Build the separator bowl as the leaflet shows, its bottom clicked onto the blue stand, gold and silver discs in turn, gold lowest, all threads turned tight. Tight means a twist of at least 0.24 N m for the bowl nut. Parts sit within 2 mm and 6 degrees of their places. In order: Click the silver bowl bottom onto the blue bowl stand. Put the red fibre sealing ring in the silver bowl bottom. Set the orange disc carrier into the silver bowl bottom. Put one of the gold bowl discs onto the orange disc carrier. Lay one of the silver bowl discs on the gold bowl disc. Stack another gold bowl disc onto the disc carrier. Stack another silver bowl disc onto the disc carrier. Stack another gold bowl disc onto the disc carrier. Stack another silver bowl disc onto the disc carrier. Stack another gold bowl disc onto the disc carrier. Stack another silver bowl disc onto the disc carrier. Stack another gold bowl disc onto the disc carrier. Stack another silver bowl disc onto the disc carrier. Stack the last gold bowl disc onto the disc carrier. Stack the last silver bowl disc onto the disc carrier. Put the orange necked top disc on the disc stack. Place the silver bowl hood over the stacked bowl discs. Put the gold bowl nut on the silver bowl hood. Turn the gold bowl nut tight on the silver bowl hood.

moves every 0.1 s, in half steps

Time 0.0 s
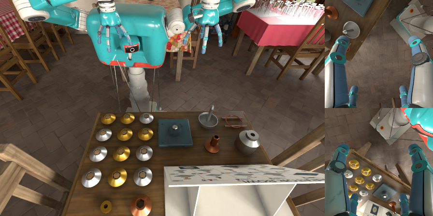C546 R447575422501600501599500489126t500427623i572500623m500572623r428500623e377538417 L543566409501600500401501511126t500573623i573500623m500427623r427500623e589536459

R500498502 L500498502
B500500494
B500500480
B500500463
L498496500 B500499456
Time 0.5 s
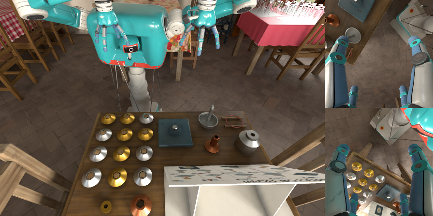C546 R443575423501600501598500482126t500427623i572500623m500572623r428500623e374538421 L537566403501600500402501518126t500573623i573500623m500427623r427500623e588536451

B500498462
L500498500 B500496478
hold
hold
L501496504
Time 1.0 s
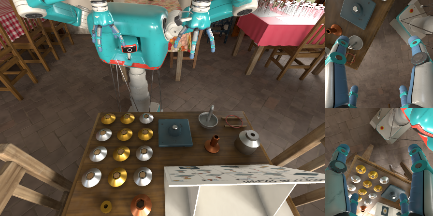C546 R440575423501600501597500477126t500427623i572500623m500572623r428500623e370538427 L532566398501600500403501524126t500573623i573500623m500427623r427500623e585536442

hold
hold
L502498502
hold
hold
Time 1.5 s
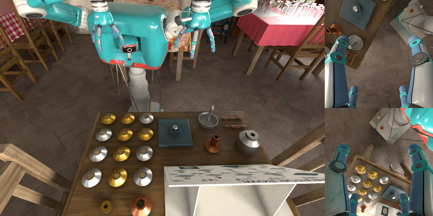C546 R440575423501600501597500477126t500427623i572500623m500572623r428500623e370538427 L533566398501600500403501524126t500573623i573500623m500427623r427500623e585536442

L515520486500498500500t500497500i497500500m500503500r503500500 B500500500
L529546473500496500500t500489500i489500500m500511500r511500500
L543566463500492500500t500488500i488500500m500512500r512500500
L546576455500490500500t500490500i489500500m500511500r511500500
L547580453498488502500t500493500i489500500m500511500r511500500
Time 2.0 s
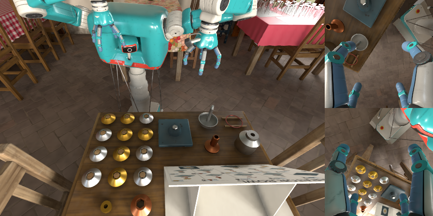C546 R440575423501600501597500477126t500427623i572500623m500572623r428500623e370538427 L542583389501600501401500517106t500560623i560500623m500440623r440500623e588542443

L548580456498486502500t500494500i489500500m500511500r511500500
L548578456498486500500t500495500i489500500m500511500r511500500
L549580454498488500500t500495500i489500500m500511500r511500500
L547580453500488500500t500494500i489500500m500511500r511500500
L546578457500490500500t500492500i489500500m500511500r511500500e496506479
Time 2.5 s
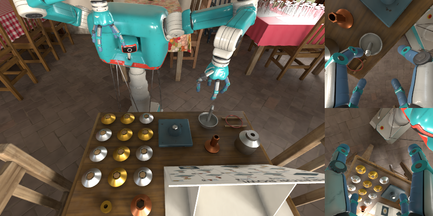C546 R440575423501600501597500477126t500427623i572500623m500572623r428500623e370538427 L555605376500600501400500505081t500551624i544500624m500456624r456500624e588545440

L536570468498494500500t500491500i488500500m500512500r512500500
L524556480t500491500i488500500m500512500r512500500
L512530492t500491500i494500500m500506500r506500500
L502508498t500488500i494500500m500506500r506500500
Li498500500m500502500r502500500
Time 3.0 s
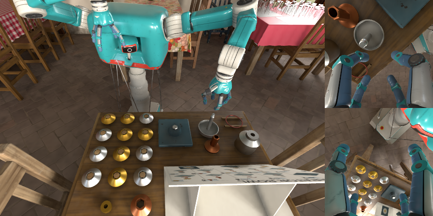C546 R440575423501600501597500477126t500427623i572500623m500572623r428500623e370538427 L559616371500600500400500503054t500536624i532500624m500468624r468500624e587546437

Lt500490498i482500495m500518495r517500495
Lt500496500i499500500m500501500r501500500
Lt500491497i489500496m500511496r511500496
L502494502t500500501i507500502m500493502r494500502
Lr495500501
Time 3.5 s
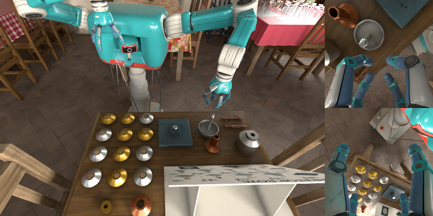C546 R440575423501600501597500477126t500427623i572500623m500572623r428500623e370538427 L559615372500600500400500503038t500528622i524500622m500476622r476500622e587546437

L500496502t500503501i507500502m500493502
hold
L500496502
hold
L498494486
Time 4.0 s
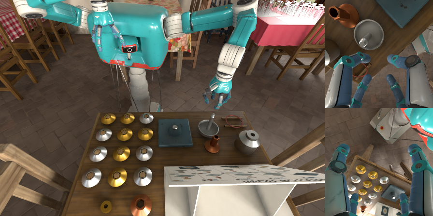C546 R440575423501600501597500477126t500427623i572500623m500572623r428500623e370538427 L559615371500600500400500503046t500530623i529500623m500471623r471500623e587546437

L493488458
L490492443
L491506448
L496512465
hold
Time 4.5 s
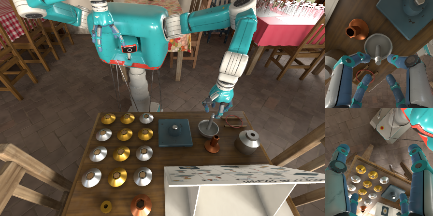C546 R440575423501600501597500477126t500427623i572500623m500572623r428500623e370538427 L557616359500600501400500503046t500530623i530500623m500470623r471500623e580544426

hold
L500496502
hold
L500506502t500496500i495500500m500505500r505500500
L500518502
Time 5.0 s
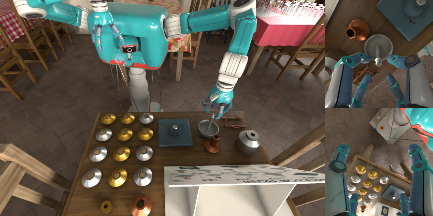C546 R440575423501600501597500477126t500427623i572500623m500572623r428500623e370538427 L557617359500600500400500503042t500528623i528500623m500472623r472500623e580544425

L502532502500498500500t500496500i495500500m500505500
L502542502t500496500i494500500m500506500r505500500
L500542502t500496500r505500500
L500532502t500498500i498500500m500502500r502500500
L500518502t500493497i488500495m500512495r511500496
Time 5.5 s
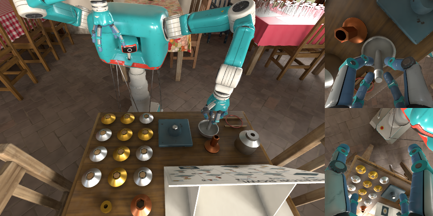C546 R440575423501600501597500477126t500427623i572500623m500572623r428500623e370538427 L557627359500600500400500503031t500523623i522500623m500478623r478500623e579546423

L500508502t500498500i499500500m500501500r501500500
Lt500494498i490500496m500510496r509500496
Lt500490495i485500492m500515492r515500492
Lt500502501i504500501m500496501r497500501
Lt500498503i506500503m500493504r494500504
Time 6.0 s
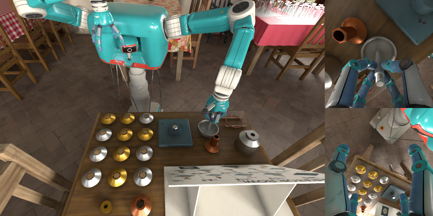C546 R440575423501600501597500477126t500427623i572500623m500572623r428500623e370538427 L557628359500600500400500503017t500516621i515500621m500486620r486500620e579547423

Lt500496499i490500496m500508497r508500497
Lt500481488i471500481m500528481r527500482
Lt500473478i460500465m500540465r539500466
Lt500480487i469500477m500529478r528500479
Lt500484490i474500482m500524483r523500484
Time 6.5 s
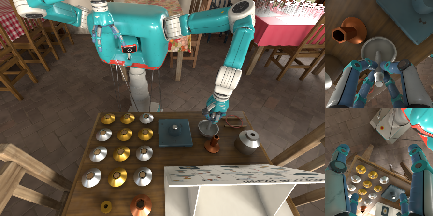C546 R440575423501600501597500477126t500427623i572500623m500572623r428500623e370538427 L557628359500600500400500503010t500512620i512500620m500489620r489500619e579547423

Li473500481m500524483r523500484
Lt500483489i472500480m500526482r525500483
L496480501t500482489i471500479m500526481r525500482
L486456500t500482488i471500478m500527480r526500481
L462440497t500480486i469500475m500529477r528500478
L434438495t500478484i467500472m500531474r530501475e480474486
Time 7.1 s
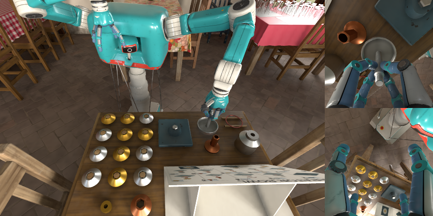C546 R440575423501600501597500477126t500427623i572500623m500572623r428500623e370538427 L553621359500600500400500503010t500513620i512500621m500490620r489500620e579545423

L414446493t500476481i465501467m500533470r532501471e468472474
L404456492t500476482r532501472e461474467
L400468493i465501468r532501472e456480462
L398474492i465501467r532501472e450480459
L410486495e452486461
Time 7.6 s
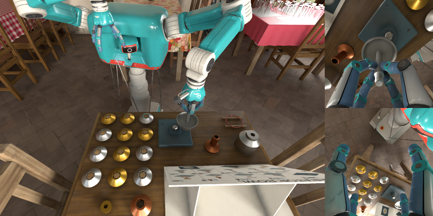C546 R440575423501600501597500477126t500427623i572500623m500572623r428500623e370538427 L527612357501600500400501503009t500512620i512500621m500490620r490500620e568538414

L432498496e461492469
L460504499
L484500501
hold
hold
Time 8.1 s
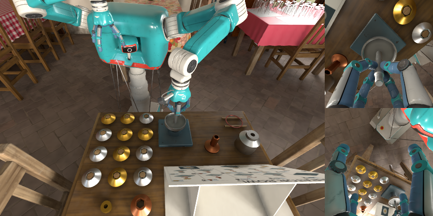C546 R440575423501600501597500477126t500427623i572500623m500572623r428500623e370538427 L517613356500600500400500503009t500512620i512500621m500490620r489500620e561537409

Li465501467r532501472
L502494498500500502500i465501467r532501472
L505496497497500504500i465501467r532501472
L505498497i465501466r532502472
L502500500i464502466r532502472
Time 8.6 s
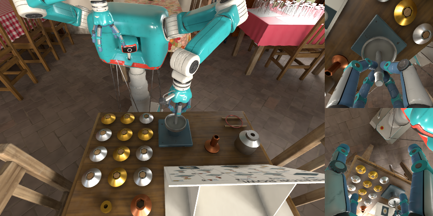C546 R440575423501600501597500477126t500427623i572500623m500572623r428500623e370538427 L518613355499600499400499503009t500512620i512500621m500490620r489500620e562538409

L500502502i464502466r532502472
L500504502i465502466r532502472
L502504502i465502466r532502472
L502502502i465502466r532502472
L500502502i465502466m501533470r532502472
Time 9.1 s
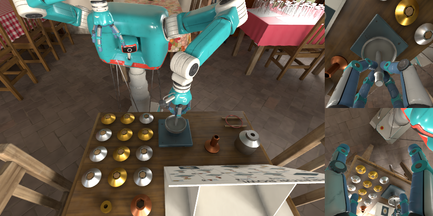C546 R440575423501600501597500477126t500427623i572500623m500572623r428500623e370538427 L518616355499600499400499503009t500512620i512500621m500490620r489500620e562539409

L500504502i464502466m501533470r532502472
L500504502i464502466m501533470r532502472
L499502504i464502466m501533470r532502472
L500498502i464502466m501533470r532502472
L500496502i464502466m501533470r532502472
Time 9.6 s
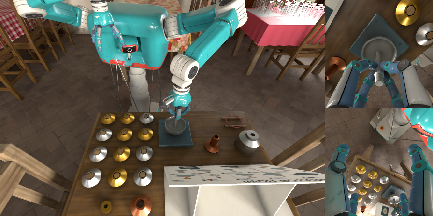C546 R440575423501600501597500477126t500427623i572500623m500572623r428500623e370538427 L518618355499600499400499503009t500512620i512500621m500490620r489500620e562540408

Li464502466m501533470r532503472
Lt500477483i464502466m501533471r532503473
Li464502466m501533471r532503473
L500498502i464502466m501533471r532503473
L500506502i464502466m501532471r532503473
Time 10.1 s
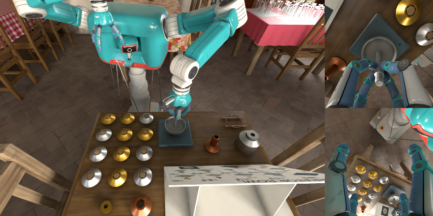C546 R440575423501600501597500477126t500427623i572500623m500572623r428500623e370538427 L518618355499600499400499503009t500513620i512500621m500490620r489500620e562540408

L502514502i464502466m501532471r532503473
L502520502i464502466m501532471r532503473
L502524502i464503466m501532472r532503473
L504528503t500476482i465500469m500533470r532500471
L504528503
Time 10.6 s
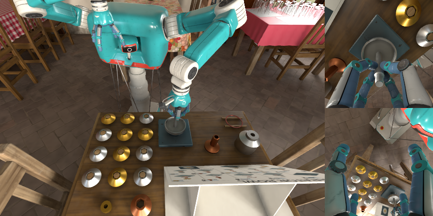C546 R440575424501600501597499477126t500427623i572500623m500572623r428500623e370538427 L517619355498600498400498503009t500512620i512500620m500490620r490500619e562540408

hold
L504518503
L504504503
L504494503
L502488502
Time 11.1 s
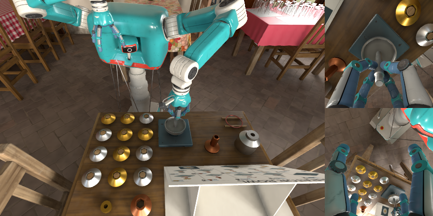C546 R440575423501600501597500477126t500427623i572500623m500572623r428500623e370538427 L517618355499600499400499503009t500513620i512500621m500490620r490500619e562540408

L502486502
hold
hold
L502490502t500487492i479500487m500519487r519500488
L502492502t500501500i499500500m500501500r501500500
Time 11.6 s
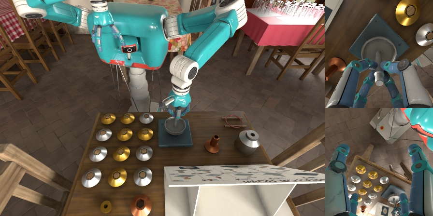C546 R440575423501600501597500477126t500427623i572500623m500572623r428500623e370538427 L517618355499600499400499503009t500513620i512500621m500490620r490500620e562540408

Lt500502500i501500500m500499500r499500500
Lt500502500i502500500m500498500r498500500
Lt500503499i503500499m500497499r497500499
L502492502t500508501i509500500m500489501r490500501
L502470502t500519502i519500501m500479502r480500502
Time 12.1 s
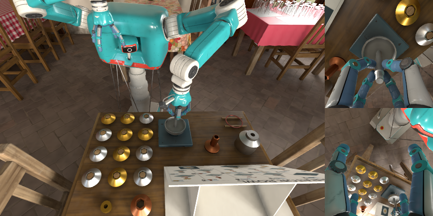C546 R440575423501600501597500477126t500427623i572500623m500572623r428500623e370538427 L518617355499600499400499503019t500518621i517500621m500485621r485500620e562540408

L502444502t500526502i526500501m500472502r473500502e500478512
L510436504t500529501i530500501m500469501r469500501
L525444506t500523501i526500501m500474501r474500501
L554466513t500514500i517500500m500482500r482500500
L581490522500498500500
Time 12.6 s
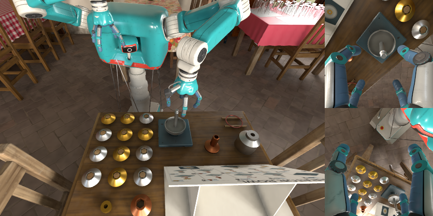C546 R440575423501600501597500477126t500427623i572500623m500572623r428500623e370538427 L524604356499600499400499503092t500554624i552500624m500448624r448500623e567536414

L595510527
L595522525500498498500
L591534524i501500500
L589542524500498498500
L589546524500496500500
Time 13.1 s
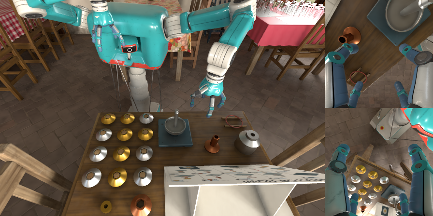C546 R440575423501600501597500477126t500427623i572500623m500572623r428500623e370538427 L549612363499600499400499501097t500555623i555500623m500445623r445500623e581543427

L587546523
L586548521500498498500
L586548521500498498500
L587548523
L587548523500498500500
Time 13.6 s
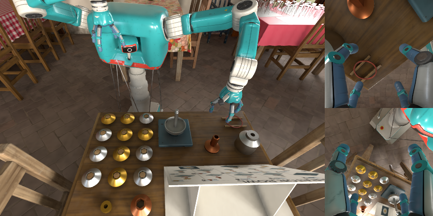C546 R440575423501600501597500477126t500427623i572500623m500572623r428500623e370538427 L573626368500600500400500498097t500555623i555500623m500445623r445500623e587549436

L587548523
L582546520500498498500
L564546517
L543540511
L521524506
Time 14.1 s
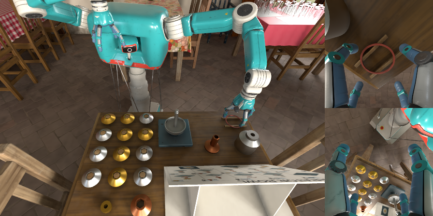C546 R440575423501600501597500477126t500427623i572500623m500572623r428500623e370538427 L592639373500600500400500497097t500555623i555500623m500445623r445500623e589552437

hold
hold
hold
hold
L500516502t500497500i497500500m500503500r503500500
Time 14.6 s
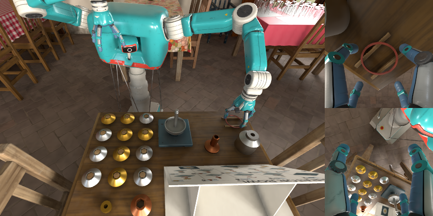C546 R440575423501600501597500477126t500427623i572500623m500572623r428500623e370538427 L593640373500600500400500497097t500555623i555500623m500445623r445500623e589552437

L498534502i496500500m500505500r505500500
L498536502i497500500m500503500r503500500
L500526502t500498500i497500500m500504500r504500500
L500512502t500499500i499500500m500500501r500500501
Li496500500m500504500r504500500
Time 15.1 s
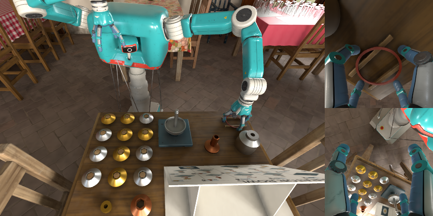C546 R440575423501600501597500477126t500427623i572500623m500572623r428500623e370538427 L593648373500600500400500497090t500552623i552500623m500449623r449500623e588553433

Li501500500m500499500r499500500
Li501500500
Lt500496500i496500500m500504500r504500500
Lt500495500r505500500
hold
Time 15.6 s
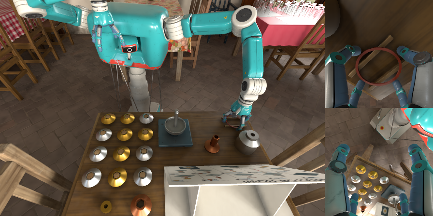C546 R440575423501600501597500477126t500427623i572500623m500572623r428500623e370538427 L593648373500600500400500497084t500549623i549500623m500452623r452500623e588553433

Lt500497500i496500500m500504500r504500500
Li499500500m500501500r501500500
Lt500499500i496500500m500504500r504500500
Lt500501500
Lt500501500
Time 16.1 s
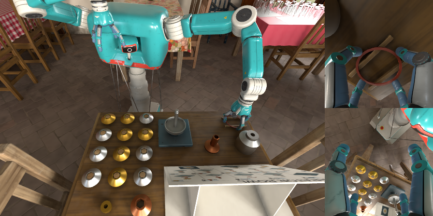C546 R440575423501600501597500477126t500427623i572500623m500572623r428500623e370538427 L593648373500600500400500497081t500548623i548500623m500453623r453500623e588553433

L500494502t500499500
L492470499m500502500
L481446495
L455436490
L434436484
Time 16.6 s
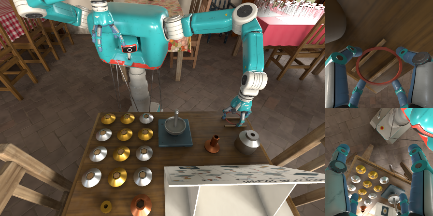C546 R440575423501600501597500477126t500427623i572500623m500572623r428500623e370538427 L588639372500600500400500497081t500548623i547500623m500454623r453500623e588551436

L420438480
L414442479
L412442481i496501500r503501500
L412442481i496501500r503501500
L412442479i497501500r503501500
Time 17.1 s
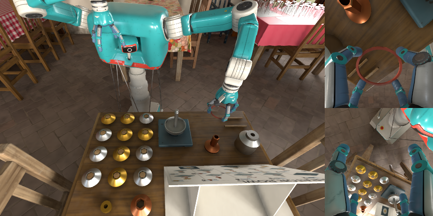C546 R440575423501600501597500477126t500427623i572500623m500572623r428500623e370538427 L565623366501600500400501497081t500548623i547500623m500454623r453500623e586548433

L414442479i497501500r504501500
L414442481i497501500r504501500
L412444481i497501500r503501500
L410450478i497501500r503501500
L406458478502500502500i497501500r503501500
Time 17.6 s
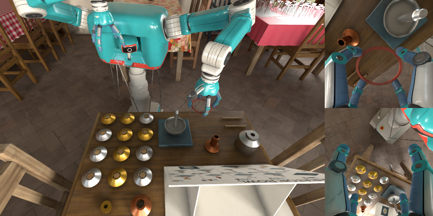C546 R440575423501600501597500477126t500427623i572500623m500572623r428500623e370538427 L540608360501600500400501497081t500548623i547500623m500454623r453500623e577544422

L402474477i497501500r503501500
L406490478i497501500r503501500
L426506481i497501500r503501500e453492457
L449518489i497501500r503501500
L474512496i497501500r503501500
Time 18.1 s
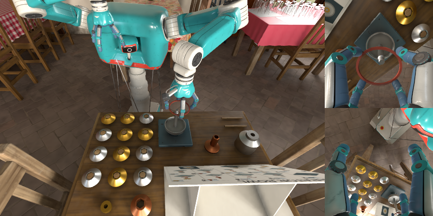C546 R440575423501600501597500477126t500427623i572500623m500572623r428500623e370538427 L518607355500600500400500497081t500548623i547500623m500454623r453500623e565541409

Li497501500r503501500
Li497501500r503501500
Li497501500r503501500
L500500502i497501500r503501500
L502514502i497501500r503501500
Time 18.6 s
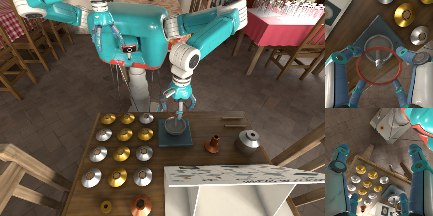C546 R440575423501600501597500477126t500427623i572500623m500572623r428500623e370538427 L517608355500600500400500497081t500548623i547500623m500454623r453500623e564542409

L501532504i497501500r503501500
L501550504i497501500r503501500
L502558502i497501500r503501500
L502558502i497501500r503501500
L500550502i497501500r503501500
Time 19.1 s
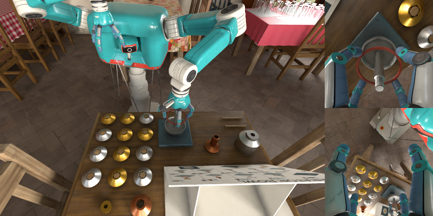C546 R440575423501600501597500477126t500427623i572500623m500572623r428500623e370538427 L517622355500600500400500497081t500548623i547500623m500454623r453500623e564547406

L500540502i497501500r503501500
L500528502i497501500r503501500
L500514502i497501500r503501500
L500502500i497501500r503501500
Li497501500r503501500
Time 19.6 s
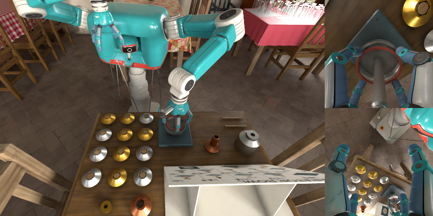C546 R440575423501600501597500477126t500427623i572500623m500572623r428500623e370538427 L517629355500600500400500497081t500548623i547500623m500454623r453500623e563549405

Li497501500r503501500
Li497501500m500501500r503501500
L502498502t500499500i499500500r501500500
Lt500501500i501500500m500499500r499500500
Lt500503500i502500500m500498500r498500500
L500498502t500504500i504500500m500496500r496500500
Lt500503500i503500500m500497500r497500500
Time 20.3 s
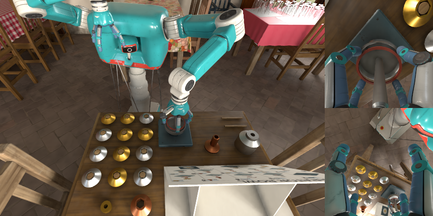C546 R440575423501600501597500477126t500427623i572500623m500572623r428500623e370538427 L518629355500600500400500497086t500551623i549500623m500452623r452500623e563550405

Lt500501500m500497500r497500500
Lm500498500
hold
L500492502t500495500i496500500m500504500r504500500
L500466502t500487500i488500500m500511500r512500500e499482506
L502436500t500488500m500511500
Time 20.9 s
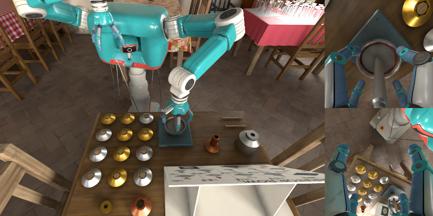C546 R440575423501600501597500477126t500427623i572500623m500572623r428500623e370538427 L517627355500600500400500497081t500547623i548500623m500452623r452500623e563548405

L504412501t500491500i488500500m500512500r512500500
L509404497t500488500i488500500m500512500r512500500
L531418487500496500500t500498499i497500499m500504499r503500499
L557446477500492498500t500496499i496500499m500504499r504500499
L580480469500488500500t500498500i498500500m500502500r502500500
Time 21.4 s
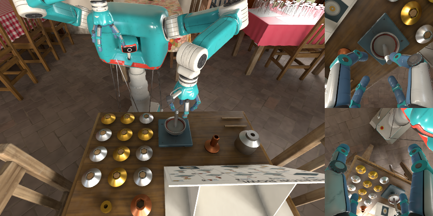C546 R440575423501600501597500477126t500427623i572500623m500572623r428500623e370538427 L524606352500600500400500494057t500535623i535500623m500465623r465500623e566542410

L592508463500484500500t500496500i496500500m500504500r504500500e515510509
L592532463498480500500e510516502
L587548464498480498500t500499500i499500500m500501500r501500500
L583560468500482498500t500498499i497500499m500503499r503500499
L576562471500484500500t500499500i498500500m500501500r501500500
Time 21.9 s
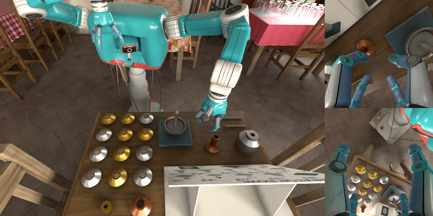C546 R440575423501600501597500477126t500427623i572500623m500572623r428500623e370538427 L548616342500600501403500477049t500531623i532500623m500469623r469500623e569548410

L557558477498488500500t500498500i497500500m500503500r503500500
L539548486i498500500r502500500
L519528493t500501500i501500500m500500501r499500500
Lt500501500i501500500m500499500r499500500
hold
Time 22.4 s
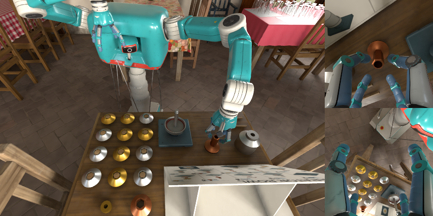C546 R440575423501600501597500477126t500427623i572500623m500572623r428500623e370538427 L557627338500600500404500472047t500531623i530500623m500470623r470500623e568554407

hold
L504516503500498500500t500497500i497500500m500504500r503500500
L506536503t500496500i496500500r504500500
L504538503m500505500
L500528500t500496500i496500500r504500500
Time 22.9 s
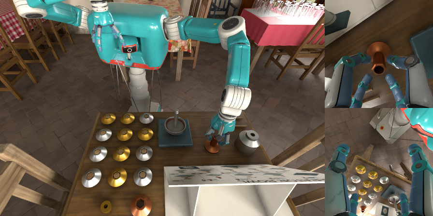C546 R440575423501600501597500477126t500427623i572500623m500572623r428500623e370538427 L558633338500600500404500471041t500527623i527500623m500473623r473500623e568557407

L500512500t500497499i495500499m500506498r505500499
L500502502t500498500i498500500m500501500r502500500
Lt500497499i495500498m500506498r505500498
Lt500500501i501500501m500498501r499500501
Lt500498500i495500499m500505499r505500499
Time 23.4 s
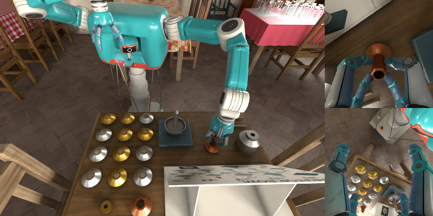C546 R440575423501600501597500477126t500427623i572500623m500572623r428500623e370538427 L558635338500600500404500471033t500524622i523500622m500478622r477500622e568558406

Lt500495501i496500501m500504501r504500501
Lt500489501i490500501m500510501r510500501
Lt500498500i498500500m500502500r502500500
Lt500493497i489500496m500510496r511500496
Lt500490494i484500491m500516491r515500492
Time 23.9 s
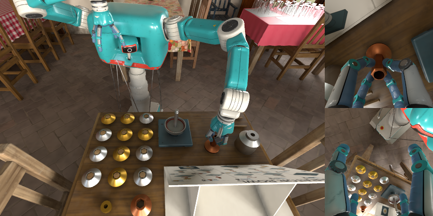C546 R440575423501600501597500477126t500427623i572500623m500572623r428500623e370538427 L558635338500600500404500471021t500518623i517500623m500484622r483500622e568558406

L500492502t500489494m500515492
L495470503
L489444506t500493496i488500494m500511494r511500494
L471426513t500493497i489500495m500510495r510500495e502460513
L458418519t500492496i488500494m500511494r511500494
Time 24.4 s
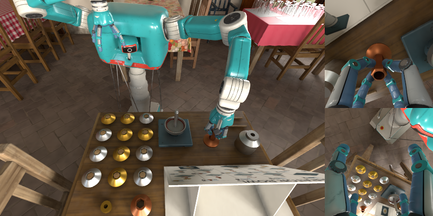C546 R440575423501600501597500477126t500427623i572500623m500572623r428500623e370538427 L553623340500600500404500471020t500517622i517500622m500484622r484500622e569553408

L447418523t500491496i486500493m500513494r513500494
L443420525t500489494i484500491m500515492r515500492
L439420526i483500491m500516492
L439420526
L439422526
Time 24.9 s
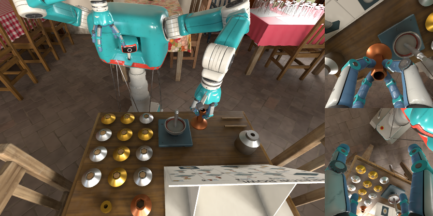C546 R440575423501600501597500477126t500427623i572500623m500572623r428500623e370538427 L538602346500600499404500471019t500517622i516500622m500485622r484500622e569543412

L436426528
L427440532e480466501
L421460533
L434484527
L454502520
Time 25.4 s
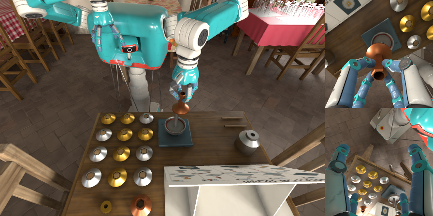C546 R440575423501600501597500477126t500427623i572500623m500572623r428500623e370538427 L519592354501600500404500471019t500517622i516500622m500485622r484500622e564536412

L478506512
L493500507502500502500
hold
hold
L502502500
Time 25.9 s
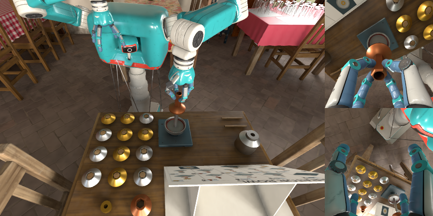C546 R440575423501600501597500477126t500427623i572500623m500572623r428500623e370538427 L517593355500600500404500471019t500517622i516500622m500485622r484500622e563536411

L504510503500498500500
L504512503
L502510502
L500512502
L500514502
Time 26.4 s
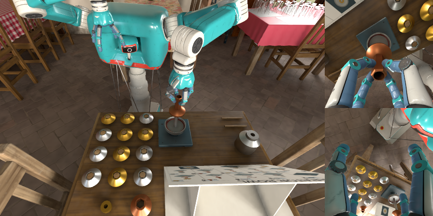C546 R440575423501600501597500477126t500427623i572500623m500572623r428500623e370538427 L518597355500600500405500470019t500517622i516500622m500485622r484500622e564537411

L502514502
L502516502
L500524502
L500534502
L500546502t500490495i483501491m500516491r515501492
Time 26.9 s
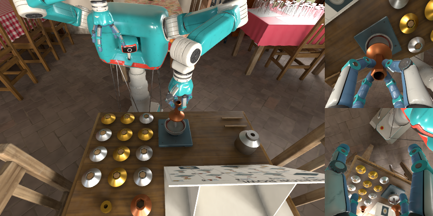C546 R440575423501600501597500477126t500427623i572500623m500572623r428500623e370538427 L518606355500600500405500470019t500517622i516500622m500485622r484500622e564540410

L500552502
L500554502i483501491r515501492
L502550502i483501490r515501492e495512491
L502538500i483501490r515501492
L502524502i483501491r515501492
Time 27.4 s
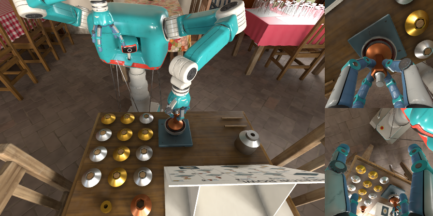C546 R440575423501600501597500477126t500427623i572500623m500572623r428500623e370538427 L517619355500600500404500470019t500517622i516500622m500485622r484500622e563544407

L502514502i483501491r515501492
L502506502i483501491r515502492
Li483502491r515502492
L502498502i483502491r515502492
Li483502491r515502492
Li483502491r515502492
R495498503 L502498500t500492496i487501493m500512494r512501494
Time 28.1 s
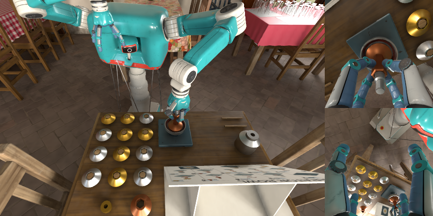C546 R440575423501600501597500477126t500427623i572500623m500572623r428500623e370538427 L517621355500600500404500470019t500517622i516500622m500485622r484500622e563545407

R469496505e467484515 Lt500497499i495500498m500504498r504500498
R437494509e434480527 L502498502t500501500i501500500m500499500r499500500
R412494513e411496531 L500498502t500502500i502500500m500498500r498500500
R398498515 L500494502t500503500i503500500m500497500r497500500
R392498514 L500472500t500504500i504500500m500496500r496500500
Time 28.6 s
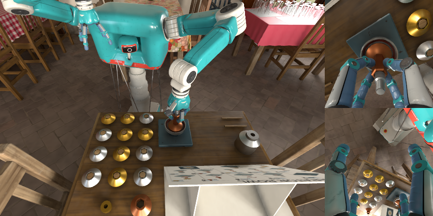C546 R422575426501600500597499477126t500427623i572500623m500572623r428500623e351537434 L518621355500600500405500470024t500520622i518500622m500483622r481500622e563545406

R392498514e402500564 L498444502t500513500i513500500m500486500r487500500
R392498516500500502500e404496577 L489428506t500520501i521500501m500478501r479500501
R391498518e412512576 L473430514498498500500t500522501i524500501m500475501r476500501
R392498514e420522575 L446454521500494500500
R394498512 L422480527502492500500
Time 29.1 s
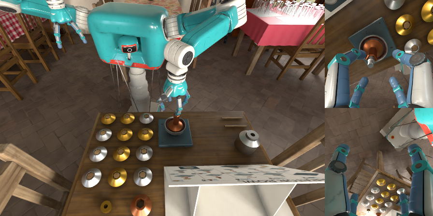C546 R392575429500600500597500477126t500427623i572500623m500572623r428500623e326540454 L511606357500600500405500468071t500543624i542500623m500458623r458500623e561539408

R409498511 L413506532500490500500
R429498510 L413526534500488500500
R462498508 L418542530500486500500
L422552527500484500500e443506468
L426556528502484500500e440508469
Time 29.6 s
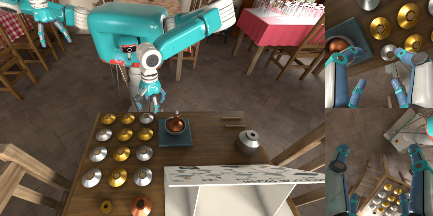C546 R376575432500600500597500477126t500427623i572500623m500572623r428500623e317544467 L488615365500600500410500457078t500546624i546500623m500454623r454500623e548539400

L426554528502484500500
L426554528500484500500
L426554528500486502500
L426556528500488502500
L430556527500490500500
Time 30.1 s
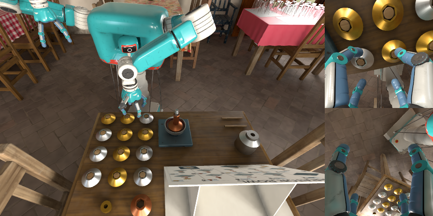C546 R376575431500600500597500477126t500427623i572500623m500572623r428500623e317544467 L467631372500600500416500445078t500546624i546500623m500454623r454500623e529545392

L448550521500494500500
L465542514
L484524507
hold
hold
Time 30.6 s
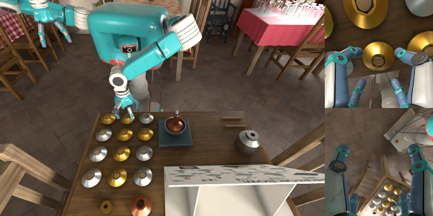C546 R376575431500600500597500477126t500427623i572500623m500572623r428500623e317544467 L459640376500600500418500443078t500546624i546500623m500454623r454500623e520550390

hold
L500496500
hold
R500496502
L500498502500498500500
hold
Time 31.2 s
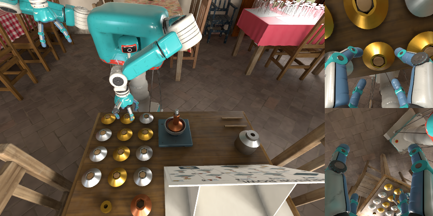C546 R376575431500600501597500477126t500427623i572500623m500572623r428500623e317544467 L459640375500600500418500442078t500546624i546500623m500454623r454500623e520550390

hold
R502496502
hold
L501496494
L500498486
L500498488
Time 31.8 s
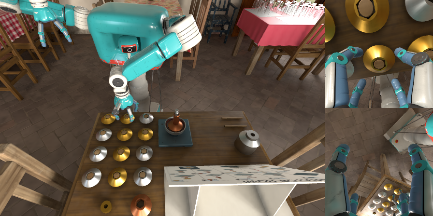C546 R376575431500600500597500477126t500427623i572500623m500572623r428500623e317544466 L459640373500600500418500442078t500546624i546500623m500454623r454500623e520551389

hold
hold
hold
L500516502t500499500i498500500m500502500r502500500
L499532504
L500534502
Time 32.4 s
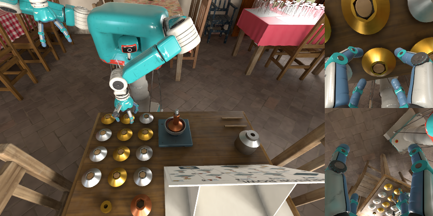C546 R376575431500600500597500477126t500427623i572500623m500572623r428500623e317544466 L459644374500600500418500442077t500545624i545500623m500455623r455500623e519553389

L500524500i499500500m500501500r501500500
L502512502i501500500m500499500
Li501500500m500499500e496494501
hold
hold
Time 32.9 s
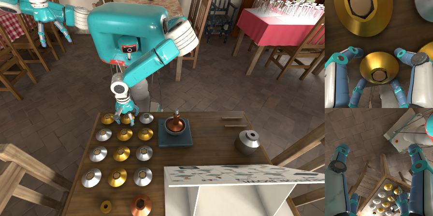C546 R376575431500600500597500477126t500427623i572500623m500572623r428500623e317544466 L459648373500600500418500442076t500545624i545500623m500455623r456500623e518555389

L500498502t500496500i496500500m500504500r504500500
Lt500495500i495500500m500505500r505500500
Lt500495500i495500500r505500500
Lt500498500i499500500m500501500r501500500
Lt500498500i498500500m500502500r502500500
hold
Lt500499499
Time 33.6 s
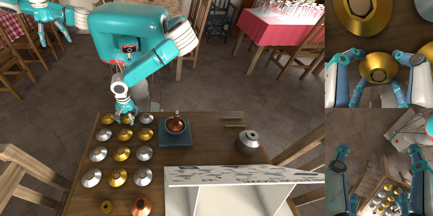C546 R376575431500600500597500477126t500427623i572500623m500572623r428500623e317544466 L458648373500600500418500442067t500540624i541500623m500459623r460500623e518555389

L500492500
L502482500
L506460499m500501500
L514442498
L534432492
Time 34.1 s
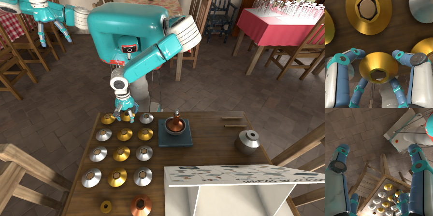C546 R376575431500600500597500477126t500427623i572500623m500572623r428500623e317544466 L460641373500600500419500442067t500540623i541500623m500460623r460500623e521550390

L553430485
L569432479
L577434477
L579436477
L577436477
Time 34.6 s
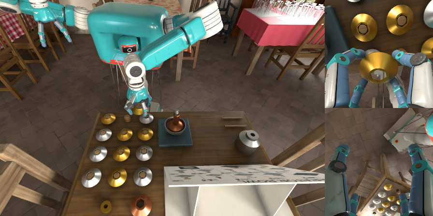C546 R376575431500600500597500477126t500427623i572500623m500572623r428500623e317544466 L479623367500600500418500442067t500540623i541500623m500459623r460500623e540542396

L577436477498500500500e559474535
L579438477
L583442476
L586450472
L590468473
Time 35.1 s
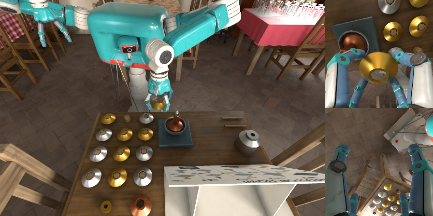C546 R376575431500600500597500477126t500427623i572500623m500572623r428500623e317544466 L501607360499600500418499442067t500540623i541500623m500459623r460500623e556537405

L590486475
L570506480
L547518486
L523514494
L508504499
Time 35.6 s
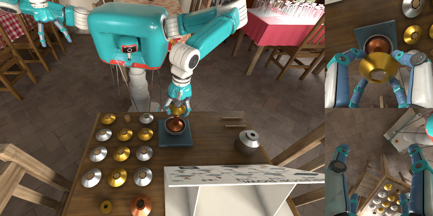C546 R376575431500600500597500477126t500427623i572500623m500572623r428500623e317544466 L517609355499600500419500442067t500540623i541500623m500459623r460500623e564541409

Le496494499
hold
hold
L498510500500496500500
L498524500500494500500
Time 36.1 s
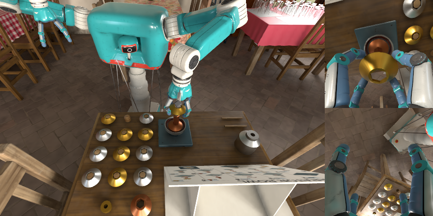C546 R376575432500600500597500477126t500427623i572500623m500572623r428500623e317544466 L517610355500600500419500441067t500540623i541500623m500459623r460500623e563540409

L500534500
L500538500
L500536502
L500528502
L500520502
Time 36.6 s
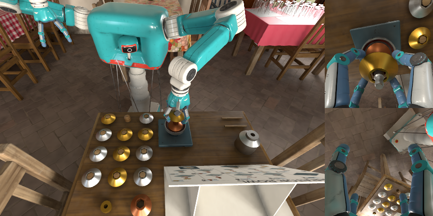C546 R376575431500600500597500477126t500427623i572500623m500572623r428500623e317544466 L517620355500600500420500440067t500540623i541500623m500459623r460500623e563544407

L500514502
L500516502
L500520502
L500528500
L502534500
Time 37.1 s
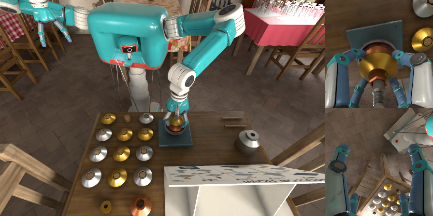C546 R376575431500600500597500477126t500427623i572500623m500572623r428500623e317544466 L517626354500600500420500440067t500540623i541500623m500459623r460500623e562546405

L502522500
hold
hold
L500496502
hold
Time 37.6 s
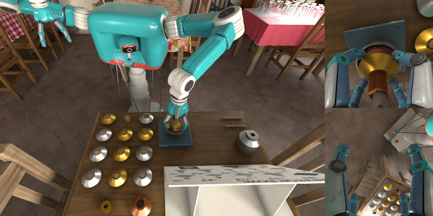C546 R376575431500600500597500477126t500427623i572500623m500572623r428500623e317544466 L517629354500600500420500440067t500540623i540500623m500459623r460500623e562548404

L500498502t500501500i501500500m500499500r499500500
Lt500504500i504500500m500497500r496500500
L500498502500498500500t500506500i506500500m500495500r494500500
L500494502m500495500r494500500
L502470502500500500500
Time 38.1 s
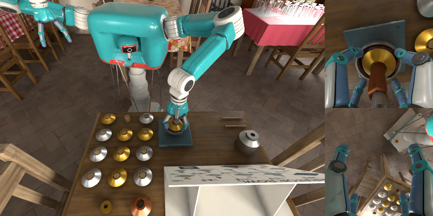C546 R376575431500600500597500477126t500427623i572500623m500572623r428500623e317544466 L517629354500600500420500439077t500545623i545500623m500455623r455500623e562548404

L502440502e502472513
L500416502
L495404503
L477418514
L456442529
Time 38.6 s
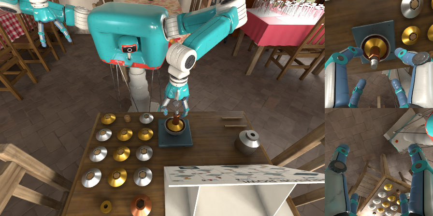C546 R376575431500600500597500477126t500427623i572500623m500572623r428500623e317544466 L514608357500600500420500439078t500546623i546500623m500454623r454500623e563540408

L436476542
L422506549
L427538548e465496478
L436562542e462504473
L445574537
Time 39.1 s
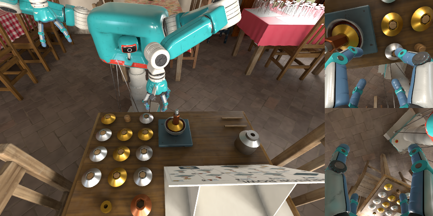C546 R376575432500600500597500477126t500427623i572500623m500572623r428500623e317544466 L495616368500600500420500440078t500546623i546500623m500454623r454500623e555538404

L449580536
L452580532
L454578531
L465570524
L477554516502500500500
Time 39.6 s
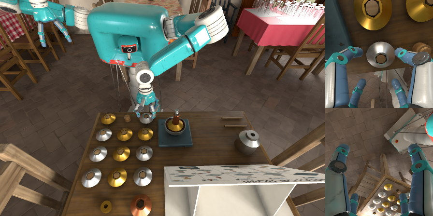C546 R376575431500600500597500477126t500427623i572500623m500572623r428500623e317544466 L483638376500600500420500440078t500546623i546500623m500454623r454500623e543546395

L488530510
hold
hold
L502496500
hold
hold
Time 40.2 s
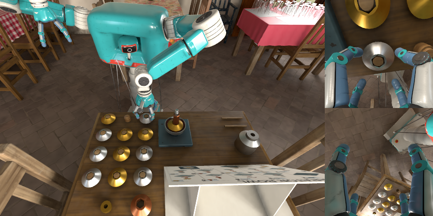C546 R376575431500600500597500477126t500427623i572500623m500572623r428500623e317544466 L482640376500600500420500440078t500546623i546500623m500454623r454500623e541548394

L501498492
L500498486
L500498490
hold
hold
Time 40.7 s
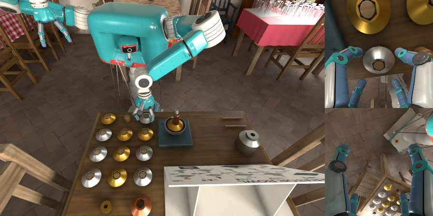C546 R376575431500600500597500477126t500427623i572500623m500572623r428500623e317544466 L482640374500600500420500440078t500546623i546500623m500454623r454500623e541549394

hold
L500516502t500498500i498500500m500502500r502500500e492502497
L500532502
L502532500
L502524502
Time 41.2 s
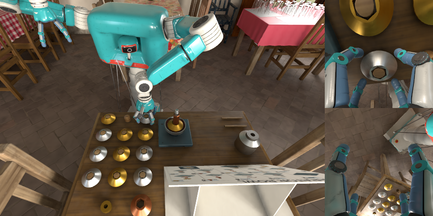C546 R376575431500600500597500477126t500427623i572500623m500572623r428500623e317544466 L483647374500600500420501440075t500544623i544500623m500456623r455500623e539551392

L502512502
hold
hold
L500498502t500496500i496500500m500504500r504500500
Lt500495500i495500500m500505500r505500500
Li495500500m500505500r505500500
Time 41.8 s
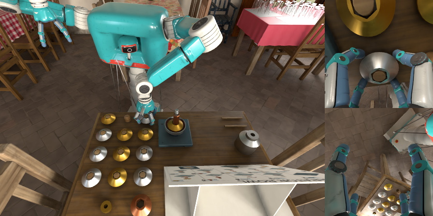C546 R376575431500600500597500477126t500427623i572500623m500572623r428500623e317544466 L482648374500600500420500440068t500541623i541500623m500459623r459500623e539552392

Lt500499500i498500500m500502500r502500500
Lt500499500i498500500m500502500r502500500
hold
L500496502
L500490500
L500482500
L504464499
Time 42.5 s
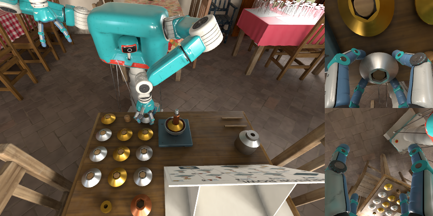C546 R376575431500600500597500477126t500427623i572500623m500572623r428500623e317544466 L482647374500600500420500440067t500540623i540500623m500460623r460500623e539552392

L509444497
L519430493
L531420485498500500500
L540418479
L545416475
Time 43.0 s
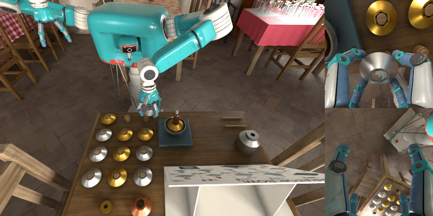C546 R376575431500600500597500477126t500427623i572500623m500572623r428500623e317544466 L489628371500600499420500439067t500540623i540500623m500460623r460500623e548543398

L547416474e537468533
L549418472e533470532
R500498502 L556426471
L563438466
L572460460
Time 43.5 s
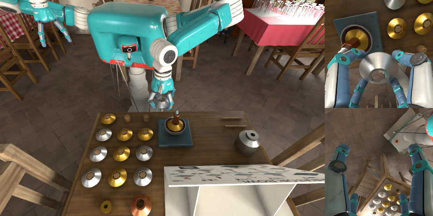C546 R376575431500600500597500477126t500427623i572500623m500572623r428500623e317543467 L504608362500600500420500440067t500540623i540500623m500460623r460500623e558537407

L576482458
L560506468
L540518481
L520514491
L506504499498498500500
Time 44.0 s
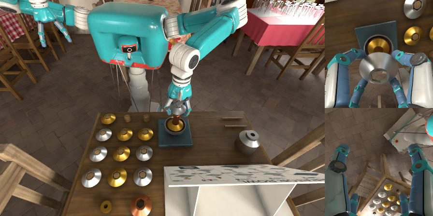C546 R376575431500600500597500477126t500427623i572500623m500572623r428500623e317544467 L517609355500600501420500439067t500540623i540500623m500460623r460500623e563540409

L500498502
hold
L500498500
L500508500500498500500
L498522502
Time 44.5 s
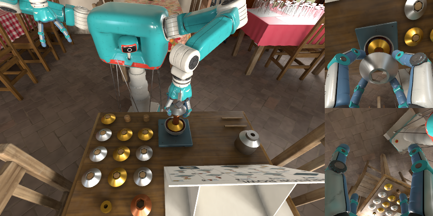C546 R376575431500600500597500477126t500427623i572500623m500572623r428500623e317543467 L517610355500600500421500438067t500540623i540500623m500460623r460500623e563541409

L498534502500498500500
L500540502e495512491
L502536500e495508493
L502528502
L500518502
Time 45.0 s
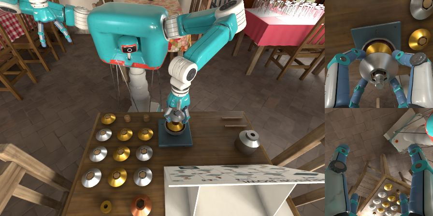C546 R376575431500600500597500477126t500427623i572500623m500572623r428500623e317544467 L517620354500600500422500438067t500540623i540500623m500460623r460500623e562543407

L500514502
L500516500
L500520502t500499500r502500499
L500528502t500499500i498500499m500502499
L500534502m500502500
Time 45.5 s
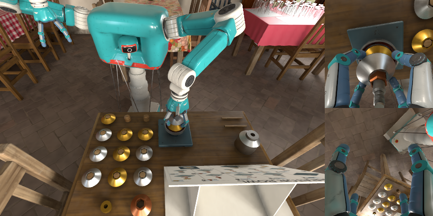C546 R376575431500600500597500477126t500427623i572500623m500572623r428500623e317544467 L517626354500600500422500438065t500539623i539500623m500461623r462500623e562546405

L502522500t500499500i498500500r501500500
Lt500499500i499500500m500501500
Lt500499500m500501500
L500496502t500498500i499500500r501500500
Lt500499500
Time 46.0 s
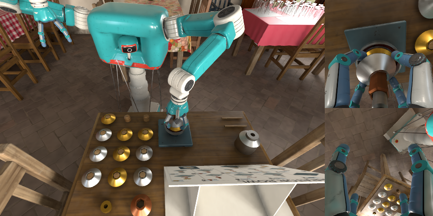C546 R376575431500600500597500477126t500427623i572500623m500572623r428500623e317544467 L517629354500600500422500438062t500538623i537500623m500462623r462500623e562547404

L500498502t500501500i502500500m500499500r499500500
Lt500505500i506500500m500495500r495500500
Lt500508500i509500500m500492500r492500500
L500494500m500492500
L500468500i505500500
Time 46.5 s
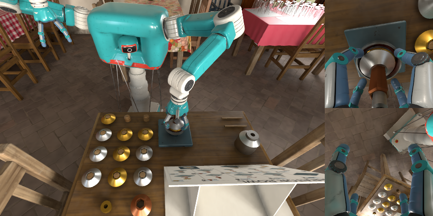C546 R376575431500600500597500477126t500427623i572500623m500572623r428500623e317544467 L517628354500600500422500438076t500545623i544500623m500455623r456500623e562547404

L500436502
L498410502
L492402501e497462516
L468420497500498500500
L440446494
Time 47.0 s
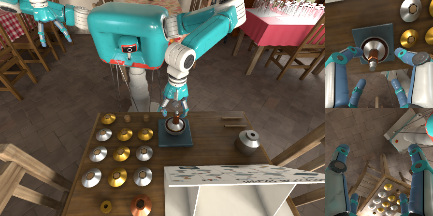C546 R376575432500600500597500477126t500427623i572500623m500572623r428500623e317544467 L512607354500600500422499437079t500546623i546500623m500454623r455500623e561539407

L420476492500496498500
L418500492500494500500
L436524493500494500500
L456546496500496500500
L462570497500494502500
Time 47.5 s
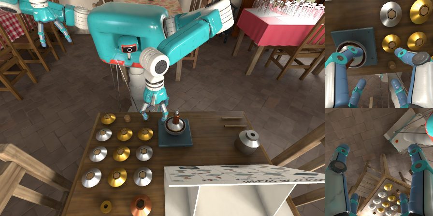C546 R376575431500600500597500477126t500427623i572500623m500572623r428500623e317544467 L494613352500600500425500434079t500546623i546500623m500454623r455500623e548540399

L458586497500492502500e459534469
L456594496500494500500e451540467
L456592496500494500500e451546469
L468580498
L480560499
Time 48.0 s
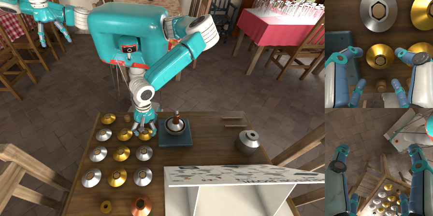C546 R376575431500600500597500477126t500427623i572500623m500572623r428500623e317544467 L484637351500600500429500430079t500546623i546500623m500454623r455500623e536551391

L490532500
L496508501
L500498502
hold
L502500502t500499500i499500500m500501500r501500500
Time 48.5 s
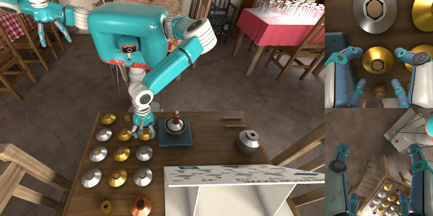C546 R376575431500600500597500477126t500427623i572500623m500572623r428500623e317544467 L483640351500600500429500430079t500546623i546500623m500454623r455500623e534554390

L504514503t500498500i498500500m500502500r502500500
L504530503t500499500i499500500m500501500r501500500
L502532502m500501500
L502524502
L502512502
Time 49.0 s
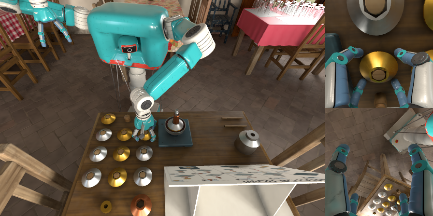C546 R376575431500600500597500477126t500427623i572500623m500572623r428500623e317544467 L483648351500600500429500430076t500545623i545500623m500455623r456500623e533558389

hold
hold
hold
Lt500495500i495500500m500505500r505500500
hold
Lt500495500i495500500m500505500r505500500
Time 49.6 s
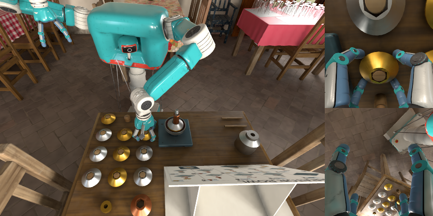C546 R376575431500600500597500477126t500427623i572500623m500572623r428500623e317544467 L483648351500600500429500430068t500540623i541500623m500459623r460500623e533558389

Lt500499500i499500500m500501500r501500500
Lt500499500i498500500m500502500r502500500
Lt500499500
L500494500
L500488500
L502472502
L506450503
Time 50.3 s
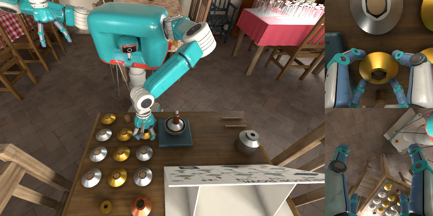C546 R376575431500600501597500477126t500427623i572500623m500572623r428500623e317544467 L484644351500600500429500430066t500540623i540500623m500460623r460500623e534557390

L512428502
L524416504
L534408506
L539406507e536448528
L541406507
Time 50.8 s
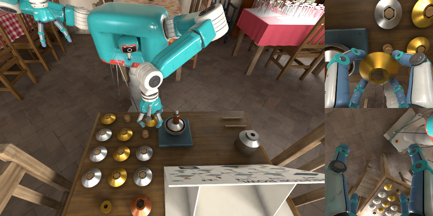C546 R376575431500600500597500477126t500427623i572500623m500572623r428500623e317544467 L492621352500600500429500430066t500540623i540500623m500460623r460500623e543544396

L543408508
L543422508500498500500
L544444506
L556468508
L577484511
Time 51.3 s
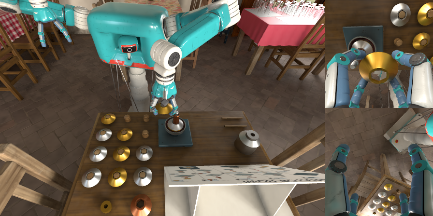C546 R376575431500600501597500477126t500427623i572500623m500572623r428500623e317544467 L506606353500600500429500429066t500540623i540500623m500460623r460500623e554538404

L581500512
L561516511
L536518504500500498500
L514510502
hold
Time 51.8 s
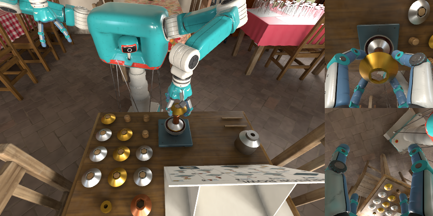C546 R376575431500600501597500477126t500427623i572500623m500572623r428500623e317544467 L517609355500600500429500429066t500540623i540500623m500460623r460500623e563540409

hold
hold
L500508500
L498522500500502500500
L500534500
L500540502e495508493
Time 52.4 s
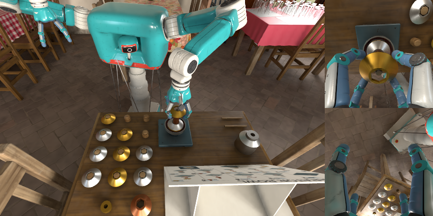C546 R376575431500600500597500477126t500427623i572500623m500572623r428500623e317544467 L517614355500600500429500430066t500540623i540500623m500460623r460500623e563542408

L500536502
L500526502
L500520502
L500516502
L500516500
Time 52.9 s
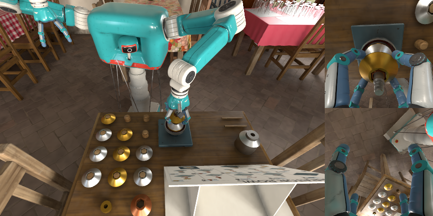C546 R376575431500600500597500477126t500427623i572500623m500572623r428500623e317544467 L517622355500600500429500430066t500540623i540500623m500460623r460500623e562544406

L500518500
L502528500
L502534502
L500522502
hold
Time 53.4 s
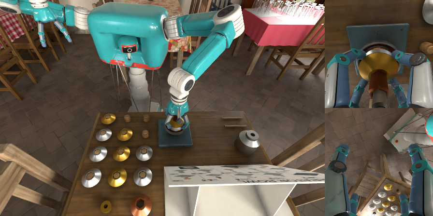C546 R376575431500600500597500477126t500427623i572500623m500572623r428500623e317544466 L517629354500600500429500430066t500540623i540500623m500460623r461500623e561547404

L500498502
hold
hold
Lt500501500i501500500m500499500r499500500
L500498502t500504500i504500500m500496500r496500500
Lt500506500i506500500m500494500r494500500
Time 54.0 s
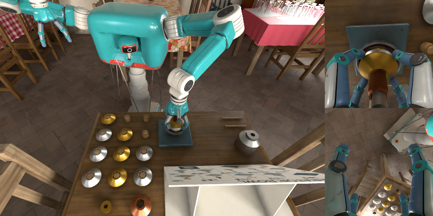C546 R376575431500600500597500477126t500427623i572500623m500572623r428500623e317544466 L517629354500600500429500430070t500542623i542500623m500458623r459500623e561547404

L500494500t500506500i506500500r494500500
L500470500
L500440502
L500416502
L496406501e501462518
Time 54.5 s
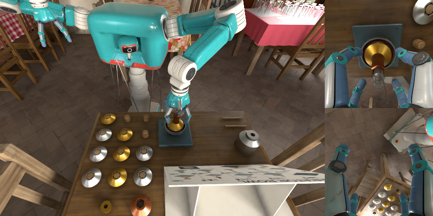C546 R376575431500600500597500477126t500427623i572500623m500572623r428500623e317544466 L517616354500600500429500430079t500546623i546500623m500454623r454500623e562543407

L476418500
L452440498
L426470495
L408494494
L403516495
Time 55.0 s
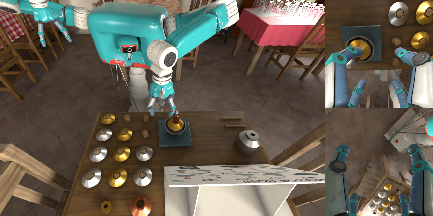C546 R376575431500600500597500477126t500427623i572500623m500572623r428500623e317544467 L499606353500600500429500430079t500546623i546500623m500454623r454500623e552537403

L405528496
L407536496
L409542496e425520467
L410544495e422524470
L412542495e423526477
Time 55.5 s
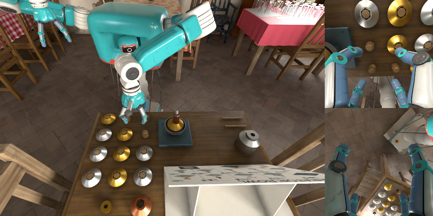C546 R376575431500600500597500477126t500427623i572500623m500572623r428500623e317544467 L473618352500600500429501430079t500546623i546500623m500454623r454500623e531542393

L412544495e418532480
L412544495
L410544495
L412542495
L411544497
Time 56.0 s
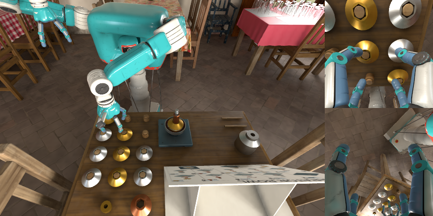C546 R376575431500600500597500477126t500427623i572500623m500572623r428500623e317544467 L449631350501600500429501430079t500546623i546500623m500454623r454500623e508554390

L416544496
L434544497
L456538498
L480520501
L494504501
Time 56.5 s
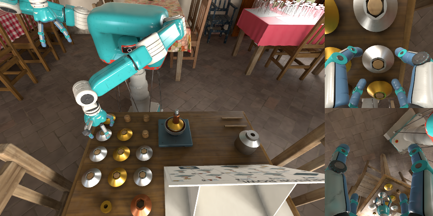C546 R376575431500600500597500477126t500427623i572500623m500572623r428500623e317544466 L435640350500600500429501430079t500546623i546500623m500454623r454500623e490566392

hold
hold
L504514499t500499500i499500500m500501500r501500500
L504532499i498500500m500502500r502500500
L502534500i499500500m500501500r501500500
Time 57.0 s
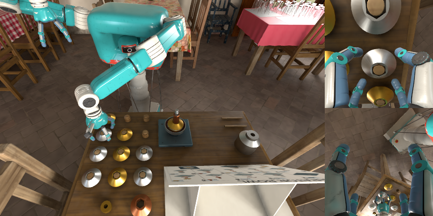C546 R376575431500600500597500477126t500427623i572500623m500572623r428500623e317544466 L436645349500600500429500430077t500546623i545500623m500455623r455500623e490569392

L500524500t500498500i498500500m500502500r502500500
L500512502t500499500i499500500m500501500r501500500
L502502502m500501500
Lm500499500
hold
Lt500496500i496500500m500504500r504500500
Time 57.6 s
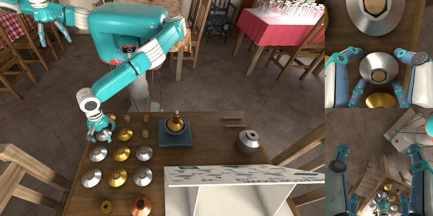C546 R376575431500600500597500477126t500427623i572500623m500572623r428500623e317544466 L436648349500600500429500430076t500545623i545500623m500456623r456500623e489571392

Lt500495500i495500500m500505500r505500500
Lt500495500i495500500r505500500
Lt500499500i499500500m500501500r501500500
Lt500499500i498500500m500502500r502500500
Lt500499500
hold
L500492502
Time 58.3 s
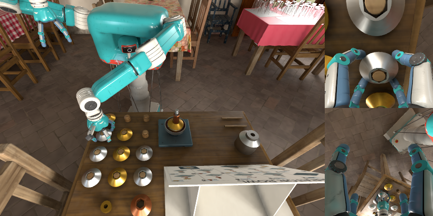C546 R376575431500600500597500477126t500427623i572500623m500572623r428500623e317544466 L436648349500600500429500430066t500540623i540500623m500460623r460500623e490571392

L502482502
L510460502
L522440504
L546434506
L572438508
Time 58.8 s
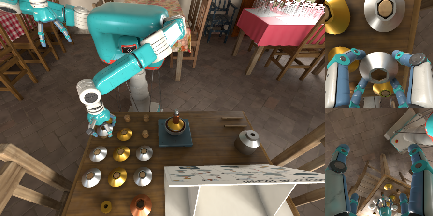C546 R376575431500600500597500477126t500427623i572500623m500572623r428500623e317544466 L441637350500600500429500430066t500540623i540500623m500460623r460500623e497562390

L590442507
L596444508e593438502
L596446510500498500500
L596446510
L598448509
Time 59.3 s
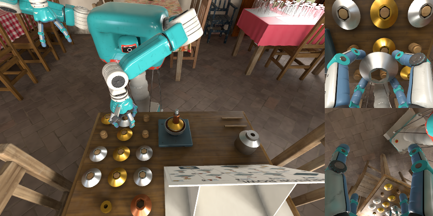C546 R376575431500600500597500477126t500427623i572500623m500572623r428500623e317544467 L466622351500600499429499429066t500540623i540500623m500460623r460500623e523546391

L598448509
L596448508
L594448508
L596452508
L598458509502498500500
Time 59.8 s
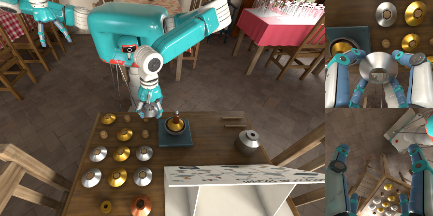C546 R376575431500600501597500477126t500427623i572500623m500572623r428500623e317544467 L493609353500600499429499429066t500540623i540500623m500460623r460500623e547539400

L602472510e570490543
L600488509
L578506507
L554518505500500498500
L526512502
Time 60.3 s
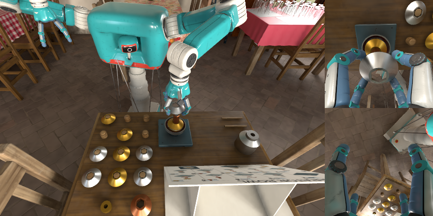C546 R376575431500600500597500477126t500427623i572500623m500572623r428500623e317543467 L516608355500600500430500429066t500540623i540500623m500460623r460500623e562539409

L508502501
hold
hold
L500510502
L500524502
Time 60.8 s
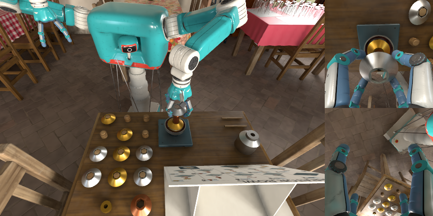C546 R376575431500600500597500477126t500427623i572500623m500572623r428500623e317543467 L517611355500600500430500429066t500540623i540500623m500460623r460500623e563540409

L500536502
L500540500
L500534500
L500526502
L500520502
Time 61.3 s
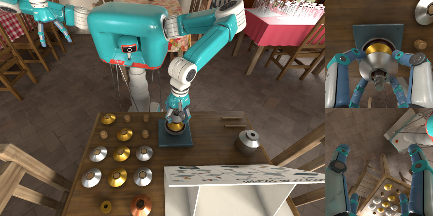C546 R376575431500600500597500477126t500427623i572500623m500572623r428500623e317543467 L517620355500600500430500429066t500540623i540500623m500460623r460500623e562543407

L500516502
L500516502
L502520502
L500528500e493506493
L500534500
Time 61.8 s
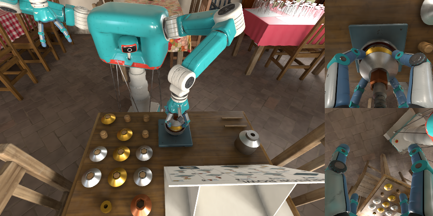C546 R376575431500600500597500477126t500427623i572500623m500572623r428500623e317544467 L517627354500600500430500429066t500540623i540500623m500460623r460500623e561545405

L500520502
L502506502
hold
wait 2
L500498500i499500500m500501500r501500500
Lt500501500i501500500m500499500r499500500
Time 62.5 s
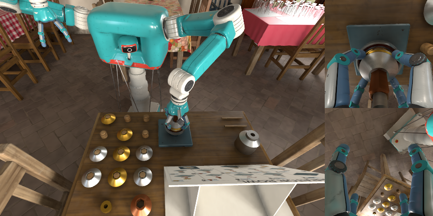C546 R376575431500600500597500477126t500427623i572500623m500572623r428500623e317544467 L517630354500600500430500429066t500540623i540500623m500460623r460500623e561546404

L500494502t500503500i503500500m500497500r498500500
L500468502t500504500i504500500m500496500r496500500
L500440502t500505500i505500500m500495500r495500500
L500416502t500504500i504500500m500496500r495500500
L493406503m500497500
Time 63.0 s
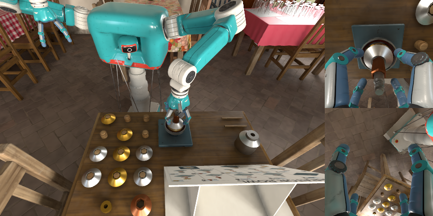C546 R376575431500600500597500477126t500427623i572500623m500572623r428500623e317544467 L517618355500600500430500429076t500545623i544500623m500456623r456500623e562543407

L472418507
L449440513e474470498
L426472518
L409498521
L403518524
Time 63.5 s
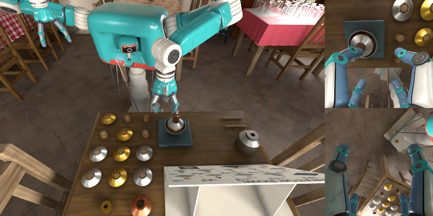C546 R376575431500600500597500477126t500427623i572500623m500572623r428500623e317544466 L501606358500600500430500429078t500546623i546500623m500454623r454500623e554536405

L404530524
L407538522
L411540521e430508468
L411542521e426510471
L411542521e424518473
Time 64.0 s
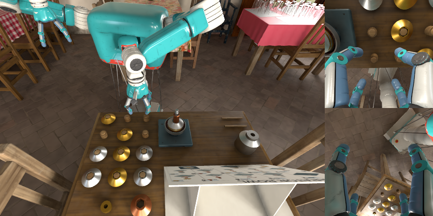C546 R376575431500600500597500477126t500427623i572500623m500572623r428500623e317544467 L476617364501600500430500429078t500546623i546500623m500454623r454500623e536538396

L411544521e423522477
L409542521e420524480
L411542521e418530484
L411542521e417532490
L411544521e416538494
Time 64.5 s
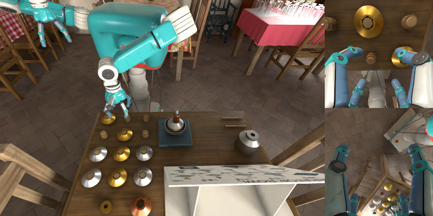C546 R376575431500600500597500477126t500427623i572500623m500572623r428500623e317544467 L451630369500600500430500429078t500546623i546500623m500454623r454500623e513546391

L415544520e421540499
L434542517e435538501
L455538513e451534502
L479522506e475518502
L493506503
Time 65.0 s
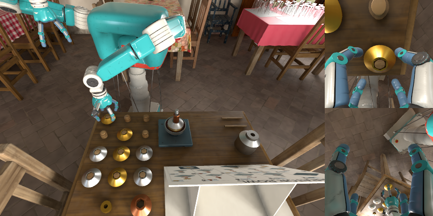C546 R376575431500600501597500477126t500427623i572500623m500572623r428500623e317544467 L435641373500600500430500429078t500546623i546500623m500454623r454500623e497555391

hold
hold
L500514498t500499500i499500500m500501500r501500500
L501530496i498500500m500502500r502500500
L500532498i499500500m500501500r501500500
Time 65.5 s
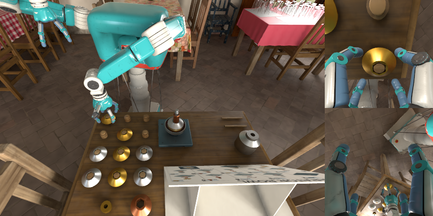C546 R376575431500600500597500477126t500427623i572500623m500572623r428500623e317544467 L435644373500600500430500429077t500545623i545500623m500455623r455500623e497557391

L500524500t500499500i498500500m500502500r502500500
L500512502i499500500m500501500r501500500
Li500500499
Li501500500
Li501500500
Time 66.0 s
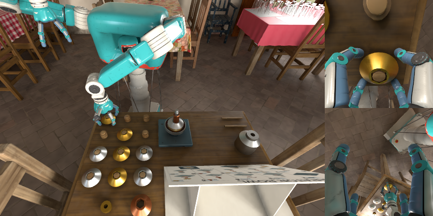C546 R376575431500600500597500477126t500427623i572500623m500572623r428500623e317544467 L435648372500600500430500429075t500545623i544500623m500456623r456500623e496560391

Lt500496500i496500500m500504500r504500500
Lt500495500i495500500m500505500r505500500
Lt500495500i495500500m500505500r505500500
Lt500499500i498500500m500502500r502500500
Lt500499500i498500500m500502500r502500500
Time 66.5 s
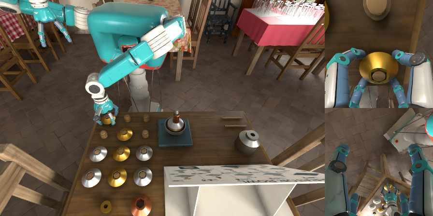C546 R376575431500600500597500477126t500427623i572500623m500572623r428500623e317544467 L435648372500600500430500429067t500540623i540500623m500460623r460500623e496560391

Lt500499500
L502496502
L502492502
L502482502
L508460499
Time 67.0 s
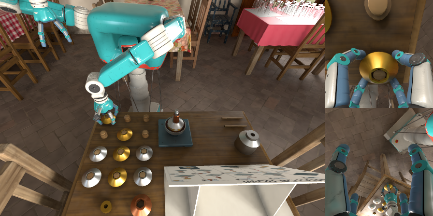C546 R376575431500600500597500477126t500427623i572500623m500572623r428500623e317544467 L435646373500600500430500429066t500540623i540500623m500460623r460500623e496559391

L521440497
L550434492
L575438487
L590444483
L596448482
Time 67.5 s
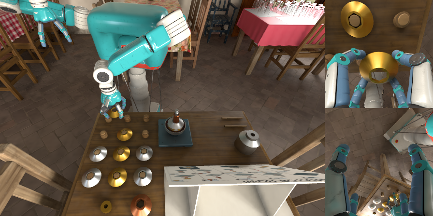C546 R376575431500600500597500477126t500427623i572500623m500572623r428500623e317544467 L450631369500600499430499429066t500540623i540500623m500460623r460500623e513547391

L597448480
L597448480e586464521
L598448483
L596448482500498500500
L597450480
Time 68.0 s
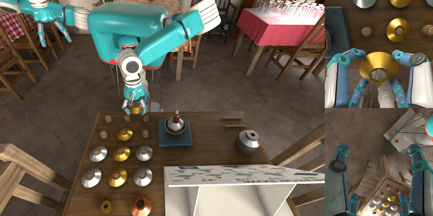C546 R376575431500600500597500477126t500427623i572500623m500572623r428500623e317544467 L477617364500600499430499428066t500540623i540500623m500460623r460500623e537538396

L597450480
L599452481
L601456481
L603468479e559498537
L599484479e549500533
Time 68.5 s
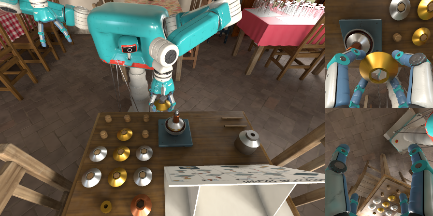C546 R376575431500600500597500477126t500427623i572500623m500572623r428500623e317544467 L505606358499600500430499428066t500540623i540500623m500460623r460500623e557537406

L580504483e537510521
L554518491
L527516495
L508504499
hold
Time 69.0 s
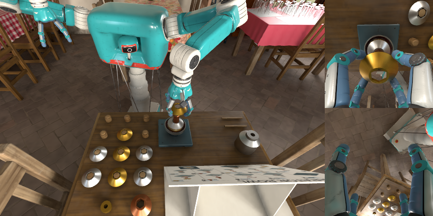C546 R376575431500600500597500477126t500427623i572500623m500572623r428500623e317544467 L517609355500600500430500428066t500540623i540500623m500460623r460500623e563539409

L500496502
L500498502
L500510502
L498522502
L500534500
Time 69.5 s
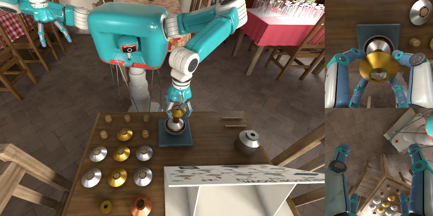C546 R376575431500600500597500477126t500427623i572500623m500572623r428500623e317544467 L517612355500600500430500428066t500540623i540500623m500460623r460500623e563540409

L500540500
L500534502
L500526502
L500520502
L500516502
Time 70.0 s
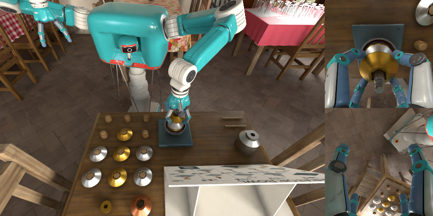C546 R376575431500600500597500477126t500427623i572500623m500572623r428500623e317544467 L517621355500600500431500428066t500540623i540500623m500460623r460500623e562543407

L500516502
L500520502
L500530502
L502534500
L502522500
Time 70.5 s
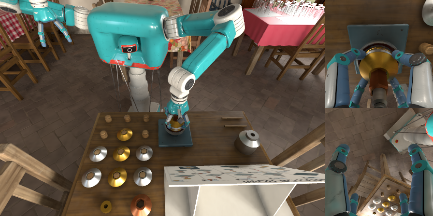C546 R376575431500600500597500477126t500427623i572500623m500572623r428500623e317544467 L517629355500600500431500428066t500540623i540500623m500460623r460500623e562546405

hold
hold
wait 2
L500498502i499500500m500501500r501500500
Lt500501500i501500500m500499500r499500500
L500494500t500503500i503500500m500497500r498500500
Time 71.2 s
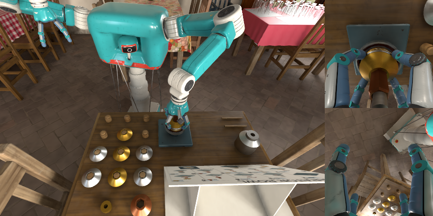C546 R376575431500600500597500477126t500427623i572500623m500572623r428500623e317544467 L517629355500600500431500428067t500540623i540500623m500460623r460500623e561547404

L500468500t500504500i504500500m500496500r496500500
L500438502t500505500i505500500m500495500r495500500e502474513
L500414502t500504500i504500500m500495500r495500500e503464519
L494404497
L479418482m500498500
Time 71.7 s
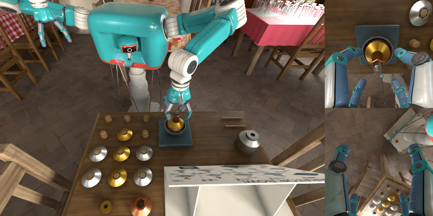C546 R376575432500600500597500477126t500427623i572500623m500572623r428500623e317544467 L516610354500600500431499428078t500546623i545500623m500454623r455500623e562540408

L459444465i501500500
L440480449
L429510441
L433542444
L439562451
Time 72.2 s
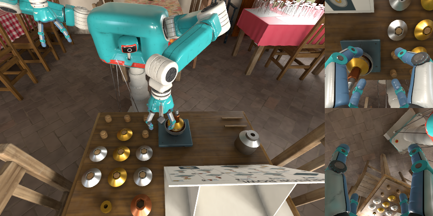C546 R376575431500600500597500477126t500427623i572500623m500572623r428500623e317544467 L499612340500600501430500428079t500546623i546500623m500454623r454500623e545543397

L449574457
L452578459
L452580461498500500500
L456578464
L466568472
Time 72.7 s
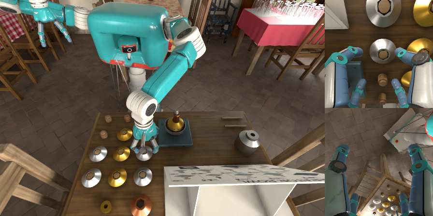C546 R376575431500600500597500477126t500427623i572500623m500572623r428500623e317544467 L486635329500600501431501428079t500546623i546500623m500454623r454500623e525560388

L479554482
L489530492
hold
hold
hold
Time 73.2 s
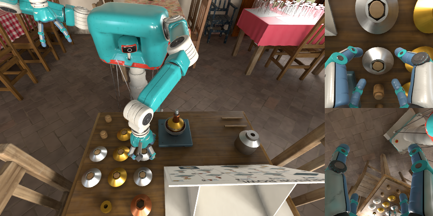C546 R376575431500600500597500477126t500427623i572500623m500572623r428500623e317544467 L484640327500600500431500428079t500546623i546500623m500454623r454500623e520567387

L504514503t500499500i499500500m500501500r501500500
L503530505i498500500m500502500r502500500
L503532505i499500500m500501500r501500500
L502524502t500499500i498500500m500502500r502500500
L500512502i499500500m500501500r501500500
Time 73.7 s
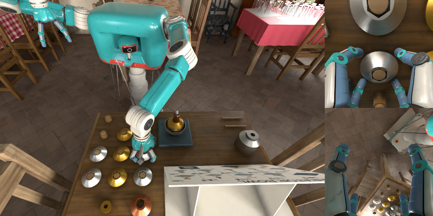C546 R376575431500600500597500477126t500427623i572500623m500572623r428500623e317544467 L484648328500600500431500428076t500545623i544500623m500455623r456500623e520571387

hold
hold
hold
Lt500495500i495500500m500505500r505500500
hold
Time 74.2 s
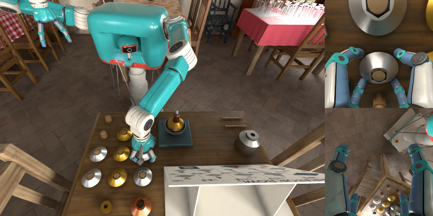C546 R376575431500600500597500477126t500427623i572500623m500572623r428500623e317544467 L484648327500600500431500428072t500543623i542500623m500457623r458500623e519571387

Lt500495500i495500500m500505500r505500500
Lt500498500i498500500r502500500
Li498500500r502500500
hold
L502494502
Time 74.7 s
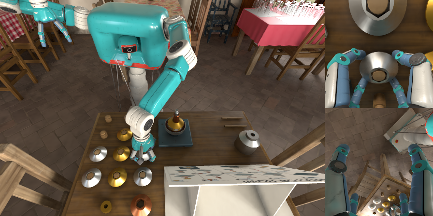C546 R376575431500600500597500477126t500427623i572500623m500572623r428500623e317544467 L484648328500600500431500428066t500540623i540500623m500460624r460500623e519571387

L502488502
L502472502
L505452505e510462502
L514436513
L525422523
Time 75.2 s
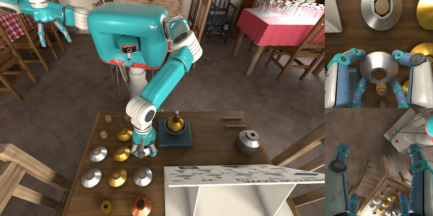C546 R376575431500600500597500477126t500427623i572500623m500572623r428500623e317544467 L486637329500600500431500428066t500540623i540500623m500460624r460500623e523563387

L535418532500498500500
L542416538
L546418540
L548418541
L549422543502498500500
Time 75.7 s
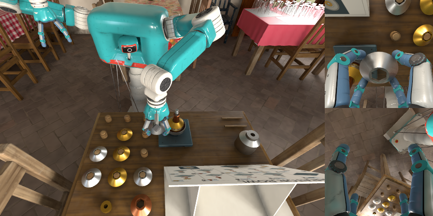C546 R376575431500600501597500477126t500427623i572500623m500572623r428500623e317544467 L499615339500600499431500427066t500540623i540500623m500460624r460500623e540546394

L555430548
L562448553
L569470561500498500500
L561492555
L546512540e543498532
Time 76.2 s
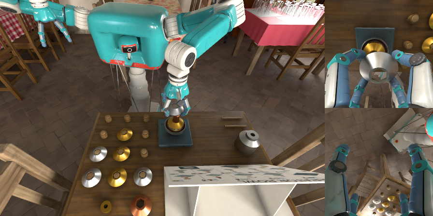C546 R376575432500600500597500477126t500427623i572500623m500572623r428500623e317544467 L515606353500600499432499426066t500540623i540500623m500460624r460500623e560539407

L525518523e522500516
L509508508
L504500503502500500500
hold
hold
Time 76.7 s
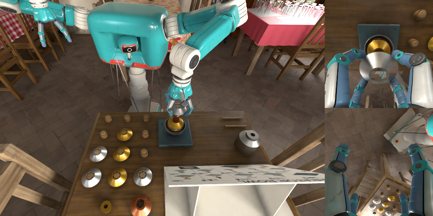C546 R376575431500600500597500477126t500427623i572500623m500572623r428500623e317544467 L517609355500600500432500426066t500540623i540500623m500460624r460500623e563539409

L498508502
L500522502500502500500
L500534502
L500540500
L500536500
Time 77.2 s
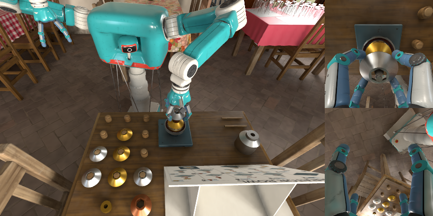C546 R376575431500600500597500477126t500427623i572500623m500572623r428500623e317544467 L517617355500600500432500427066t500540623i540500623m500460624r460500623e562541407

L500528502
L500518502
L500516502
L500516502
L500520500
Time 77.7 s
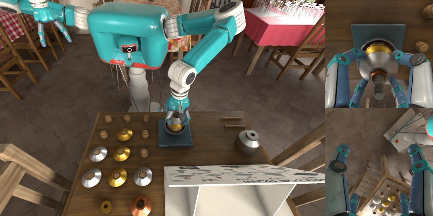C546 R376575431500600500597500477126t500427623i572500623m500572623r428500623e317544467 L517623355500600500432500427066t500540623i540500623m500460624r460500623e562544406

L500528500
L502534502
L502522502
hold
hold
hold
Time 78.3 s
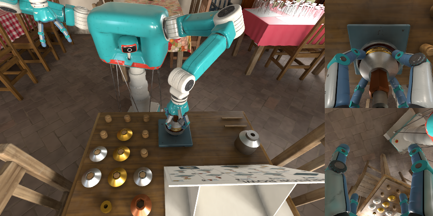C546 R376575431500600500597500477126t500427623i572500623m500572623r428500623e317544467 L517629355500600500432500427066t500540623i540500623m500460624r460500623e561547404

hold
L500498500i499500500r501500500
Lt500502500i502500500m500498500r498500500
L500498502t500505500i505500500m500495500r495500500
L500494502t500506500i506500500m500494500r494500500
L500468502e499480508
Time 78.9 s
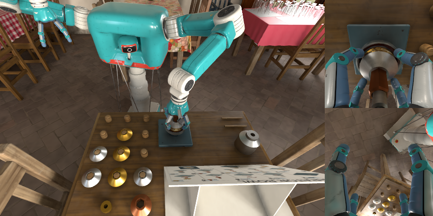C546 R376575431500600500597500477126t500427623i572500623m500572623r428500623e317544467 L517628355500600500432500427075t500545623i544500623m500456624r456500623e561547404

L500440502e502470514
L498416502
L494406501
L474418498
L448442497
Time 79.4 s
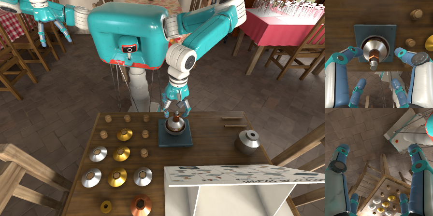C546 R376575432500600500597500477126t500427623i572500623m500572623r428500623e317544467 L513607354500600500432500427078t500546623i546500623m500454624r454500623e561539408

L422476495
L406504492
L406530494
L412546495e428512461
L416556494
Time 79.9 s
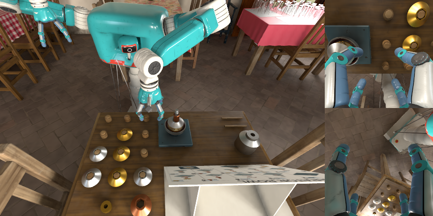C546 R376575431500600500597500477126t500427623i572500623m500572623r428500623e317544467 L488614352500600500432500427078t500546623i546500623m500454624r454500623e544539398

L420560494
L422564495
L424562495
L422562495
L426562495
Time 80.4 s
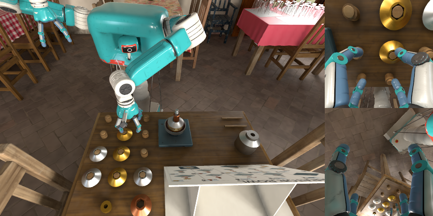C546 R376575431500600500597500477126t500427623i572500623m500572623r428500623e317544467 L466632351500600500432500427078t500546623i546500623m500454624r454500623e524550390

L442556496
L462546499
L482526501
hold
hold
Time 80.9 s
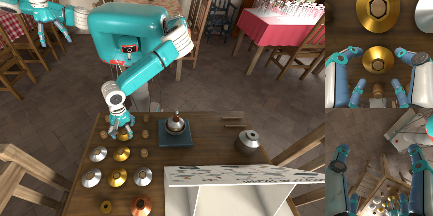C546 R376575431500600500597500477126t500427623i572500623m500572623r428500623e317544467 L459640350500600500432500427078t500546623i546500623m500454624r454500623e514558388

hold
hold
L502514500t500499500i499500500m500501500r501500500
L502530500i498500500m500502500r502500500
L502534502i499500500m500500499r501500500
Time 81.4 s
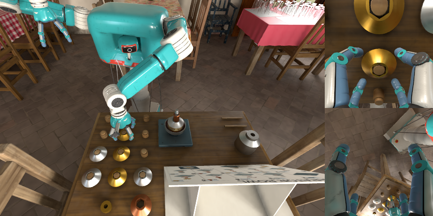C546 R376575431500600500597500477126t500427623i572500623m500572623r428500623e317544467 L460645350500600500432500427077t500545623i545500623m500455624r455500623e514560388

L500524502t500499500i498500500m500502500r502500500
L500512502i499500500m500500499r500500499
Li500500499m500501500r500500499
Li501500500m500499500r499500500
Li501500500m500499500
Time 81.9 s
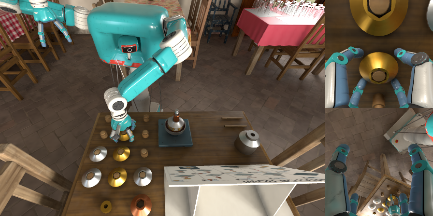C546 R376575431500600500597500477126t500427623i572500623m500572623r428500623e317544467 L459648350500600500432500427076t500545623i544500623m500456623r455500623e513562388

Lt500496499i496500500m500504500r504500500
Lt500495500i495500500m500505500r505500500
Lt500495500i495500500r505500500
Lt500499500i499500500m500501500r501500500
Lt500499500i498500500m500502500r502500500
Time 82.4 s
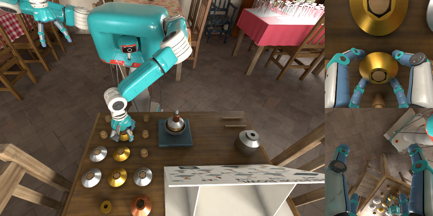C546 R376575431500600500597500477126t500427623i572500623m500572623r428500623e317544467 L459648350500600500432500427067t500540623i540500623m500459623r460500623e513562388

Lt500499500i498500500m500502500r502500500
hold
L502492502
L502482502
L506462501
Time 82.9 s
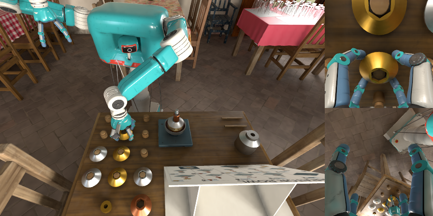C546 R376575431500600501597500477126t500427623i572500623m500572623r428500623e317544467 L460645350500600500432500427066t500540623i540500623m500460623r460500623e513561388

L514444502
L534432504
L552428507
L566430507500498500500e560446516
L574434509
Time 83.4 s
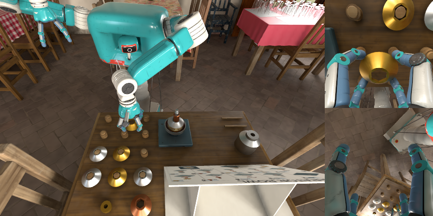C546 R376575431500600500597500477126t500427623i572500623m500572623r428500623e317544467 L472628351500600499432499426066t500540623i540500623m500460623r460500623e525549390

L578434509
L578436509
L576434507500498500500
L576436509
L581442510
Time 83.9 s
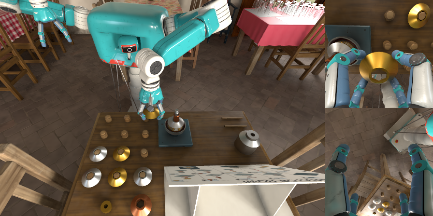C546 R376575431500600501597500477126t500427623i572500623m500572623r428500623e317544467 L494611353499600499433499426066t500540623i540500623m500460623r460500623e545539399

L586452509
L592468510500498498500
L592486510e556496538
L572506508
L546518504
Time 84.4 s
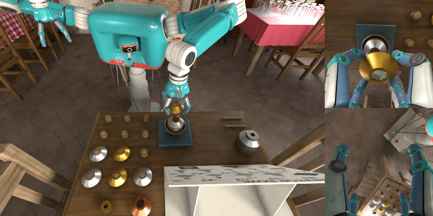C546 R376575432500600500597500477126t500427623i572500623m500572623r428500623e317544467 L516607355500600500434500425066t500540623i540500623m500460623r460500623e561538408

L522514502
hold
hold
hold
L500510502500502500500
L498524502500504500500
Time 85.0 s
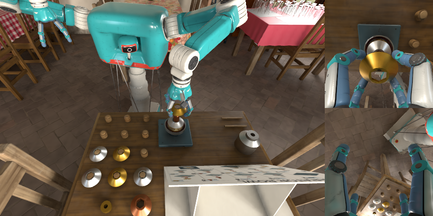C546 R376575431500600500597500477126t500427623i572500623m500572623r428500623e317544467 L517611355500600500433500426066t500540623i540500623m500460623r460500623e563539409

L498534502
L500538500
L502536500
L500528502
L500518502
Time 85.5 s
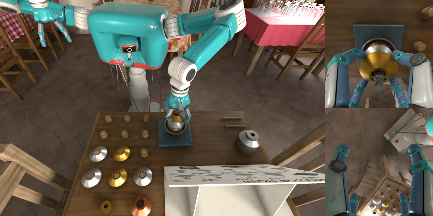C546 R376575431500600500597500477126t500427623i572500623m500572623r428500623e317544467 L517620355500600500432500426066t500540623i540500623m500460623r460500623e562543407

L500516502
L500516502
L500520502
L500524502
L502528502
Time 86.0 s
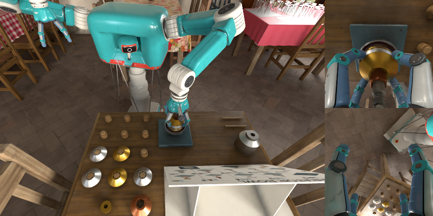C546 R376575431500600500597500477126t500427623i572500623m500572623r428500623e317544467 L517626355500600500432500426066t500540623i540500623m500460623r460500623e562545405

L502518500
hold
L500496502
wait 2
L500498500
Li499500500m500501500r501500500
L500500502t500501500i501500500m500499500r499500500
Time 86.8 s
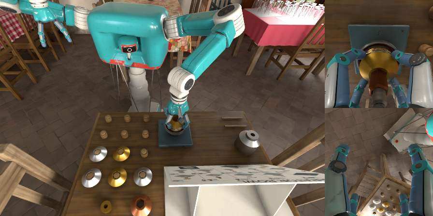C546 R376575431500600500597500477126t500427623i572500623m500572623r428500623e317544467 L517628354500600500432500426066t500540623i540500623m500460623r460500623e561546405

L500496502t500503500i503500500m500498500r498500500
L500476502t500504500i504500500m500496500r496500500
L500454502t500505500i505500500m500495500r495500500e502480511
L502440502t500506500i506500500m500493500r493500500e504474515
L502432502t500505500i505500500e504474515
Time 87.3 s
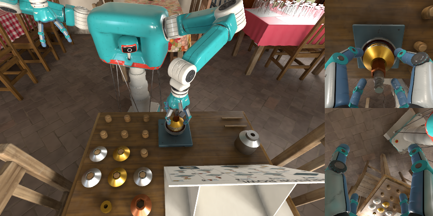C546 R376575431500600500597500477126t500427623i572500623m500572623r428500623e317544467 L517619355500600500432500426078t500546623i546500623m500454623r455500623e562543406

L500426500
L500430500
L500440500
L500452502
L502474502
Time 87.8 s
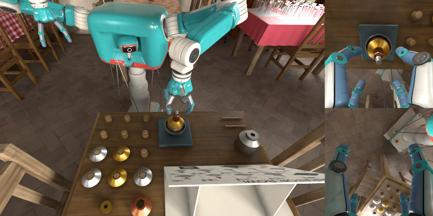C546 R376575431500600500597500477126t500427623i572500623m500572623r428500623e317544467 L517603355500600500432500426083t500548623i548500623m500452623r452500623e563537410

hold
L500496500
hold
hold
B500500505
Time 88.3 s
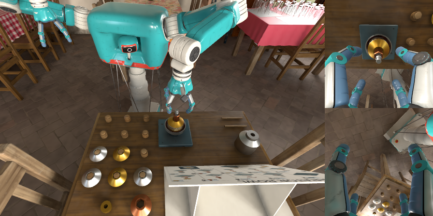C546 R376575431500600500597500477126t500427623i572500623m500572623r428500623e317544467 L517603355500600500432500426083t500548623i548500623m500452623r452500623e563537410

B500500513
B500500525
L503498505 B500501535
B500502542
R500498498 B500503549
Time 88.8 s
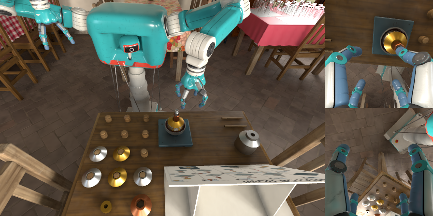C546 R383575423500600500599500488126t500427623i572500623m500572623r428500623e319544454 L531603363500600500441500419083t500548623i548500623m500452623r452500623e569537421

R500498498 L502498500 B500504558
R502498500 B500506564
B500508568
B500510571
B500513574
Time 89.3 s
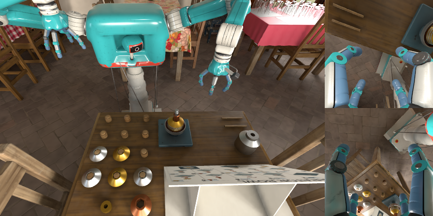C546 R401575407500600500599500514126t500427623i572500623m500572623r428500623e331544421 L560603387500600500464500407083t500548623i548500623m500452623r452500623e581537451

B500515576
R502498500 L502498502 B500518576
B500521575
B501523574
B502526572
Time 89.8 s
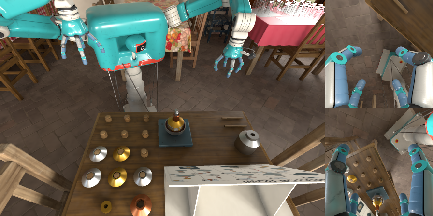C546 R425575395500600500591500542126t500427623i572500623m500572623r428500623e354544388 L583603422500600500492500400083t500548623i548500623m500452623r452500623e585537489

B503528569
B505531562
L500498498 B505533551
R500498500 B505535538
B504537533
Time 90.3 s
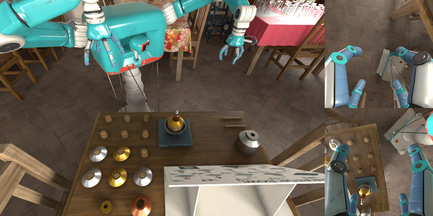C546 R447575389500600500578500562126t500427623i572500623m500572623r428500623e382544365 L595603452500600500516500401083t500548623i548500623m500452623r452500623e580537520

B504538525
B503540518
R498498500 B502541509
L496496499 B503541504
B511541504
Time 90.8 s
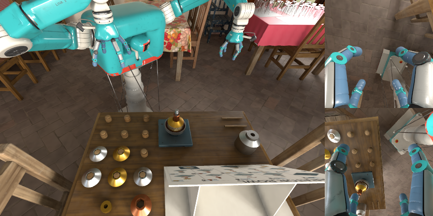C546 R454575388500600500574500567126t500427623i572500623m500572623r428500623e391544359 L597603461501600500523500403083t500548623i548500623m500452623r452500623e578537528

B525542494
R505500495500500500500 L505502493 B539540483
B548539479
B552538478
B553537477
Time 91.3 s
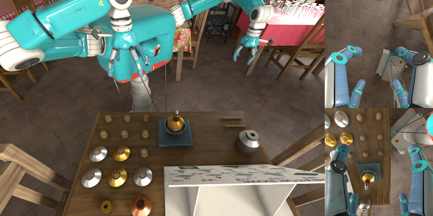C546 R473575371500600500573500569126t500427623i572500623m500572623r428500623e409543342 L614603446500600500524500403083t500548623i548500623m500452623r452500623e591537517

B546537477
L498498500 B534536477
B520536476
B511536470
B512535458
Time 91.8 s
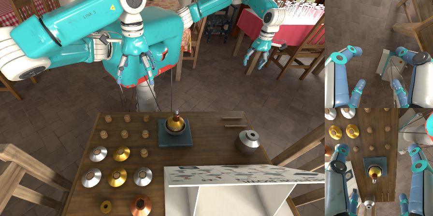C546 R480574362500600500573500568126t500427623i572500623m500572623r428500623e419543332 L622603436500600500524500403083t500548623i548500623m500452623r452500623e601537505

L500498498 B519534438
R501502494 B525533420
L499498494500502500500 B529532410
B529529410
B526526418
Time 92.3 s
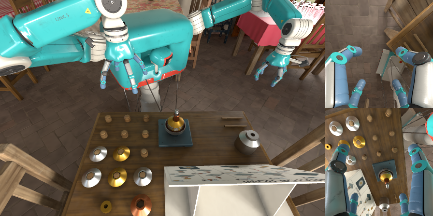C546 R470575353500600500585500552126t500427623i572500623m500572623r428500623e405544335 L624603398500600500504500400083t500548623i548500623m500452623r452500623e616537473

B521524428
B515522444
L499496506
hold
R499496504 L499496506
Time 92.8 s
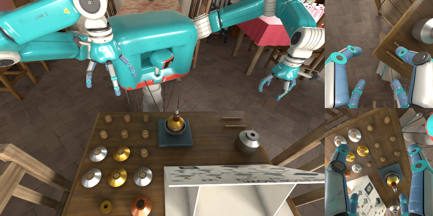C546 R461575353500600500591500542126t500427623i572500623m500572623r428500623e393544344 L620603379500600500492500400083t500548623i548500623m500452623r452500623e621537451

L503498505500498500500
hold
hold
hold
hold
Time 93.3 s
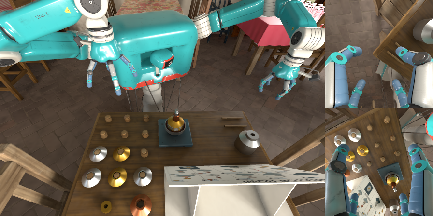C546 R462575353500600500591500542126t500427623i572500623m500572623r428500623e394544344 L620603379500600500492500400083t500548623i548500623m500452623r452500623e622537451

hold
R488526490500498500500t500502500i499500500m500499500r501500500 B500500500
R475556477500496500500t500510500i490500500m500490500r510500500
R467576470500494500500t500512500i488500500m500488500r512500500
R466588460500494500500t500511500i489500500m500489500r511500500
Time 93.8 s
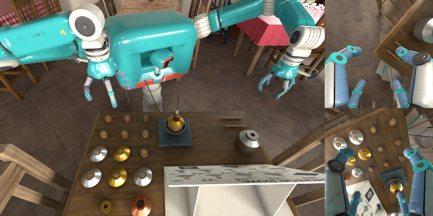C546 R456588347500600500589500545112t500438624i562500624m500562624r438500624e387549345 L620603380500600500493500400083t500548623i548500623m500452623r452500623e621537452

R464594459500492500500t500508499i490500499m500490499r510500499 L501500496
R460592463498490500500t500506500i489500500m500489500r511500500
R459592465498488500500t500505500i489500500m500489500r511500500
R462594461500488500500t500505500i495500500m500495500r505500500
R462594461500490500500t500506500i496500500m500496500r504500500
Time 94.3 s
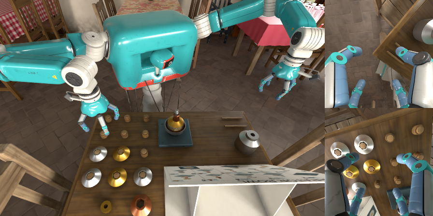C546 R446615336500600501584500554090t500447623i550500623m500550623r450500623e376559351 L620603379500600500493500400083t500548623i548500623m500452623r452500623e621537451

R464592461498490500500t500507500i496500500m500496500r504500500e479518515
R464592463498490500500t500501500i491500499m500491499r509500499e486520510
R466590464500492500500t500515498i471500494m500471494r529500494
R473580471t500502500i499500500m500499500r501500500
R481564482498498500500t500501500i506500501m500506501r494500501
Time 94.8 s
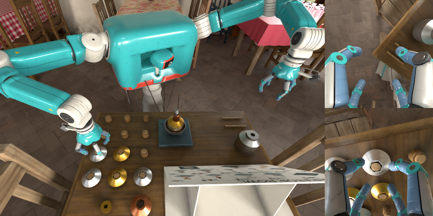C546 R437639327500600501580500559065t500457623i535500622m500535622r465500622e372566353 L620603379500600500492500400083t500548623i548500623m500452623r452500623e621537451

R491534492
L499496504
hold
hold
hold
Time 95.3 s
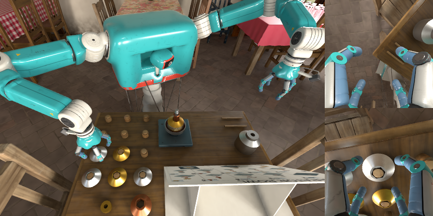C546 R436642327500600500580500560078t500454623i545500623m500545623r455500623e372568353 L620603379500600500492500400083t500548623i548500623m500452623r452500623e621537451

hold
R498514500t500501500i498500500m500498500r502500500
R496530499
R498530502
R498522502t500501500i500500499m500500499r500500499
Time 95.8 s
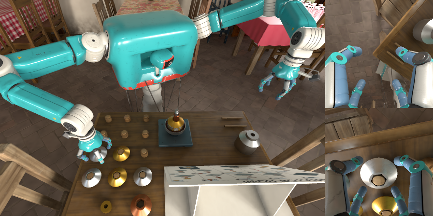C546 R436648327500600500580500560076t500455623i544500623m500544623r456500623e372570352 L620603379500600500492500400083t500548623i548500623m500452623r452500623e621537451

hold
R500502500i501500500m500501500r499500500
hold
hold
Rt500504500i496500500m500496500r504500500
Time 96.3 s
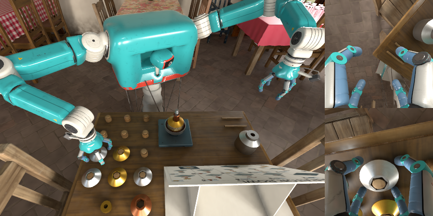C546 R436649327500600500580500560077t500455623i545500623m500545623r455500623e372571352 L620603379500600500492500400083t500548623i548500623m500452623r452500623e621537451

Rt500505500i495500500m500495500r505500500
Rt500505500i495500500m500495500r505500500
Rt500501500i498500500m500498500r502500500
Rt500501500i498500500m500498500r502500500
Rt500501500
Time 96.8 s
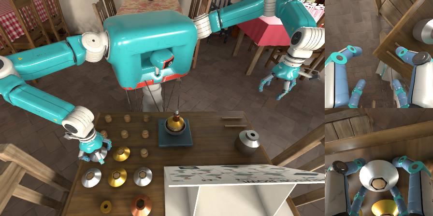C546 R436649327500600500580500560068t500459623i541500623m500541623r459500623e372571352 L620603379500600500492500400083t500548623i548500623m500452623r452500623e621537451

R500496502
R500490502
R500482502
R506464503
R515446507
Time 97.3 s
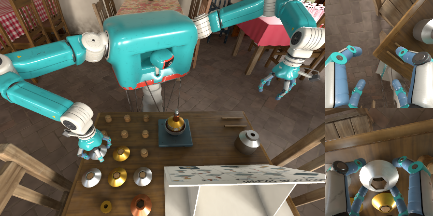C546 R437644327500600500580500560068t500460623i540500623m500540623r460500623e372570352 L620603379500600500492500400083t500548623i548500623m500452623r452500623e621537451

R538440517
R561442525
R576448529
R584452533
R586454533500498500500e571502453
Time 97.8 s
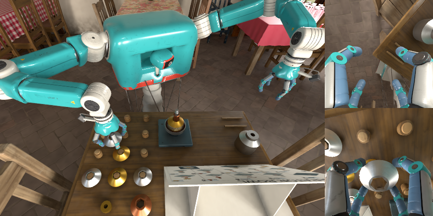C546 R456630333500600500580500560068t500460623i540500623m500540623r460500623e382570344 L620603379500600500492500400083t500548623i548500623m500452623r452500623e621537451

R584454533
R584452533
R584454533
R586454533
R586454533
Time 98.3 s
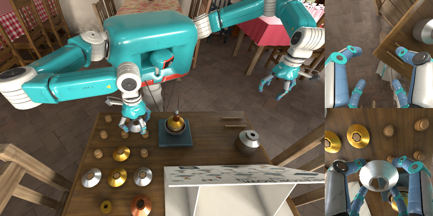C546 R479618342500600500580500560068t500460623i540500623m500540623r460500623e405568334 L620603379500600500492500400083t500548623i548500623m500452623r452500623e621537451

R584454533
R584454533500498498500
R588458533
R589466536
R591478536
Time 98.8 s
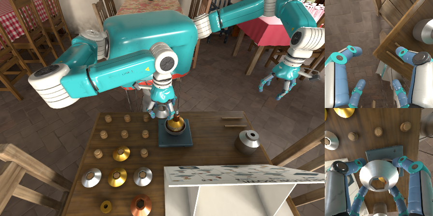C546 R504608351500600500579500561068t500460623i540500623m500540623r460500623e432564331 L620603379500600500492500400083t500548623i548500623m500452623r452500623e621537451

R586490533e595484516
R567508526
R544518518
R521516510
hold
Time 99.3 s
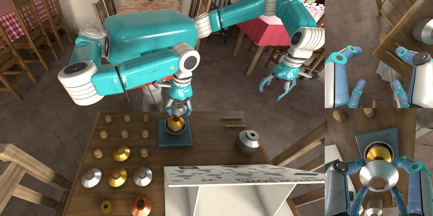C546 R517610355500600500579500561068t500460623i540500623m500540623r460500623e448564334 L620603379500600500492500400083t500548623i548500623m500452623r452500623e622537451

hold
hold
hold
R496496501500498500500
R493498503
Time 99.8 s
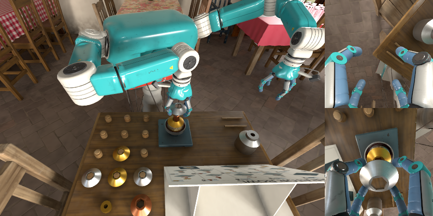C546 R517610355501600500579499562068t500460623i540500623m500540623r460500623e448564334 L620603379500600500492500400083t500548623i548500623m500452623r452500623e622537451

R495508503
R498522502
R500534502
R500540502
R498536502
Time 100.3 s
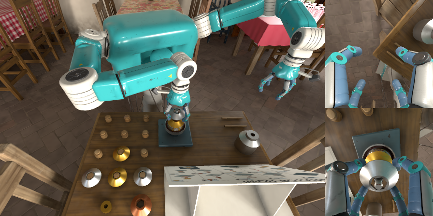C546 R516619355500600500579500562068t500460623i540500623m500540623r460500623e447568333 L620603379500600500492500400083t500548623i548500623m500452623r452500623e622537451

R498528502
R500520502
R500516500
R500516500
R500518502
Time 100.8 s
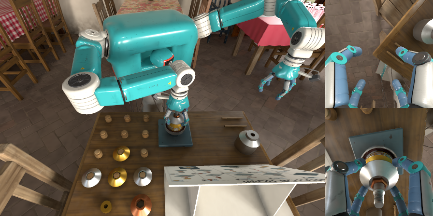C546 R516625355500600500579499562068t500460623i540500623m500540623r460500623e447572333 L620603379500600500492500400083t500548623i548500623m500452623r452500623e622537451

R500520502
R500520502
R498512502
hold
hold
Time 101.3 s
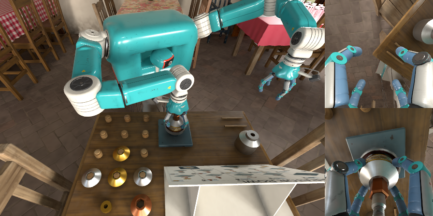C546 R516629356501600500579499562068t500460623i540500623m500540623r460500623e447575333 L620603379500600500492500400083t500548623i548500623m500452623r452500623e622537451

R500498502
hold
Ri499500500m500499500r501500500
R500498500t500499500i501500500m500501500r499500500
Rt500497500i503500500m500503500r497500500
R500494502t500496500i504500500m500504500r496500500
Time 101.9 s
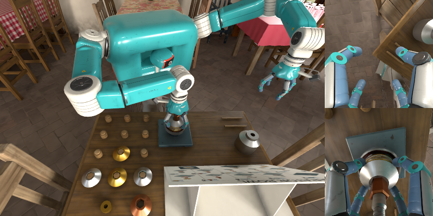C546 R516629355501600500579499562069t500459623i541500623m500541623r459500623e447575333 L620603379500600500492500400083t500548623i548500623m500452623r452500623e622537451

R500468502t500495500i505500500m500505500r495500500
R498438502
R494414501
R486406498500498502500
R464426486
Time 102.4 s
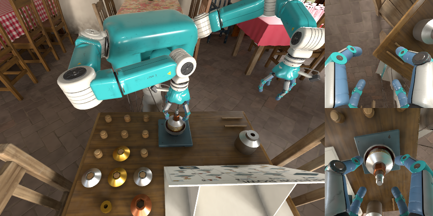C546 R515612355500600500578500562078t500454623i546500623m500546623r454500623e446566333 L620603379500600500492500400083t500548623i548500623m500452623r452500623e622537451

R440456471500500500500
R420488460
R410514456e402508489
R414534459e403516495 Le500504502
R418548459e406522502
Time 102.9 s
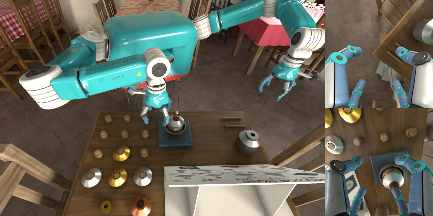C546 R494612344500600500578500562079t500454623i546500623m500546623r454500623e424566331 L620603379500600500492500400083t500548623i548500623m500452623r452500623e621538451

R422554460e415528508
R421562462e417532512
R426560461e422526517
R424558460e421518523
R425558463
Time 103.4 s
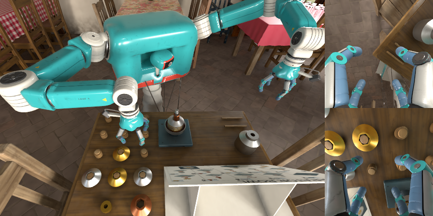C546 R473628334500600500578500562079t500454623i546500623m500546623r454500623e400572335 L620603379500600500492500400083t500548623i548500623m500452623r452500623e621537451

R429560465
R444556472
R461546479
R481526491
R494508499
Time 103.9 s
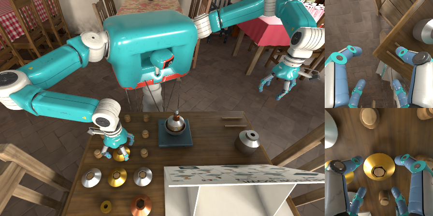C546 R460642327500600500578500562079t500454623i546500623m500546623r454500623e389576340 L620603379500600500492500400083t500548623i548500623m500452623r452500623e621537451

hold
hold
R498514502t500501500i499500500m500499500r501500500
R497532504i498500500m500498500r502500500
R499534504i499500500m500499500r501500500
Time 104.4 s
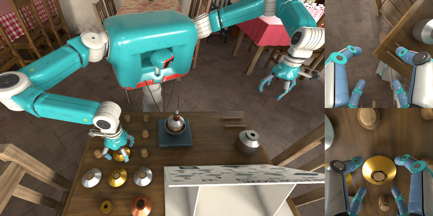C546 R460646327500600500578500562078t500455623i545500623m500545623r455500623e390578340 L620603379500600500492500400083t500548623i548500623m500452623r452500623e621537451

R500524502t500501500i498500500m500498500r502500500
R500512502i499500500m500499500r501500500
Rr501500500
Rr499500500
hold
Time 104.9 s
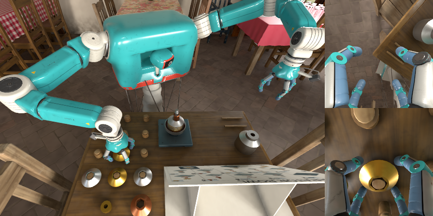C546 R460649327500600500578500562076t500455623i544500623m500544623r456500623e390580340 L620603379500600500492500400083t500548623i548500623m500452623r452500623e621537451

Rt500504500i496500500m500496500r504500500
Rt500505500i495500500m500495500r505500500
Rt500505500i495500500m500495500
Rt500501500i498500500m500498500r502500500
Rt500501500i498500500m500498500r502500500
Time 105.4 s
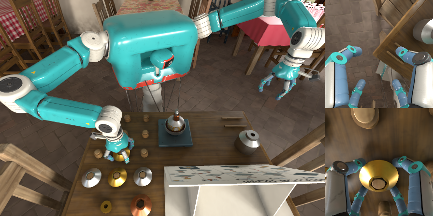C546 R460649328500600500578500562067t500460623i540500623m500540623r459500623e390580340 L620603379500600500492500400083t500548623i548500623m500452623r452500623e621537451

hold
hold
R500490500
R500482502
R505462505
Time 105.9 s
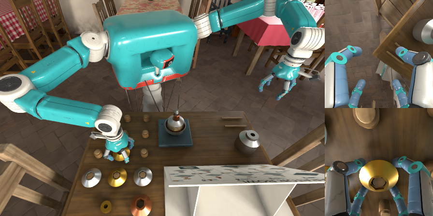C546 R460648327500600500578500562067t500460623i540500623m500540623r460500623e390579340 L620603379500600500492500400083t500548623i548500623m500452623r452500623e621537451

R512442510
R533432520
R552430529
R567432536
R572436539e572478474
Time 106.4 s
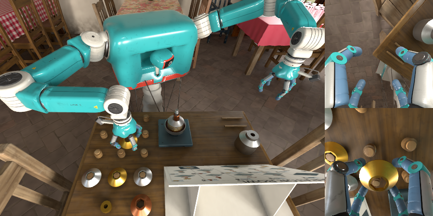C546 R471631333500600500578500562067t500460623i540500623m500540623r460500623e398574336 L620603379500600500492500400083t500548623i548500623m500452623r452500623e621537451

R574436539
R576436542
R576436542
R574438541
R576442542
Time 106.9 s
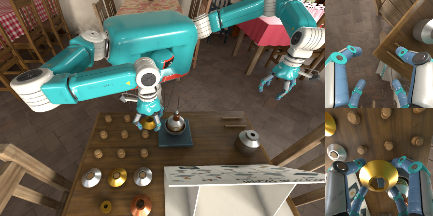C546 R492614343500600500578500562067t500460623i540500623m500540623r460500623e421567331 L620603379500600500492500400083t500548623i548500623m500452623r452500623e621537451

R580450542
R586466545
R585484547
R567504536
R543518524
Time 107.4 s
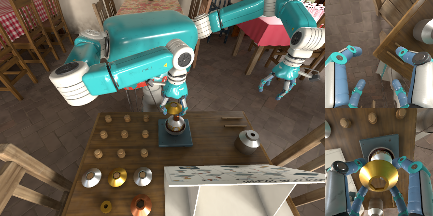C546 R514608354500600500578500562067t500460623i540500623m500540623r460500623e445564333 L620603379500600500492500400083t500548623i548500623m500452623r452500623e621537451

R518514511
R505504505
hold
hold
R498510500500498500500
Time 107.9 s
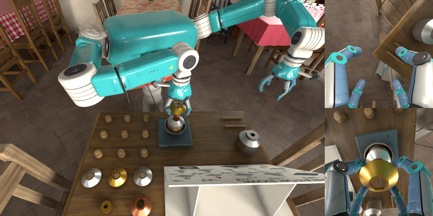C546 R516610356500600500578500562067t500460623i540500623m500540623r460500623e448565334 L620603379500600500492500400083t500548623i548500623m500452623r452500623e621537451

R498524500
R498534502e494516497
R500540502e496520497
R500536500e500518500
R500526502
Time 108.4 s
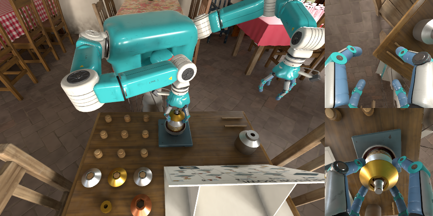C546 R516620355500600500578500563067t500460623i540500623m500540623r460500623e448569333 L620603379500600500492500400083t500548623i548500623m500452623r452500623e621537451

R500520502
R500518502
R500522500
R498530502
R498520502
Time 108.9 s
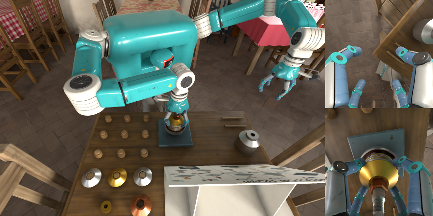C546 R516628356500600500578500563067t500460623i540500623m500540623r460500623e447573333 L620603379500600500492500400083t500548623i548500623m500452623r452500623e621537451

hold
hold
hold
R500498502i499500500m500499500r501500500
Rt500499500i500500501m500499500r501500500
Rt500498500i502500500m500502500r498500500
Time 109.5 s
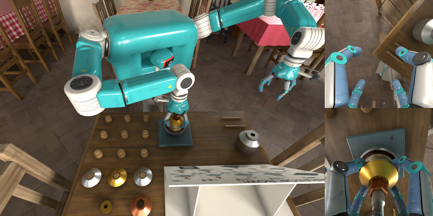C546 R516628356500600500578500563067t500460623i540500624m500540623r460500623e447574333 L620603379500600500492500400083t500548623i548500623m500452623r452500623e621537451

R500494500t500497500i503500500m500503500r497500500
R500468502t500496500i504500499m500505500r495500500
R498436502t500495500i505500500m500505500r495500500
R492412499t500497500
R483408493
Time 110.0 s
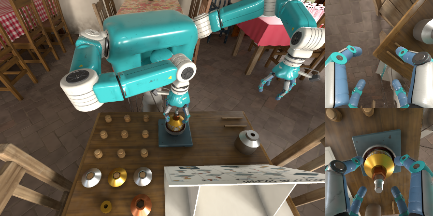C546 R516616355500600500578500563078t500454623i545500624m500545623r455500623e447568333 L620603379500600500492500400083t500548623i548500623m500452623r452500623e621537451

R458432474
R434464458
R418492447
R413510442
R413526442
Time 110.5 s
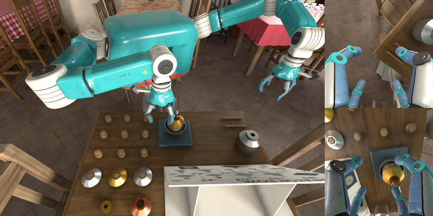C546 R498608343500600500578500563079t500454623i546500624m500546623r454500623e428565331 L620603379500600500492500400083t500548623i548500623m500452623r452500623e621537451

R414534445e406516504
R414538445e409514511
R416540445e414514516
R418538445e419508521
R416540447
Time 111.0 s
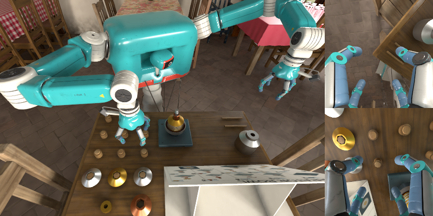C546 R475620328500600500578500563079t500454623i546500624m500546623r454500623e403569334 L620603379500600500492500400083t500548623i548500623m500452623r452500623e621537451

R416538445
R416542445
R417540443
R416538445
R416538445
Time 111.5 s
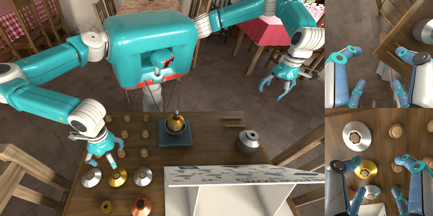C546 R451631313500600500578500563079t500454623i546500624m500546623r454500623e386571342 L620603379500600500492500400083t500548623i548500623m500452623r452500623e621537451

R420540448
R438540459
R456538472
R478522486
R492506497500500500500
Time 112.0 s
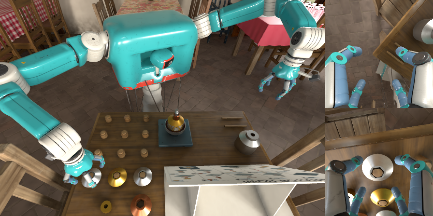C546 R436642303500600500578500563079t500454623i546500624m500546623r454500623e380573346 L620603379500600500492500400083t500548623i548500623m500452623r452500623e621537451

hold
hold
R502516500m500499500r501500500
R502532500t500501500i498500500m500498500r502500500
R500534500m500499500
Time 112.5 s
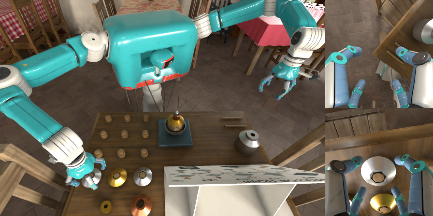C546 R437647303500600500578500563077t500454623i546500624m500545623r455500623e381575346 L620603379500600500492500400083t500548623i548500623m500452623r452500623e621537451

R498526500m500498500
R500512502i500500499m500499500
R500502502t500501500m500500499
Rm500501500
Rm500501500
Rt500504500i496500500m500496500r504500500
Rt500505500i495500500m500495500r505500500
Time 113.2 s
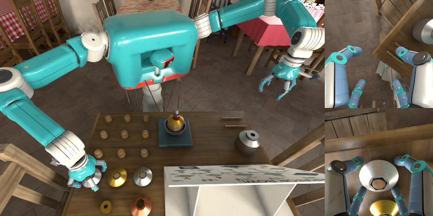C546 R437650303500600500578500563075t500456623i545500623m500544623r456500623e381577345 L620603379500600500492500400083t500548623i548500623m500452623r452500623e621537451

Rt500505500m500495500r505500500
Rt500504500i495500500m500496500r504500500
Rt500502500i498500500m500498500
hold
R500496502
R500492502
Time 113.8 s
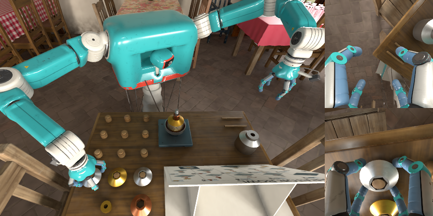C546 R437650303500600500578500563067t500460624i540500623m500540623r460500623e381577345 L620603379500600500492500400083t500548623i548500623m500452623r452500623e621537451

R500482502
R507460505
R518442513e500470500
R540438529 Le500502500
R561442545
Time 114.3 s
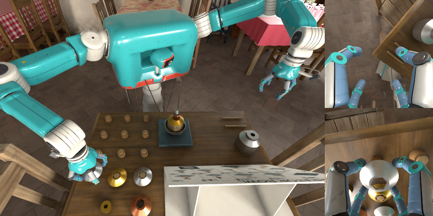C546 R441639306500600500578500563067t500460624i540500623m500540623r460500623e381572345 L620603379500600500492500400083t500548623i548500623m500452623r452500623e621537451

R576450556
R582450557e543488475
R583454559e547490474
R581456559e553494473
R582456557e562492472
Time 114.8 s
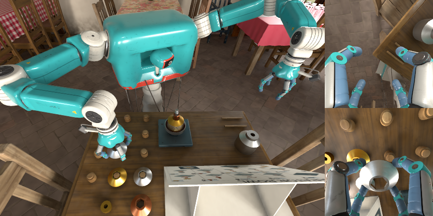C546 R464626321500600500578500563067t500460624i540500623m500540623r460500623e393570338 L620603379500600500492500400083t500548623i548500623m500452623r452500623e621537451

R582454557e568494473
R583454559e577494475
R583456559e585488478
R583454557
R582454557
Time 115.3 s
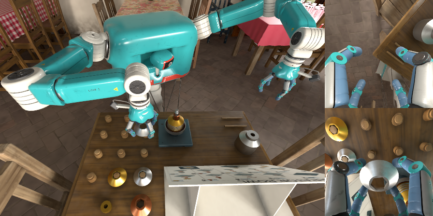C546 R487614336500600500578500563067t500460624i540500623m500540623r460500623e415567331 L620603379500600500492500400083t500548623i548500623m500452623r452500623e621538451

R581458559
R583464559
R587476562
R583490559
R565506546
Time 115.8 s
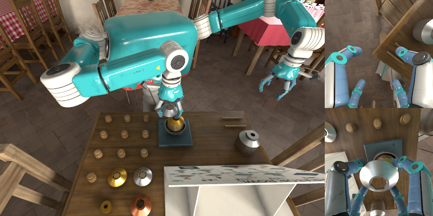C546 R510607352500600500578500563067t500460624i540500623m500540623r460500623e441564332 L620603379500600500492500400083t500548623i548500623m500452623r452500623e621538451

R543518532
R522514516
hold
R500498502
hold
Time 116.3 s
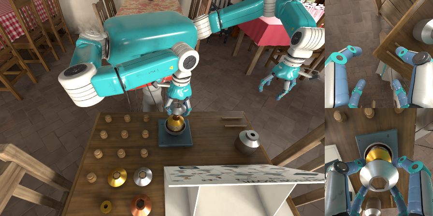C546 R517610356500600500578500563067t500460624i540500623m500540623r460500623e448565334 L620603379500600500492500400083t500548623i548500623m500452623r452500623e621538451

R498500502
R498510500500498500500
R498522500
R500534500498498500500
R500540502
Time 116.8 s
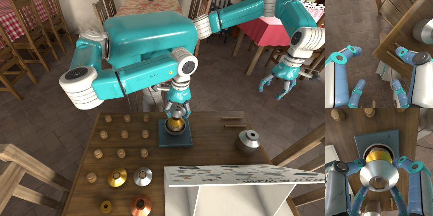C546 R516615355500600500577500564067t500460624i540500623m500540623r460500623e448568333 L620603379500600500492500400083t500548623i548500623m500452623r452500623e621538451

R500536502
R498528500
R498520502
R500514502
R500518502m500498500e502506502
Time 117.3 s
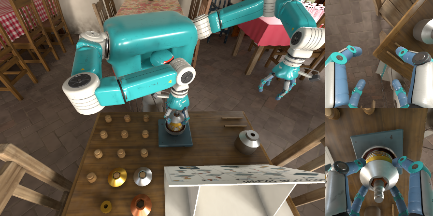C546 R516623355500600500577500564067t500460624i540500623m500540623r460500623e448573333 L620603379500600500492500400083t500548623i548500623m500452623r452500623e621538451

R500524502e502510502
R500516502e500508500
hold
hold
hold
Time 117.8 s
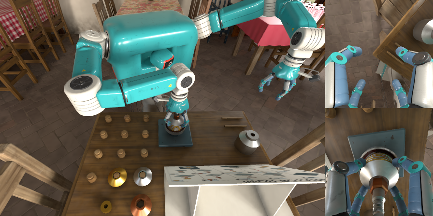C546 R516627355500600500577500564067t500460624i540500623m500540623r460500624e447574333 L620603379500600500492500400083t500548623i548500623m500452623r452500623e621537451

hold
hold
R500498500t500501500m500499500r501500500
Rt500499500i499500500m500499500r499500500
R498500502t500498500i502500500m500502500r498500500
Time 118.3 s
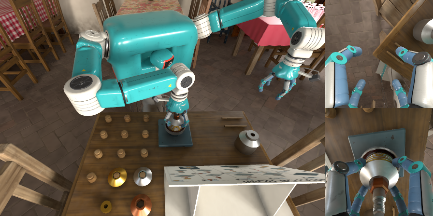C546 R516627355500600500577500564067t500460624i540500623m500540623r460500624e447574333 L620603379500600500492500400083t500548623i548500623m500452623r452500623e621537451

R498494502t500497500i503500500m500503500r497500500
R500468502t500496500i505500500m500505500r496500500
R500440502t500495500i505500500m500505500r495500500
R494420499
R485414491
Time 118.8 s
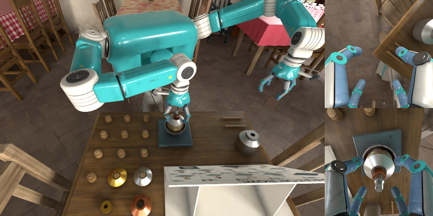C546 R516616355500600500577500564077t500455624i545500623m500545623r455500624e447568333 L620603379500600500492500400083t500548623i548500623m500452623r452500623e621537451

R465434470
R446462450
R433492440
R428512435
R428528435
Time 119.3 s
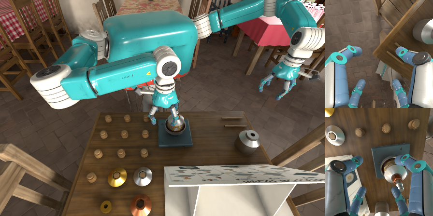C546 R501609341500600500577500564079t500454624i546500623m500546623r454500624e430565331 L620603379500600500492500400083t500548623i548500623m500452623r452500623e621537451

R432540437e425520499
R434546438e426518503
R434548438500500500500
R433548440
R436548438
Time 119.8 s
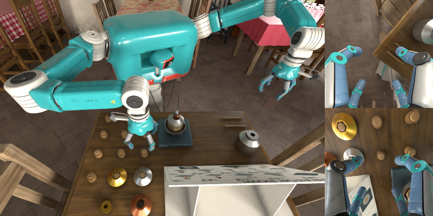C546 R483622324500600500577500564079t500454624i546500623m500546623r454500624e411571332 L620603379500600500492500400083t500548623i548500623m500452623r452500623e621537451

R436548438
R435548440
R435548440500500500500
R437548442
R451546455
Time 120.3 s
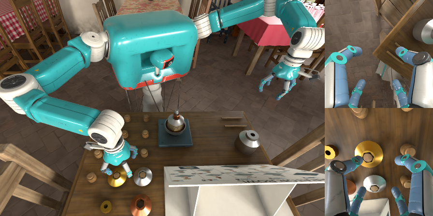C546 R465636308500600500577500564079t500454624i546500623m500546623r454500624e398576336 L620603379500600500492500400083t500548623i548500623m500452623r452500623e621537451

R469540470
R484522487
hold
hold
hold
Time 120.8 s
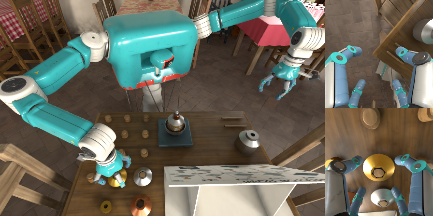C546 R460642304500600500577500564079t500454624i546500623m500546623r454500624e397579337 L620603379500600500492500400083t500548623i548500623m500452623r452500623e621537451

R500516500t500501500i499500501m500499500r501500500
R500532500i498500501m500498500r502500500e502510500
R500534502i499500500m500499500r500500499
R500524502i498500500m500498500r502500500
R500514502i500500499m500499500r501500500
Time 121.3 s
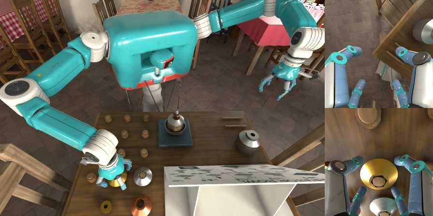C546 R460649304500600500577500564077t500455624i545500623m500545623r455500623e397581337 L620603379500600500492500400083t500548623i548500623m500452623r452500623e621537451

hold
hold
hold
Rt500505500i495500501m500495500r505500500
hold
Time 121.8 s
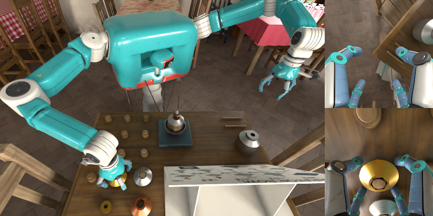C546 R460650304500600500577500564075t500456624i544500623m500544623r457500623e398582337 L620603379500600500492500400083t500548623i548500623m500452623r452500623e621537451

Rt500505500m500495500r505500500
Rt500502500i498500500m500498500r502500500
Rt500502499i498500499m500498499r502500499
hold
R500494502m500498500r502500500
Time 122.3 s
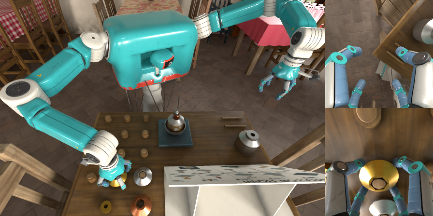C546 R460650304500600500577500564067t500460623i540500623m500540623r461500623e397582337 L620603379500600500492500400083t500548623i548500623m500452623r452500623e621537451

R500488502
R501472504
R507452509
R521438522
R538436539
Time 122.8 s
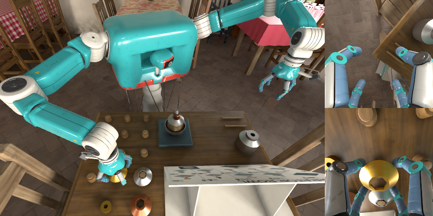C546 R463641306500600500577500564067t500460623i540500623m500540623r461500623e398578336 L620603379500600500492500400083t500548623i548500623m500452623r452500623e621537451

R552438554
R560442561
R564446564
R564446564e549478486
R564446564
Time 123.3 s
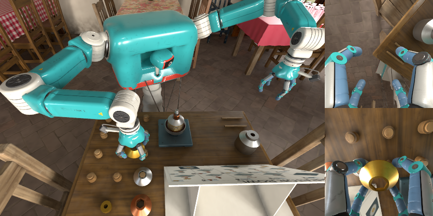C546 R479625321500600500577500564067t500460623i540500623m500540623r461500623e408573333 L620603379500600500492500400083t500548623i548500623m500452623r452500623e621537451

R564446564
R564446564
R566446564
R566450566
R566454566
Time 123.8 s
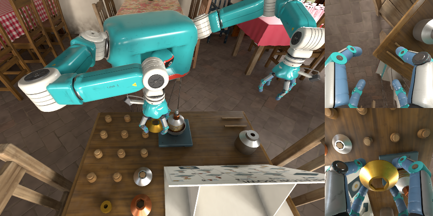C546 R498612338500600500577500564067t500460623i540500623m500540623r461500623e426567331 L620603379500600500492500400083t500548623i548500623m500452623r452500623e621537451

R569466569
R573480571
R562498562
R545514544e551502511
R526518527e527504507
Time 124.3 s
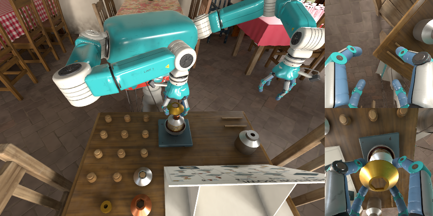C546 R515609354500600500577500564067t500460623i540500623m500540623r461500623e446564333 L620603379500600500492500400083t500548623i548500623m500452623r452500623e621538451

R510508510
hold
R498500502
hold
R498504502498500498500
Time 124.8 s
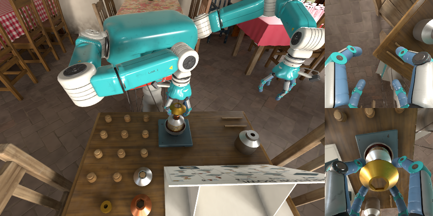C546 R516610356500600500577500564067t500460623i540500623m500540623r461500623e448565334 L620603379500600500492500400083t500548623i548500623m500452623r452500623e621537451

R498516500497498495500
R498530498
R500538500
R500538502
R498532502
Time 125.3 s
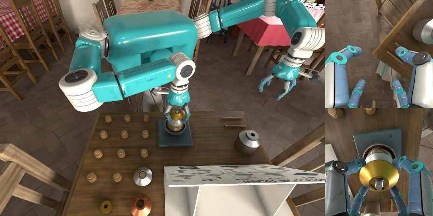C546 R516619355502600499576499565067t500460623i540500623m500540623r461500623e447570333 L620603379500600500492500400083t500548623i548500623m500452623r452500623e621537451

R500524502
R500516502
R500516502
R500518502
R500514502
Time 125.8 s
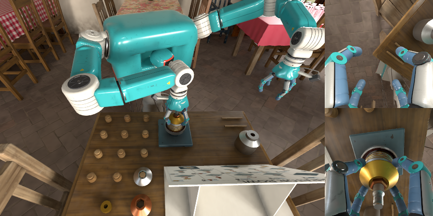C546 R516625356502600499576499565067t500460623i540500623m500540623r461500623e447573333 L620603379500600500492500400083t500548623i548500623m500452623r452500623e621537451

hold
hold
hold
R498498500t500501500i499500500m500499500r501500500
Rt500501500i499500500m500500501r501500500
R500498502t500498500i502500500m500502500r498500500
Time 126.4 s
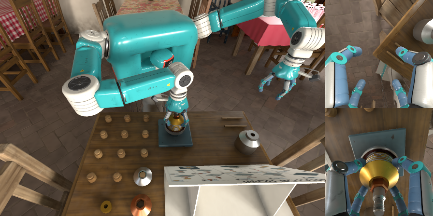C546 R516626355502600499576499565067t500460623i540500623m500540624r460500623e446574333 L620603379500600500492500400083t500548623i548500623m500452623r452500623e621537451

R500494502t500497500i503500500m500503500r497500500
R500468502t500495500i505500500m500504499r495500500
R498440502t500495500m500505500r494500500
R490422498
R477418492i502500500
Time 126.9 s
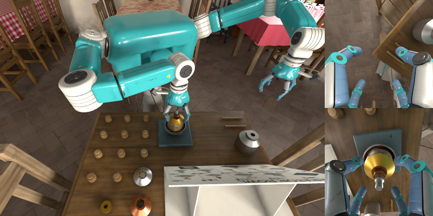C546 R516616355502600499576499564077t500455623i545500623m500545624r455500623e446568333 L620603379500600500492500400083t500548623i548500623m500452623r452500623e621537451

R455438478
R433466462500498500500
R424498448500496500500
R425520440500496502500e416508494
R436540436502494502500m500500499
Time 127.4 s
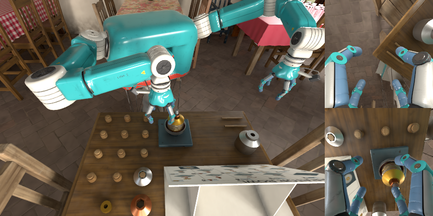C546 R499610343502600499575499566079t500454623i546500623m500546624r454500623e427565331 L620603379500600500492500400083t500548623i548500623m500452623r452500623e621537451

R447552432502494502500
R455558429500496502500
R462558426500496500500
R469558422500494500500
R476558419500494502500
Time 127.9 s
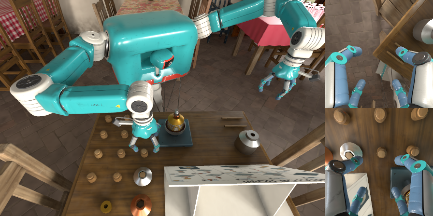C546 R487626324501600500571499570079t500454623i546500623m500546623r454500623e414574332 L620603379500600500492500400083t500548623i548500623m500452623r452500623e621537451

R484556418 L500498502
R491556421500498500500
R497550437498498500500
R499544457
R499524480
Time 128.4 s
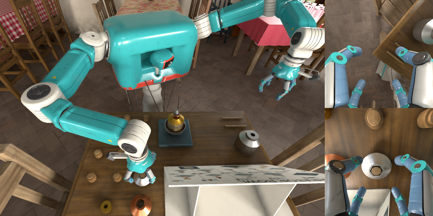C546 R484641305500600500570500572079t500454623i546500623m500546623r454500623e417581332 L620603379500600500492500400083t500548623i548500623m500452623r452500623e621537451

hold
hold
hold
hold
hold
R500514502t500502500i498500500m500498500r502500499
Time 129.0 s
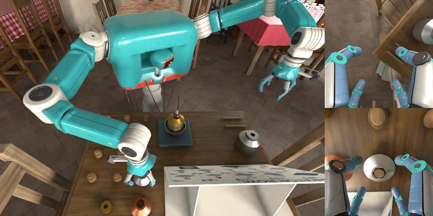C546 R484642304500600500570500572079t500454623i546500623m500546623r454500623e417582332 L620603379500600500492500400083t500548623i548500623m500452623r452500623e621537451

R499532504
R499534504r502500500
R502524502
R500512502
hold
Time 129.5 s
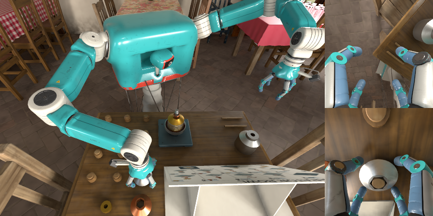C546 R484650305500600500570500572075t500456623i544500623m500544623r456500623e418586332 L620603379500600500492500400083t500548623i548500623m500452623r452500623e621537451

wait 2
Rt500505500i495500500m500495500r505500500
hold
Rt500505500i495500500m500495500r505500500
Rt500501500i498500500m500498500r502500500
Rt500501500r502500500
Ri499500500m500499500
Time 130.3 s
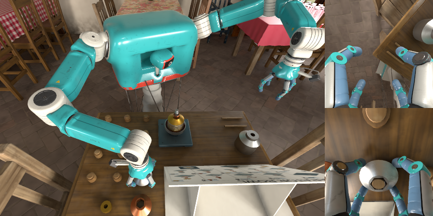C546 R484650305500600500570500572067t500460623i540500623m500540623r460500623e418585332 L620603379500600500492500400083t500548623i548500623m500452623r452500623e621537451

R500494500
R500488500
R499472506e501480496
R498450514
R500436533
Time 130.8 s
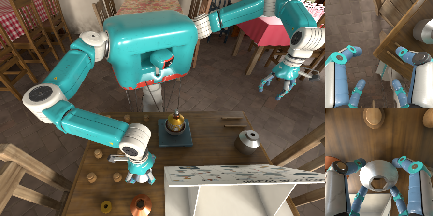C546 R484642306500600500570500572067t500460623i540500623m500540623r460500623e417582332 L620603379500600500492500400083t500548623i548500623m500452623r452500623e621537451

R503432555
R505434574
R510436583
R518438586
R524436581
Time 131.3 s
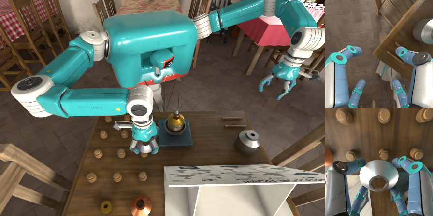C546 R488625327500600499570500572067t500460623i540500623m500540623r460500623e415574331 L620603379500600500492500400083t500548623i548500623m500452623r452500623e621537451

R533436581502498500500
R542434576
R549438571
R557444569
R568456567e584470506
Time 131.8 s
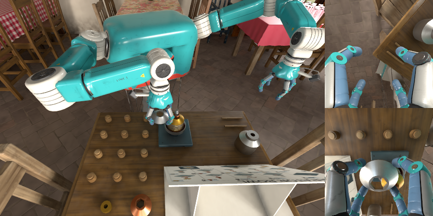C546 R501609346501600500569500572067t500460623i540500623m500540623r460500623e429566331 L620603379500600500492500400083t500548623i548500623m500452623r452500623e621537451

R579474562
R573496549
R555514534500500500500
R531516518
R511506508
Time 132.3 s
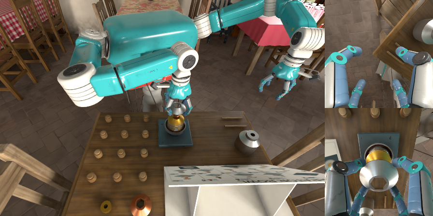C546 R516610356500600500569500572067t500460623i540500623m500540623r460500623e448565334 L620603379500600500492500400083t500548623i548500623m500452623r452500623e621537451

R502500502
hold
hold
R498510500
R498522500
R500534500
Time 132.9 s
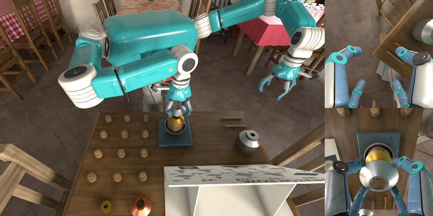C546 R516613355500600500569500572067t500460623i540500623m500540623r460500623e448567333 L620603379500600500492500400083t500548623i548500623m500452623r452500623e621537451

R500540500
R500536500
R500528502
R500520502
R500514502
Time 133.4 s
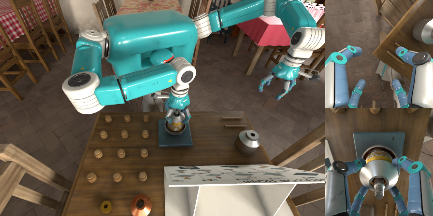C546 R516622355500600500569500572067t500460623i540500623m500540623r460500623e447572333 L620603379500600500492500400083t500548623i548500623m500452623r452500623e621537451

R500512502
R500510502
R498504502
R498500502
hold
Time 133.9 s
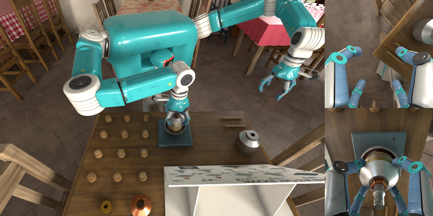C546 R516625355500600500569500572067t500460623i540500623m500540623r460500623e447574333 L620603379500600500492500400083t500548623i548500623m500452623r452500623e621537451

hold
R500498502r501500500
Rr501500500
Rt500499500i501500500m500501500r499500500
R500494500t500497500i503500500m500503500r498500500
R500466502t500496500i504500500m500504500r496500500
R496436501t500495500i505500500m500505500r495500500
R487420494t500496500i504500500m500504500r495500500
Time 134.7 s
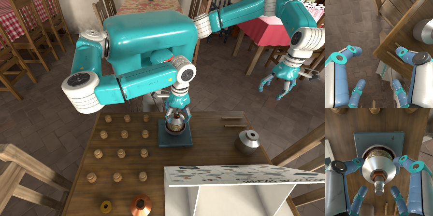C546 R516618355500600500569500572074t500457623i543500623m500543623r457500623e447570333 L620603379500600500492500400083t500548623i548500623m500452623r452500623e621537451

R470422485i503500500
R447446466
R428476447e423484489
R422504434 Le500502500
R425518428e416514494
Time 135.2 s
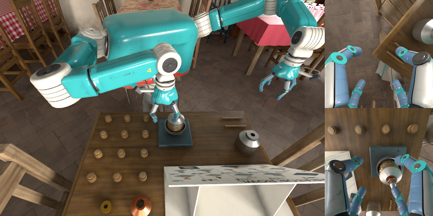C546 R501608344501600500569500572078t500454623i546500623m500545623r454500623e431565331 L620603379500600500492500400083t500548623i548500623m500452623r452500623e621536451

R432532423e421520499
R443532419e435514503
R450538414
R457542409
R470538405
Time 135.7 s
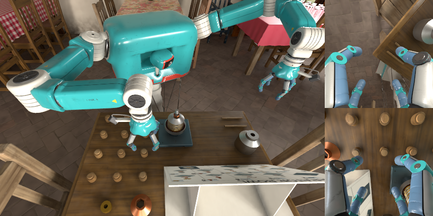C546 R486618321500600500569500572078t500454623i546500623m500545623r454500623e414570332 L620603379500600500492500400083t500548623i548500623m500452623r452500623e621537451

R478538403
R488538403
R497538402
R505536399
R510536404
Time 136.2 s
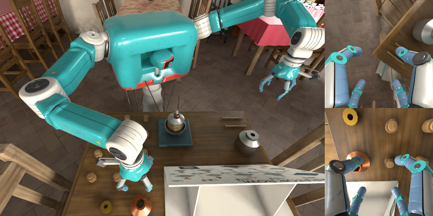C546 R483630293500600501569500572078t500454623i546500623m500546623r454500623e421576331 L620603379500600500492500400083t500548623i548500623m500452623r452500623e621537451

R513536425
R513534447
R509518473
hold
R500496502
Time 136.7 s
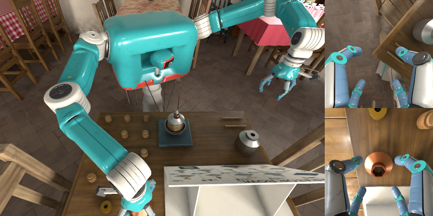C546 R485637281499600500569500572078t500454623i546500623m500546623r454500623e433579331 L620603379500600500492500400083t500548623i548500623m500452623r452500623e621537451

hold
R502500500t500504500i496500500m500496500r504500500
R502512500t500512500i488500500m500488500r512500500
R502522502t500512500i488500500m500488500
R498524502t500512500i488500500m500488500r512500500
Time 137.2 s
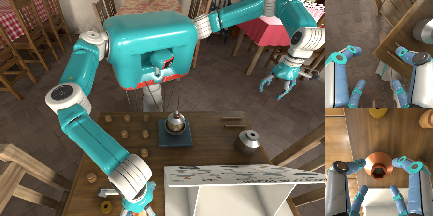C546 R485640281500600500569500572061t500463623i538500623m500538623r462500624e433581331 L620603379500600500492500400083t500548623i548500623m500452623r452500623e621537451

R498520500t500503500i498500500m500498500r503500500
R500510500t500505499i493500499m500493499r508500498
Rt500503500i497500500m500497500r504500500
Rt500504500i495500500m500495500r505500500
Rt500501500i498500500m500498500r502500500
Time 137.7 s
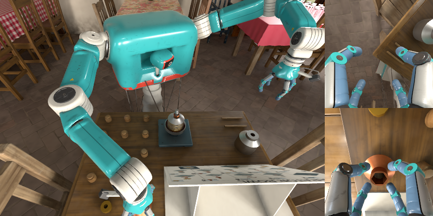C546 R485643280500600500569500572045t500471623i530500623m500529623r471500623e434582331 L620603379500600500492500400083t500548623i548500623m500452623r452500623e621537451

Rt500502500i497500500m500498500r503500500
Rt500510500i490500500m500490500r510500500
Rt500502499i497500499m500497499r503500499
Rt500506498i491500497m500491497r509500497
Rt500504500i495500500m500496500r505500500
Rt500502501i497500501m500498501r503500501
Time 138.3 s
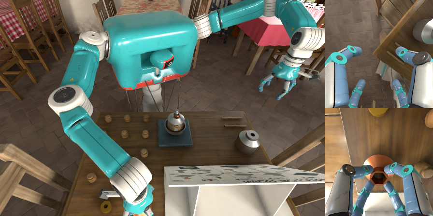C546 R485643280500600500569500572030t500478622i521500622m500521621r479500622e434582331 L620603379500600500492500400083t500548623i548500623m500452623r452500623e621537451

Ri504500502m500504502r496500502
Rt500500499i497500498m500498498r503500498
Rt500504497i492500496m500492496r508500496
Rt500507497i489500496m500489496r511500496
R499492504
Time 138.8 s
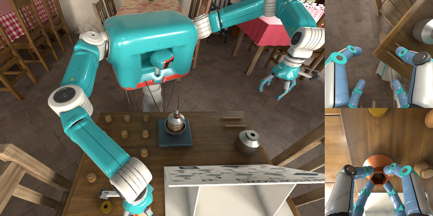C546 R485643281500600500569500572027t500480622i520500622m500520622r480500622e434582331 L620603379500600500492500400083t500548623i548500623m500452623r452500623e621537451

R498468512m500492498e484480497
R498442524e472468495
R497434552e452468496
R498442581m500491497e444474496
R502448594
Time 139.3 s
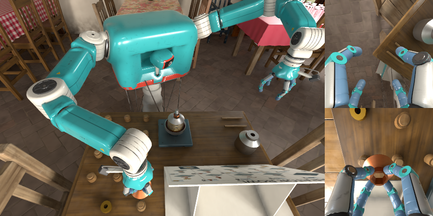C546 R485630294500600499569501572027t500480622i520500622m500520622r481500622e424576331 L620603379500600500492500400083t500548623i548500623m500452623r452500623e621537451

R507450599
R513450600
R519450599
R528448598
R532448595
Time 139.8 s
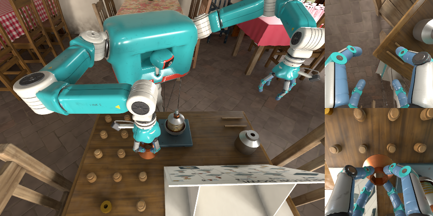C546 R491616320500600499569500572027t500480622i520500622m500520622r481500622e419570331 L620603379500600500492500400083t500548623i548500623m500452623r452500623e621537451

R539450592
R545450591e545472500
R550452588e559470502
R554454585e564470505
R563462582e580476510
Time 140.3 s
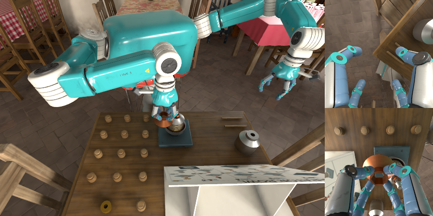C546 R505604344500600500569500572027t500480622i520500622m500520622r481500622e433563331 L620603379500600500492500400083t500548623i548500623m500452623r452500623e621537451

R566474578
R556494562
R541506542
R521506522
hold
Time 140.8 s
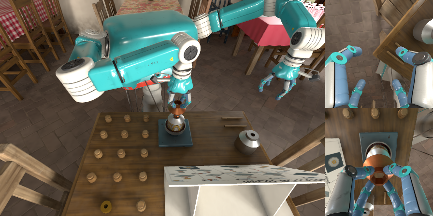C546 R516603356500600500569500572027t500480622i520500622m500520622r481500622e448561334 L620603379500600500492500400083t500548623i548500623m500452623r452500623e621537451

hold
hold
R500510500
R500524498500502500500
R500536500
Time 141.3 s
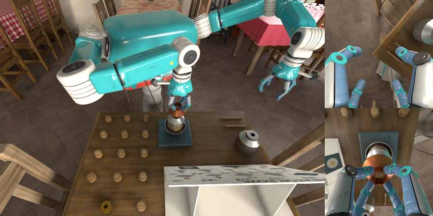C546 R517607355500600500570500572027t500480622i520500622m500520622r481500622e448563334 L620603379500600500492500400083t500548623i548500623m500452623r452500623e621537451

R498540502t500504499m500491496r509500496
R498536502
R500526502
R500518502
R500510500
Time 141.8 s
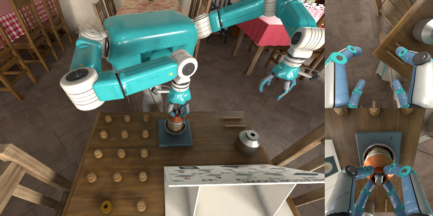C546 R516616355500600500570500572027t500479623i520500622m500520622r481500622e448568333 L620603379500600500492500400083t500548623i548500623m500452623r452500623e621537451

R500508500
R500506502
R500504502
hold
hold
R498496502
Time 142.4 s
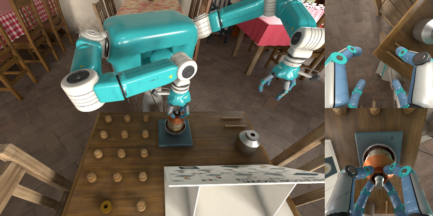C546 R517618355500600500570500572027t500479623i520500622m500520622r481500622e448570333 L620603379500600500492500400083t500548623i548500623m500452623r452500623e621537451

Ri493499497m500493497r507499497 Lt500496500i496500500m500504500r504500500
R500498502t500501499i498500499m500498499r502500499 Lt500488500i488500500m500512500r512500500
Rt500499500i501500500m500501500r499500500 Lt500488500m500512500
Rt500498500i502500500m500502500r498500500 Lt500499500i498500500m500502500r502500500
R498492502t500497500i503500500m500503500r497500500 L496498499t500498500i498500500m500502500r502500500
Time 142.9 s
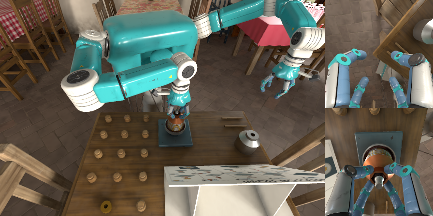C546 R517618355500600500570500572031t500478623i522500623m500522622r479500623e448570333 L620603379500600500492500400065t500539623i539500623m500461623r461500623e621537451

R496468501t500495500i504500500m500504500r496500500 L487504482t500498500i498500500m500502500r502500500
R490442500t500493500i507500500m500508500r492500500 L474512461
R466434496t500494500i507500500r492500500 L461520443t500498500m500502500r502500500
R439442491 L455526433t500498500i498500500m500502500r502500500
R415458485m500503501 L451528429t500499500
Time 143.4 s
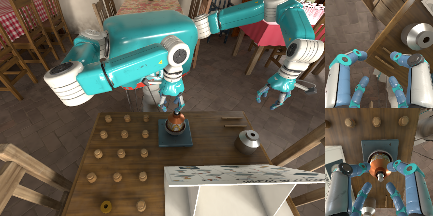C546 R507604354501600500570500571046t500470623i530500623m500529622r470500623e441563332 L611609365500600500492500400059t500536623i536500623m500463623r463500623e618539438

R403472485t500499501e406482492 L452528427
R397478484 L454530427
R397478484 L453530429
R397478484 L453528429e455524429
R397478484 L455532431e451528431
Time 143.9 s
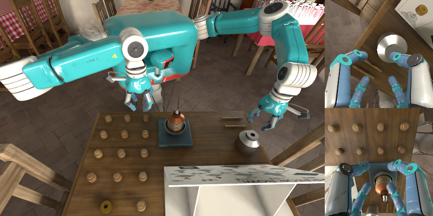C546 R479598349501600500570500571048t500469624i530500623m500531623r469500623e413560333 L598618345500600500492500400058t500535623i536500623m500464623r464500623e607546417

R397480484i500500501 L464532447
R399480485 L477532468
R399478485 L490516486
R401478485 L496502497
R415482487
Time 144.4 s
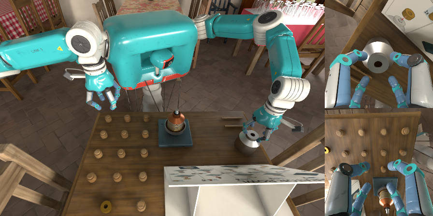C546 R452593344500600500570500571048t500469624i531500624m500531623r469500623e383556346 L594623339500600500492500400058t500535623i536500623m500464623r464500623e601551409

R435486491 L500498502
R465492494
hold
R500496502
hold
L500498502
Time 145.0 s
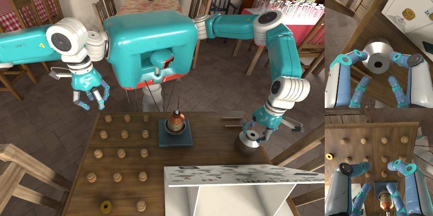C546 R445592343500600500570500571048t500469624i530500624m500531623r469500623e375554353 L594623339500600500492500400058t500535623i536500623m500464623r464500623e601551409

L499508504
L499522506
L499524506
L499516504
L500508502
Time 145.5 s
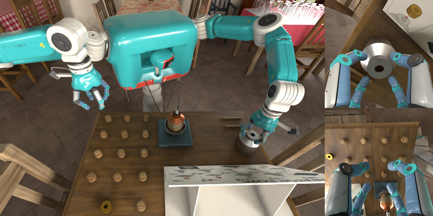C546 R445592343500600500570500571048t500469624i530500624m500531623r469500623e375554353 L594628339500600500492500400058t500535623i536500623m500464623r464500623e602553409

hold
hold
hold
Lt500491500i491500500m500509500r509500500
Lt500497499i497500499m500503499r503500499
Lt500493498i490500498m500510498r510500498
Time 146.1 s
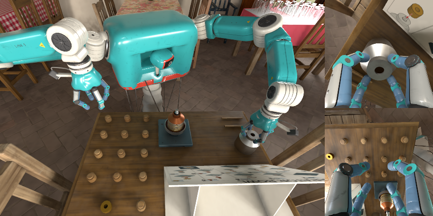C546 R445592343500600500570500571048t500469624i530500624m500531623r469500623e375554353 L594629339500600500492500400048t500531623i531500623m500469623r469500623e602554408

Lt500494500i495500500m500505500r505500500
Lt500496501
Lt500502501i500500501m500503501r498500501
Lt500497498i495500498m500505498r505500498
Lt500491496i487500495m500513495r513500495
Lt500485494i480500492m500519492r520500492
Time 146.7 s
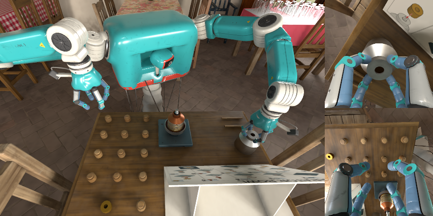C546 R445592343500600500570500571048t500469624i530500624m500531623r469500623e375554353 L594629339500600500492500400041t500528623i527500623m500474623r472500622e602554408

hold
L493482503t500487495i482500493
L485456504
L466434506
L441430514
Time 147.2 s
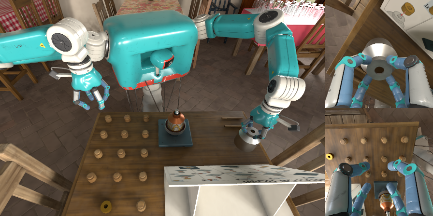C546 R445592343500600500570500571048t500469624i530500624m500531623r469500623e375554353 L590622340500600500492500400039t500527622i526500622m500474622r473500622e601549409

L422434517
L414440518
L411442519
L409442519
L409442519502500502500e462458495
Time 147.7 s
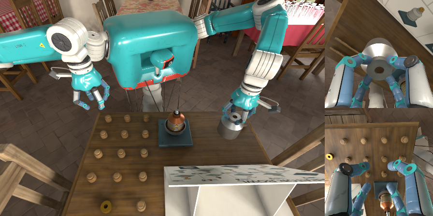C546 R445592343500600500570500571048t500469624i530500624m500531623r469500623e375554353 L568606345501600500492500400039t500527622i526500622m500474622r473500622e595537410

L411444519
L409442519
L409442519
L411446519
L409448519500500500500
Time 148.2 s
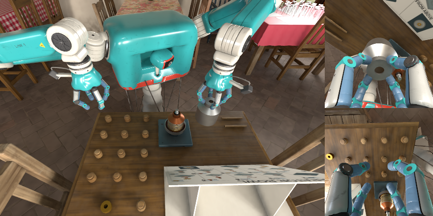C546 R445592343500600500570500571048t500469624i530500624m500531623r469500623e375554353 L543592349500600500492500400039t500527622i526500622m500474622r473500622e583527409

L405454520
L401466519
L411484519
L433500515
L460506509
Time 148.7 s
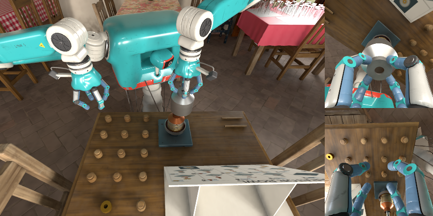C546 R445592343500600500570500571048t500469624i530500624m500531623r469500623e375554353 L519586354500600500492500400039t500527622i526500622m500474622r473500622e569523406

L483502505
hold
hold
hold
L500506500
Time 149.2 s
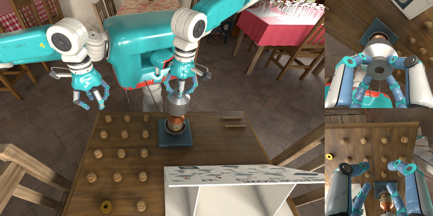C546 R445592343500600500570500571048t500469624i530500624m500531623r469500623e375554353 L517587355500600500492500400039t500527622i526500622m500474622r473500622e568523406

L500518502
L500536502
L500548502e498514489
L500556502
L500556502
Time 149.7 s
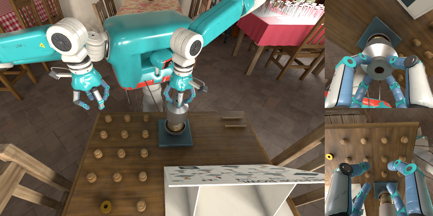C546 R445592343500600500570500571048t500469624i530500624m500531623r469500623e375554353 L517600355500600500492500400039t500527622i526500622m500474622r473500622e568527403

L500546502
L500536502
L500526502
L500518502
L500514502
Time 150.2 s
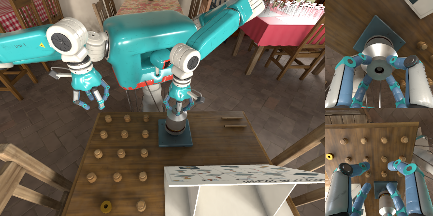C546 R445592343500600500570500571048t500469624i530500624m500531623r469500623e375554353 L517609355500600500492500400039t500527622i526500622m500474622r473500622e568531400

L500512502
L500510502
L498510502
L498508502
L500506502
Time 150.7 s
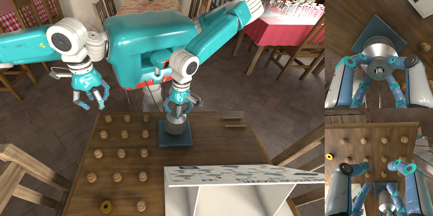C546 R445592343500600500570500571048t500469624i530500624m500531623r469500623e375554353 L517613354500600500492500400039t500527622i526500622m500474622r473500622e568533399

hold
L500498502
hold
hold
R504514476500496500500t500499500i501500500m500501500r499500501 L500498502t500491497i486499495m500513495r514499495
R509532451500492500500 Lt500497499i495500499m500505499r505500499
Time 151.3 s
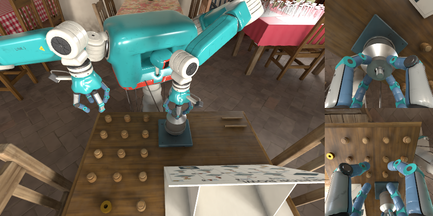C546 R446594340500600500568500573049t500469624i531500624m500531623r469500623e376555352 L517614355500600500492500400040t500527623i526500622m500474622r473500622e568534399

R512548433500488500500 Lt500501500i501500500m500499500r499500500
R513554425498484500500 L502494502t500502500i502500500m500498500r498500500
R514558421498480500500 L507474507t500503500i503500500m500497500r497500500
R516560420500478500500e527536474 L518454515t500504500i504500500m500496500r497500500
R516560420498476500500e531532475 L538452537t500506500i507500500m500493500r495500500
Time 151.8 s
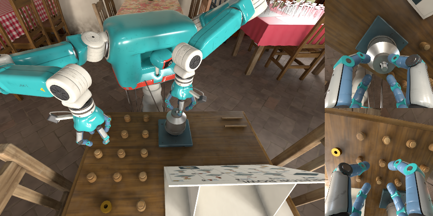C546 R449611318500600501555499584050t500469624i531500624m500532623r468500624e382565345 L520608357500600500492500400048t500532623i530500623m500470623r469500623e570531401

R516560420498474500500 L557462557i506500500
R514560419498474500500 L568470565t500503500i505500500
R514558419498474500500 L572476565m500497500r498500500
R514558419498476500500 L572480567
R516558420498478500500 L574480568e565478570
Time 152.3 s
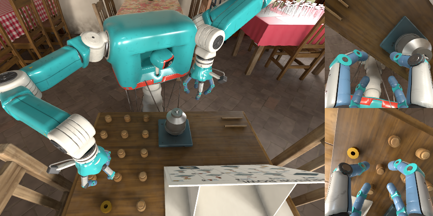C546 R453628296500600501534499594050t500469624i531500624m500532623r468500624e393575338 L540601374500600499492499400058t500536623i535500623m500465623r465500623e589522417

R516558422498480500500 L574480568e560484575
R515558423498484498500 L572480567e561492580
R512554441498490500500 L572480567e561500582
R509544459496496499500 L572478567e558504587
R505524481 L572478567e553510592
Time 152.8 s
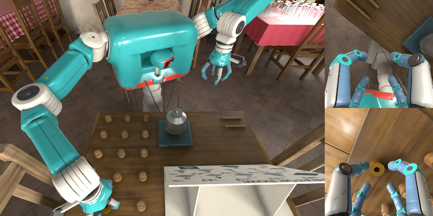C546 R456644280500600501524500597050t500469624i531500624m500532623r468500624e407583334 L560596392500600500492499400058t500536623i535500623m500464623r465500623e607520439

L570480565e547516593
R500496500 L560484555
L545486542
L525492523
L507496507
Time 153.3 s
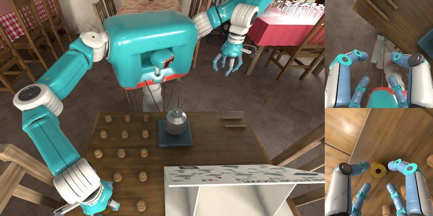C546 R456644280500600500524500597050t500469624i531500624m500532623r468500624e408584334 L573593403500600500492500400058t500536623i535500623m500464623r465500623e616525459

R498496502500498500500
hold
R500496502500500500500
R500500500t500503500i497500500m500497500r503500500
R500512498t500505498i493500498m500493498r507500498
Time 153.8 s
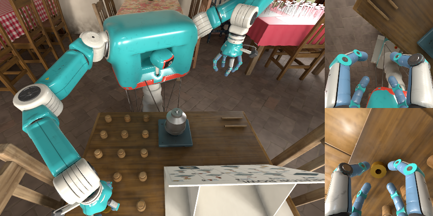C546 R456644280500600500523500597048t500470624i530500624m500531623r469500624e408584334 L572593403500600500492500400058t500536623i535500623m500464623r465500623e616525459

R500524500500498500500t500503500i497500500m500497500r503500500
R500524500t500501500i499500500r501500500
R500518500
R500510502
hold
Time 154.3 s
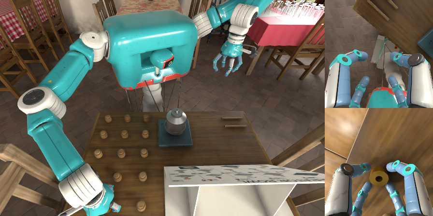C546 R456650280500600500522500598043t500472623i528500623m500528623r472500623e409587334 L572593403500600500492500400058t500536623i535500623m500464623r465500623e616525459

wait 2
Rt500509500i495500500m500491500r509500500
Rt500510500m500489500r510500500
Rt500505500i495500500m500494500r506500500
Ri495500500m500495500r505500500
Ri495500500m500499499r501500499
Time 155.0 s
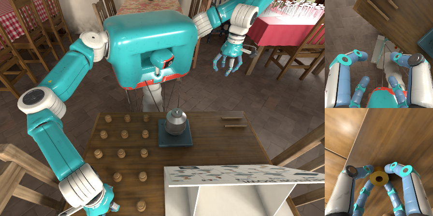C546 R456650280500600500522500598031t500478624i523500624m500522624r478500624e409587334 L572593403500600500492500400058t500536623i535500623m500464623r465500623e616525459

Rt500503499i498500499m500496498r503500499
Rt500508497i492500496m500489495r511500495
Rt500513495i485500493m500482492r518500492
R503482505500498500500t500511495i486500494m500484493r516500493
R510454514500496500500
R525438533500488500500
R541440558500476500500i486500494m500483493r516500493
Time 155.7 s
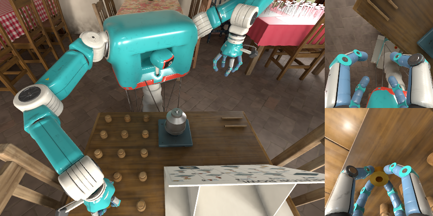C546 R459643283500600500518500598028t500480623i521500623m500521623r480500623e408583334 L572593403500600500492500400058t500536623i535500623m500464623r465500623e616525459

R554446574500466500500t500512495i484500493m500481492r518500492
R559452581500458500500t500513493i482500491m500480490r519500490e503478496
R561454582500452500500t500514494i481500491m500479490r520500490e513480494
R561454582500446500500e517482495
R563454584500442500500t500514494
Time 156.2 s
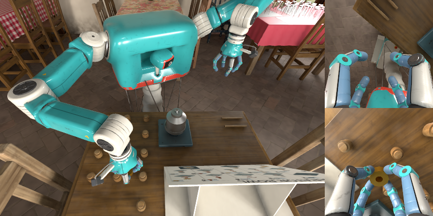C546 R475630304500600499476501597028t500480623i521500623m500521623r480500623e409578333 L572593403500600500492500400058t500536623i535500623m500464623r465500623e616525459

R561456582500440502500
R561454582502438500500
R561454582502440500500
R561454582500440500500
R561454582500442500500
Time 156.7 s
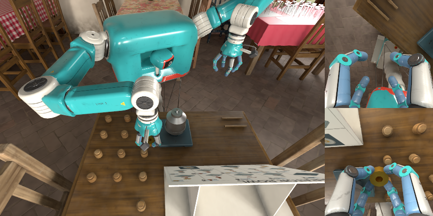C546 R493618326500600500427500568028t500480623i521500623m500521623r480500623e421574331 L572593403500600500492500400058t500536623i535500623m500464623r465500623e616525459

R561454582500446500500
R561454582500448500500e566458503
R561458582500454500500e570448508
R561462582500462500500e577462513
R554478572502472500500
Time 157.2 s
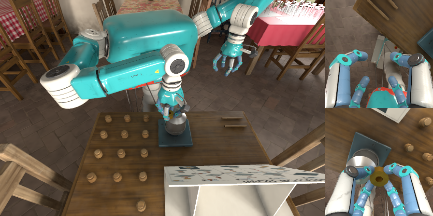C546 R510607348500600500404500529028t500480623i521500623m500521623r480500623e441564332 L572593403500600500492500400058t500536623i535500623m500464623r465500623e616524458

R541496554500484500500
R524508535500492500500
hold
hold
hold
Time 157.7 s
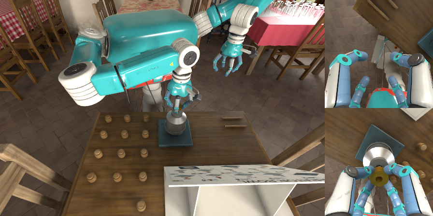C546 R516607356500600500402500521028t500480623i521500623m500521623r480500623e448564334 L572594403500600500492500400058t500536623i535500623m500464623r465500623e616524458

hold
R500500502500490500500
R500504502500480500500
R500504502500478500500
R500504502500478500500
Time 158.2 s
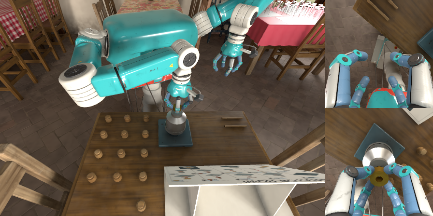C546 R516608356500600500400500509028t500480623i521500623m500521623r480500623e448565334 L572593403500600500492500400058t500536623i535500623m500464623r465500623e616524458

R500504502500476500500
R498504502500478500500
R498504502500486500500
R500504502
R500502502
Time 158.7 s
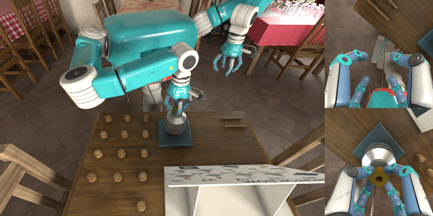C546 R516610356500600500400500494028t500480623i521500623m500521623r480500623e448567334 L572593403500600500492500400058t500536623i535500623m500464623r465500623e616524458

R500502502
hold
hold
hold
R500500502500508500500
R500500502500548500500
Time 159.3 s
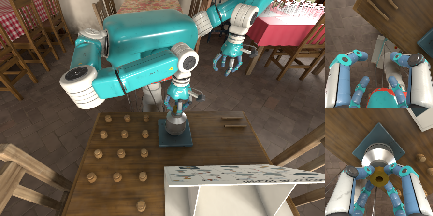C546 R516611356500600500400500501028t500480623i521500623m500521623r480500623e448567334 L572593403500600500492500400058t500536623i535500623m500464623r465500623e616524458

R500500502500592500500
R500500502498610500500
R500500500498614500500
R500500500500614498500e498494500
R500500500500616498500
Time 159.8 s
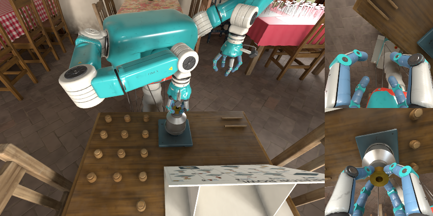C546 R516611355501600500449500586028t500480623i521500623m500521623r480500623e448566334 L572594403500600500492500400058t500536623i535500623m500464623r465500623e616524458

R500498500500618500500
R500498500500616500500
R500500500500614500500
R500500500500614500500
R500498500500614500500
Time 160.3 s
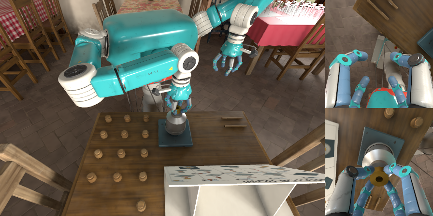C546 R516611355500600500552500585028t500480623i521500623m500521623r480500623e448566334 L572593403500600500492500400058t500536623i535500623m500464623r465500623e616524458

R500498500500612498500e496492499
R500500500498614498500
R500500500500614500500
R500498500500614500500
R500498500500614500500
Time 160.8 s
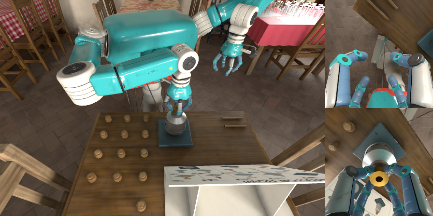C546 R516611355500600500600500495028t500480623i521500623m500520623r480500623e448564334 L572593403500600500492500400058t500536623i535500623m500464623r465500623e616524458

R498500500500614498500e494490499
R498498502500614498500
R500498502500614500500
R500500502500614500500
R500498502500614498500
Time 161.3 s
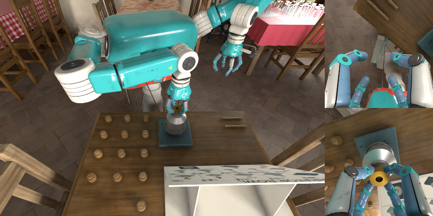C546 R516611355500600500544500410028t500480623i521500623m500521623r480500623e447562334 L572593403500600500492500400058t500536623i535500623m500464623r465500623e616524458

R500498502500614498500
R500498502500614500500
R500498502500612500500
R500498502498614500500
R500498502498606498500e500486502
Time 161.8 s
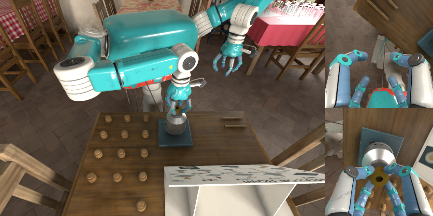C546 R516611355500600500442500418028t500480623i521500623m500521623r480500623e447560334 L572593403500600500492500400058t500536623i535500623m500464623r465500623e616524458

R500498502500566498500
R500498502500524500500
R500498502500504500500
hold
Rt500511495i486500494m499484493r515500493
R500496502t500504498i495500498m500494498r505500498
R502494500t500499500i501500500m500501500r499500500
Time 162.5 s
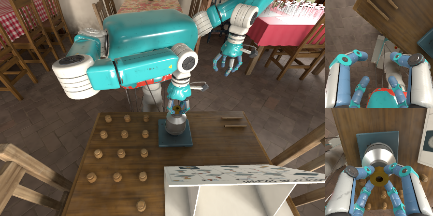C546 R516611356500600500427500431028t500480623i521500623m500521624r480500623e447559334 L572593403500600500492500400058t500536623i535500623m500464623r465500623e616524458

Rt500498500i502500500m500502500r498500500
R500496502500492500500t500497500i503500500m500503500r497500500
R500496502500452500500t500496500i504500500m500504500r497500500
R500498502500408500500t500495500i505500500m500505499r495500500
R498498502500390500500i503500500
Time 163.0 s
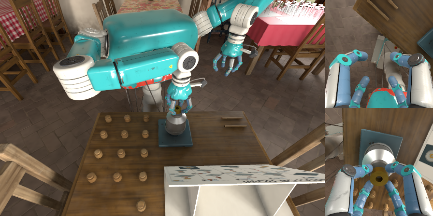C546 R517611355500600500456500410038t500475623i526500623m500526624r475500624e447560334 L572593403500600500492500400058t500536623i535500623m500464623r465500623e616524458

R498498502500386502500i502500500
R498498502498384502500m500501500e504504501
R500498502500386500500
R500496500500384500500
R498498500500384500500
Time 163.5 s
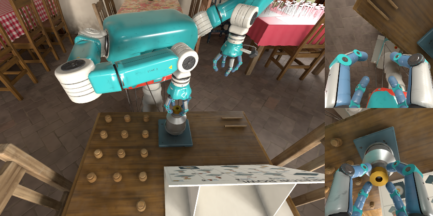C546 R516611355500600500559500419042t500473623i527500623m500528623r472500624e447562334 L572593403500600500492500400058t500536623i535500623m500464623r465500623e616524458

R498498502500384502500
R500498502500384502500e502502500
R500496500500386500500
R500496500500384500500
R500498502500384502500
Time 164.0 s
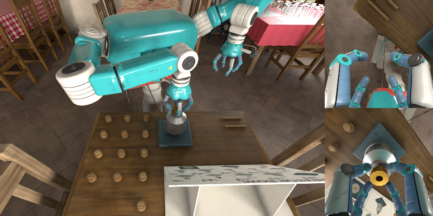C546 R516611355500600500599500515042t500473623i528500623m500528623r472500624e447564334 L572593403500600500492500400058t500536623i535500623m500464623r465500623e616524458

R500498502500386502500
R500498500500386500500e500500500
R500498500500384500500
R498496500498384500500
R500498502500384500500
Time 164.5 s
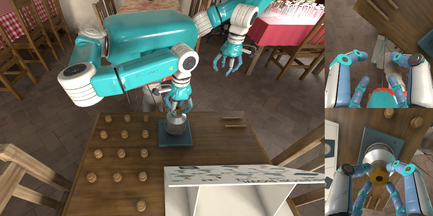C546 R516610355500600500533500595042t500473623i528500623m500528623r472500624e448565334 L572593403500600500492500400058t500536623i535500623m500464623r465500623e616524458

R500498502500384502500
R500496502500384500500
R500496502500386500500
R500498502500386500500e500498500
R500498502500384500500
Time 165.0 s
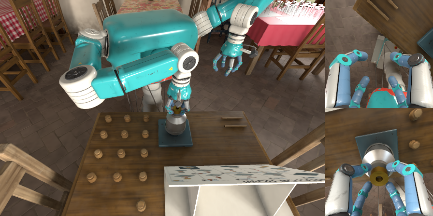C546 R517611355500600500431500573042t500473623i528500623m500528623r472500624e448567334 L572594403500600500492500400058t500536623i535500623m500464623r465500623e616524458

R500498502498392500500
R500498502498434500500
R500498502500478502500
R500496502500496500500
hold
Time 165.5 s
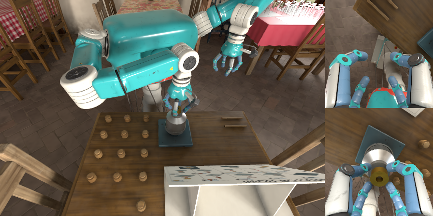C546 R517611355500600500404500529042t500473623i528500623m500528623r472500624e448567334 L572593403500600500492500400058t500536623i535500623m500464623r465500623e616524458

hold
R498500502t500505500i496500500m500496500r505500500
Ri490500500m500490500r506500500
Rt500506500i495500500m500495500r506500500
Rt500506500i495500500m500495500r506500500
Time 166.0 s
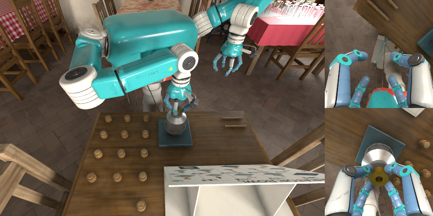C546 R516611355501600500404501529032t500477623i522500623m500523624r477500624e448567334 L572593403500600500492500400058t500536623i535500623m500464623r465500623e616524458

Rt500502499i498500499m500497499r503500499
R500498502500508500500t500504498i492500497m500492497r508500497
R500498500500548500500t500507496i487500494m500487494r512500494
R500498500500592500500t500508496
R500498500500610500500m500487495r512500495
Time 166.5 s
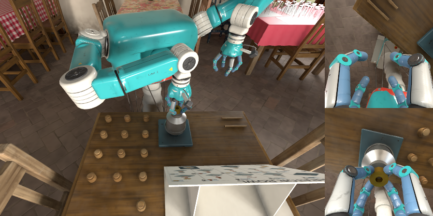C546 R516611355500600500420500561029t500480623i521500623m500521623r479500623e448567334 L572593403500600500492500400058t500536623i535500623m500464623r465500623e616524458

R500496500500614500500i487500494m500487494r513500494
R500496502500616498500t500508497i486500494m500486494r514500494e496492499
R500496502498616498500t500509496i485500493m500484493r515500493
R500496502500616500500t500510496i484500493r516500493
R500496502500616500500
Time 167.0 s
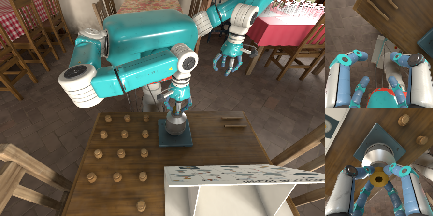C546 R516611355500600500516500599028t500480622i521500623m500521623r479500623e448566334 L572593403500600500492500400058t500536623i535500623m500464623r465500623e616524458

R500496502500616498500
R500496502500616498500
R500496502500616500500e496490499
R500496502500616500500
R500496502500616500500
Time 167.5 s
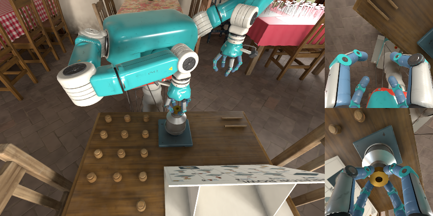C546 R516611355500600500595500531028t500480623i520500623m500521623r479500623e448564334 L572594403500600500492500400058t500536623i535500623m500464623r465500623e616524458

R500496502500616498500
R500496502498616498500
R500496502498616500500
R500496502500616500500
R500496502500616498500e496490499
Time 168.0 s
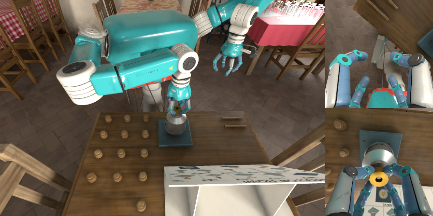C546 R516611355500600500571500430028t500480623i520500623m500521623r479500623e448563334 L572593403500600500492500400058t500536623i535500623m500464623r465500623e616524458

R500496502500616498500
R500496502500616498500
R500496502500616500500
R500496502500616500500
R500496502500614500500
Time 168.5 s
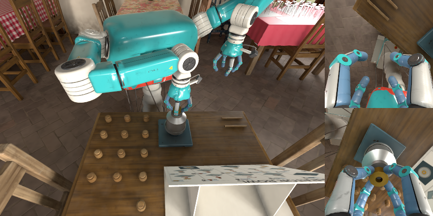C546 R516611355500600500470500405028t500480623i520500623m500521623r479500623e448561334 L572593403500600500492500400058t500536623i535500623m500464623r465500623e616525459

R500496502498606498500
R500496502498568498500
R500496502500524500500
hold
hold
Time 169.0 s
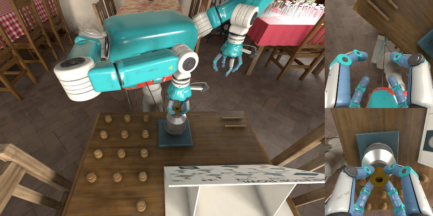C546 R516611355500600500427500432028t500480623i520500623m500521623r479500623e447560334 L572593403500600500492500400058t500536623i535500623m500464623r465500623e616525459

hold
hold
R500494502
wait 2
Rt500505498i492500497m500491497r508500497
R500492502t500499500i499500500m500499500r501500500
Rt500498500i501500500m500501500r499500500
R500494502500492500500t500497500i503500500m500503500r497500500
R500494502500452500500t500497499i504500499m500503499r497500499e500496500
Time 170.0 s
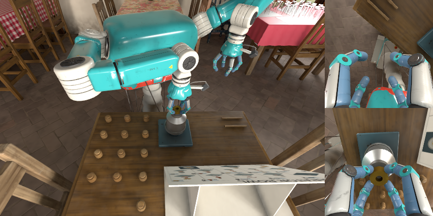C546 R516611355500600500432500426034t500477623i523500623m500524624r477500623e447560334 L572593403500600500492500400058t500536623i535500623m500464623r465500623e616525459

R500496502500408500500t500496500i505500499m500505499r495500499
R498500502500390500500t500496500i504500500r496500500
R497500504500384502500m500502500
R500498502500384502500
R500498502500384500500
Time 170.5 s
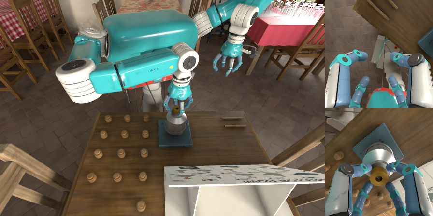C546 R517611356500600500530500405042t500473623i527500623m500527623r473500623e448562334 L572594403500600500492500400058t500536623i535500623m500464623r465500623e616524458

R498498502500384500500e500500500
R498498500500384500500
R498496500500384500500
R498498502500384502500
R500498502498384502500
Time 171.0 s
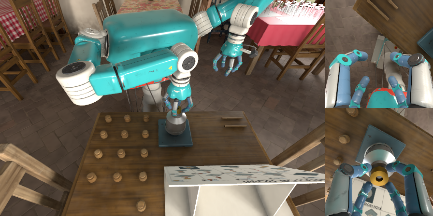C546 R516611355500600500599500483041t500473623i527500623m500527623r473500623e447564334 L572593403500600500492500400058t500536623i535500623m500464623r465500623e616524458

R502496500500384500500
R500496500500384500500
R498498500500384500500e500502500
R500498502500384502500
R500496502498384502500
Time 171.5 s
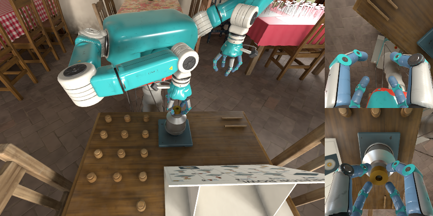C546 R516610355500600500560500580041t500473623i527500623m500527623r473500623e448565334 L572593403500600500492500400058t500536623i535500623m500464623r465500623e616524458

R500498502500384500500
R500498500500384500500
R500498500500384500500
R500498502500384502500e502498500
R499498504500384502500
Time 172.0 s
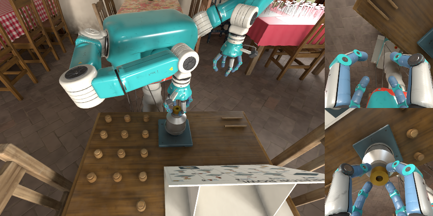C546 R516611355500600500457500590041t500473623i527500623m500527623r473500623e448566334 L572594403500600500492500400058t500536623i535500623m500464623r465500623e616524458

R500496502500384500500
R500496502500384500500
R500498502500392500500
R500498502500432500500
hold
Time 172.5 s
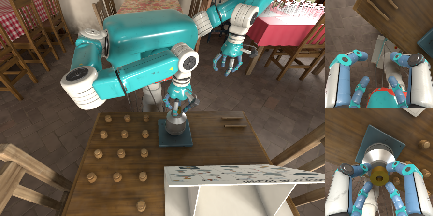C546 R517611355500600500404500527041t500473623i527500623m500527623r473500623e449568334 L572593403500600500492500400058t500536623i535500623m500464623r465500623e616524458

hold
hold
R500498502t500507500i496500500m500492500r505500500
Rt500509500m500490500
Rt500504500i496500500m500495500r505500500
Rt500504500i495500500m500501500r505500500
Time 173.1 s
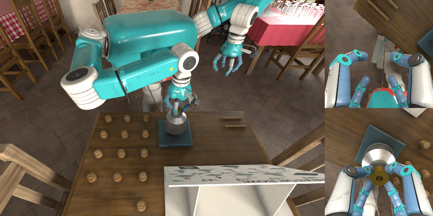C546 R517611355500600500404500527031t500478623i524500623m500523624r477500623e449568334 L572593403500600500492500400058t500536623i535500623m500464623r465500623e616524458

Rt500499500m500501499r505500500
R500498502500508500500i498500500
R500498502500548500500t500504498i494500497m500491497r506500497
R500498500500592500500t500509497i488500495m500485495r512500494e498492500
R498498500500610498500t500512495i483500492m500481492r517500491
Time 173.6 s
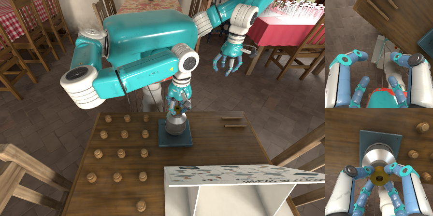C546 R517611355500600500426500567029t500480623i522500623m500522623r480500623e449567334 L572594403500600500492500400058t500536623i535500623m500464623r465500623e616524458

R498498500498614498500
R498498502500616500500t500509496i487500494m500486494r513500494
R498498502500616500500t500507497i490500496m500488496r511500495
R498498502500616500500
R498496502500616500500
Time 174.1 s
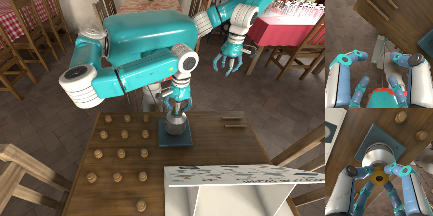C546 R516611355500600500526500597029t500480623i522500623m500521623r480500623e448566334 L572593403500600500492500400058t500536623i535500623m500464623r465500623e616524458

R498498502500616500500m500488495
R497498504500616498500e496492499
R499498504500616498500
R499498504500616500500t500508496i488500495m500486494r513500494
R499498504500618500500t500510495i486500494m500485493r514500493
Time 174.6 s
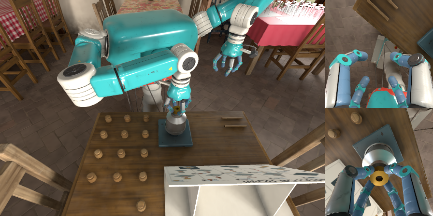C546 R516611355500600500598500521028t500480623i521500623m500521623r480500623e448565334 L572593403500600500492500400058t500536623i535500623m500464623r465500623e616524458

R499498504500618500500t500511495i485500493m500483492r516500492
R499496504500614498500
R501496504500614498500r516500493
R501496504500616498500e502486502
R501496504500618500500 Le500500500
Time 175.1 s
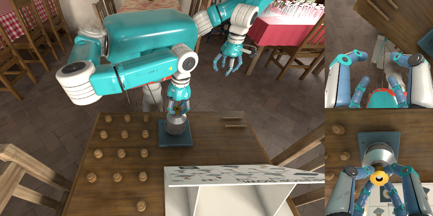C546 R516611355500600500564500423028t500480622i521500622m500521623r480500623e447563334 L572593403500600500492500400058t500536623i535500623m500464623r465500623e616523458

R501498504500616498500
R501496504500616498500
R502496502500616500500e504484503
R502496502500616500500
R502496502498616498500t500509496i488499495m499485493r513499494
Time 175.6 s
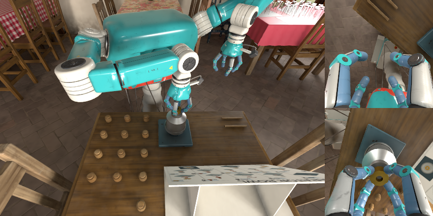C546 R516611356500600500460500408028t500480622i521500622m500521623r480500623e448561334 L572593403500600500492500400058t500536623i535500623m500464623r465500623e616524458

R502496502498608498500t500508497i490499496m499487494r511499495
R502496502500568498500t500509496i488499495m499485493r513499494
Rt500510495i486499494m499483492r515499493
R502496502500504500500i485499494m499482492
Ri485499494m499482492r515499493
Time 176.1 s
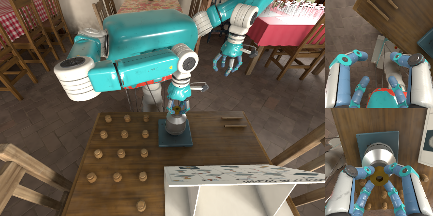C546 R516611356500600500427500432028t500480622i521500623m500521623r480500623e447560334 L572593403500600500492500400058t500536623i535500623m500464623r465500623e616524458

Ri485499494m499482492r515499493
Rt500508497i489500495m499486494r512500495
R502494502t500503499i496500498m500495498r504500498
R502492502t500499500i501500500m500501500r499500500
Rt500498500i502500500m500502500r498500500
R500496502500490500500t500497500i503500500m500503500r497500500
R500498502500454500500t500496500i504500500m500503500r496500500
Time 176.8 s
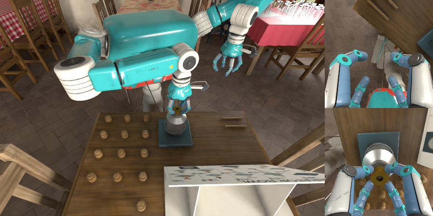C546 R517611356500600500432500427034t500477623i524500623m500525623r477500623e448560334 L572593403500600500492500400058t500536623i535500623m500464623r465500623e616524458

R498498502500414500500
R498498500500394500500t500497500r496500500
R498498500500392500500t500498500i502500500m500501500
R500498502500392502500t500498500m500501500
R500498502498392502500e502502500
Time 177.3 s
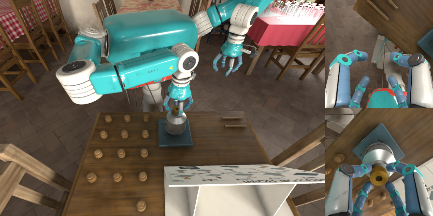C546 R517611356500600500523500403041t500473623i527500623m500527623r473500623e448563334 L572593403500600500492500400058t500536623i535500623m500464623r465500623e616524458

R498498502500392500500
R498498502500392500500
R498498500500392502500
R500496500500392502500
R500496500500392500500e500500500
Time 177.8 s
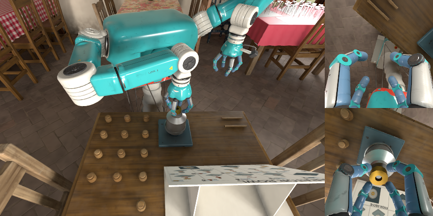C546 R516611355500600500595500469041t500473623i528500623m500527623r472500623e448564334 L572594403500600500492500400058t500536623i535500623m500464623r465500623e616524458

R498498500500392500500
R498498502500390500500
R500498502500392500500
R500498500500392502500
R500498500498394502500
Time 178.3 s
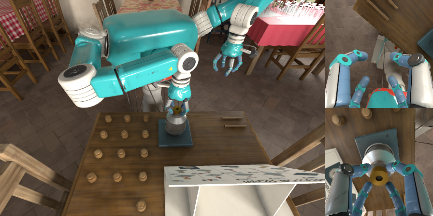C546 R516611355500600500576500565041t500473623i528500623m500527623r472500623e448566334 L572593403500600500492500400058t500536623i535500623m500464623r465500623e616524458

R500496502500392500500
R500496502500392500500e500498500
R500498502500392500500
R500498502500390502500
R500496502500392502500
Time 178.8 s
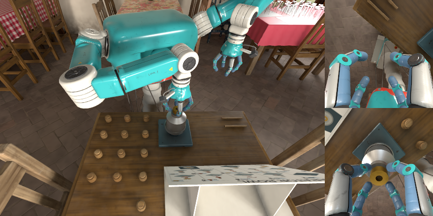C546 R516611355500600500484500599041t500473623i528500623m500527623r472500623e448566334 L572593403500600500492500400058t500536623i535500623m500464623r465500623e616524458

R500496502500392500500
R500498502500392500500
R500498502500392500500e500500500
R502498502500392500500
R500498502500400500500
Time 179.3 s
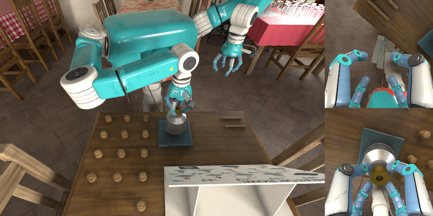C546 R517611355500600500408500538041t500473623i528500623m500527623r472500623e448567334 L572593403500600500492500400058t500536623i535500623m500464623r465500623e616524458

R500498502500438500500
R500496502500478500500
hold
hold
R498500500t500503501i496500500m500495500r504500500
Rt500509501i490500500r505500500
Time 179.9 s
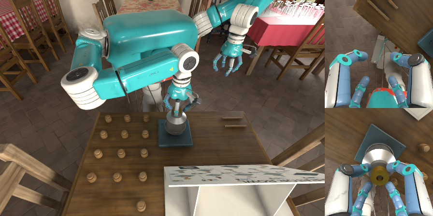C546 R517611355500600500402500521040t500473623i527500623m500527623r473500623e449568334 L572593403500600500492500400058t500536623i535500623m500464623r465500623e616524458

Rt500505500i495500500m500495500r505500500
R500498502t500506500i495500500m500494500r505500500
Rt500501500i499500500m500494500r505500500
R500498502498506500500t500502499i498500499m500498499r502500499
R500498502498544500500t500506497i491500497m500492496r507500497
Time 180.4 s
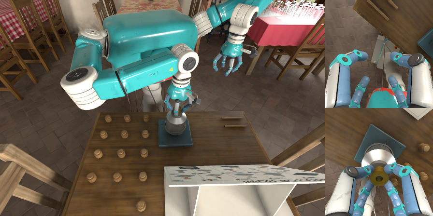C546 R517611355500600500403500523031t500479624i522500624m500522624r478500624e448568334 L572593403500600500492500400058t500536623i535500623m500464623r465500623e616524458

R500498502500586500500t500510495i485500493m500486493r513500494
R500498502500606498500t500509496i487500494m500487494r511500495
R500496502500608498500i488500495m500488495e496490499
R500496502500608498500i488500495m500487495
R500496502500608500500t500509496i487500494m500487494r512500495
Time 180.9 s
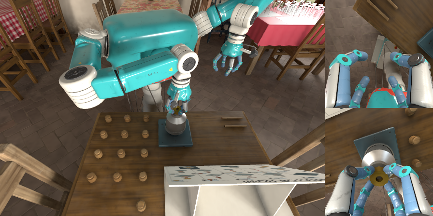C546 R516611355500600500460500591028t500480623i521500623m500522623r479500623e448567334 L572593403500600500492500400058t500536623i535500623m500464623r465500623e616524458

R500496502500608500500t500510496i486500494m500486494
R500496502500608500500i485500493m500485493r513500494
R500496502500608498500t500511495i484500493m500484493r514500494
R500496502500608498500r515500493
R499496504500608500500
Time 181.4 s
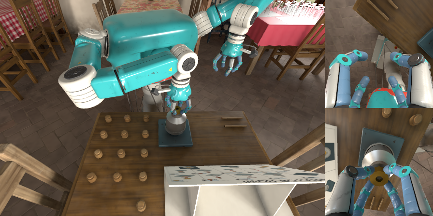C546 R516611355500600500557500582028t500480623i521500623m500521623r479500623e448566334 L572593403500600500492500400058t500536623i535500623m500464623r465500623e616524458

R499496504500608500500
R500496502500608498500
R500496502498610498500e496490499
R499496504500610500500t500510496i486500494m501486494r512500495
R502496502500608500500t500508496i489500495m501489495r510500496
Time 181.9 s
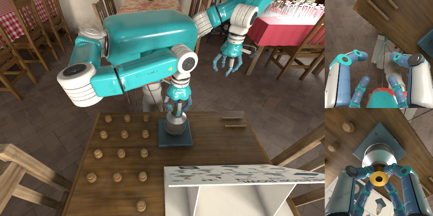C546 R516612355500600500600500494028t500480623i520500623m500521623r479500623e448565334 L572594403500600500492500400058t500536623i535500623m500464623r465500623e616524458

R502496502500608498500i488500495m501488495r511500495
R500496502500610498500t500510495i486500494m501486494r513500494
R500496502500610500500t500511495i485500493m501485493r515500493
R502496502500608500500t500510496i486500494m501486494r513500494
R502496502498608498500t500508497i489500495m501489495r510500496e502486502
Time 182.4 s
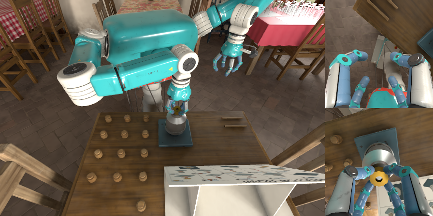C546 R516612356500600500547500412028t500480623i520500623m500521623r479500623e448564334 L572593403500600500492500400058t500536623i535500623m500464623r465500623e616524458

R502496502498608498500i488500495m501488495r511500496 Le500500500
R500496502500608498500t500510496i487500494m501486494r513500494
R500496502500608500500t500511495i485500493m501484493r515500493
R502496502500610500500t500510496i487500494m501486494r513500494e504484503
R500496502500602498500t500508497i489499496m501488495r510499496
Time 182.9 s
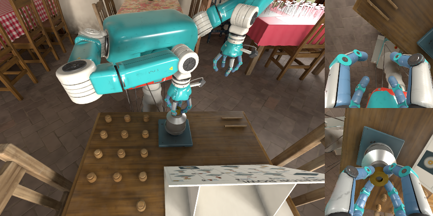C546 R516612356500600500449500414028t500480623i520500623m500522623r479500623e448562334 L572593403500600500492500400058t500536623i535500623m500464623r465500623e616524458

R500496502500562498500i488499495m501487494r511499495
R500496502500522500500i489500495m501488495r510500496
Rm501488495
Rm501488495
Rt500506497i491500496m501491496r508500497
R500494502t500502499i497500499m500497499r503500499
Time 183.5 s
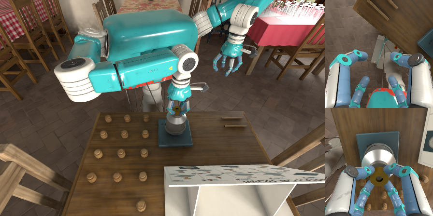C546 R516612356500600500427500432029t500480623i521500623m500522623r479500623e447561334 L572593403500600500492500400058t500536623i535500623m500464623r465500623e616524458

R500492502t500499500i501500500m500501500r499500500
Rt500498500i502500500m500502500r498500500
R500496502500492500500t500497500i503500500m500503500r497500500
R500498502500452500500t500496500i504500500m500504500r496500500
R500498502500408502500t500494500i505500500m500504500r495500500
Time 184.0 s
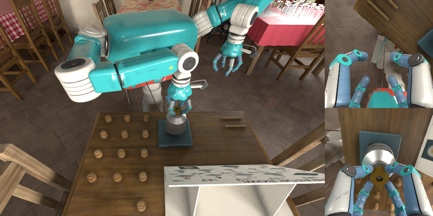C546 R517611356500600500447500415037t500476623i525500623m500526623r475500623e447561334 L572593403500600500492500400058t500536623i535500623m500464623r465500623e616524458

R498498502498388502500m500502500r497500500
R498498502500386500500
R498498502500384500500
R498498500500384502500
R498498502500384502500e502502500
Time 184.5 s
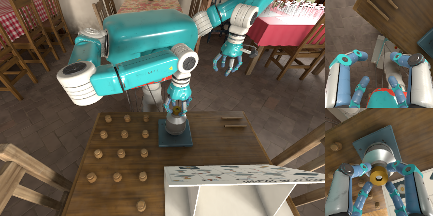C546 R516611356500600500550500414042t500472623i528500623m500528623r473500623e448564334 L572594403500600500492500400058t500536623i535500623m500464623r465500623e616524458

R500498502500384500500
R500498500500384500500
R500498500500384502500
R500496500500384502500
R498496502500384500500e498498500
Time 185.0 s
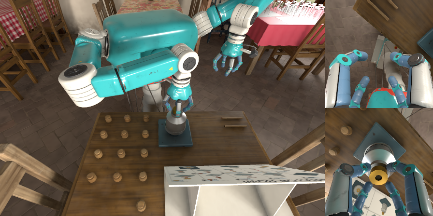C546 R516611355500600500600500506042t500472623i528500623m500528623r473500623e448565334 L572593403500600500492500400058t500536623i535500623m500464623r465500623e616524458

R498498502500384500500
R500498500500384502500
R500498500500384502500
R500498502500384500500
R500498502500384500500
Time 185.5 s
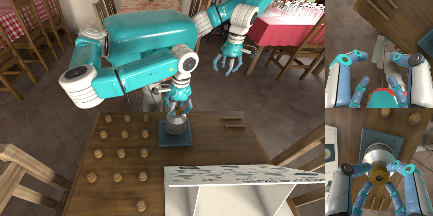C546 R516611355500600500541500591042t500472623i528500623m500528623r473500623e448566334 L572593403500600500492500400058t500536623i535500623m500464623r465500623e616524458

R500496502500384500500
R500496502500384500500e500498500
R500498502500384500500
R500498502498384502500
R500498502498382500500
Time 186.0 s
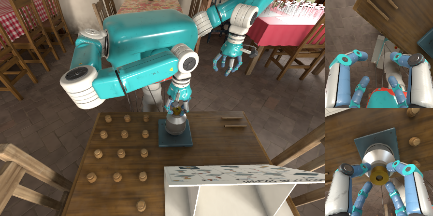C546 R517611355500600500437500578042t500472623i528500623m500528623r473500623e448567334 L572593403500600500492500400058t500536623i535500623m500464623r465500623e616524458

R500498502500382500500
R500498502500392502500
R500496502500432500500
hold
hold
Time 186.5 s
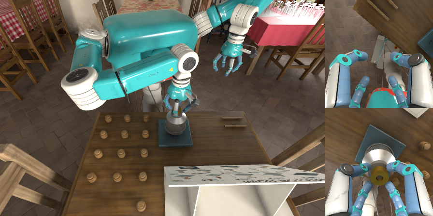C546 R517611355500600500403500526042t500472623i528500623m500528623r473500623e448568334 L572593403500600500492500400058t500536623i535500623m500464623r465500623e616524458

hold
R500498502t500504500i496500500m500495500r504500500
R500500502t500510500i490500500m500494500r505500500
Rt500505500i495500500
Rt500505500i495500500m500494500r505500500
Rt500501500i499500500m500499500r505500500
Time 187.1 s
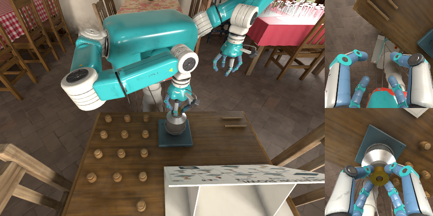C546 R517612355500600500403500526031t500478623i523500624m500523624r477500623e448569334 L572593403500600500492500400058t500536623i535500623m500464623r465500623e616524458

R500498502500506500500i498500499m500498499r503500500
R500498500500544500500t500509496i486500494m500486494r511500495e498494500
R500498500500586500500t500516492i477500488m500476488r520500489
R500496500500604500500t500516492i476500488m500475487r522500488
R500496502500606500500i477500488
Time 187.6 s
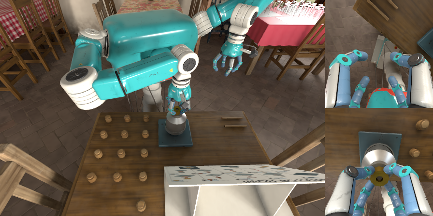C546 R517612355500600500430500571028t500481623i521500623m500521623r480500623e448568334 L572593403500600500492500400058t500536623i535500623m500464623r465500623e616524458

R500496502498606500500r520500489
R498496502498608500500
R498496502500608498500
R500496502500608498500e498492500
R499496504500608500500
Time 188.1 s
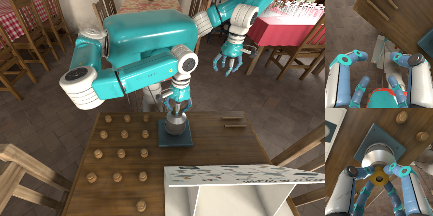C546 R516612355500600500523500597027t500481623i521500623m500521623r480500622e448567334 L572594403500600500492500400058t500536623i535500623m500464623r465500623e616524458

R499496504500606500500
R499496504500606498500t500516492i476500487m500476487r522500488
R499496504500606498500t500518490i473500485m500473484r524500486
R499496504500608498500t500520488i471500482m500470481r527500483
R499496504500608500500t500521488i470500481m500469481r528500482
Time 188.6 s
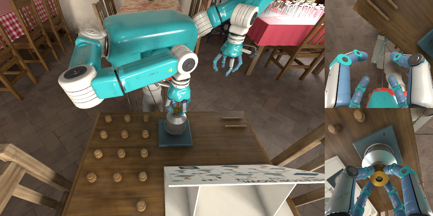C546 R516612355500600500595500532027t500481623i520500623m500521623r480500622e448566334 L572593403500600500492500400058t500536623i535500623m500464623r465500623e616524458

R501496504500606500500
R501496504500606498500e498490500
R501496504500608498500
R501494504500608500500
R501494504500608500500
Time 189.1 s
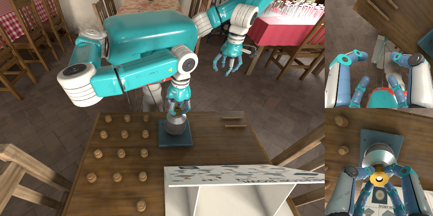C546 R516612355500600500577500436027t500481622i520500622m500521623r480500622e448565334 L572593403500600500492500400058t500536623i535500623m500464623r465500623e616524459

R502496502498602498500
R502496502498582498500
R502494502500560498500
R502494502500550500500
R502494502500548500500
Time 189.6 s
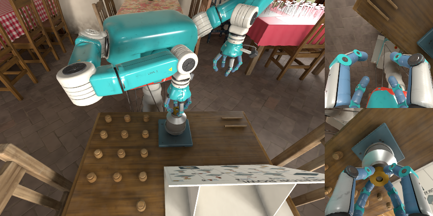C546 R516612356500600500517500401027t500481622i520500622m500521623r480500622e448564334 L572593403500600500492500400058t500536623i535500623m500464623r465500623e616524459

R502494502500548500500
R502494502500546498500
R502494502498548498500
R502494502498548500500
R502494502500548500500
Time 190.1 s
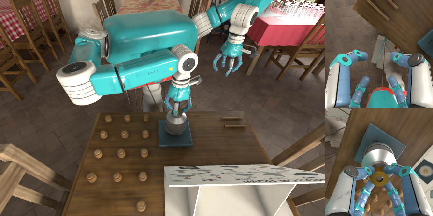C546 R516612356500600500473500404027t500481622i520500622m500521623r480500622e448563334 L572593403500600500492500400058t500536623i535500623m500464623r465500623e616524459

R502494502500546498500
R502494502500530498500
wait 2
R502496502t500516492i477500488m500475487r523500488
Rt500506498i491500497m500491497r508500497
Rt500499500i501500500m500501500r499500500
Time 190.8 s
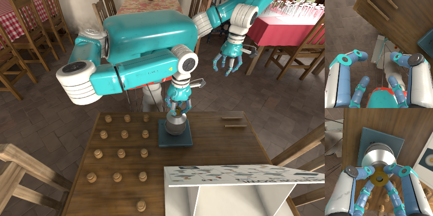C546 R516612356500600500453500412029t500480623i521500623m500522624r479500623e448563334 L572593403500600500492500400058t500536623i535500623m500464623r465500623e616524459

Rt500498500i502500500m500502500r498500500
R500498502t500497500i503500500m500502500r498500500
R498494502t500496499i504500499m500503499r497500499
R498476502t500489500i511500500m500511499r489500499
R500454502t500489500m500510499r490500500
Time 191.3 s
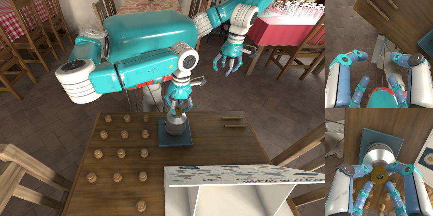C546 R517609356500600500452500412044t500472623i528500623m500529623r472500622e448562334 L572594403500600500492500400058t500536623i535500623m500464623r465500623e616524459

R500438502m500507500
R498430502
R498424502e501454508
R500426502e498442512
R500438502e498442514
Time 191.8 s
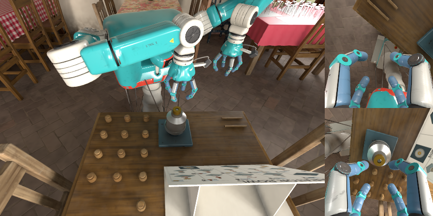C546 R517590356500600500452500412054t500467623i533500623m500534623r467500623e448550336 L572593403500600500492500400058t500536623i535500623m500464623r465500623e616523458

R497452504e496458511
R500470502
hold
hold
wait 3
R498500502
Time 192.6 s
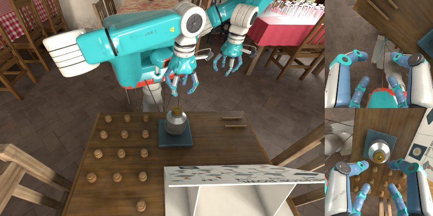C546 R517586356500600500452500412054t500466623i533500623m500534623r467500623e448545338 L572593403500600500492500400058t500536623i535500623m500464623r465500623e616524458

hold
hold
hold
hold
hold
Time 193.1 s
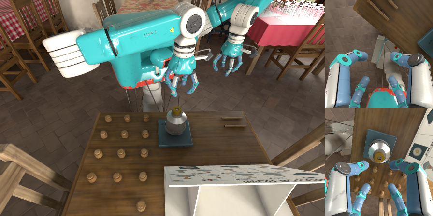C546 R516586356500600500452500412054t500466623i533500623m500534623r467500623e448545338 L572593403500600500492500400058t500536623i535500623m500464623r465500623e616524458

hold
hold
hold
hold
hold
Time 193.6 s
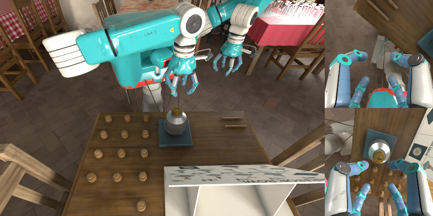C546 R516586356500600500452500412054t500466623i533500623m500534623r467500623e447545338 L572593403500600500492500400058t500536623i535500623m500464623r465500623e616524458

done
